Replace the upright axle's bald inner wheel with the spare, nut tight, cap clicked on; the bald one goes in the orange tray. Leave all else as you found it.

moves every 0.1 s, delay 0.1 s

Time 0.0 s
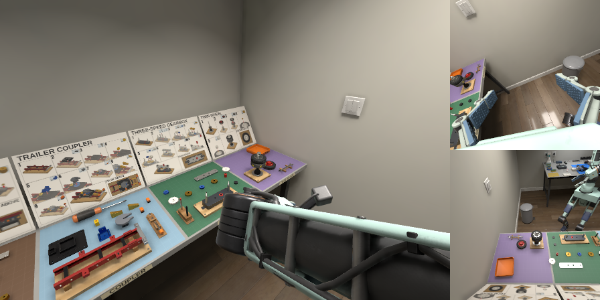C526 R554590331566557549555508417138e552513230

hold
B501499501
B503497502
B506493505
B509490507
B512487510
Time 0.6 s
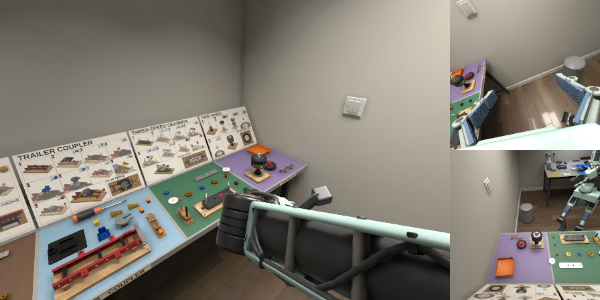C526 R554590331566557549555508417138e551513229

B515484512
B517481514
B520478517
B522476519
B525473520
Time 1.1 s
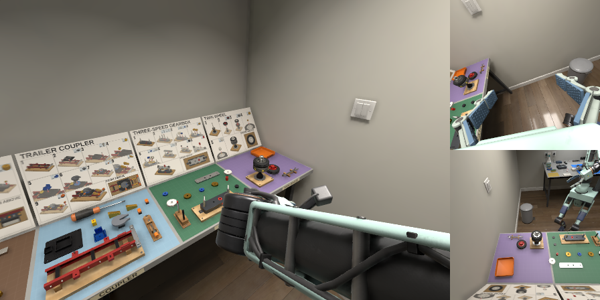C526 R554590331566557549555508417138e550513229

B527471522
B529469524
B530468525
B532466526
B533464527
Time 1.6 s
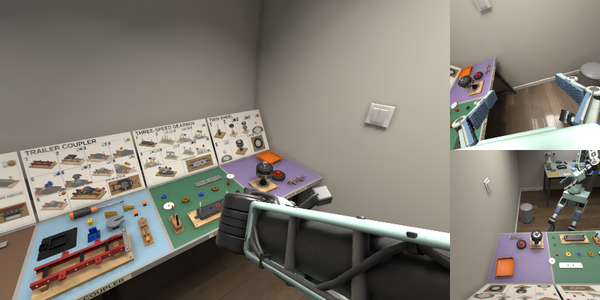C526 R554590331566557549555508417138e549513228

B534464527
B535463528
B535462529
B535462529
B535462529
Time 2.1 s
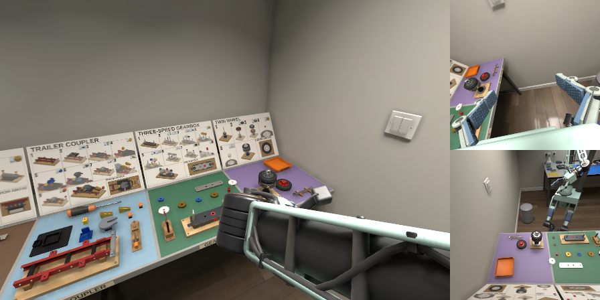C526 R554590331566557549555508417138e549513228

B535463529
B535463528
B534464527
B532466526
B531467526
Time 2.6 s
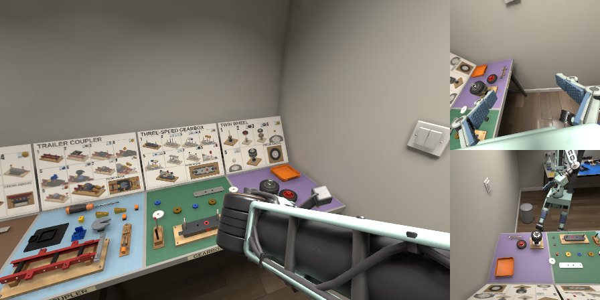C526 R554590331566557549555508417138e549513228

B530468525
B528470523
B525473521
B523475519
B521477517
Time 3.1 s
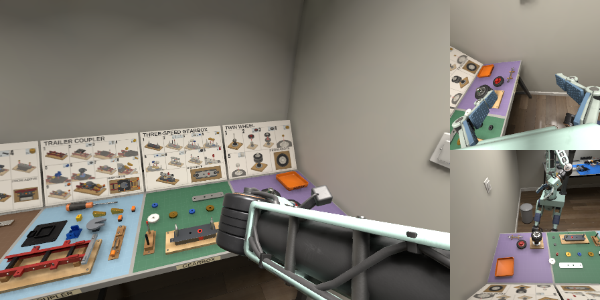C526 R554590331566557549555508417138e550513228

B519479515
B515483513
B513486511
B510489508
B507492506
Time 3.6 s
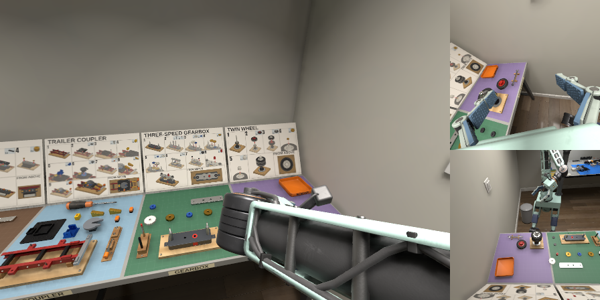C526 R554590331566557549555508417138e551513229

B505495504
hold
hold
hold
hold
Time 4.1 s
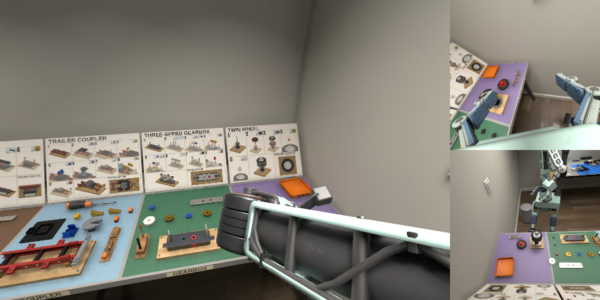C526 R554590331566557549555508417138e552513230

hold
R501500500
R503498502501503501500
R508496505503508502500
R514494508506512503500
R522492509509516504500
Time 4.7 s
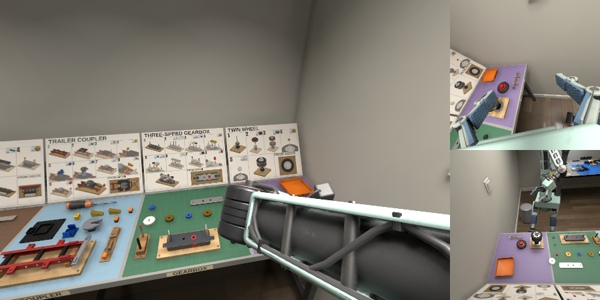C526 R557589333568557545548512413138e550512231

R529490511511521505500
R536488512513525504500
R544487512515529503500e480494528
R546487513515529503500e481495534
R529492520508522503500e485497541
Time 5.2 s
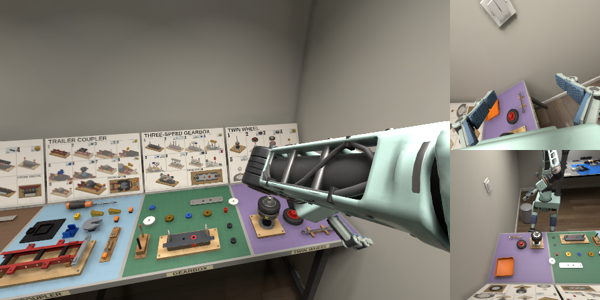C526 R576583339580556524503536407138e542510242

R500500532496509505500e488499548
R475509542488498508500
R465517546485493512500
R463523546485492516500e504509553
R463527545486491519500e512513551
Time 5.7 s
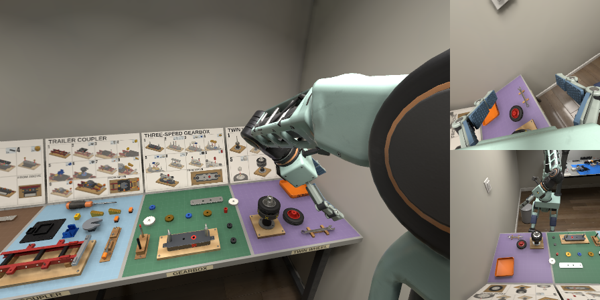C526 R570586359571570508490521403138e536510269

R465527542487490522500e517515546
R464525540490489524500e519516541
R468521536492489524500e522517535
R472515532494490523500e523518530
R476510529497491523500e524517525
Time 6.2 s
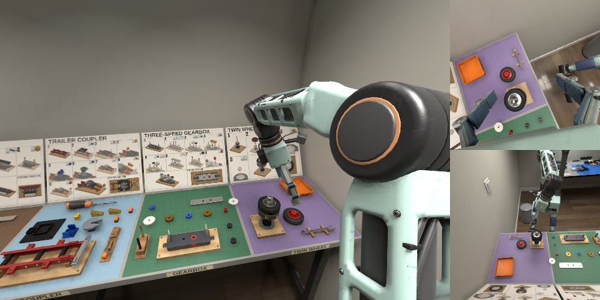C526 R551599381536593499505497400138e544519295

R481506525499492521500e523515519
R486502520500494518500e520513514
R490500516501495514500e516511510
R494499511501497510500e512508506
R496499506501498506500
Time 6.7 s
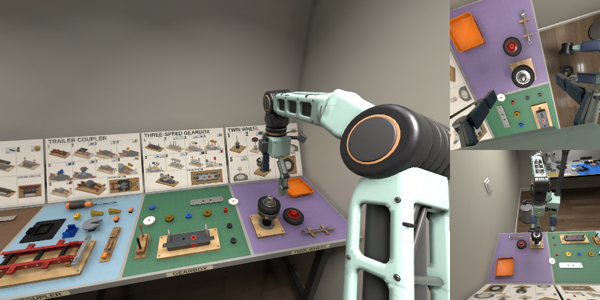C526 R543601392504600499518499402138e555527306

R499499502
hold
hold
hold
R500503501500500500486
R499507501500500500467
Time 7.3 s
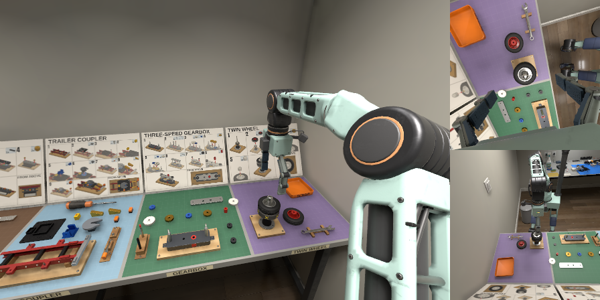C526 R542601393500600500519500402138e557528307

R499509500
R500510500500500500460
R500510501500500500467
R500510501500500500461
R499510500
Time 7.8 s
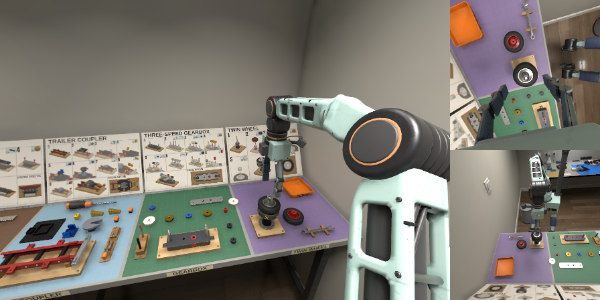C526 R542605394500600500519500402091e558529307

R500510500500500500471
R500510501
R500510500500500500472
R500511500
R500512500
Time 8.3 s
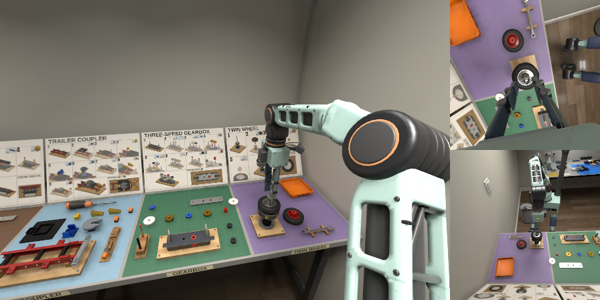C526 R542612394500600500519500402033e558530308

R500512500
R500511500
R500507500
hold
hold
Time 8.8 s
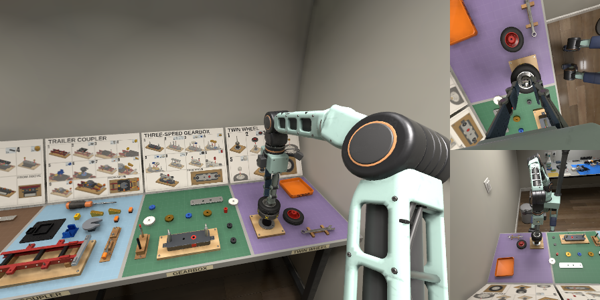C526 R542617394500600500519500402032e559531309

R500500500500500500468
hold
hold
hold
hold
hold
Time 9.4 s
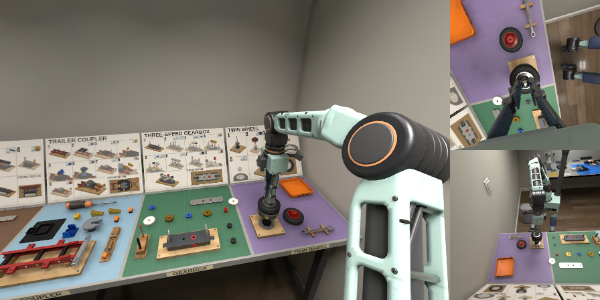C526 R542617393500600499519499402020e559531309

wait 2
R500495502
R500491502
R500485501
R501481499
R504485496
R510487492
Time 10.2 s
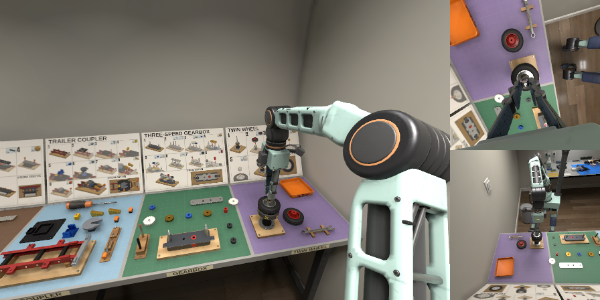C526 R542612393500600500519500402021e558530308

R523497484
R534510477
R537525474
R533537477
R526546483
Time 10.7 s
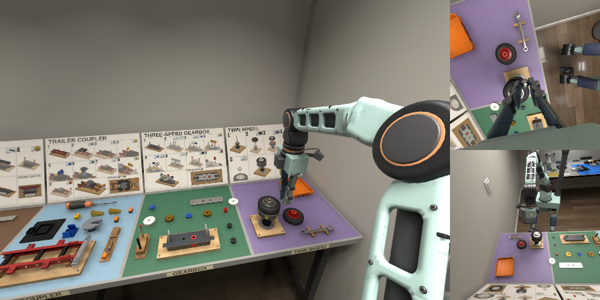C526 R555614384500600500519500402020e563525299

R520551487500500500500
R513552491e516512508
R507548495
R503537498
R501526499
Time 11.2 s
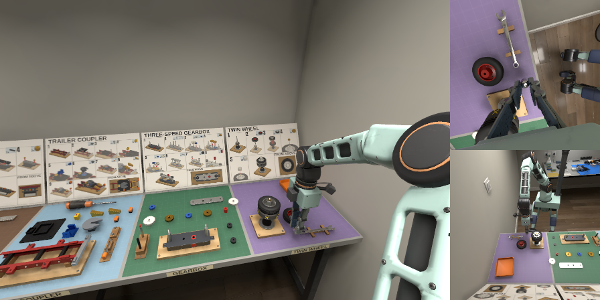C526 R565641378500600500519500402020e570529301

R500517500
R500512500
R500506500
hold
hold
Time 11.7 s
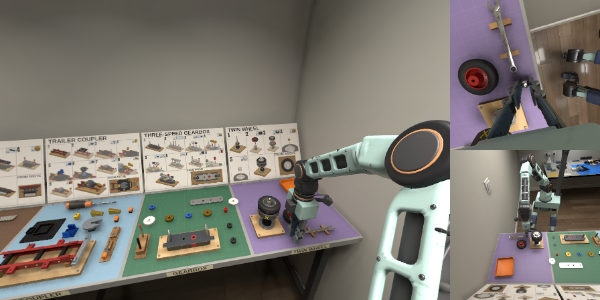C526 R565650378500600500519500402020e572532304

R500501499500500500512
hold
hold
hold
R500498501
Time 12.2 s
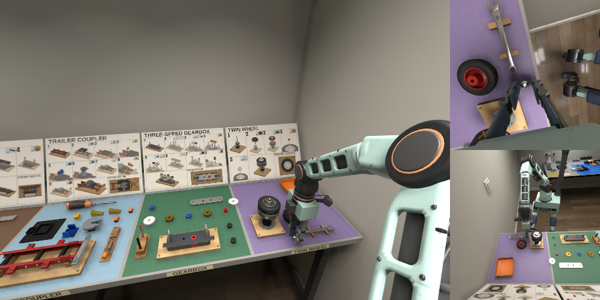C526 R565650377500600500519500402032e572532304

R500493501
R501486501
R503480501
R512480504
R524485508
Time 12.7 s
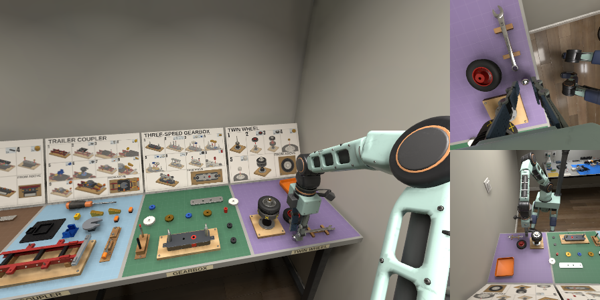C526 R567644378500600500519500402032e571530302

R533492511
R540498514
R537502513500501500500
R528503510
R518502506
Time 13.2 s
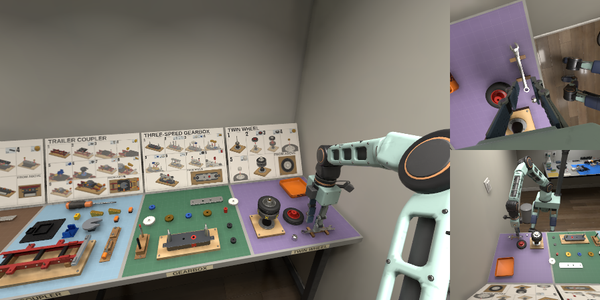C526 R585641384500600500518500402032e577535304

R509501503
hold
R500500501
hold
R500500500
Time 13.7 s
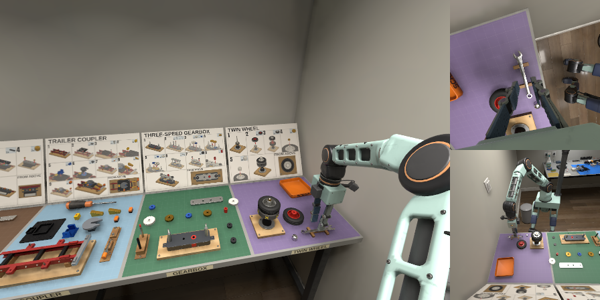C526 R588641386500600500518500402032e580537305

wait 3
R501504500500500500495
R501509500500500500490
R501515500
R501518500500501500500
R501516500
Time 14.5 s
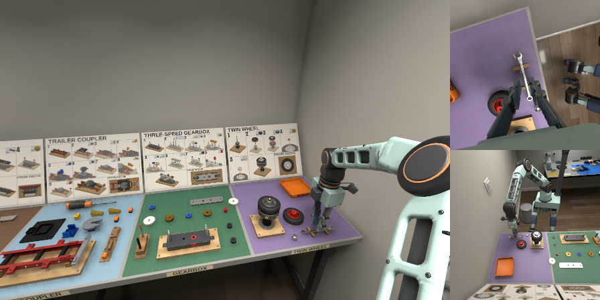C526 R589645386500600500518500402022e580539306

R500511500
R500505500
hold
R500500500
R500500500500500500478
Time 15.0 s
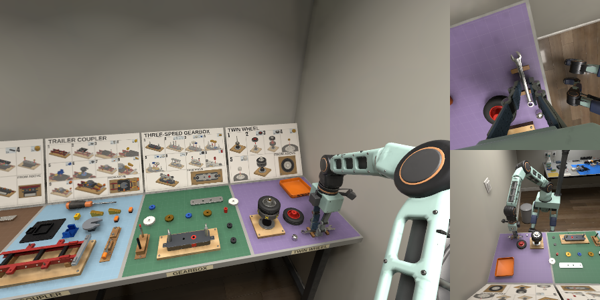C526 R589650386500600500517500401022e581541308

hold
hold
hold
hold
hold
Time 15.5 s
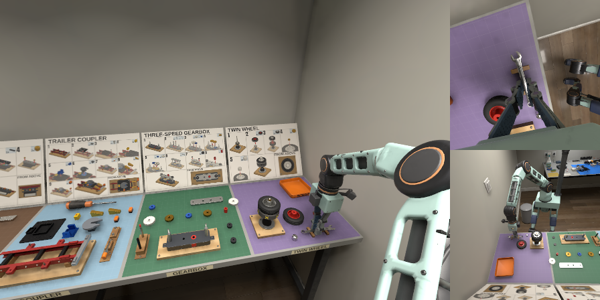C526 R589650386500600500517500401010e581541308

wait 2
R500493500
R499484500500501500500
R497471500500504500500
R494461502500508500500
R486454505500511500500
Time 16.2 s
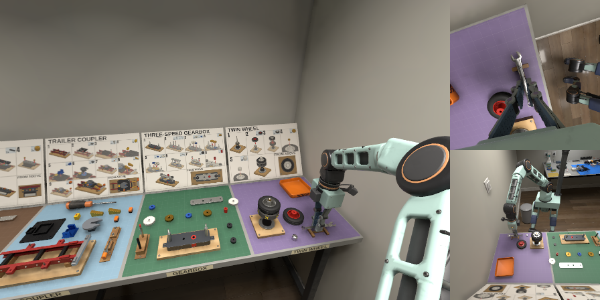C526 R588643386500600500515500401010e579538306

R476453507499513500500
R466457510499514500500
R459462512500515500500
R454469513500514500500
R451474514500514500500
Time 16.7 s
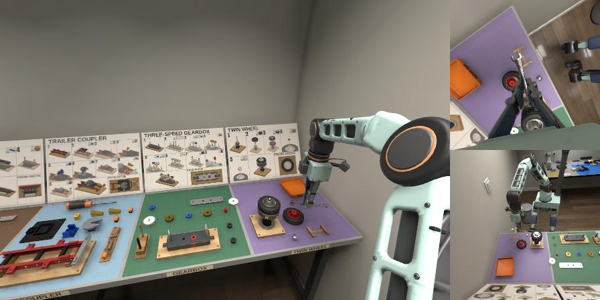C526 R574619390500600500490500401010e568531304

R448480516500514500500
R447486516500514500500
R446492516500514500500
R445496516500514500500e479509518
R447504516501514500500e479512519
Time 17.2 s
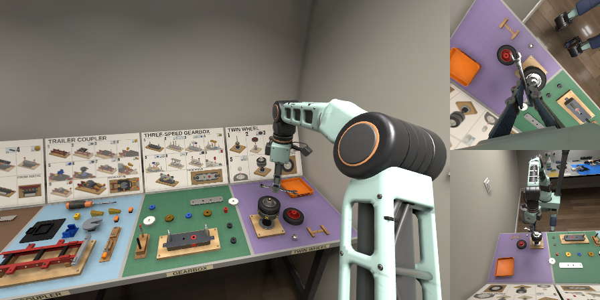C526 R545609398501600500464500407010e555531311

R452512515501513500500
R466519510501510501500
R482521505501507501500
R495514501500504501500
R499505500
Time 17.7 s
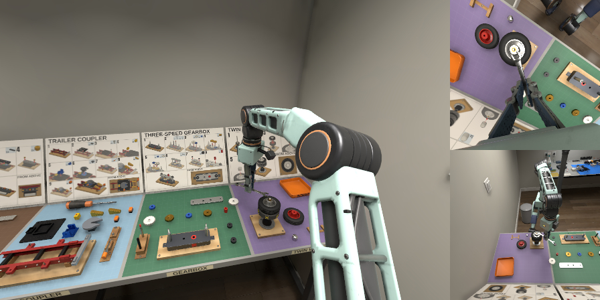C526 R524616404500600500445500417010e545537319

R500501500
hold
hold
hold
R503502499
R505504498
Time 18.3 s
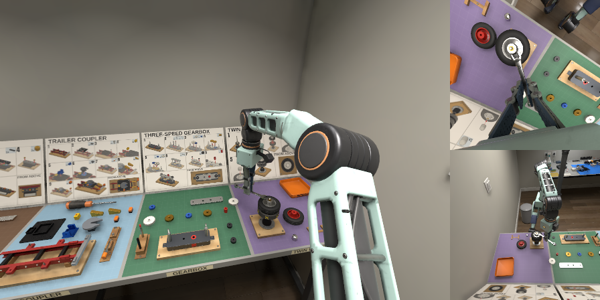C526 R523618404500600500444500417010e545538319

R507504497
R507502497
R507500497
R506499497
R504499498
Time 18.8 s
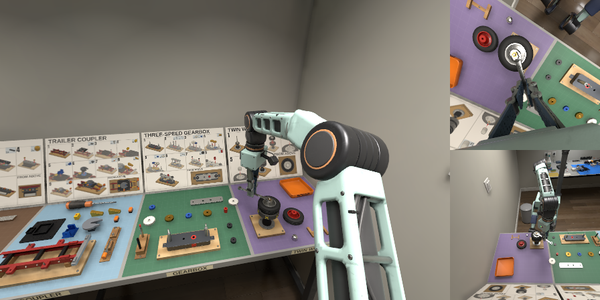C526 R527619402500600500444500417010e547536318

hold
hold
R499500497500495499500
R497500495500490499500
R497500492500486500500
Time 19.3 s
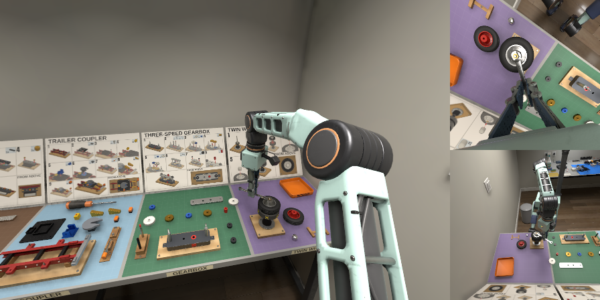C526 R527619402500600500448501414010e548536317

R496499490499483501500
R496499489499481500500
R497499488499481500500
R498499488499481500500
R499499488499481500500
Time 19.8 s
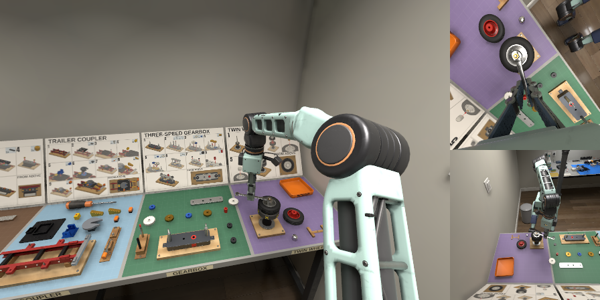C526 R525619396500600501478501403010e549532314

R500500488499481500500
R500500489499482500500
R501500489499482500500
R502500489499482500500
R503500490499482500500
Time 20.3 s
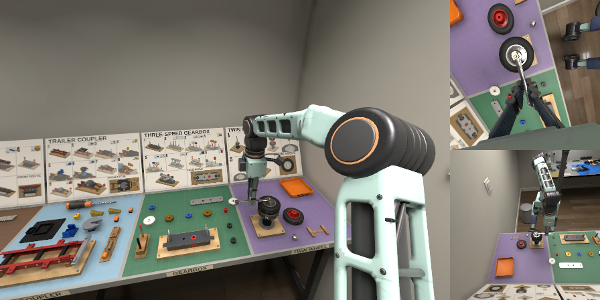C526 R525619390500600501513501401010e552529309

R503500490499482500500
R504500490499482500500
R504500491500484500500
R503500495500490500500
hold
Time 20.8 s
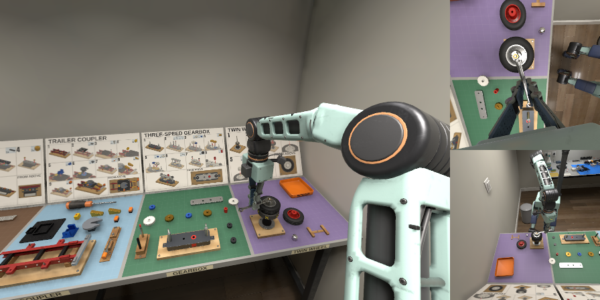C526 R527619385500600501544501410010e555527305

hold
R500500501500502500500
R499500501500504500500
R495499498
R492498494
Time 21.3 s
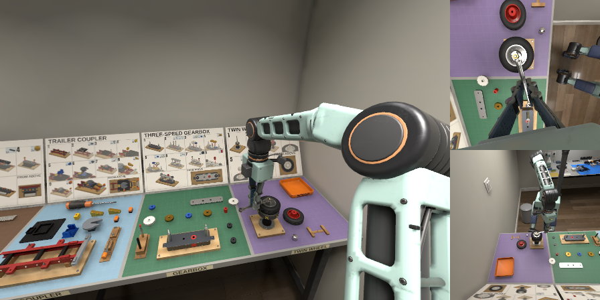C526 R527619385500600500542500409010e555527305

R493492493500501500500
R499487494
R512485495500502500500
R527485497500503500500e510495489
R541493498500504500500
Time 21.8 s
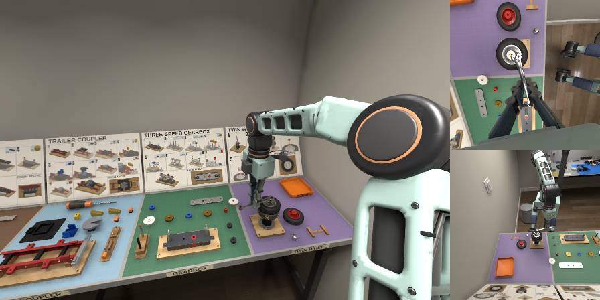C526 R528613382500600500540500408010e554524301

R550502500499505500500
R553509502499505500500
R553514503500505500500
R551518503500505500500
R550521503500505499500
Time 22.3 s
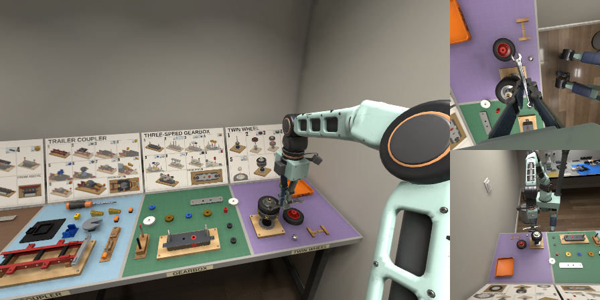C526 R556617383499600499531500405010e563525298

R548524503501505499500
R546527503501504499500
R544531503500504499500
R539535504500505500500
R530537503501505500500
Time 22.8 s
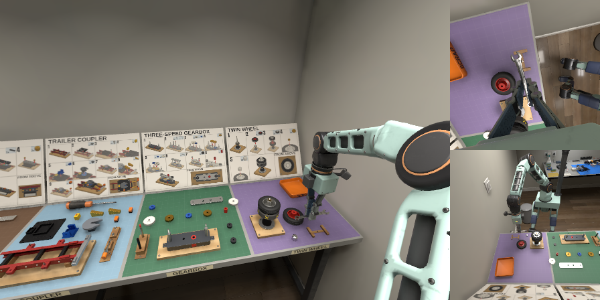C526 R581632385500600499523499403010e574532302

R522536502501504499500
R511529500
R504522500500501499500
R500515500500501500500
R499511500500500500514
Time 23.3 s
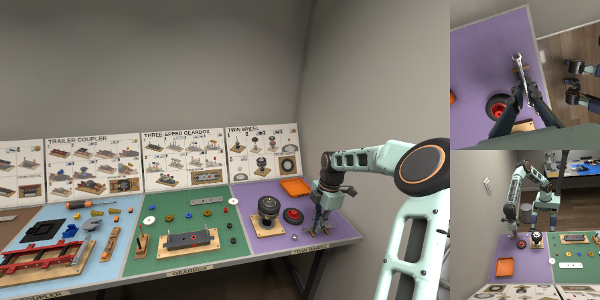C526 R589648386500600500517500402010e580540307

R500505500
hold
R500500500
hold
hold
R500493500
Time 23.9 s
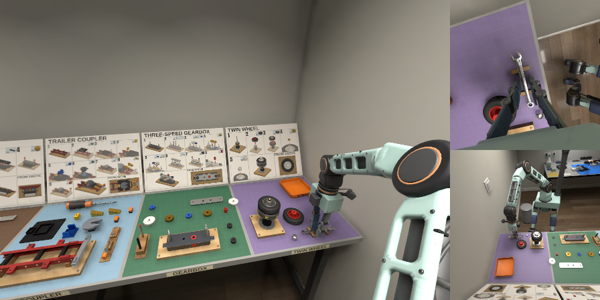C526 R589650386500600500518500402024e581541308

R499485500500503500500
R496480500500518500500e495492495
R493479501500534500500
R489480502500545500500
R485481503500552500500
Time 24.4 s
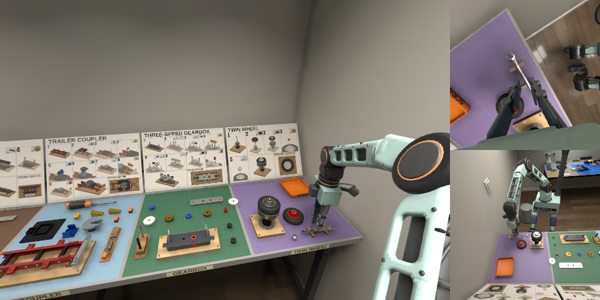C526 R587642386500600500482500402024e578537306

R484483503500554499500
R483483503500554499500
R482484503500554500500
R482484503500555500500
R482485503500555500500
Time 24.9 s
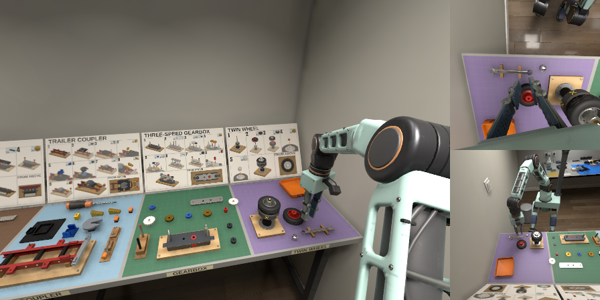C526 R578632388500600500407500464024e565531307

R482485503500554499500
R482486503500554499500
R481485504500555500500
R481486504500555500500
R481486504500554499500
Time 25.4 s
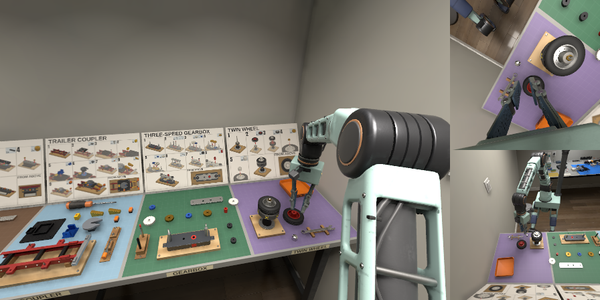C526 R567624389500600500422500562024e553528307

R480486503500554499500
R480487503501554500500
R481487504501555500500e486497499
R481487503500554500500e487499500
R479488503500555500500e484499500
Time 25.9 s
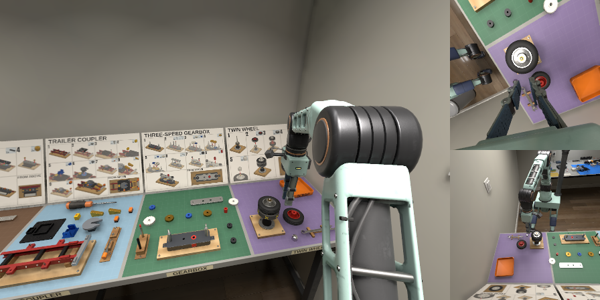C526 R556617391500600500513500599024e544526307

R479488504500554499500e483500500
R479489504500555499500
R480492504500553500500
R482496503501546500500
R486500502500535500500
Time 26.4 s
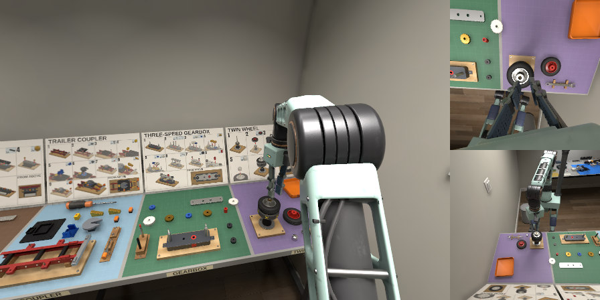C526 R546611393500600500587500549024e535526307

R492502501500521500500
R498502501500508500500
hold
R501500500500500500500
hold
hold
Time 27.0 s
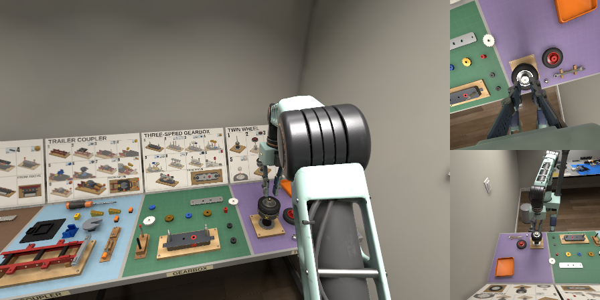C526 R542611393500600500599500516024e531527307

R500506500500500500494
R500512501500500500493
R500514501
R500512500
R500509500
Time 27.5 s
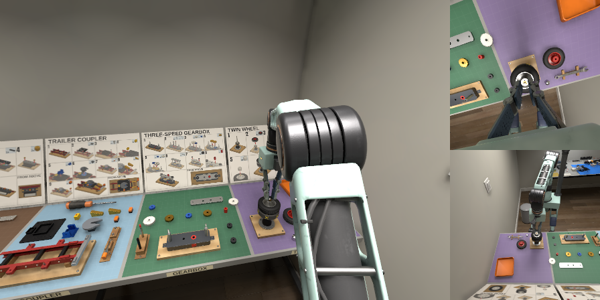C526 R542616393500600500599500516017e531527308

R500508500
R500505500
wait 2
R500502500
R500500500500500500492
hold
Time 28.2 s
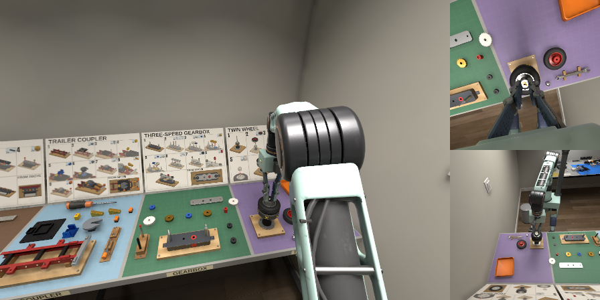C526 R542618394500600500599500516017e531528309

hold
hold
R500500500500500500497
R500500500500500500497
R500500500500496500497
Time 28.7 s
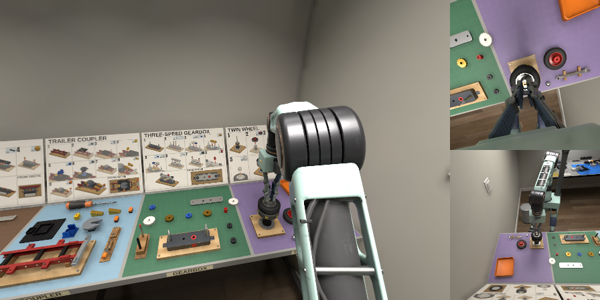C526 R542618393500600500599500516010e531528309

R500500500500475500497
R500500500500453500497
R500500500500443500497
R500500500499442500497
R501500500499442501497
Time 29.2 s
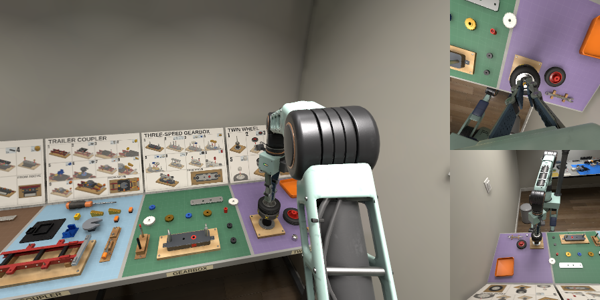C526 R542618393500600500565499576010e534527308

R501500500499440501500
R501500500500440501500
R501500501500441500500
R501500501500441500500
R501500501500441500500
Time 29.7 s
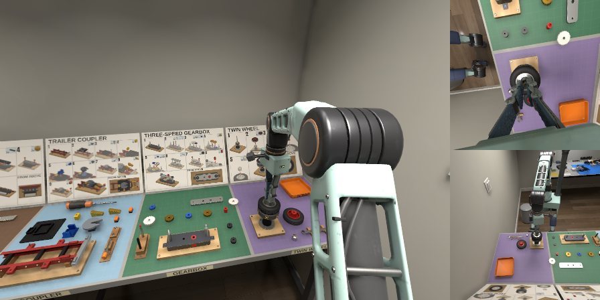C526 R542618393500600500459500591010e540527308

R501500501500441501500e515501500
R501500501500441501500
R500500502500441500500
R500500502500440500500
R500500502500441500500
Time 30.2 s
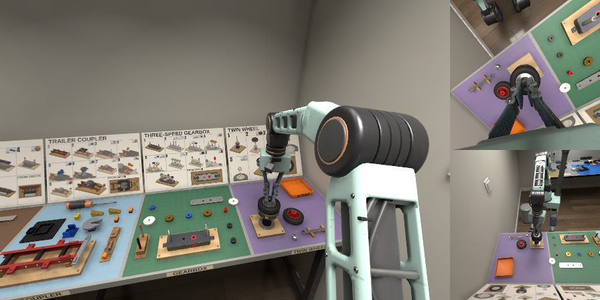C526 R542618393500600500400500504010e547527308

R500500502500441501500
R500500502500441501500
R500500502500441500500
R499501501500441500500
R499501501500441501500e516505501
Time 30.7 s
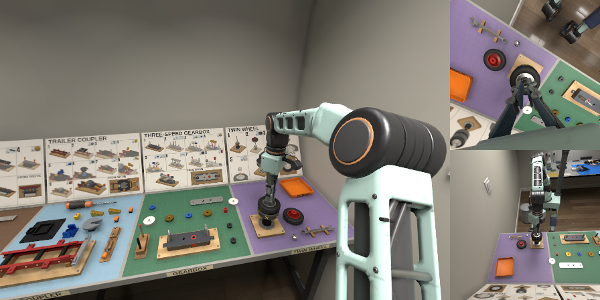C526 R542618393500600500454500411010e553529308

R499501501500440501500
R499501501500440501500
R499501501500442500500
R499501501500441500500
R499501501499441501500
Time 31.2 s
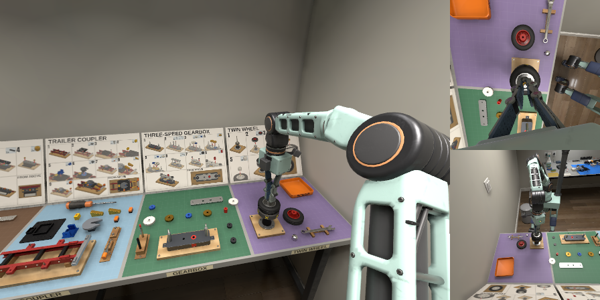C526 R542618393501600500560500420010e560531309

R499501501499441501500
R499501501500440501500
R499501501500445501500e516509502
R499501501500466501500
R500501501500488501500
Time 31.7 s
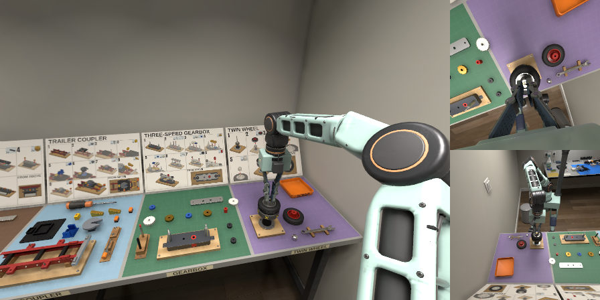C526 R542618393500600500599500512010e568535310

R500501501500498500500
hold
R500501501500501500507
hold
R499501500500500500500
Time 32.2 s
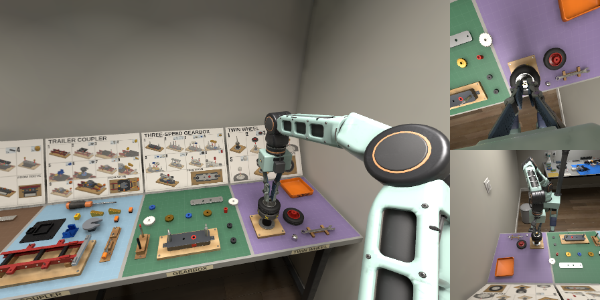C526 R542618394500600500599500516016e569536311

R499500499
R500500499500504500500
R500500500500525500500
R500501500500548500500
R499500500500557499500
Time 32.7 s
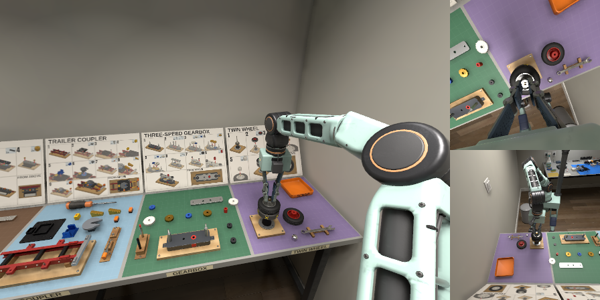C526 R542618394500600500600500490017e568535310

R500500499500559499500
R500500500501559499500
R501500500501559500500
R500500500501559500500
R500500500500559499500
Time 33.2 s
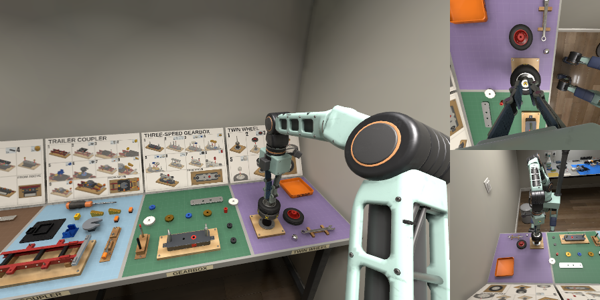C526 R542618393500600500535500406017e560531309

R500500500500559499500e490497500
R500500500500559500500
R500500500500559500500
R499500501501559499500
R500500500501558499500
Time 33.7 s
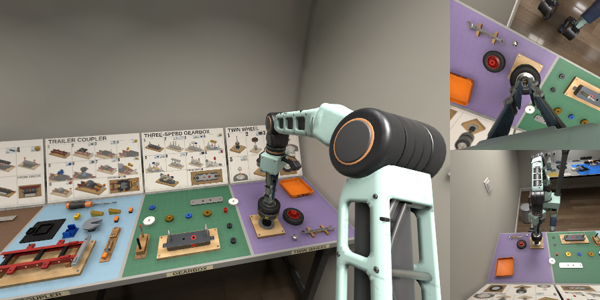C526 R542618394500600500430500428017e553529309

R501500499500559500500
R500500500500560500500
R500500500500559500500
R500500500501558500500
R500500500501559499500
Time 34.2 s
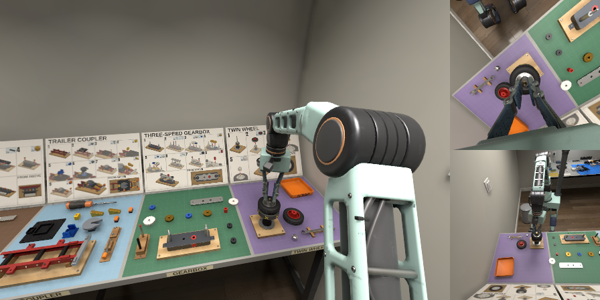C526 R542618393500600500405500532017e546527308

R500500500500558499500
R500500500500559500500
R500500500500559500500
R500500500500559500500
R500501500500559499500
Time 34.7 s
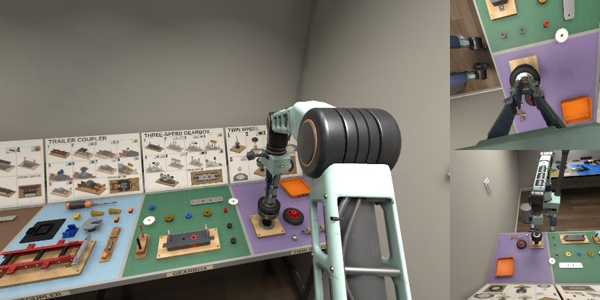C526 R542618393500600500487500599017e540527308

R500501500501559499500e492500500
R500500500501559499500
R500500500500560500500
R499500500500560500500
R500500500500555499491
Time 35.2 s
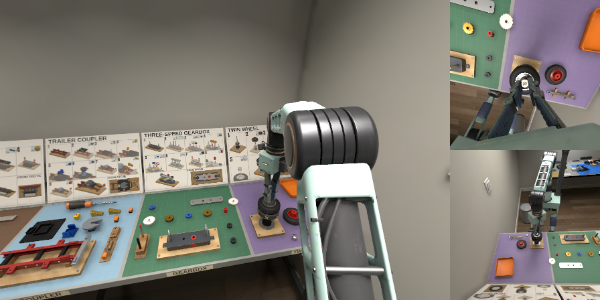C526 R542618393500600500584500555017e534527308

R500500500500534499500
R500500500500512500500
hold
R500500500500495500500
R500500500500475500497
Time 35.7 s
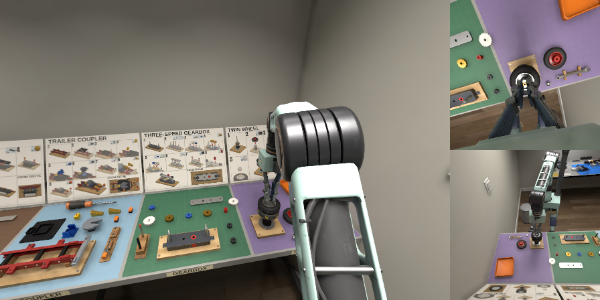C526 R542618393500600500599500515010e531528309

R500500500500453500497
R500500500500442501497
R501500500500441501497
R501500500500441500497
R501500500500442500497
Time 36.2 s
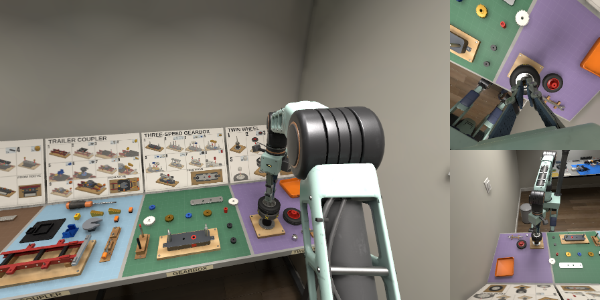C526 R542618393500600500546500589010e535527308

R501500500499442500497
R501500501499441500500
R501500501500440501500
R501500501500440501500
R501500501500441500500e515501500
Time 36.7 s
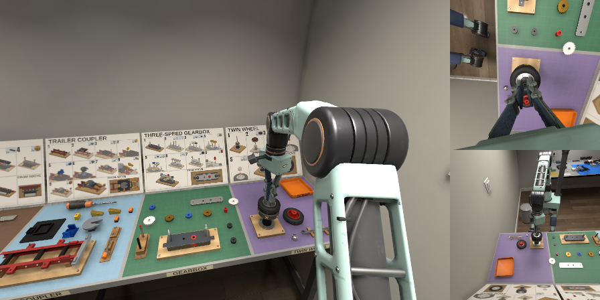C526 R542618393500600500440500580010e541527308

R501501501500442500500
R501501501499441501500
R500501502499441501500
R500501501500441500500
R500501501500440500500
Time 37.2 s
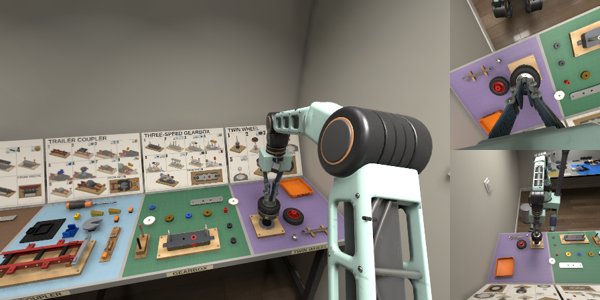C526 R542618393500600499402500482010e548528308

R500501501500440501500
R500501501500441501500
R500501501500441501500
R499501501499440500500
R499501501500440500500
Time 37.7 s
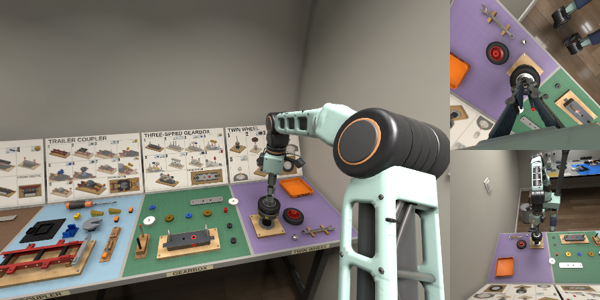C526 R542618393500600500475500403010e554529308

R499501501500441501500e516505501
R499501501500441501500
R499501500499442501500
R499501500499441501500
R500501500500441501500
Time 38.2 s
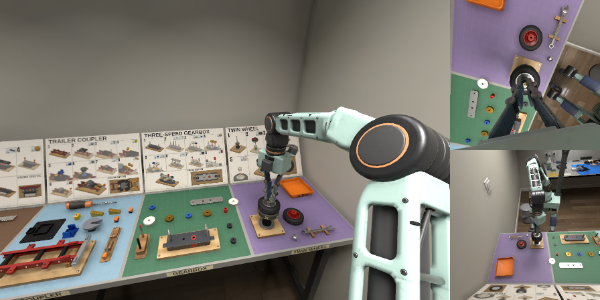C526 R542618393500600500576500435010e562532309

R500501500500441501500
R500501500500445500500
R500501500500466500500
R500501500500488500500
hold
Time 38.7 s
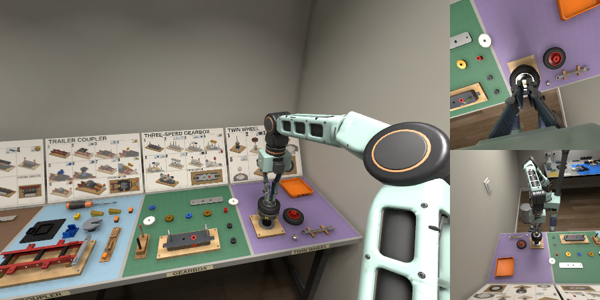C526 R542618393500600501599500514010e568535310

hold
R500501500499500501507
hold
R500501500500500500500
hold
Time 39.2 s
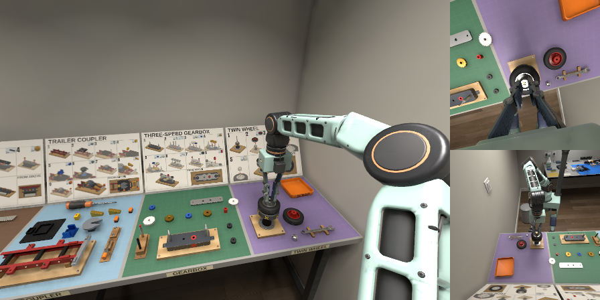C526 R542618393500600500599500516017e568536310

R499500500500514500500e499500500
R500500500500537500500
R500500500501553499500
R500500500501559499500
R500500500500559500500
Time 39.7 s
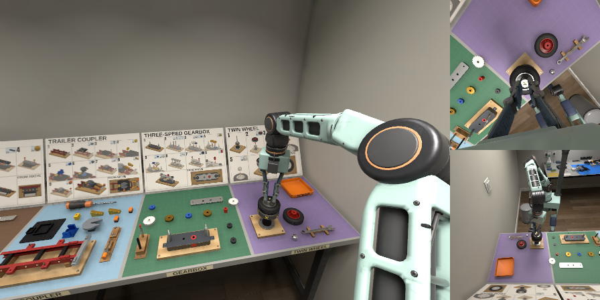C526 R542618393500600500591500458017e565534310

R501500500500559500500
R500500501500559499500
R500500500500558499500
R500500500501559500500
R500500500501560500500
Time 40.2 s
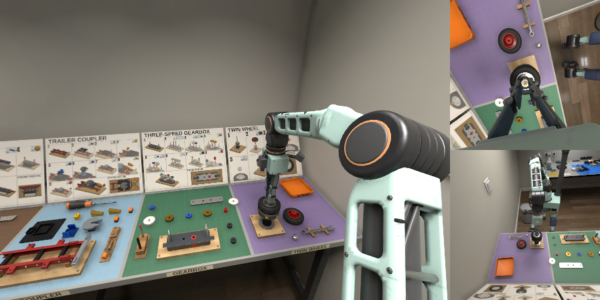C526 R542618393500600500502500400017e557530309

R500500500500558500500e491497500
R500500500500559499500
R500500500500559499500
R499500500500559500500
R500500500500559500500
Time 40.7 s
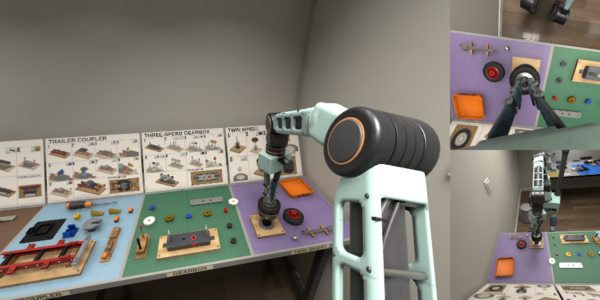C526 R542618393500600500411500455017e551528308

R501500500500559499500
R500500500501559499500
R500500500501559499500
R500500500500559500500
R500500500500559500500
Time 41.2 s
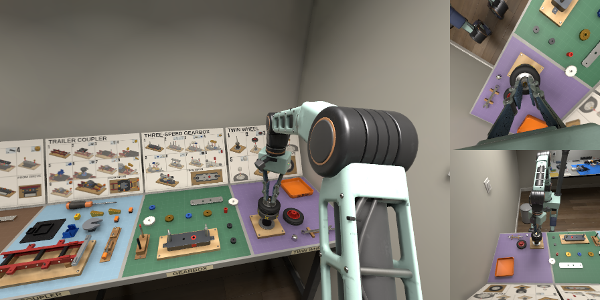C526 R542618393500600500421500561017e544527308

R500500500501560499500
R500500500501560499500
R500500500500559500500e493501500
R500500500500559500500
R500500500500559500500
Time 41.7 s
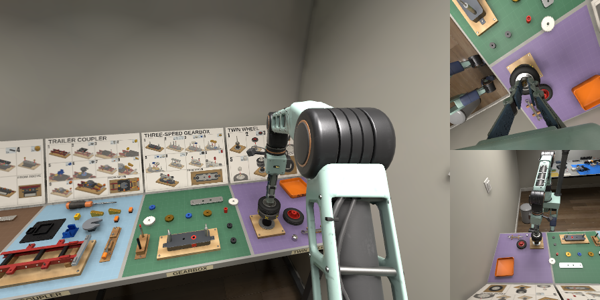C526 R542618393500600500520500598017e538527308

R500500500501559499500
R501500500500558499500
R500500500500560500500
R500500500500546500491
R500500500500522499500
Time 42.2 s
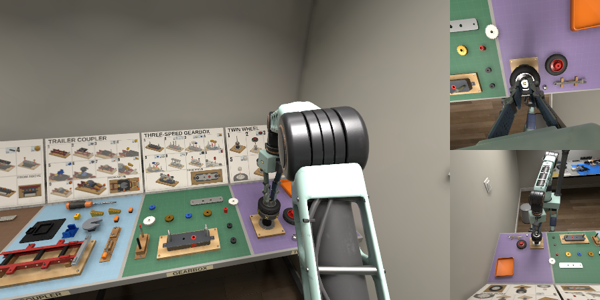C526 R542618394500600500594500535017e532528309

R500500500
R500500500500500500500
R500500500500487500500
R500500500500463500497
R500500500500446501497
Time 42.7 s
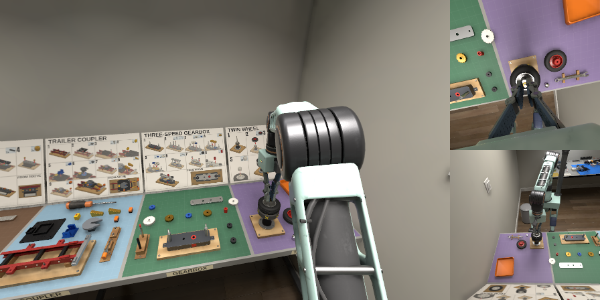C526 R542618393500600500595500531010e531528309

R500500500500442501497
R500500500500441500497
R501500500500440500497
R501500500499441501497
R501500501499441501500
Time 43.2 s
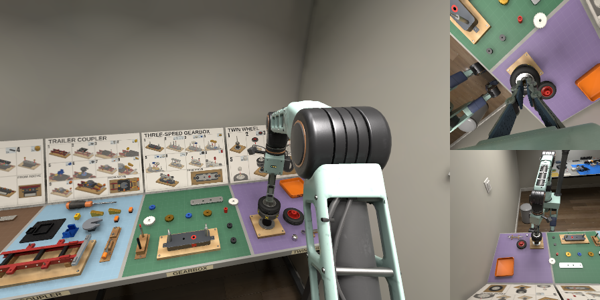C526 R542618393500600500515500599010e537527308

R501500501500441500500e515500500
R501500501500441500500
R501501501500440501500
R501501501500441501500
R501501501500441500500
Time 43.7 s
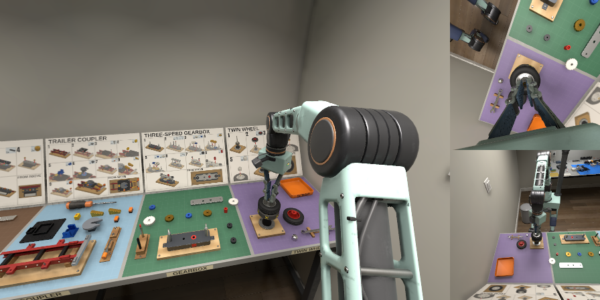C526 R542618393500600500417500556010e544527308

R500501501499441500500
R500501502499442500500
R500501501500441501500
R500501501500441501500
R500501501500441501500
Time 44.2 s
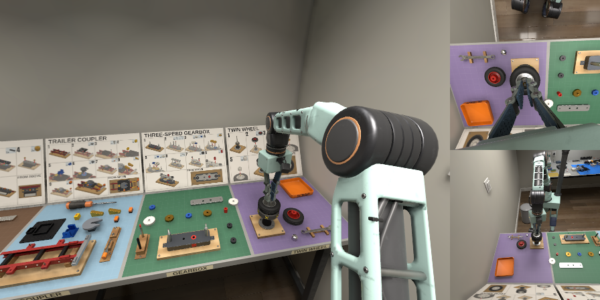C526 R542617393500600500414500449010e550528308

R500501501500442500500
R500501501500441500500
R499501501499440501500e516506502
R499501501499440501500
R499501501500441501500
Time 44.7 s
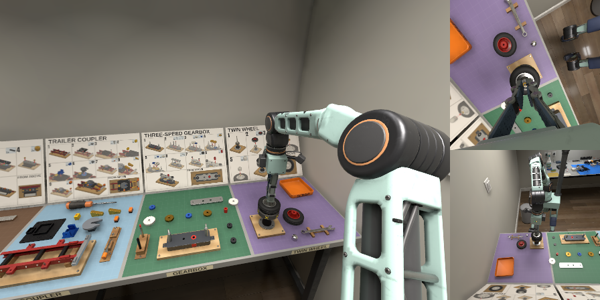C526 R542617393500600500508500400010e556530309

R499501501500441501500
R499501500500441501500
R500501500500441501500
R500501500500441500500
R500501500499441500500e517511504
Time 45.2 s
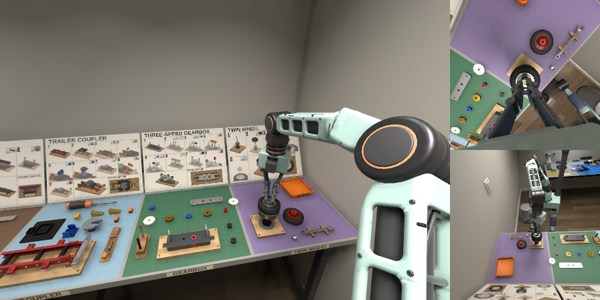C526 R542617393500600500593500464010e564533309

R500501500499455501500
R500501500500478501500
hold
hold
R500501500500500500507
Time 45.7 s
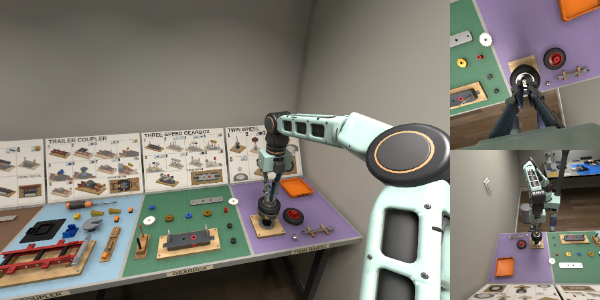C526 R542617393500600500599500516010e569536310

hold
hold
hold
R500500500500505500500
R500500500500525500500
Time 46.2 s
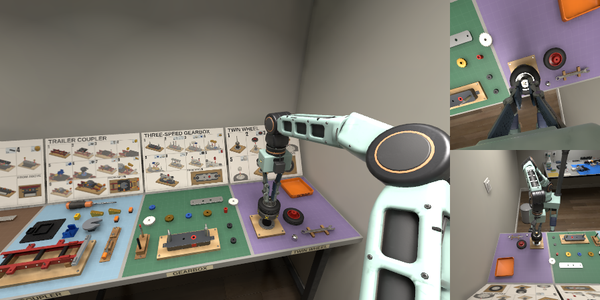C526 R542618393500600500599500515017e569536310

R500500500500547500500
R500499500500557500500
R500499500500558500500
R500500500500559499500
R500500500500559499500
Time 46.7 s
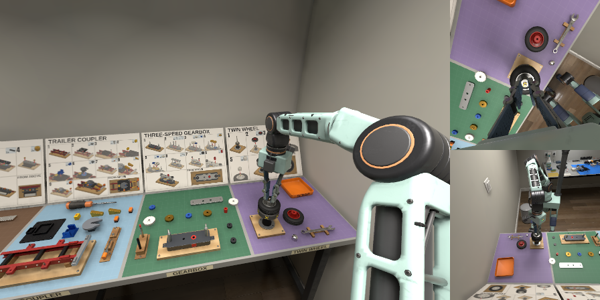C526 R542617393500600500572500431017e563532309

R500500500501559499500
R500500500501560500500
R500500500500559500500
R500499500500560499500
R500500500500559499500
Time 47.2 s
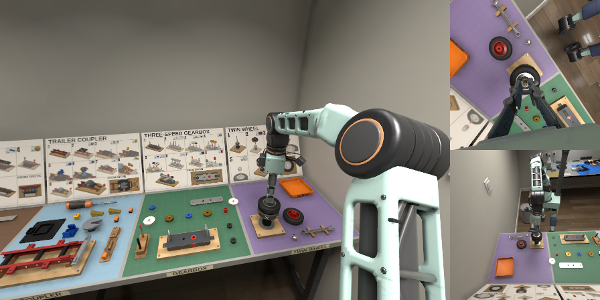C526 R542618393500600500469500405017e555529308

R500500500501559500500
R500500500501559500500e491498499
R500500500500559499500
R500500500500558500500
R500499500500559500500
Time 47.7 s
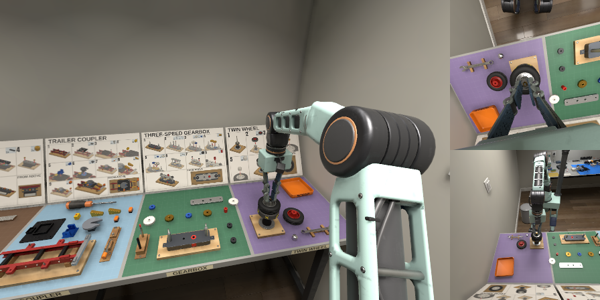C526 R542617393500600500401500488017e549528308

R500499500500559499500
R500500500500558499500
R500500500501559500500
R500500500501559500500
R500500500500560500500
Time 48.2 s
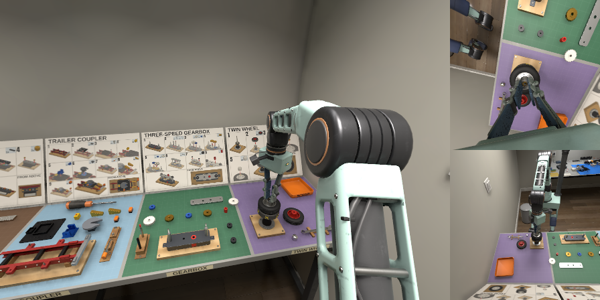C526 R542617393500600500445500584017e542527308

R500500500500559499500
R500500500500559499500
R499500500500559500500
R500500500501559500500e492499500
R500500500501559499500
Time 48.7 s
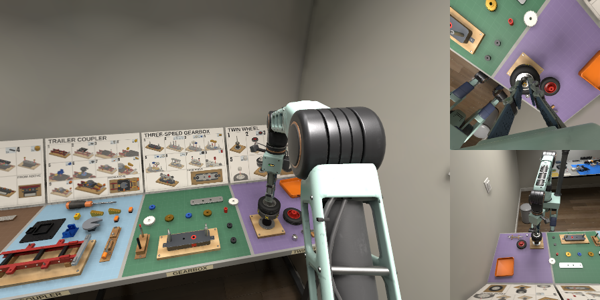C526 R542617393500600500552500586017e536527308

R500500500500559499500
R500501500500554500491
R500500500500534500500
R500499499500513500500
hold
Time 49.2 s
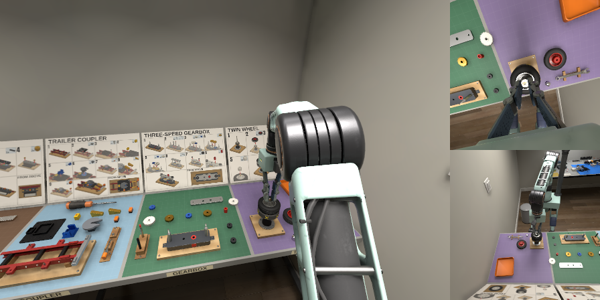C526 R542617394500600500599500516017e531528309

hold
hold
hold
hold
R500500500500496500500
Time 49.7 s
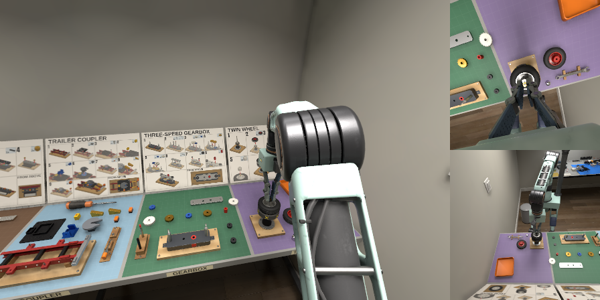C526 R542617393500600500599500516010e531528308

R500500500500476500497
R500500500500454500497
R500500500500444500497
R500500500500442501497
R500500501499442501497
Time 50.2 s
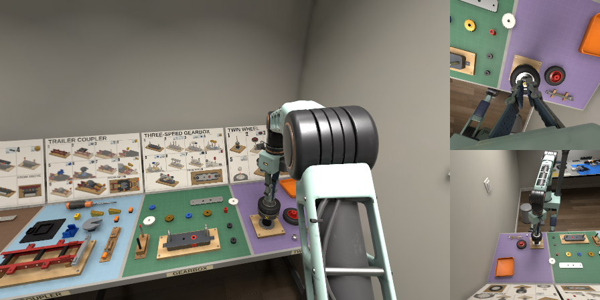C526 R542617393500600500566500575010e534527308

R500500501499442500497
R500500501500442500500
R501500501500442501500
R501500501500442501497e515500499
R501501501500442501500
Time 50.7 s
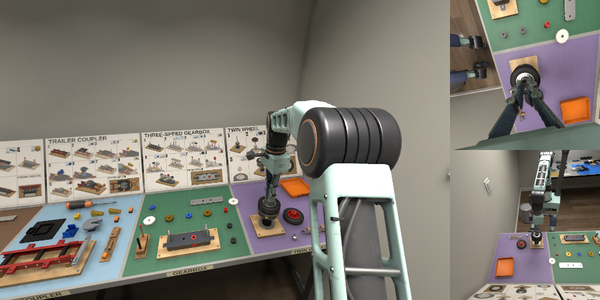C526 R542617393500600500463500593010e539527308

R500501501500442501500
R500501501500441500500
R500501501500442500500
R500501501499442500500
R500501501499443501500
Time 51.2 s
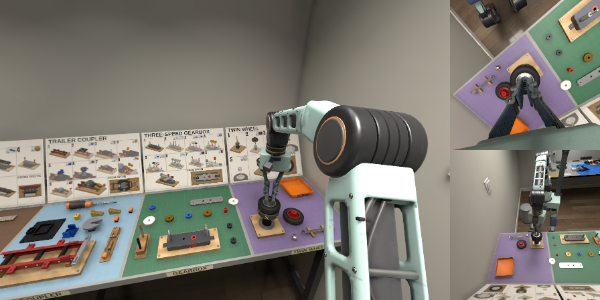C526 R542617393500600500400500510010e546527308

R500501501500442501500
R500501501500442501500
R500501501500442500500
R500501501500443500500e515504501
R500501501500442501500
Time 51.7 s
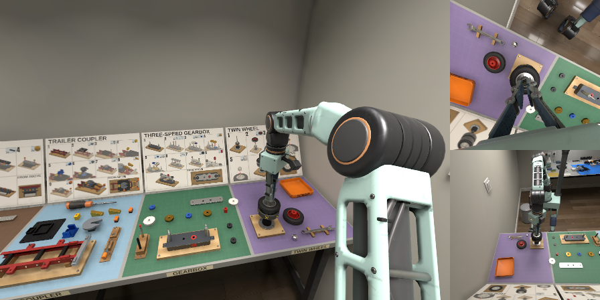C526 R542617393500600500446500416010e552528308

R500501501499443501500
R500501501500443500500
R500501501500442500500
R500501501500442501500
R500501501499442501500
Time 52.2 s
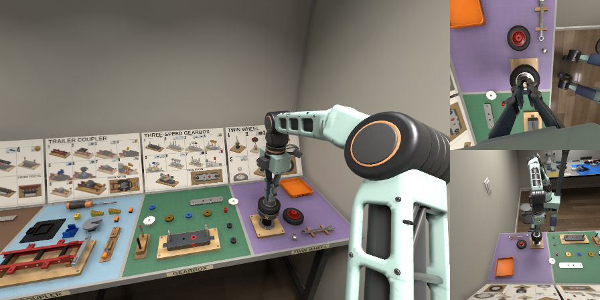C526 R542617393501600500540500408010e559531309

R500501501500446501500
R500501500500466500500
R500501500500488500500
hold
hold
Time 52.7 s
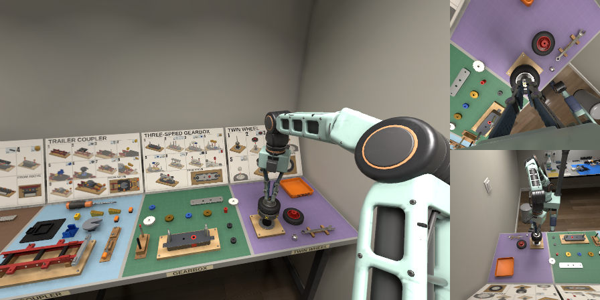C526 R542617393500600500591500460010e564533310

R500496500
R500490501
R499485506
R498486513
R495496529
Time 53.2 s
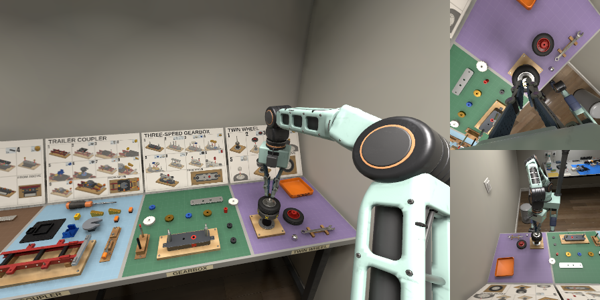C526 R542612395500600500591500459010e563533310

R493509542
R492527545
R493540541
R494549532
R496554523
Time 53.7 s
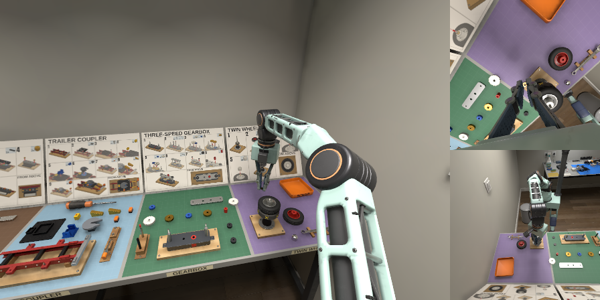C526 R538624416500600499591500459010e556551328

R498553514
R499546508
R499533503
R500522501
R500515500
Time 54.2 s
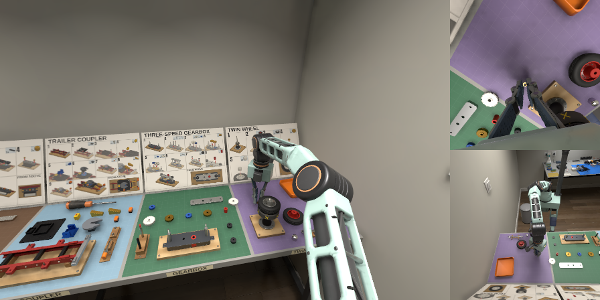C526 R537647421500600499591500459010e554565336

R500512500e505505501
R500506500
hold
hold
R501503500500500500510
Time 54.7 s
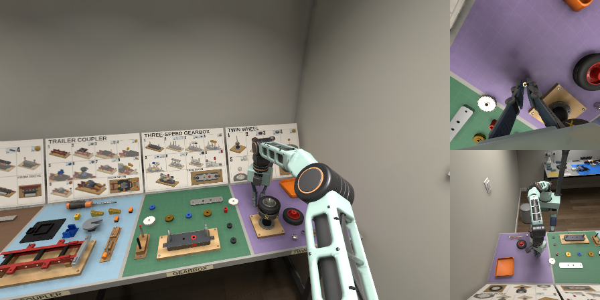C526 R537651421500600500591500459010e555567337

hold
R500503500
hold
R500500500
R500494500
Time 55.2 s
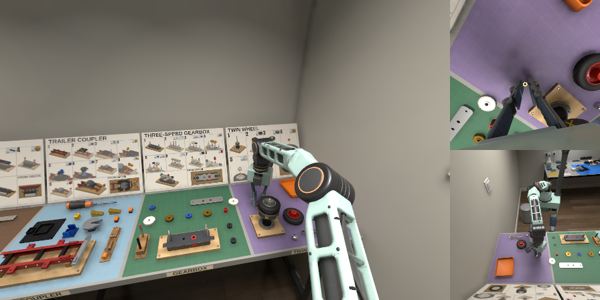C526 R537651421500600500591500459018e555567336

R500483500503500499513
R501469500509499496500
R502460497514499494528
R502455492516499493500
R502455486517499492523
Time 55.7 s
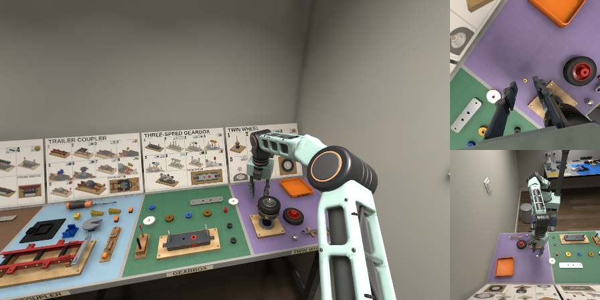C526 R538637420506599515592500460048e557553329

R502457479518499492500
R503463472518499492527
R504470465517499492500
R504480461517499492525
R505489457517499492500
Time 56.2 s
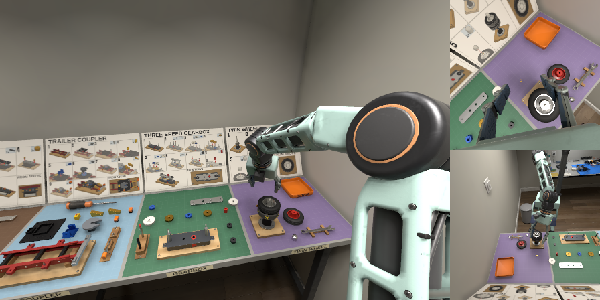C526 R539616406520585549592500462083e553523300

R504499461515499493518
R502509472511500495500
R500512485507500498500
R500507494503500499500
hold
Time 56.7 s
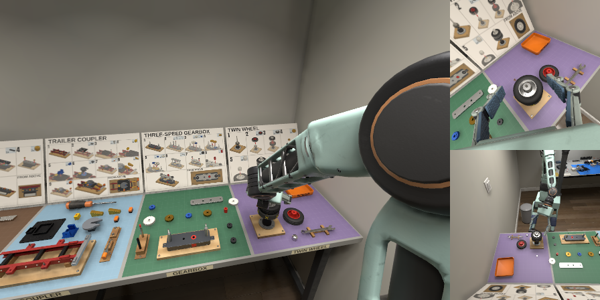C526 R541617391526570567593500463105e541512279

R500502500
hold
hold
hold
R501507503500500500497
R502515505500500500493
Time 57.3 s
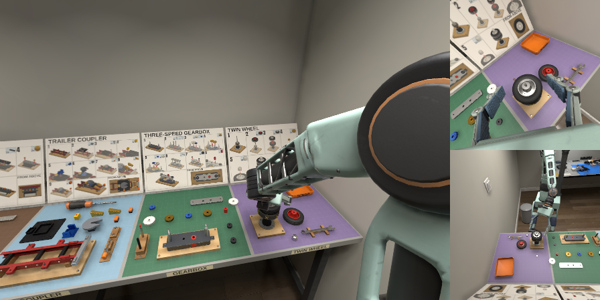C526 R541618391527570567593500463105e541512279

R502525507
R502530506e511511528
R501527503
R501519501
R499509500
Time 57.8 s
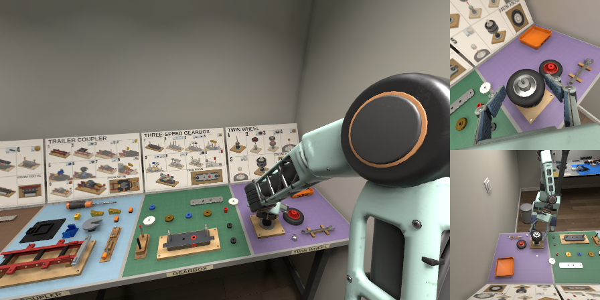C526 R542631393527570566593500463098e545517291

hold
hold
R500499500500500500460
R500500500500500500460
R500500500500500500460
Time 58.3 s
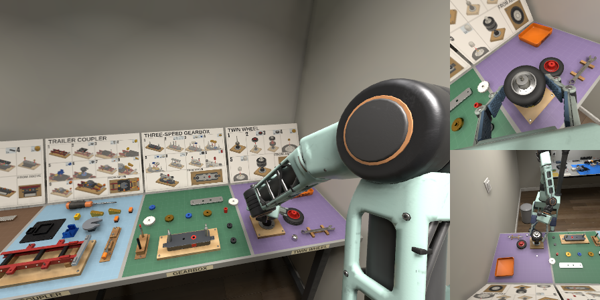C526 R542633393527570567593500463098e545518293

R500500500500500500460
R499500500500500500490
R499500500500500500490
R499500500500499500490
hold
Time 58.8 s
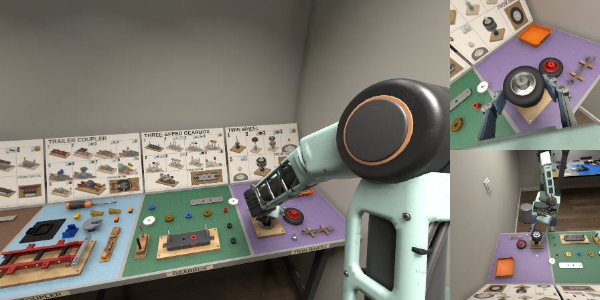C526 R542633393527570567593500462082e545518293

hold
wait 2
R499493500
R500485500
R500475500
R500468500
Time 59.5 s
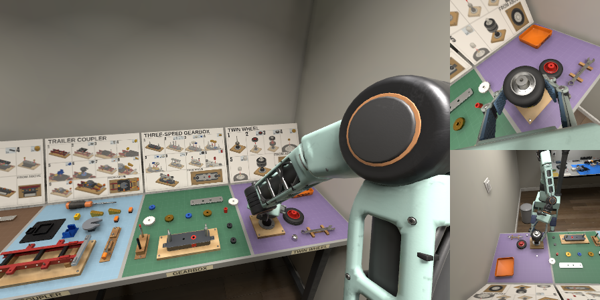C526 R542630393527570567593500463082e545517290

R500465500500501500500
R501465501
R504470504
R508477510500501500500
R518490523500502500500
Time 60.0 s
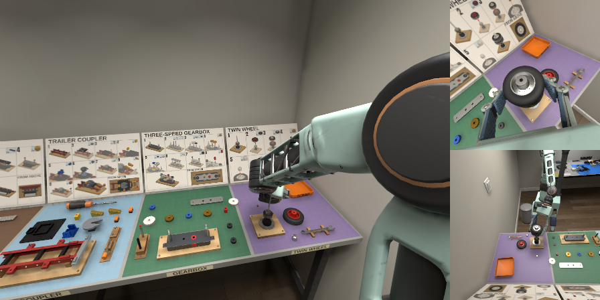C526 R543612394527570567593500463082e542512278

R527502534500502500500
R532513540501502500500
R533516541501503500500
R533520541501503499500
R534522541501502499500
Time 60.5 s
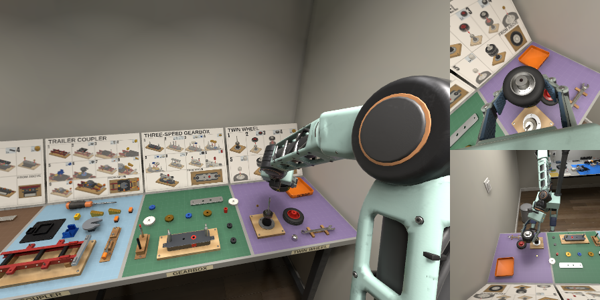C526 R556614412529570565591500459082e549518293

R532523541501502500500e520529537
R533524541501503500500e520532537
R532525540e517534535
R531524540501502499500e515537533
R531525539501503499500
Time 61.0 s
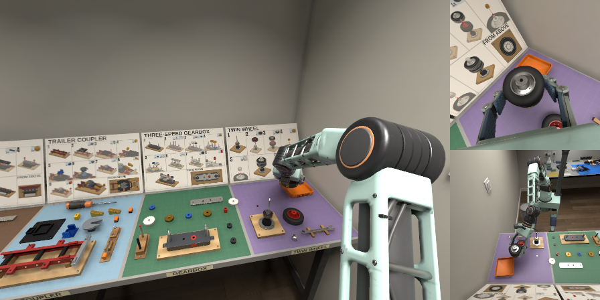C526 R572626432532570563589500455082e559535314

R529524537
R524520530501502499500
R517514521
R508507512
R503502505501500500500
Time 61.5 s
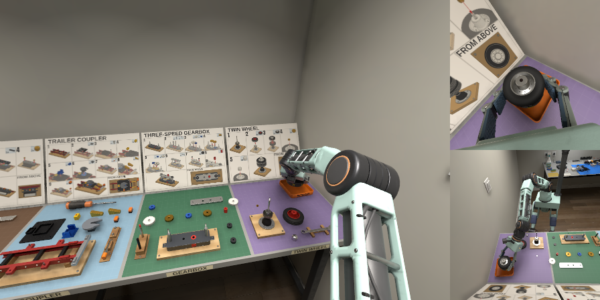C526 R588639452536570562587499451082e565555328

hold
hold
hold
R502506498
R504512497
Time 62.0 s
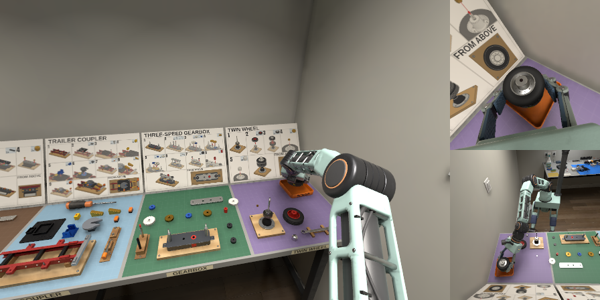C526 R589639453535569563587500451082e565557329

R504518498
R502519499
R500518499
R499514499
R499507500
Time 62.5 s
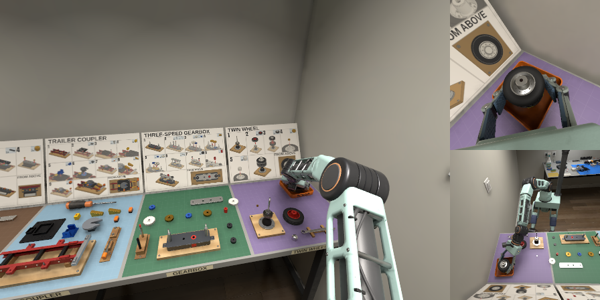C526 R590648453536569563587500451082e565560330

hold
hold
R500502500
R500501500500500500510
hold
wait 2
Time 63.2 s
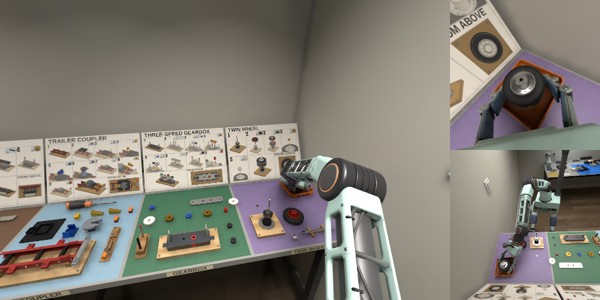C526 R590649453536569563587500451092e564560331

R500498500
R499493499
R499487497
R498480495
R497475494
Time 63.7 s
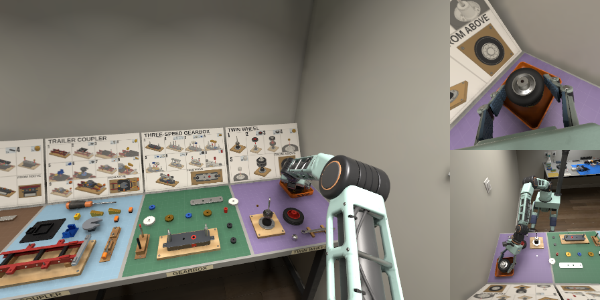C526 R589646452536569563587500451093e564558330

R495473493
R495476490499500501503e503483488
R492485480499501501500e501478485
R488492469499501500505
R483498459499501500500
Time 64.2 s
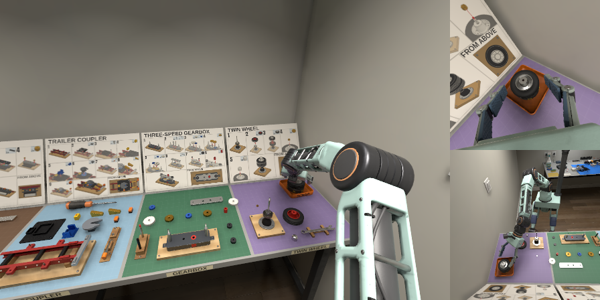C526 R586634444536570562587500450097e564548323

R481504453499501501503
R481508449498502501500
R480510448498502501500
R480511451498502501500e489480478
R482512454498502501503
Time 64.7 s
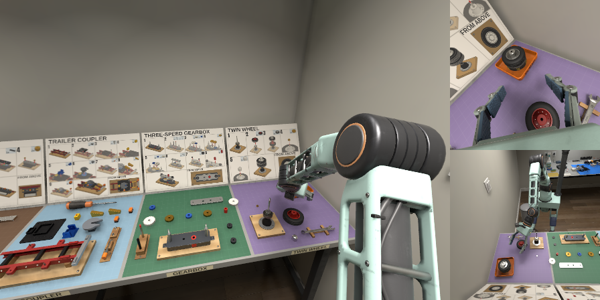C526 R576637418536571560586500448101e555531310

R486510462
R490507474
R495505486
R498503495
R499501499499500501500
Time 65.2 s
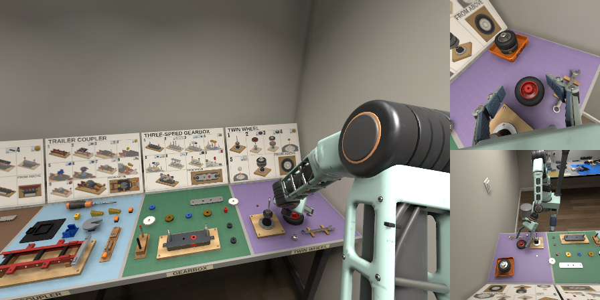C526 R570640403537572559585500447104e552525303

hold
hold
hold
R502505501500500500497
R504510501500500500494
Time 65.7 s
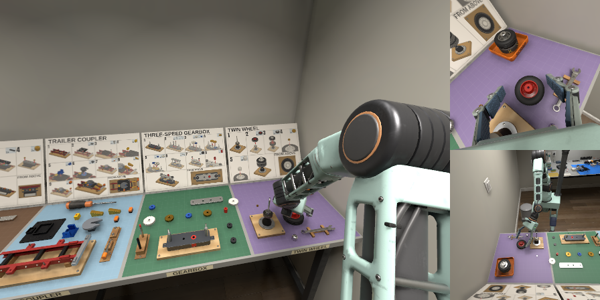C526 R570641403536573559585500447104e552525303

R504516502
R502518501
R501517500
R500512500
R499507500
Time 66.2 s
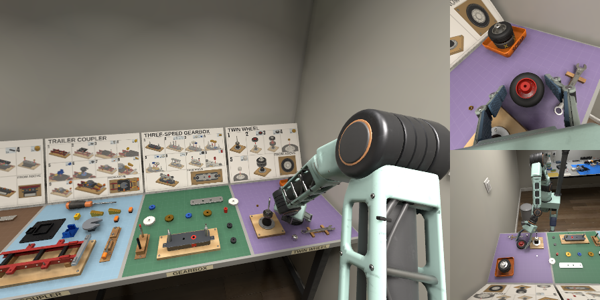C526 R572649403536573558585500447098e555529308

hold
hold
R500500500500500500460
R500500500500500500460
R500500500500500500460
R500500500500500500460
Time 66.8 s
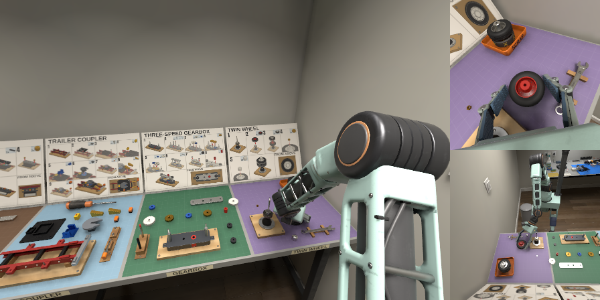C526 R571650403536572559585500447085e555530309

R500500500500500500490
R500500500500500500490
R500500500500500500490
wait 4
R500494500
R500487500
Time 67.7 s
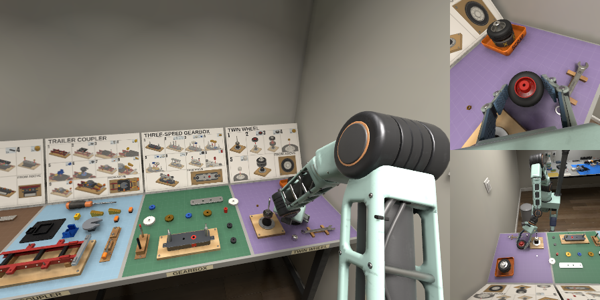C526 R571650403536573558585500447083e555530309

R500476500500499500500
R499468500500498500500
R496458498500497500500
R491452497500496500500
R484450495499496500500
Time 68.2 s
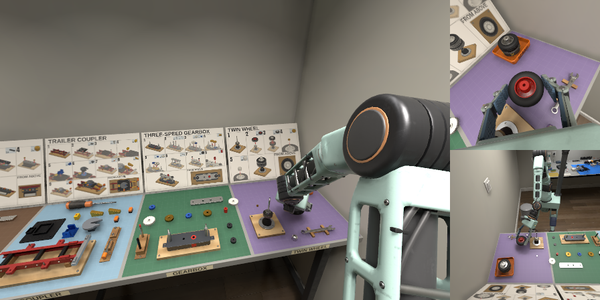C526 R570633402534572560587500450083e551522299

R478453493499496500500
R470459491500495500500
R463466488500495500500
R459477486500495500500
R458489486500495500500
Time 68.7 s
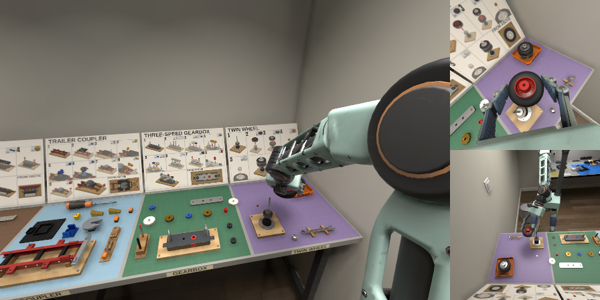C526 R554610397528572563591500458083e544513281

R469502490
R481510495499498500500
R491511498
hold
R500501500
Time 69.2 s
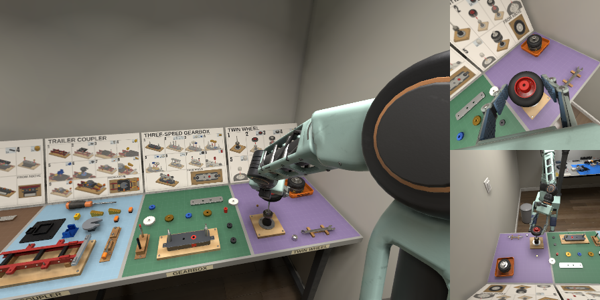C526 R542612393526573564593500463083e541512277

hold
hold
R500500500
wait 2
R500504499
R500508498
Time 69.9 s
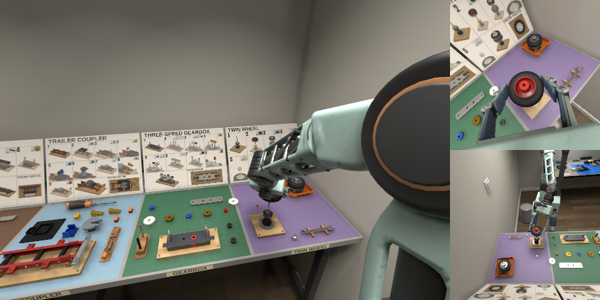C526 R542612393526573564593500463083e541512278

R500510499
R500510499
R500510500
R500508500
R500505500
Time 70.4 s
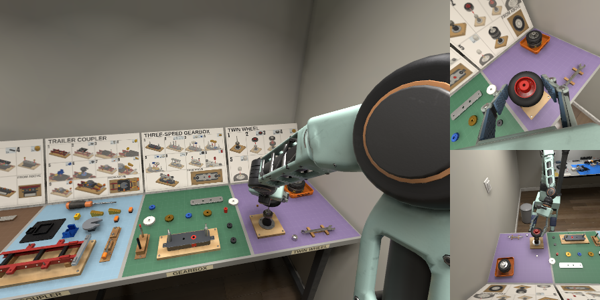C526 R542618393526573563593500463083e541513280

hold
hold
hold
R500505500
R500511500
R500518500e505504513
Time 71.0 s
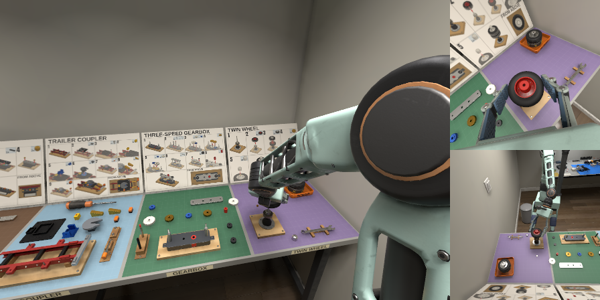C526 R542619393526573563593500463083e541513282

R500522500
R500523500
R500520500
R500515500
R500511500500499500517
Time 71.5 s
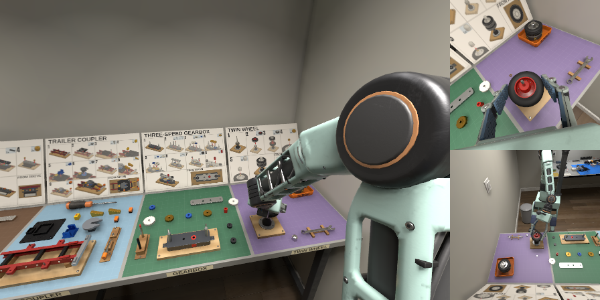C526 R542630393526573564593500463083e543516290

hold
R500502500500500500500
R500500500
hold
hold
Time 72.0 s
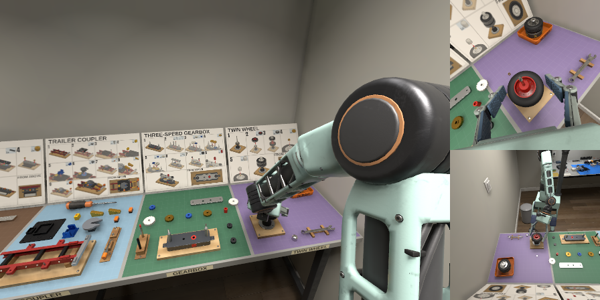C526 R542633393525573564593500463100e543518292

R499494498
R499488497
R498481495
R498478495
R503481501500501500500
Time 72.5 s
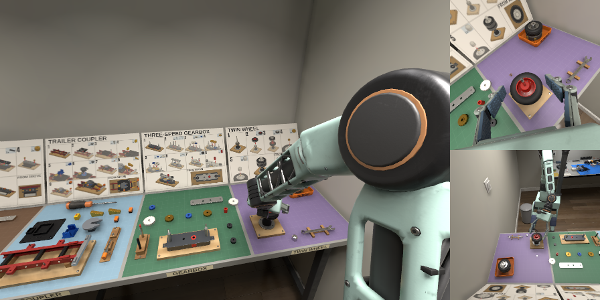C526 R541627391525573564593500463100e542515288

R510488510500502500500
R519496522500503500500
R526500531501503499500
R531503538501504499500
R533505540501504500503
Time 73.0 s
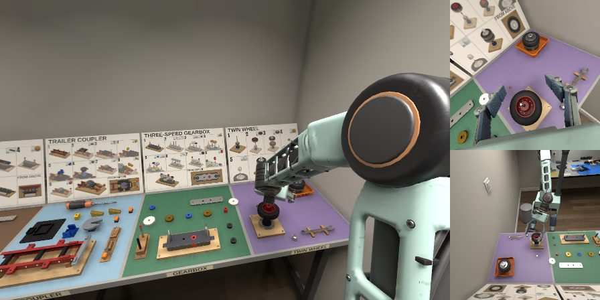C526 R550623402529572563591500459100e544516290

R534507542501504500500
R533507542502504499500
R534508542502504499500
R533508541502504499500e518527530
R533508542502504499500
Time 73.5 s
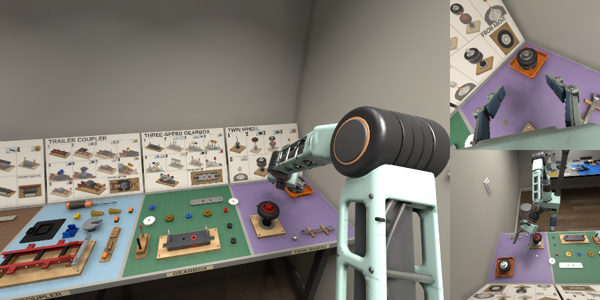C526 R569627425534571561587500451103e552528307

R533509542502504499500
R532509541501504499500
R529509538501503499500
R523507530502503499500
R517504522
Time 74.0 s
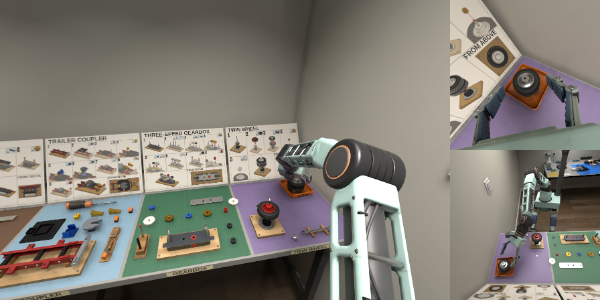C526 R585632446539571559584499445103e561546323

R509502513502501500500
R504501505
R500499502
hold
hold
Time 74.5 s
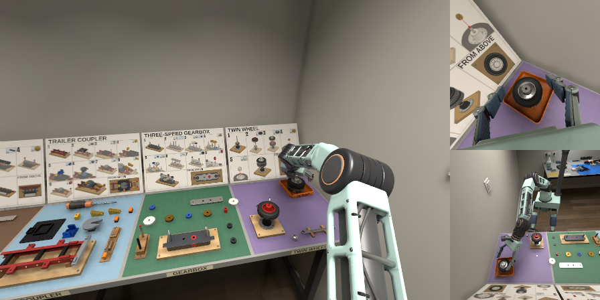C526 R589633451540570559583500444103e562553328

hold
R501504503500500500497
R501509505500500500495
R500516505
R500519503
R500517501
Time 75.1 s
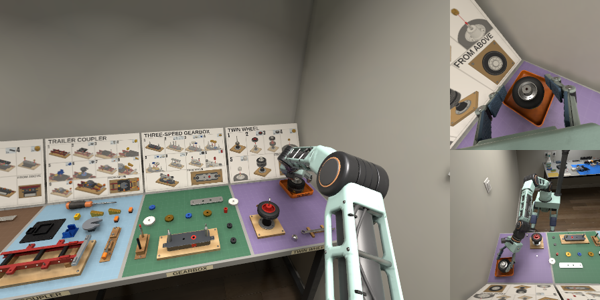C526 R589637453540570559583500444098e562556329

R500513500
R500506500
hold
hold
R500500500500500500460
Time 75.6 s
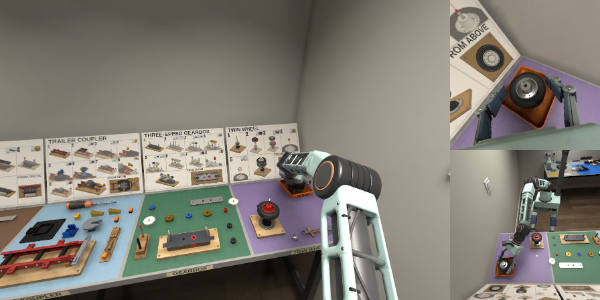C526 R589642453540569560583500444098e561559331

R500500500500500500460
R500500500500500500460
R500500500500500500460
R500500500500500500490
R500500500500500500490
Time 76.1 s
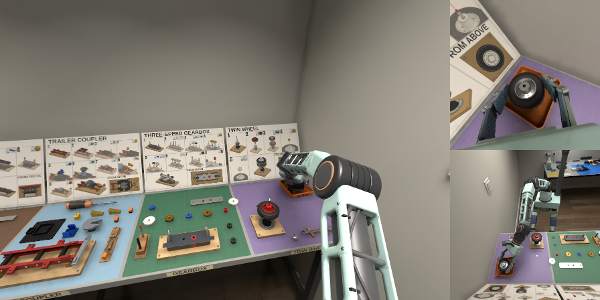C526 R589642453540569560583500444082e561559331

R500500500500500500490
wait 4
R500493500
R500486499
R497480496
R493478491500499500500
R484476479499497500500
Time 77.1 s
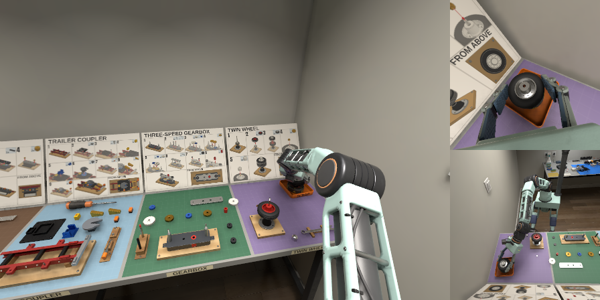C526 R589637453540569560583500444082e561556329

R475475468499496500500e495460473
R469475462500496500500e491458468
R467477460500496500500
R466479458499496500500
R465480457499496500500
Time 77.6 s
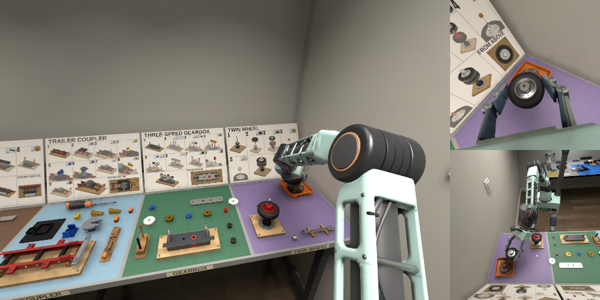C526 R576624436536569563586500450082e557535314

R465482458499496501500
R465483458499496501500
R466484457499496500500
R465486457499496500500
R465489458499496500500
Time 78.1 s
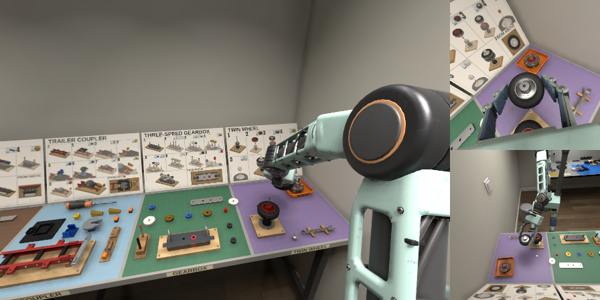C526 R557614412531569566590500457082e547518293

R468492462499496500500
R476498471499497500500
R484505481499498501500
R492506491
R497503497
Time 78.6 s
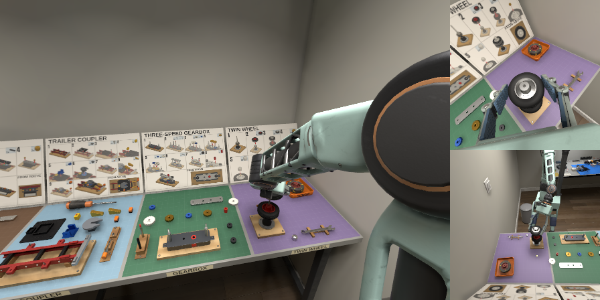C526 R543611394527569567593500463082e541512277

hold
hold
hold
R501504501
R501509502
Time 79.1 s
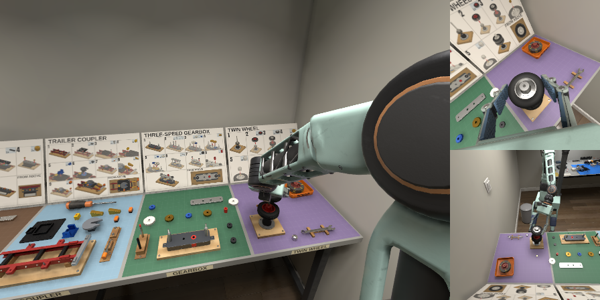C526 R542612393526570567593500463082e540512277

R500511501
R500510500
R500509500
R500507500
R500504500
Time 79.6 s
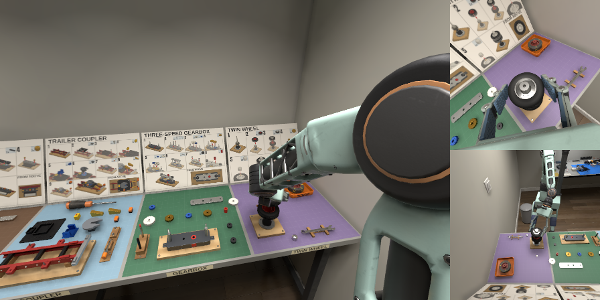C526 R542617394526570567593501463082e541513281

hold
hold
hold
R500504500
R500510500
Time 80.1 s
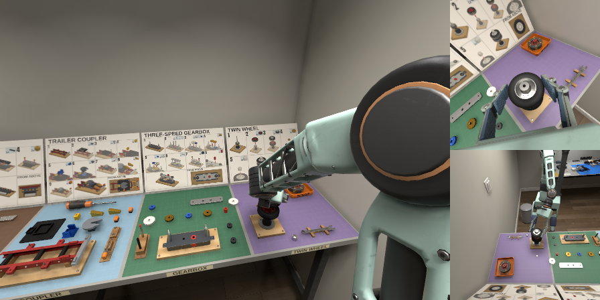C526 R542618394526570567593500463082e541513282

R500514500
R500516500
R500513500
R500510500500500500518
hold
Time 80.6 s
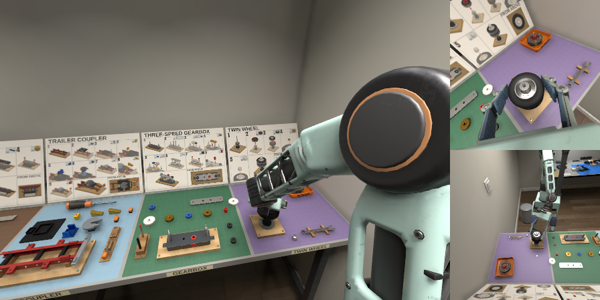C526 R542625394527569567593500463082e542515287

R500502500
hold
hold
hold
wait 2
R499494499
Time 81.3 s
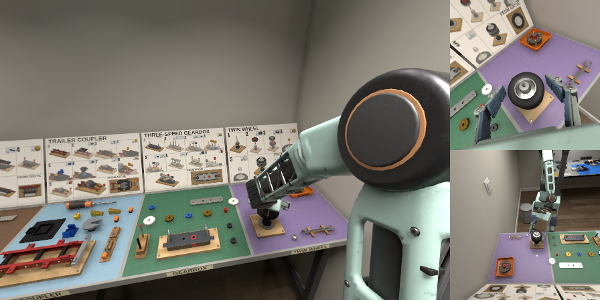C526 R542626394527569567593500463100e542515288

R499487497
R498480495
R498476495499500500490
R498475501495500501500e503495486
R498478508491501503477
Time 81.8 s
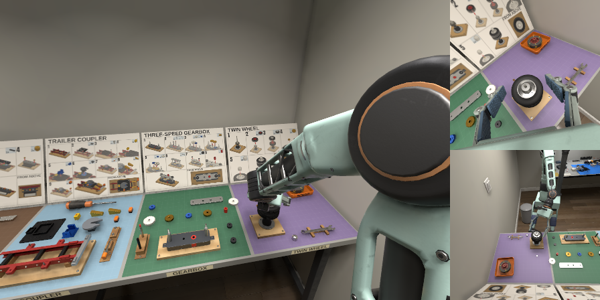C526 R542618392527570567593500463100e541513280

R497488521486501506500
R494501533483500507482
R495514540482500508500
R496523538482501508478
R496529535482501508500
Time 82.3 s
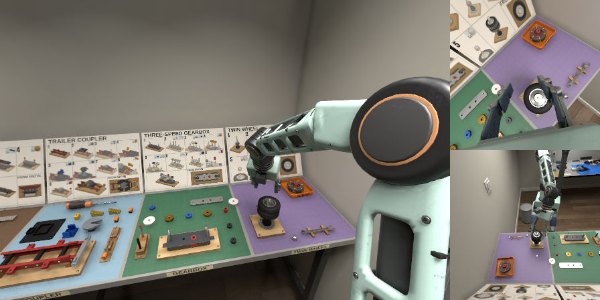C526 R539615405519587545592500462064e550520295

R496534531482501508478
R498537525483501508500
R498539519484501508485
R499535512486501507500
R500528506490501505500
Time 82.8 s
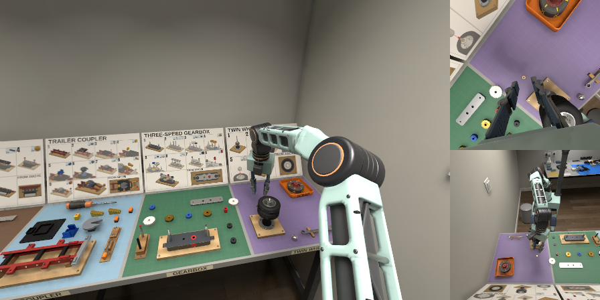C526 R537634420505599511592500460031e554550328

R500516502495501503500
R500507501498500501500
hold
hold
R500500500500500500500
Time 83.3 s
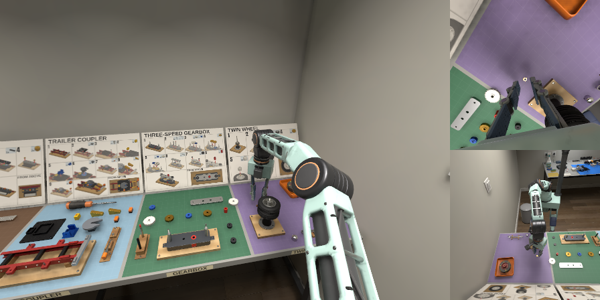C526 R537642421500600500591500459029e553563335

hold
R500500500
hold
R501500500500500500495
R500504500
R500509500500500500490
R500514500
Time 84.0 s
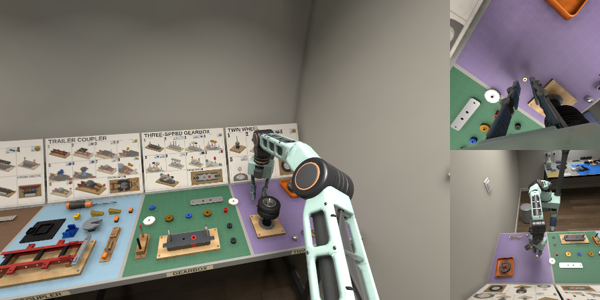C526 R537643421500600500591500459024e553563335

R500517500
R500515500
R500512500
R500506500
hold
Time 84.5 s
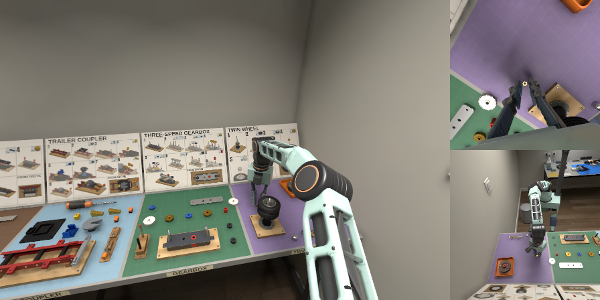C526 R537650421500600500591500459019e553565336

hold
R499501500500500500489
hold
hold
R500500500500500500497
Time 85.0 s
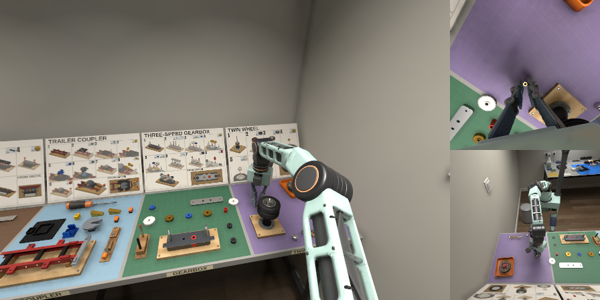C526 R537651421500600500591500459010e553565336

hold
R501500500500500500497
R500500500500500500497
R500500500500500500497
R500500500500500500497
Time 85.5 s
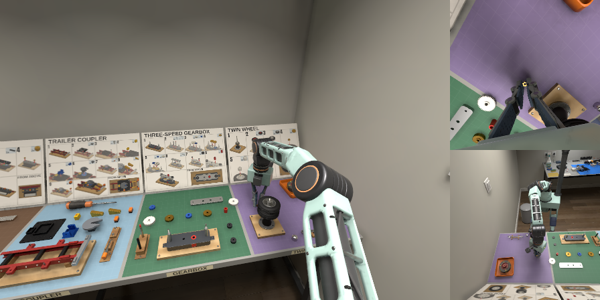C526 R537651421500600500591500459010e553565336

R500500500500500500497
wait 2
R500495500
R500489500
R500479500
R500470499
R501460496
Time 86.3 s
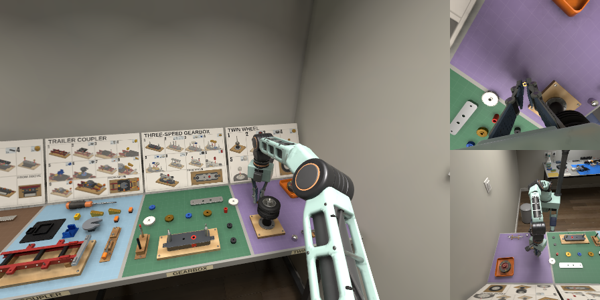C526 R537644421500600500591500459010e553563335

R502453492
R503451486
R503453480
R504459472e512468475
R506464465e515465469
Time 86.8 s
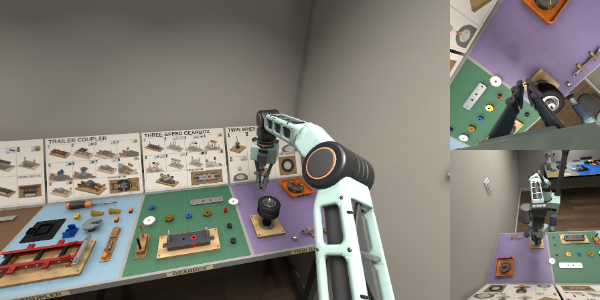C526 R539619413500600501591500460010e554550328

R508474460e514463464
R507486459
R505500468
R503510481
R501511492
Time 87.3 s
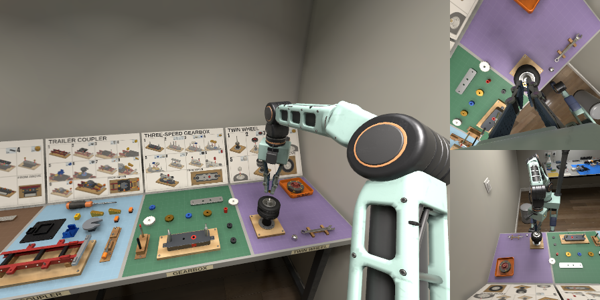C526 R542611395500600501592500460010e561532310

R501505498
hold
R500501500
R500501500
hold
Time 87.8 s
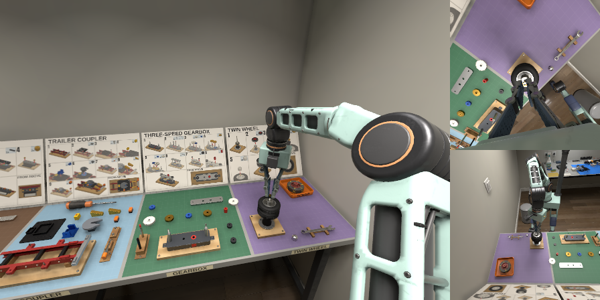C526 R542613393500600500592500460010e562531308

hold
R500503500
R500506500
R500507500
R500506500
R500504500
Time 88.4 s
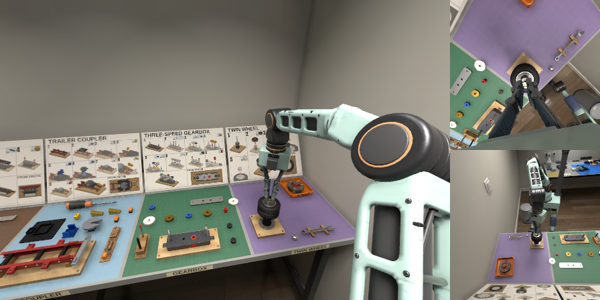C526 R542615393500600500592500460010e562531308

hold
hold
R500502500
R500504500500504500500
R500503500500525500500
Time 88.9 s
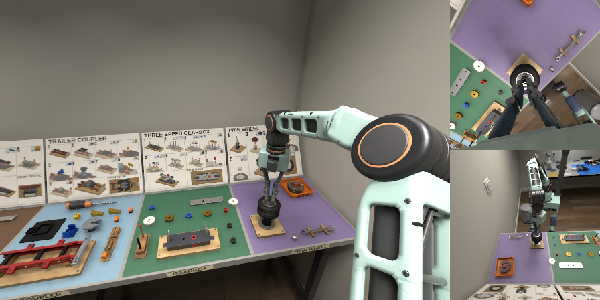C526 R542616393500600500592500460010e562532309

R500502500500546500500
R500502500500556500500
R500502500500558499500
R500502500500559499500
R500502500500558499500
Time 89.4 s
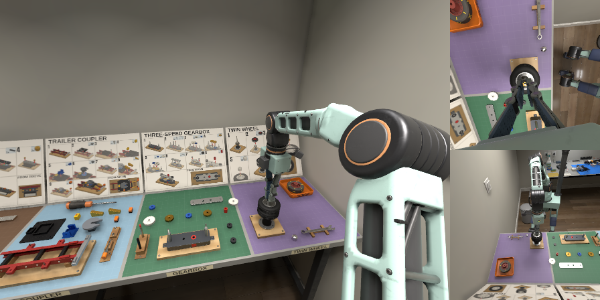C526 R542617393500600500524500403010e557529308

R500502500500558500500
R500502500500559500500
R500502500500559499500
R500502500500558499500
R500502500500559500500
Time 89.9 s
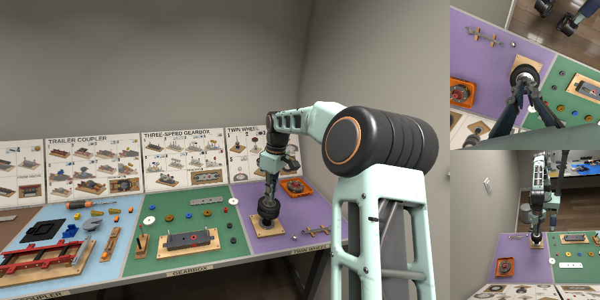C526 R542617393500600500433500426010e550528308

R500502500500558500500
R500502500500558499500
R500502500500559499500
R500502500500558500500
R500501500500558500500
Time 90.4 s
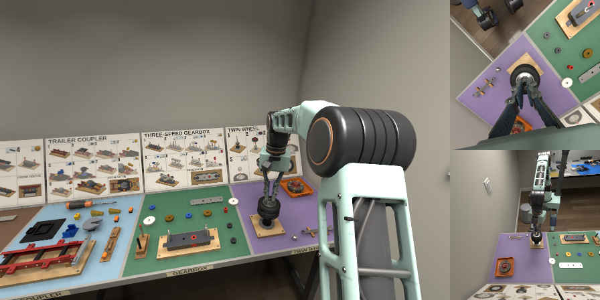C526 R542617393500600500407500537010e543527308

R500501500500558499500e492500500
R500501500500559499500
R500501500501557499500
R500501500501558499500
R500501500500557500500
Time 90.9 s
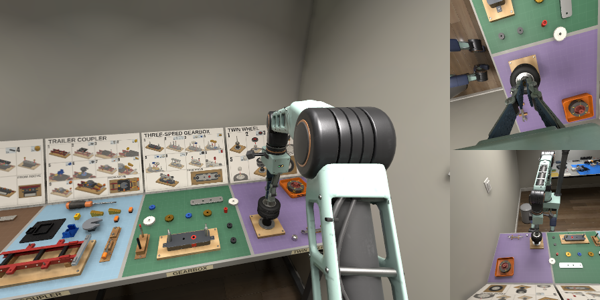C526 R542617393500600500480500598010e538527308

R500501500500558500500
R500501500500558499500
R500501500500558499500
R500501500500558500500
R500501500501554499500
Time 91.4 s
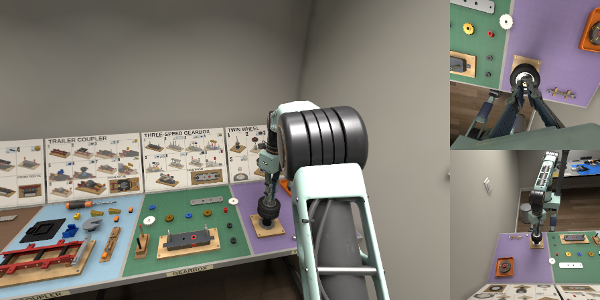C526 R542617393500600500584500554010e532527309

R500501501500534499500
hold
R500501501500501500500
hold
R500501500501500500507
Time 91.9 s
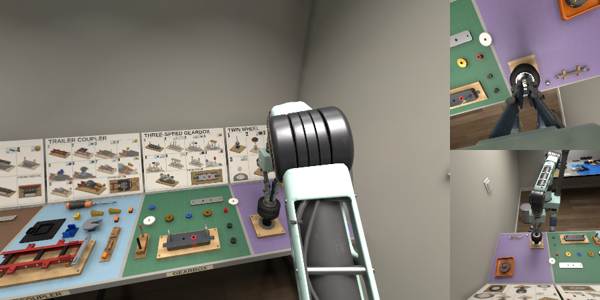C526 R542617393500600500599500516010e528528309

hold
R500500500
hold
R500499500500496500500
R500500500499475500500
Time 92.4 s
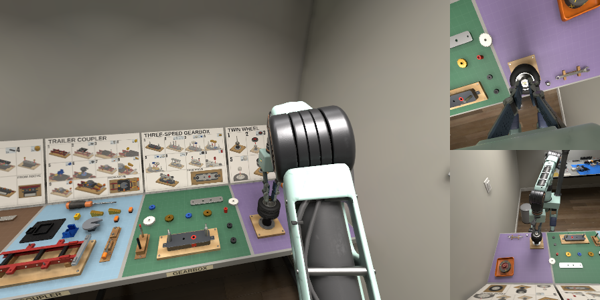C526 R542617393500600500599500517017e528528308

R500500500499453500500
R501500500500443500500
R500500500500441501500
R500500500500441501500
R500500500500441500500
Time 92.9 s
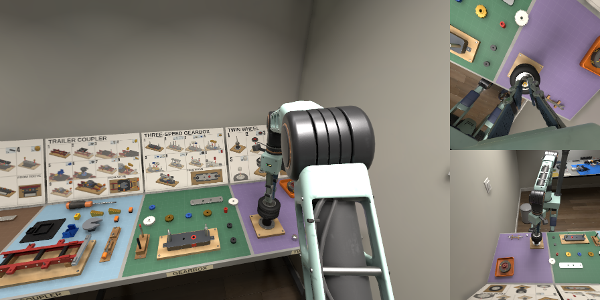C526 R542617393500600500547500588017e533527308

R500500500500440500500
R500500501499441500500
R500501501499441500500
R500501500499440501500
R500500499499441501500
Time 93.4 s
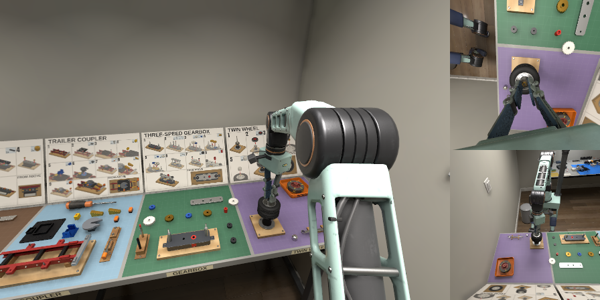C526 R542617393500600500440500580017e539527308

R500500500500441500500
R500500500500441500500e515500499
R500500500499441501500
R501500500499442501500
R500501500500441500500
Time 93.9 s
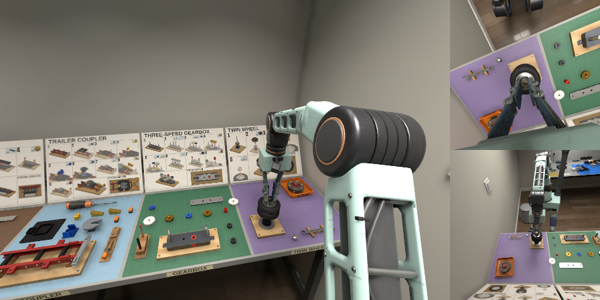C526 R542618393500600500402500481017e546527308

R500500499500442500500
R500500500499441501500
R500500500499440501500
R500501500500441500500
R499500500500441500500
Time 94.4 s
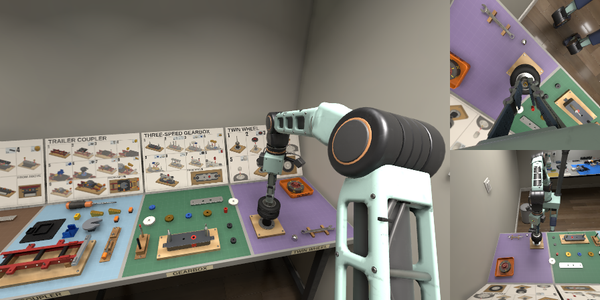C526 R542618393500600500475500403017e552528308

R500500500500441500500
R501500501500440501500
R500500500499442501500
R500501500499442500500
R499501500500441500500
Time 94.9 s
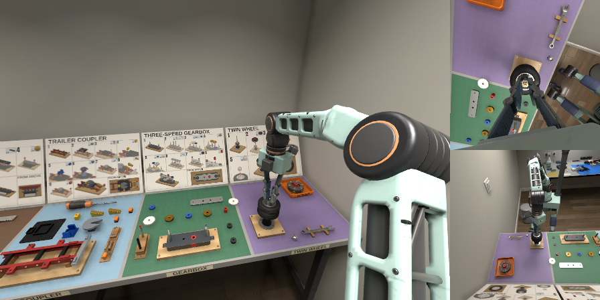C526 R542618393500600500576500435017e559531309

R500500500500440500500e517508502
R500500500500444500491
R500500500499466501500
R500500500
R500500500500499500500
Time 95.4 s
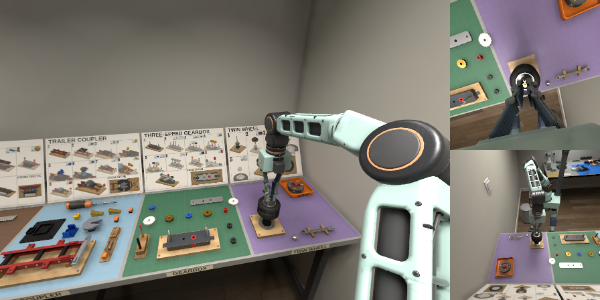C526 R542618393500600500599500516010e566534310

R500500500501504500500
R500500500500525500497
R500500500500547500497
R500500500500558499497
R500500500501559499500
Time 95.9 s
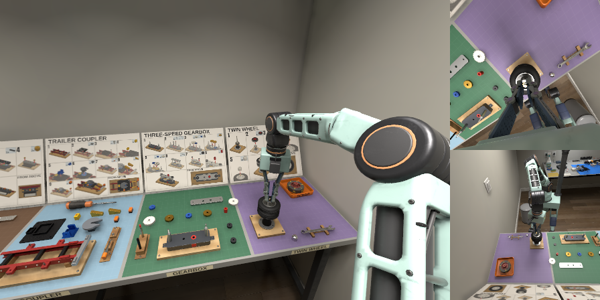C526 R542618393499600500595500469010e564533309

R500500500501559499500
R500500500500559499500
R500500501500559500500
R500500501501559500500
R500500501501559499500
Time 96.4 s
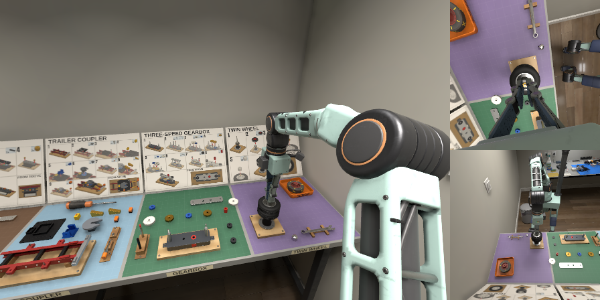C526 R542618393500600500513500401009e556529309

R500500501500558499500
R500499501500559500500
R500499501501559500500
R500499501501560499500
R500499501500559499500
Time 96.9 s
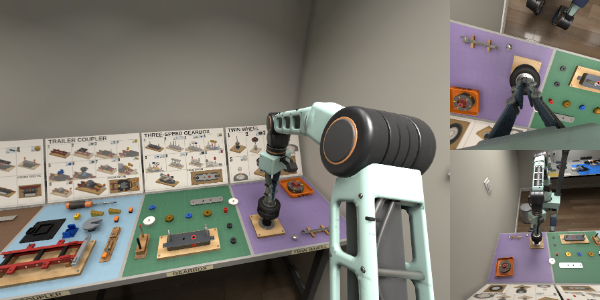C526 R542618393499600500423499436009e549528308

R500499501500558499500
R500499501501559499500
R500499501501559499500
R500499501501559499500
R500499501501560499500e492500500
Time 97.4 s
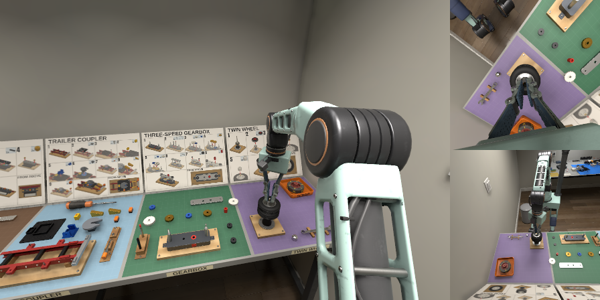C526 R542618393500600500414500551009e542527308

R500499501501559499500
R501499501501559500500
R501499501501559500500
R500499501501560499500
R500499501500559499500
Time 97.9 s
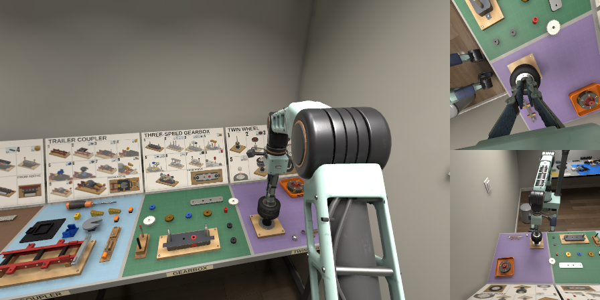C526 R542618393500600500509500600009e537527308

R500499501500559499500
R500499501501559499500
R500499500501559499500
R500499500501555500500
R500499500500534500500
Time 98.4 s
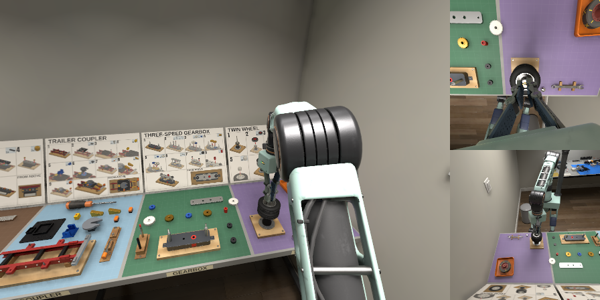C526 R542618393500600500593500536009e530528309

R500499500500512499500
hold
R500499500500500500500
R500499500500500500507
hold
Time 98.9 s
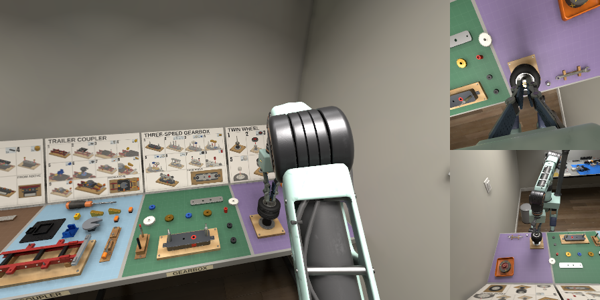C526 R542618393500600500599500516009e528528309

hold
R500500500
R500500500500496500500
R500501500500475500500
R500501500499453501500
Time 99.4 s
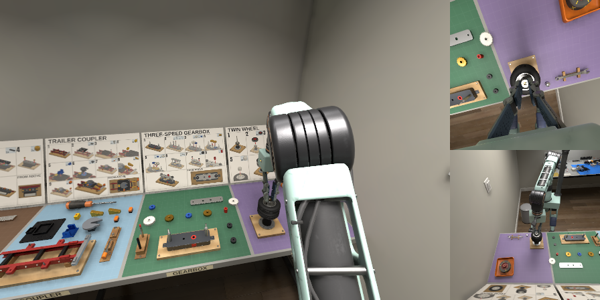C526 R542618394500600500597500523017e528528309

R501500500499443501500
R501500500500441500500
R500500499500440500500
R500500500500441500500
R500500500500441501500
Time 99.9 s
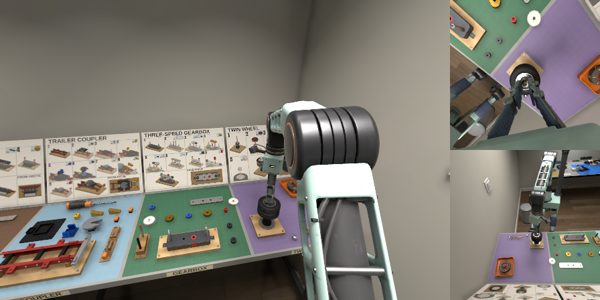C526 R542618393500600500526500597017e534527308

R500500500499441501500
R500500500499441500500
R500500500500440500500
R500500500500441501500
R500500500499441501500
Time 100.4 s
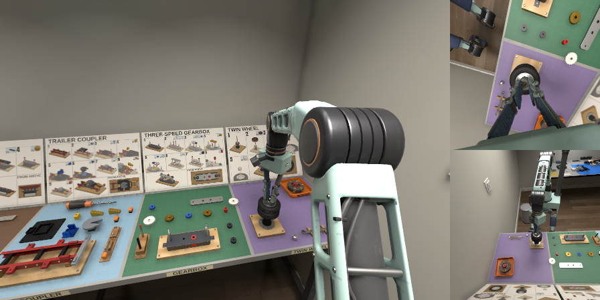C526 R542618393500600500424500565017e540527308

R500500500499441500500e515501501
R500500500500442500500
R500500500500441501500
R500501500499441501500
R500500500500440500500
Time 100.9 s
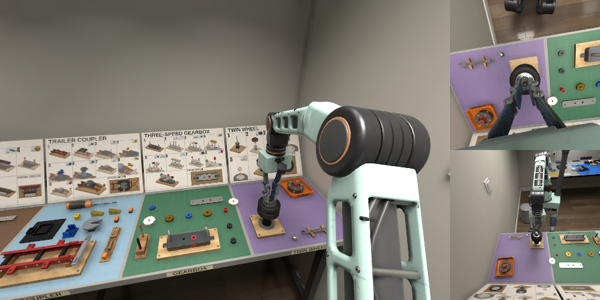C526 R542618393500600500404500471017e547527308

R500500500500441500500
R500500500499441500500
R500500500499441500500
R500500500500441501500
R500500500500440501500
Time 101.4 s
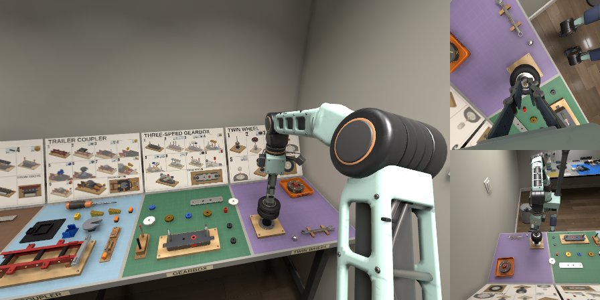C526 R542618393500600500496500400017e553529308

R500501500500441500500
R500501500500442500500
R500500500499441500500
R500500500499441500500
R500500500499441501500e517508502
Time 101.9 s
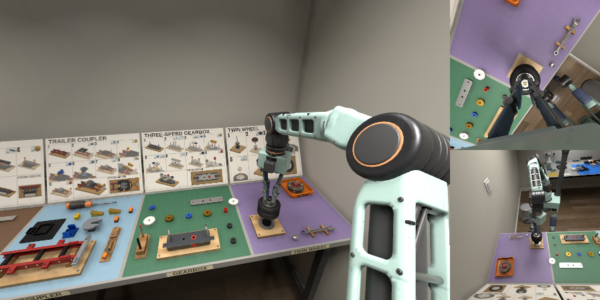C526 R542618393500600500589500454017e560531309

R501500500500445501491
R501501500500466500500
R499500500500488500500
hold
R500500500500505500500
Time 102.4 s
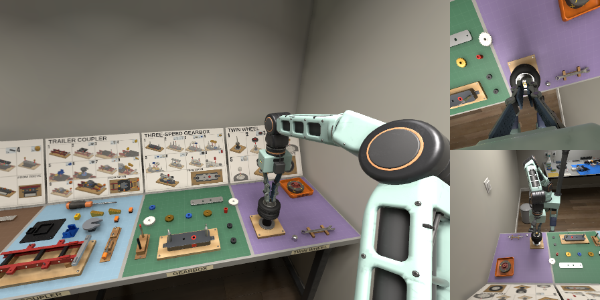C526 R542618393500600500599500516010e566534310

R500500500500525500497
R500500500500547500497
R500500500500557499497
R500500500501559499497
R500500500501559499497
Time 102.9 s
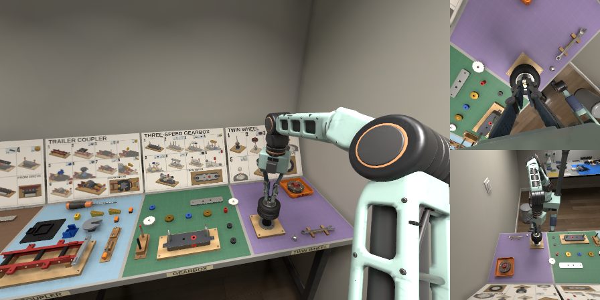C526 R542618393500600500586500448010e562532309

R500500500500559500497
R500500500500559500497
R500500500500559499497
R500500501500560499497
R500499501500560499500
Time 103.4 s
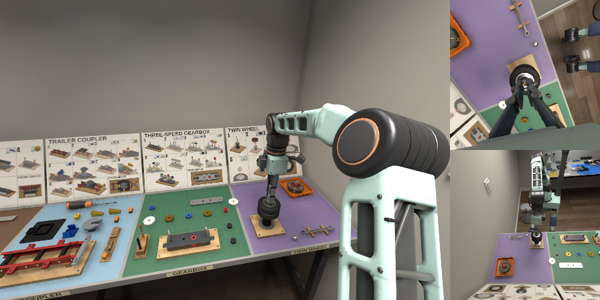C526 R542618393500600500490500400010e554529308

R500500501501558499500
R500499501501558499500
R500499501501559499500e491499499
R500499501501559500500
R500499501501559500500
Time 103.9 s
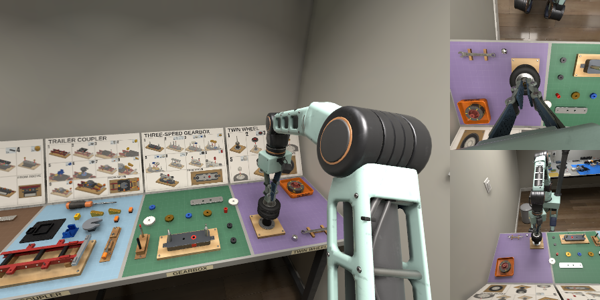C526 R542618393500600500411500455010e548527308

R500499501500560499500
R500499501500559499500
R500499501501560499500
R500499501501559499500
R500499501501559499500
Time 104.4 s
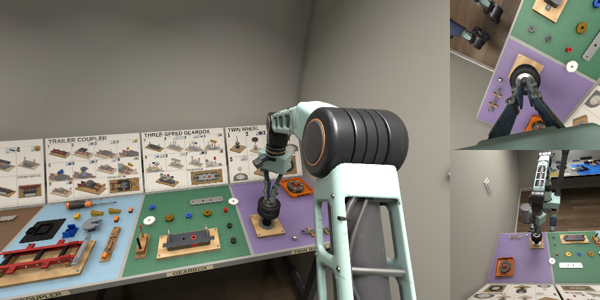C526 R542618393500600500428500569010e541527308

R500499501501559500500
R500499501501559500500
R500499501501560499500
R500499501500560499500
R500499501500559499500
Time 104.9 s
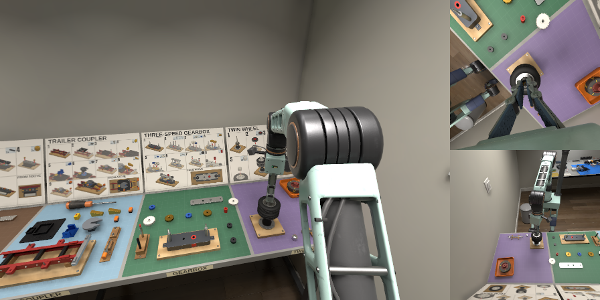C526 R542618393500600500532500595010e535527308

R500499501501558499500
R500499500501559499500
R500499500501555499500
R500499500500534500500
R500499501500512500500
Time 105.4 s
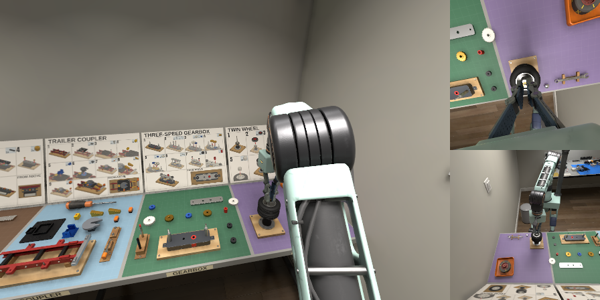C526 R542618393500600500598500520010e529528309

R500499500500502500497
R500499500500500500497
R500499500500499500497
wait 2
R500499500500500500507
hold
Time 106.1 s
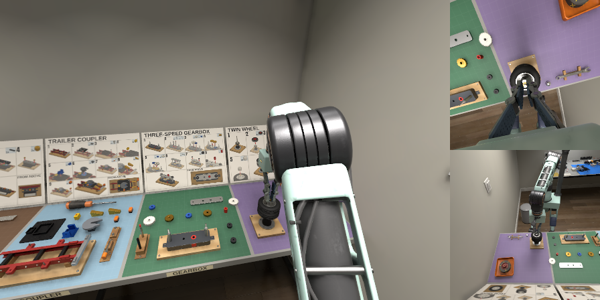C526 R542618393500600500599500516010e528528309

R500500500
hold
R500501500500487500500
R500500500500463500500
R500500500500446500500
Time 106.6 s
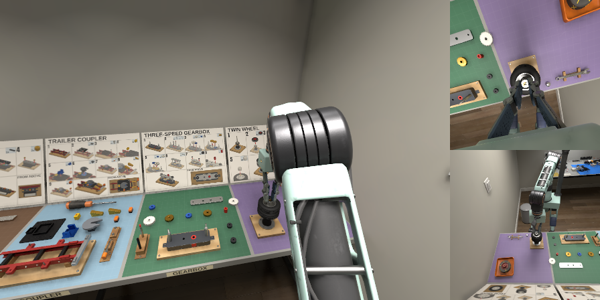C526 R542618394500600500598500518017e529528309

R500500500500442500500
R500500499499440500500
R501500500499441501500
R500500500500441501500e516498499
R500500500500441501500
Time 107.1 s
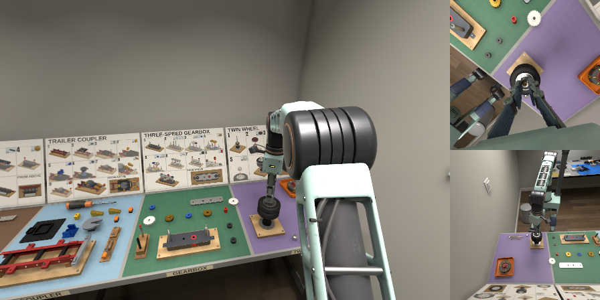C526 R542618393500600500525500597017e534527309

R500500500500441500500
R500501501500441500500
R500500500499441500500
R500500500499441500500
R500500500499441501500
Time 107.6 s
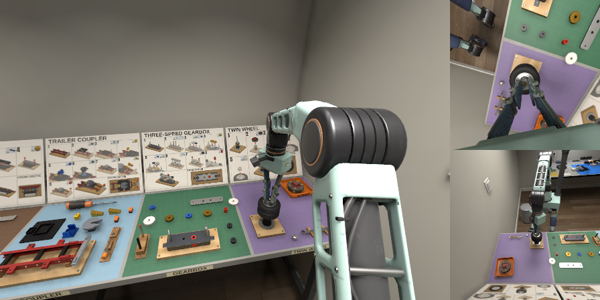C526 R542618393500600500424500565017e541527308

R500500499499440501500
R500500500500441501500
R500501500500442500500
R500500500500441500500
R500500500499441500500
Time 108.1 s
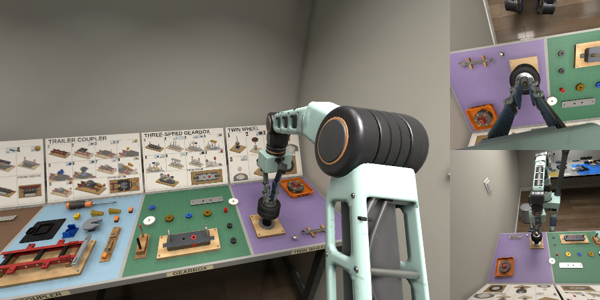C526 R542618393500600500409500459017e547527308

R500500500499441501500
R500501500500441501500
R501501500500441500500
R500500500500440500500e516505501
R500500500499441500500
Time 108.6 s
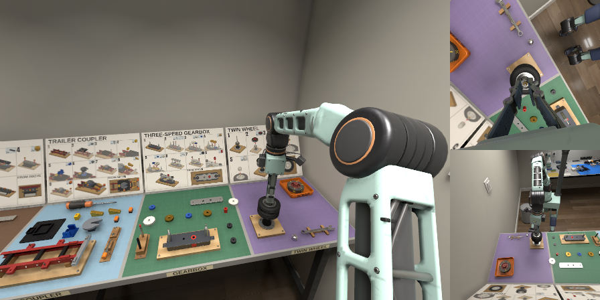C526 R542618393500600500496500400017e554529308

R500500500499441500500
R499501500500440501500
R500501500500441501500
R501500500500441500500
R500501500499440500500
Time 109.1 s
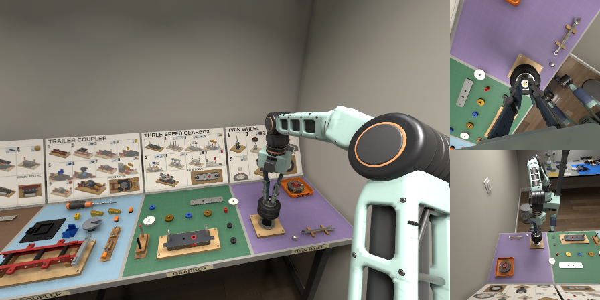C526 R542618393500600500588500453017e562532309

R500501500499455500491
R500501500500479500500
R500501500500494500500
hold
R500500500
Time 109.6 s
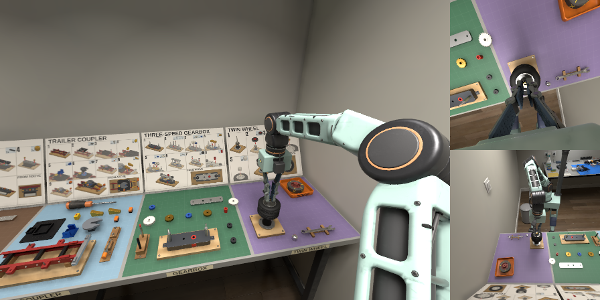C526 R542618393500600500599500516010e566534310

R500500500500501500497
R500500500500514500497
R500500500500537500497
R500500500500553500497
R500500500501559499497
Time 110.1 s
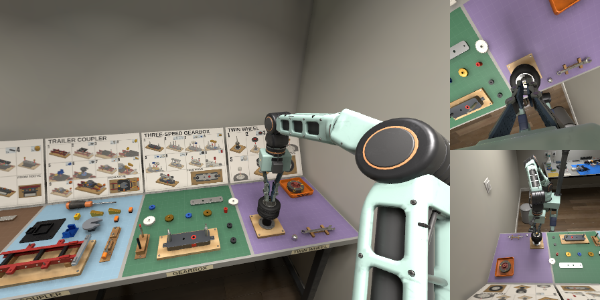C526 R542618393500600500600500491010e564533310

R500500500501560499500
R500500500500559499500
R500500500500559500497
R499500500500559500497
R499500500500560499497
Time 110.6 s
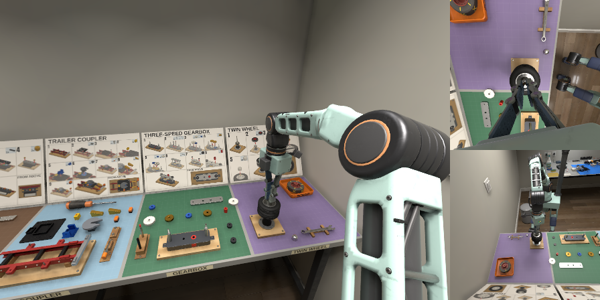C526 R542618393500600500535500406010e556530308

R499500501500559499500
R499500501501559499500
R499500501501559499500e491497499
R500500501501559499500
R500500501501559500500
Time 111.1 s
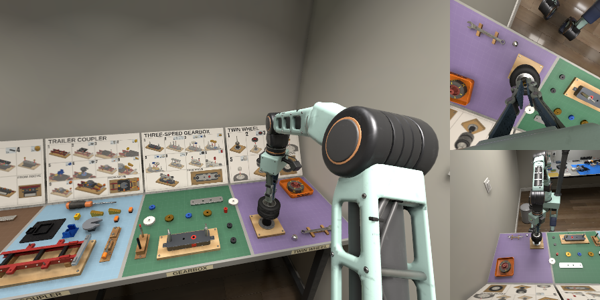C526 R542618393500600500430500428010e550528308

R500500501501559500500
R500500501500559500500
R500500501500559499500
R500500501501558499500
R500500501501559499500
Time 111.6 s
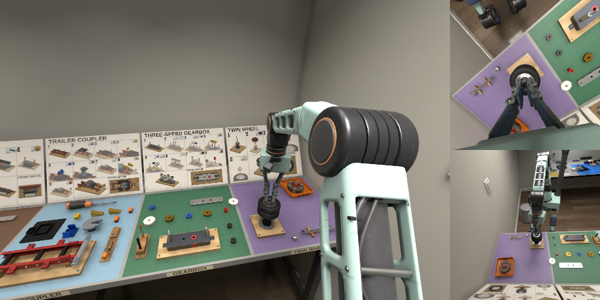C526 R542618393500600499405500532010e543527308

R500500501501560499500
R501500501500560499500
R501500501500559500500
R501500501501558499500
R501500501501559499500
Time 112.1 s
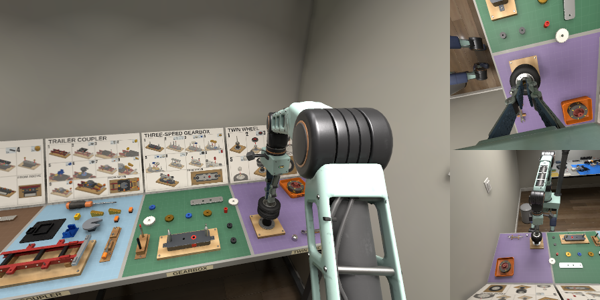C526 R542618393499600499487501599010e537527309

R501500501501560499500
R501500501500560499500
R501500500500559499500
R500500500500559499500
R500500500500546499500
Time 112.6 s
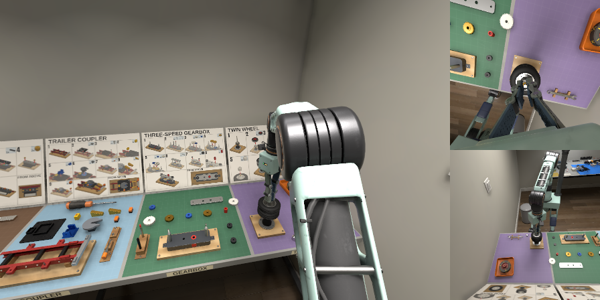C526 R542618393500600500584501555010e531528309

R500500500500522499500
hold
hold
R500500500500499500514
hold
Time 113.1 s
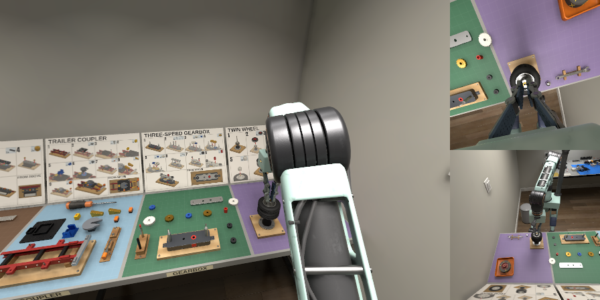C526 R542618393500600500599500516010e528528309

hold
hold
R500499500
R500493500
R501486500500498500500
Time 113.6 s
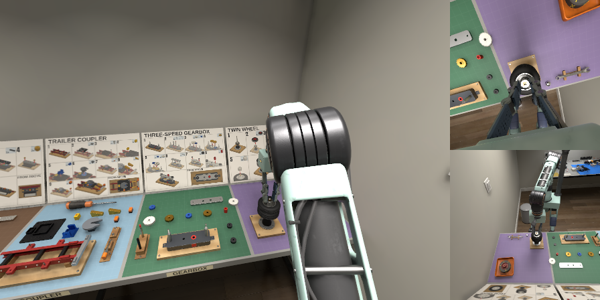C526 R542618393500600500599500516024e528528309

R503483499500484500500
R507484499500468501500
R514492498500457501500
R520500496500451500503
R522506496500446500500
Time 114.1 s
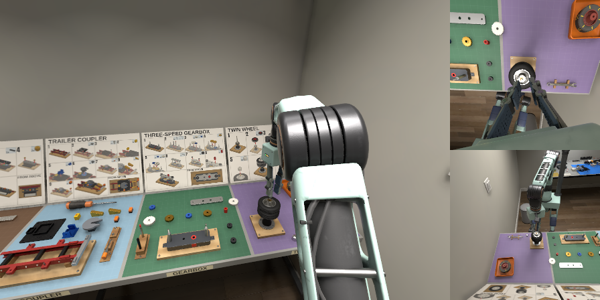C526 R546611393500600500583500555024e532526307

R521509496499445500500
R521511497499446500500
R520512497500446501500e521500499
R520513496500445501500
R520513496500445500500
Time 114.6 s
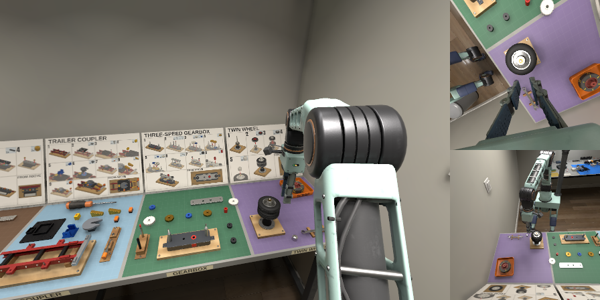C526 R557616391500600500496500600027e542526307

R518514497500446500500
R518514497499446500500
R519514497500445500500
R519514497500445501503
R519514496500445501500
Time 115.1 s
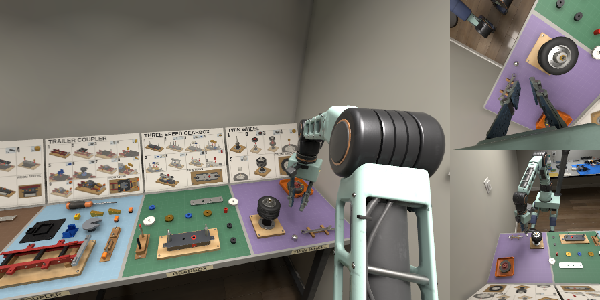C526 R568623389500600500412500547027e551527307

R518515497500446500500
R518515496500445500500
R518515497500445500500
R518515497500445500500
R517515497500446500500
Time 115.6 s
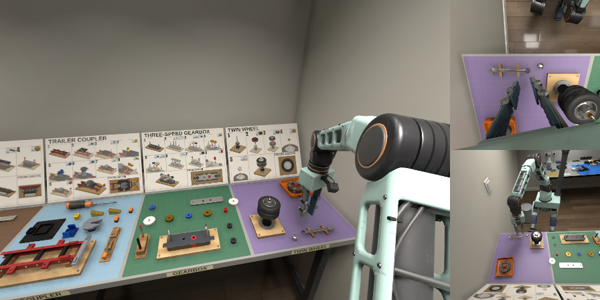C526 R578631388500600500415500448030e562530307

R518515497500446500500
R517515496499447500500e525511498
R515514497500453500500e523510498
R512511498500462500500
R506506499500478500500
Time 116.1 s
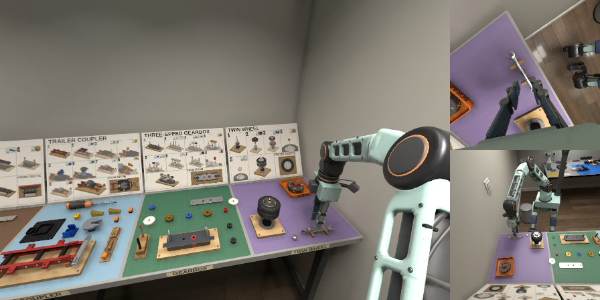C526 R587640386500600500497500400030e574535306

R503502500500491500500
R501500500
hold
hold
hold
R499504500500500500497
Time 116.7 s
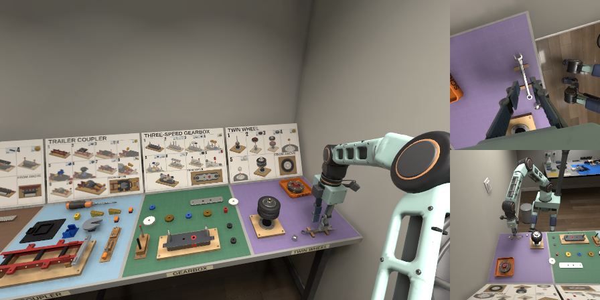C526 R589641386500600500518500402030e577537306

R499509500500500500492
R499515500500501500500
R499518500
R500516500
R500511500
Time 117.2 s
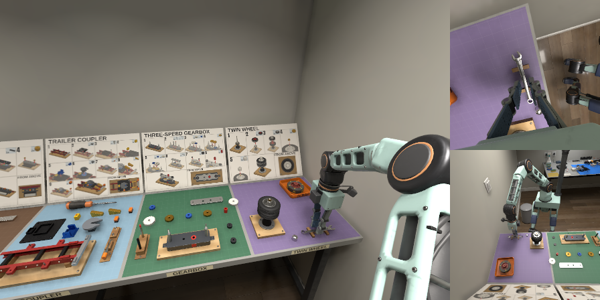C526 R589648386500600500517500401022e578539308

R500505500
hold
hold
R500500500500500500478
hold
hold
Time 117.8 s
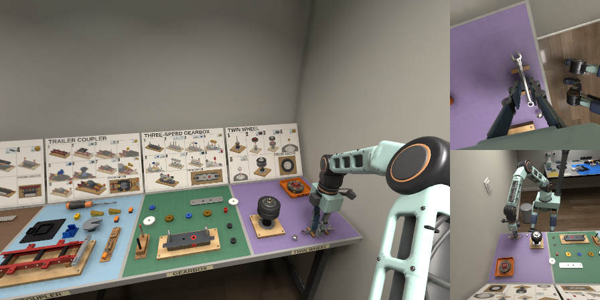C526 R589650386500600500517500401019e578540309

hold
hold
hold
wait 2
R500493500
R499486500
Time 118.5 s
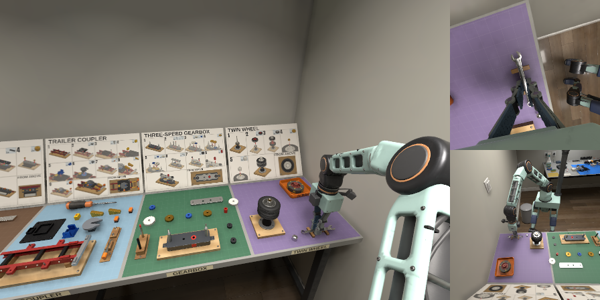C526 R589650386500600500517500401010e578540309

R497474500500499500500
R492465500500498500500
R481460500500496500500
R470459500500495500500
R461463499499495500500
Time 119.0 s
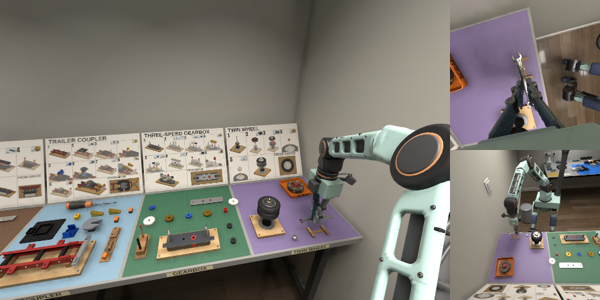C526 R583633386500600501521501402010e574533304

R456467498499495500500
R453472498500496500500
R451475498500496501500
R451480498499495501500
R449483499499495500500
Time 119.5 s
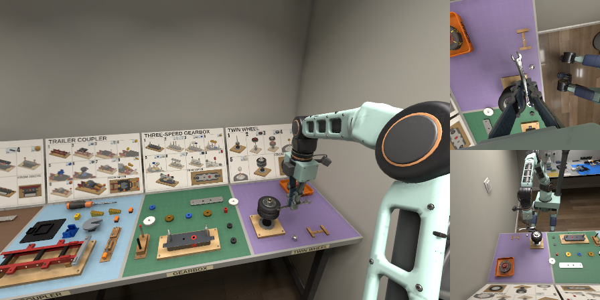C526 R558617384500600500530500405010e563525299

R447486499500495500500
R447490499500495501500
R450497499500496501500
R454505499500496500500
R469513499500497500500
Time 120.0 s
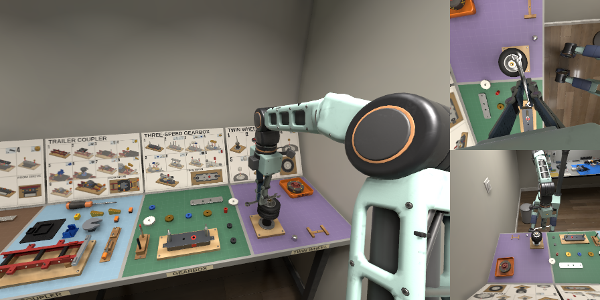C526 R532611383500600500538500407010e553523300

R485517500500498501500
R496513500500499501500
R499506500
hold
hold
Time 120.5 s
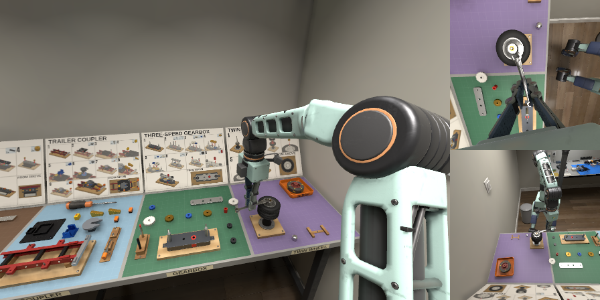C526 R523618383500600500541500409010e550524303

R500500500
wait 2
R502502501
R505505503
R506504505
R506501505
R506500505
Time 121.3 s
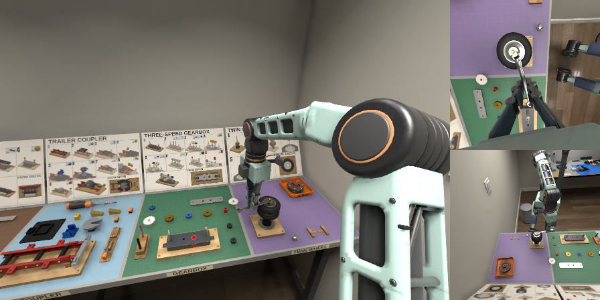C526 R525619384500600500541500409010e551525304

R506500504
hold
R501500501
hold
hold
R499500505501507500500
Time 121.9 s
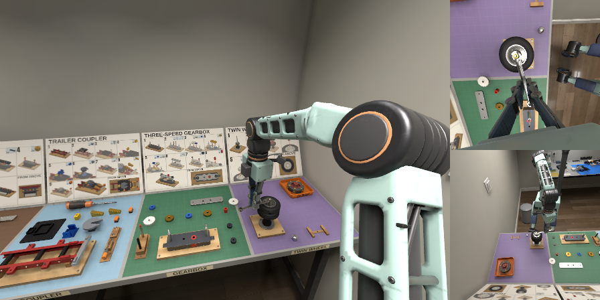C526 R527619386500600500541500409010e552526305

R497500509501515500500
R497500511500517500500
R498500511500518500500
R499500511501518500500
R499500511501517499500
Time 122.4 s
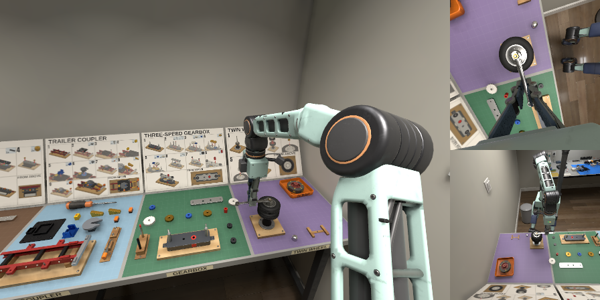C526 R525619390500600499513499401010e550528308

R500500511501517499500
R501500512501518500500
R502500512501518500500
R502500512501518500500
R502500510501515499500
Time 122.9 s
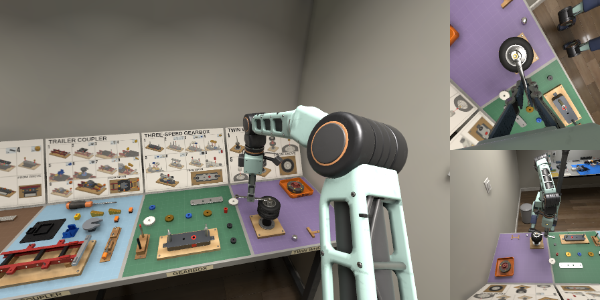C526 R525619396500600499481499402010e547531313

R502500507501511499500
R502500505
hold
hold
R502501506501505500500
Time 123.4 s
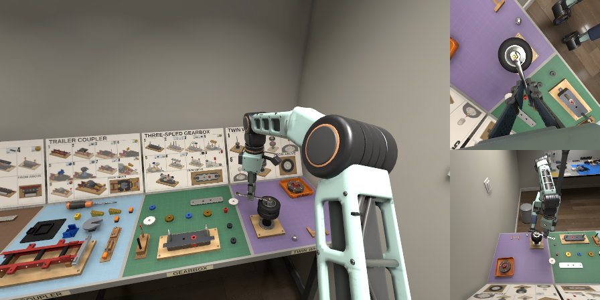C526 R525619398500600499470499405010e546533315

R503501507502507500500
hold
R502501507502503499500
hold
hold
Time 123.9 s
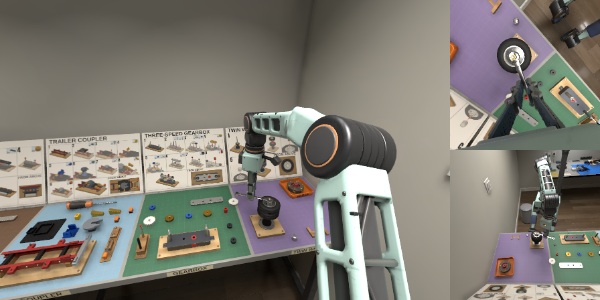C526 R525619398500600498466498406011e546533315

R501501502502494500500
R499501499502487500500
R494501498501491499500
R490498498
R490491499500497500500
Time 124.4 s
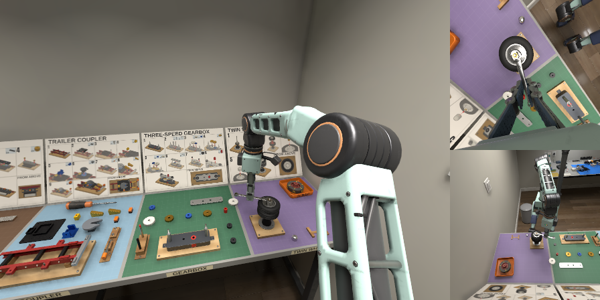C526 R524619397500600500476500403010e546532313

R497484499500497501500
R514480496500496501500e510495492
R532480493500495500500
R546488491500494500500
R553497490500493500500
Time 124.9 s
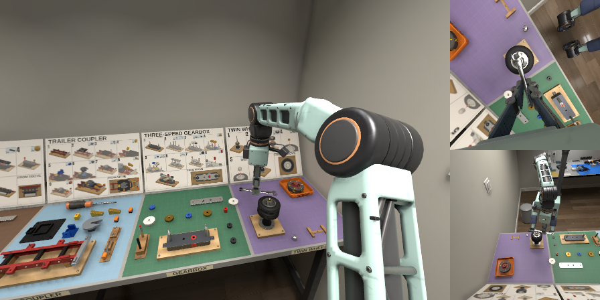C526 R531610395500600501484501401010e548529310

R556505490499492500500
R556509491499493500500
R555515491500493500500
R552519491500493499500
R550524492500493499500
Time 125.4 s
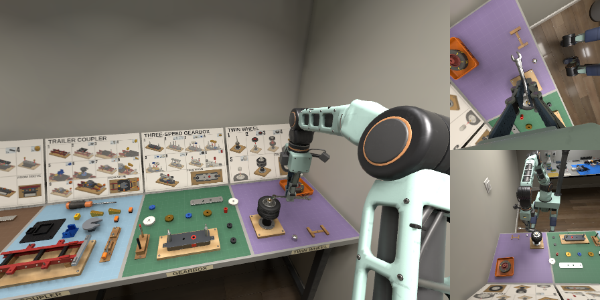C526 R562615390499600500498500400010e560527304

R548529493500493500500
R544536493500493500500
R538541494500493499500
R527544495500493499500
R518544496500494500500
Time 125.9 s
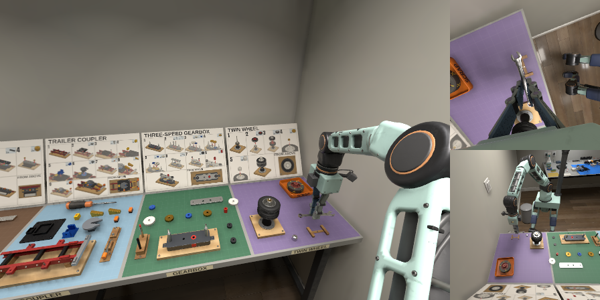C526 R586634386500600500511500401010e572533305

R509534498500496500500
R503524499500497499500
R500517500
R500512501501500500514
R500506500
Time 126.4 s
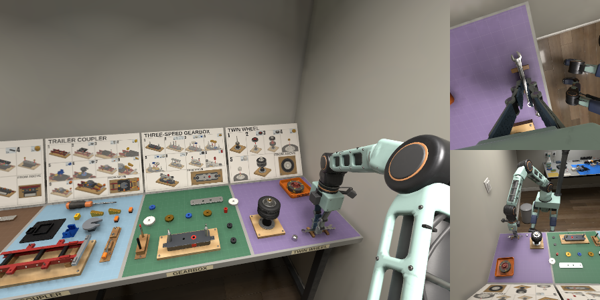C526 R589649386500600500517500402010e577539309

R500502499500500500500
R500500500
hold
hold
R500495500
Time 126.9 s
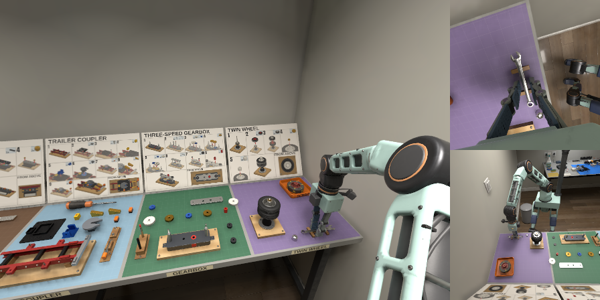C526 R589650386500600500517500402024e577539309

R499489500
R497483499
R493480498500500500505
R481483494
R469489490500499500510
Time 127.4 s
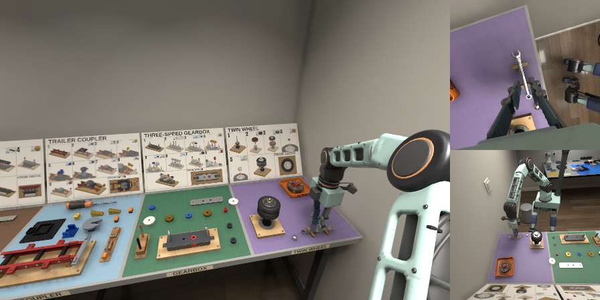C526 R587643385500600500517500402026e576536307

R462495487
R461499487e487487491
R467502489
R478502492
R487501496500499501500
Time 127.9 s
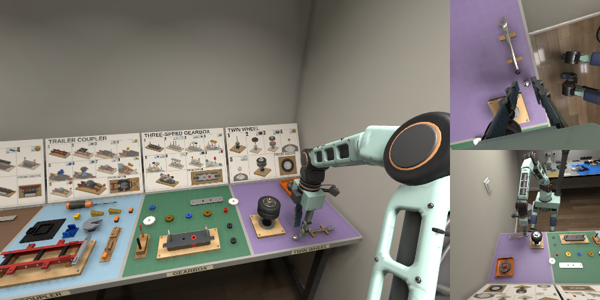C526 R568641378501600500518500402034e568529302

R495500499500499501503
R499501500
hold
hold
hold
R500505500500500500497
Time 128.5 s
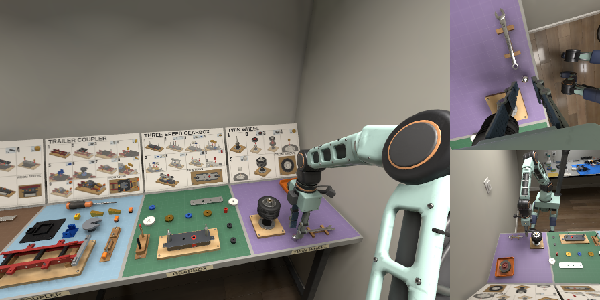C526 R566641378500600500519500402037e567528301

R500510500500500500495
R500515500
R500516500
R500514500
R500511500
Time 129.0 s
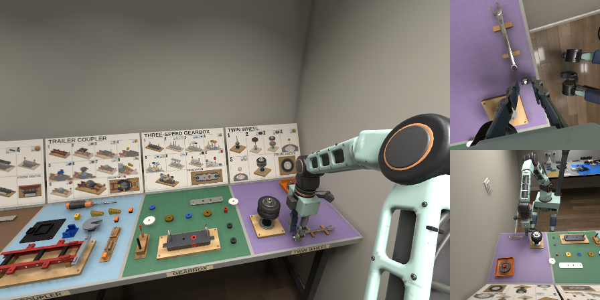C526 R566647378500600500519500402032e568530304

hold
R500502500
R500500500
R500500500500500500468
hold
hold
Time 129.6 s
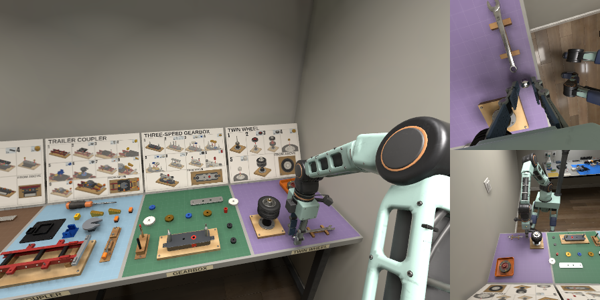C526 R566650378500600500519500402032e568531305

hold
hold
hold
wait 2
R500494500
R500487500
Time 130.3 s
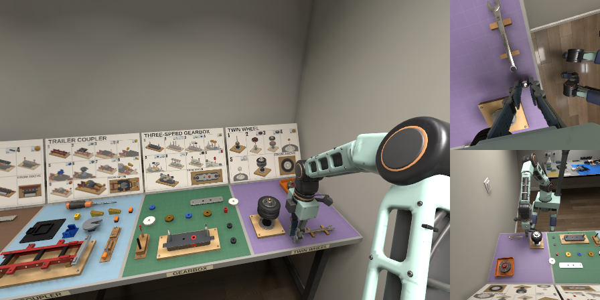C526 R566650378500600500519500402020e568531305

R500477500
R499468501
R496458503
R492453505
R487452509
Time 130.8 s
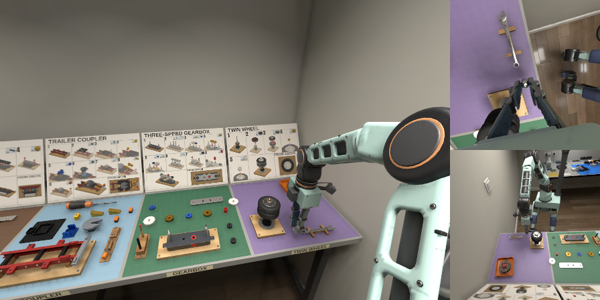C526 R565636378500600501519501402020e566526299

R481454513
R475460517
R470466520
R467477523
R466489523
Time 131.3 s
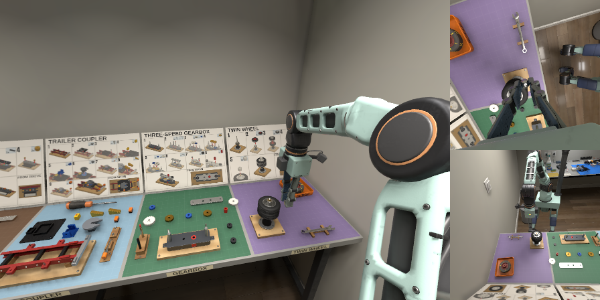C526 R553612386500600500519500402020e559524300

R475503518
R486511510500500500500
R495510504
R498505501
hold
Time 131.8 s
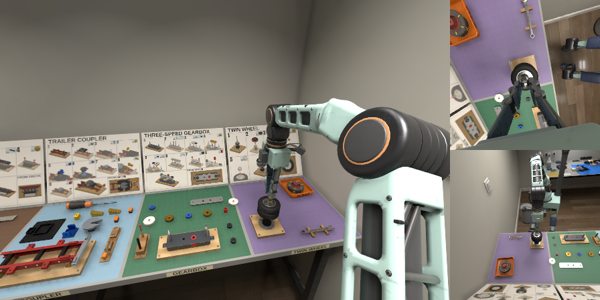C526 R542612393500600500519500402020e556529307

hold
hold
R500504500
R500507500
R500508500
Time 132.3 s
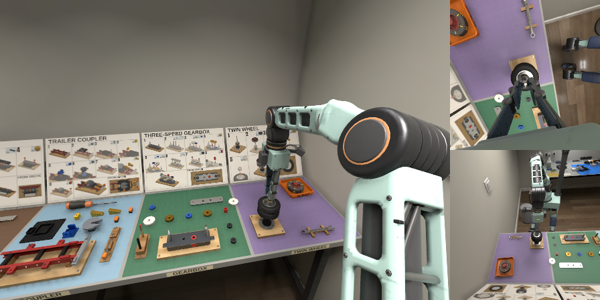C526 R542613393500600500519500402020e556529308

R500507500
R500507500
R500506500
R500504500
hold
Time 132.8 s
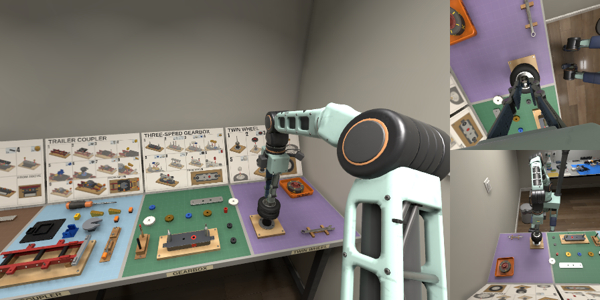C526 R542617393500600500519500402020e556529308

hold
R500502500500500500510
R500502500500500500508
hold
hold
R500495500
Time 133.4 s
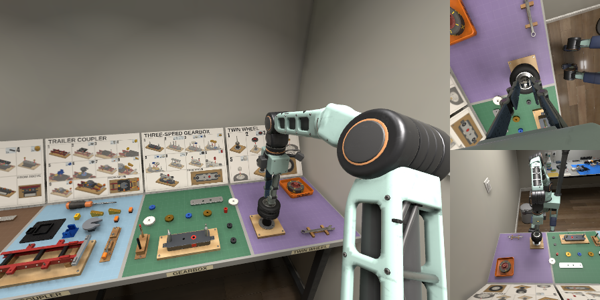C526 R542617393500600500519500402028e556529308

R500487500
R500486500500500500472
R500493500
hold
hold
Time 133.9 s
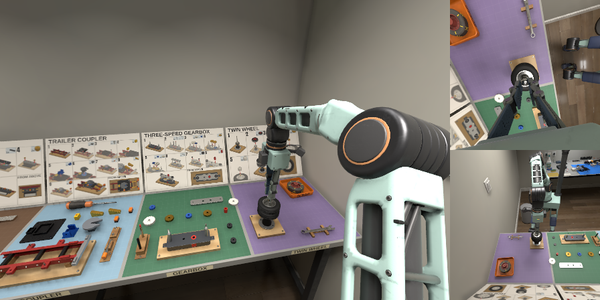C526 R542613393500600500519500402011e556529307

hold
hold
R500502500
R500506500
R500510500
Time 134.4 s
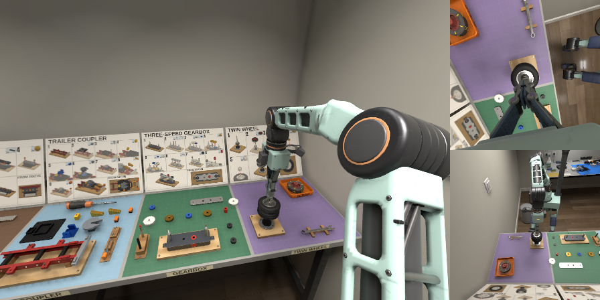C526 R542613393500600500519500402000e556529308

R500513500
R501516500
R500518501
R500519501
hold
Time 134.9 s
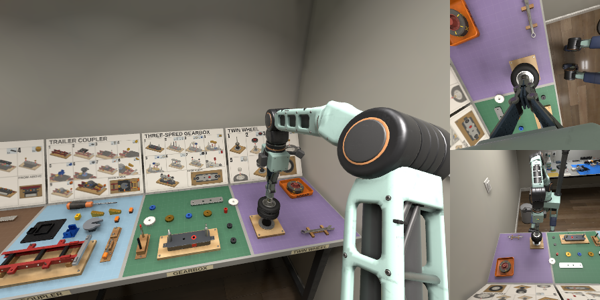C526 R542614394500600501519501402000e556529309

R500516501
R500510501
R500505501
R500499500
R500496500500500500522
hold
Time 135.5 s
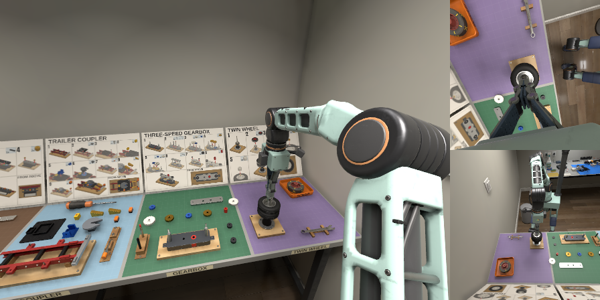C526 R542614393500600500519500402000e556529308

hold
hold
hold
hold
R500502501
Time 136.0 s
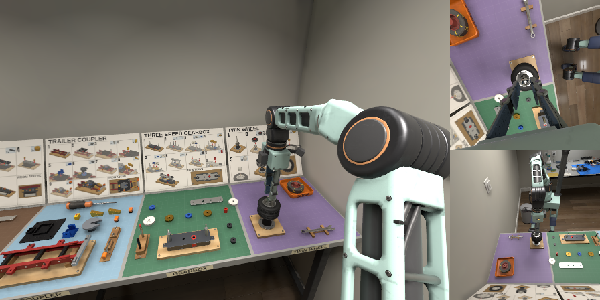C526 R542613393500600500519500402028e555528307

R500507501
R500509500
R500508500
R500505500
R500503500
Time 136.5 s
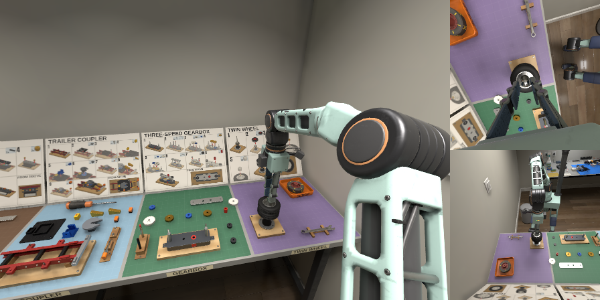C526 R542616393500600500519500402028e556529308

hold
R500500500500500500472
hold
hold
R500500500
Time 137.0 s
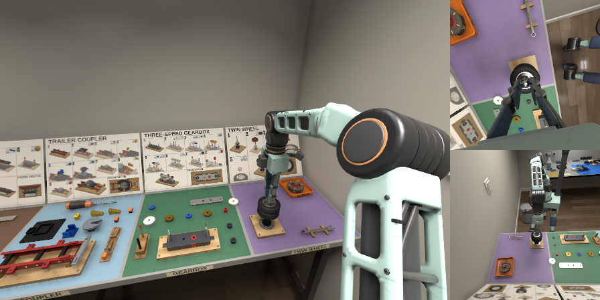C526 R542617393500600500519500402022e556529308

hold
R500499500
R500498500
R500497500
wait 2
R500497500500500500516
hold
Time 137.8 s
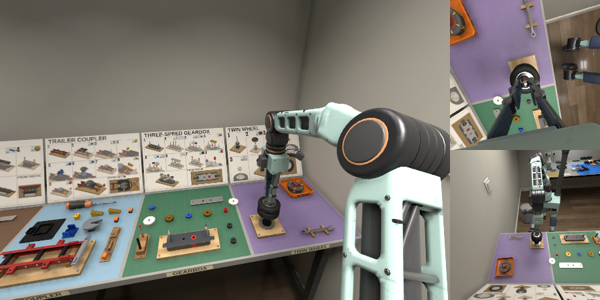C526 R542617393500600500519500402020e556529308

hold
hold
hold
R500501500
R500497500
R500490500
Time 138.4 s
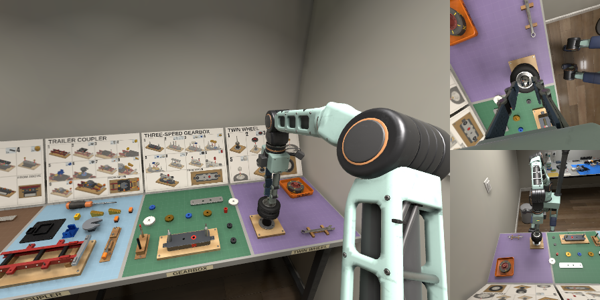C526 R542616393500600500519500402036e556529308

R500483499501496497504
R501480498502489491500
R500479496503484487508
R500482494505483486500
R501484492506483486504
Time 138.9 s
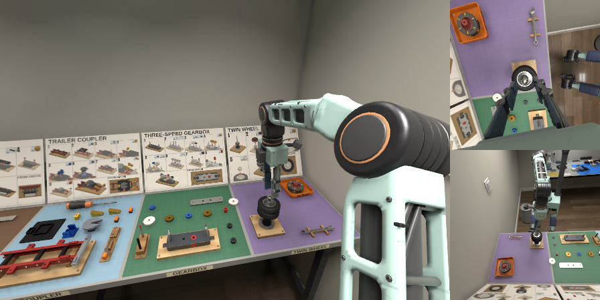C526 R542607392511599504533500406044e552525304

R501486491506483487500
R500487491507483488504
R500487491507484489500
R500487490508484489504
R500488490509483489500
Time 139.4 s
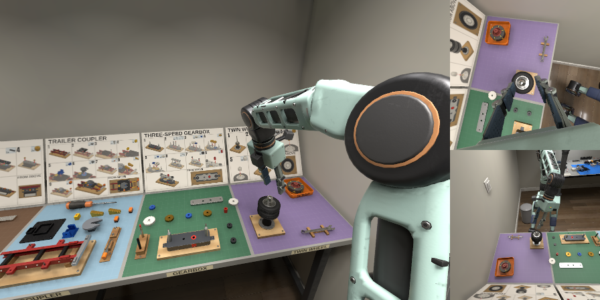C526 R542599388530592524561500421052e545516289

R499488489509484491503
R499489489510484492500
R500491492508488493500
R500495495504494496500
R500499499501498499500
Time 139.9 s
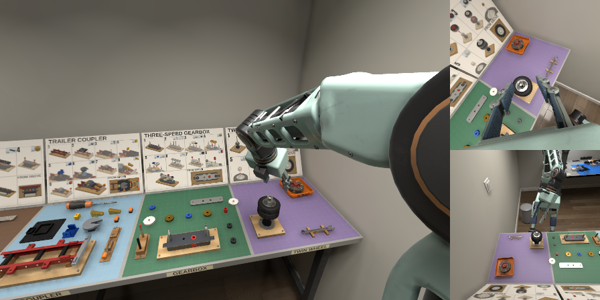C526 R542593382535580549582500442059e538510267

R501500500500499500500
hold
hold
hold
hold
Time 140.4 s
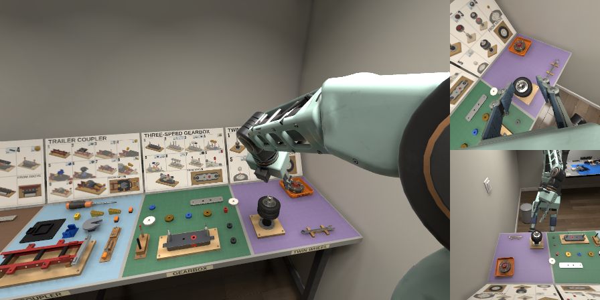C526 R542593382534579551583500444059e537509265

hold
hold
hold
hold
hold
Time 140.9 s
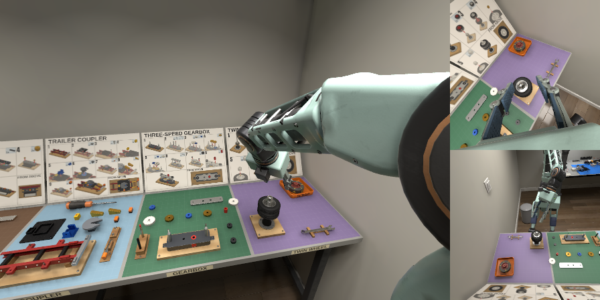C526 R542593382534579551583500444059e537509265

done
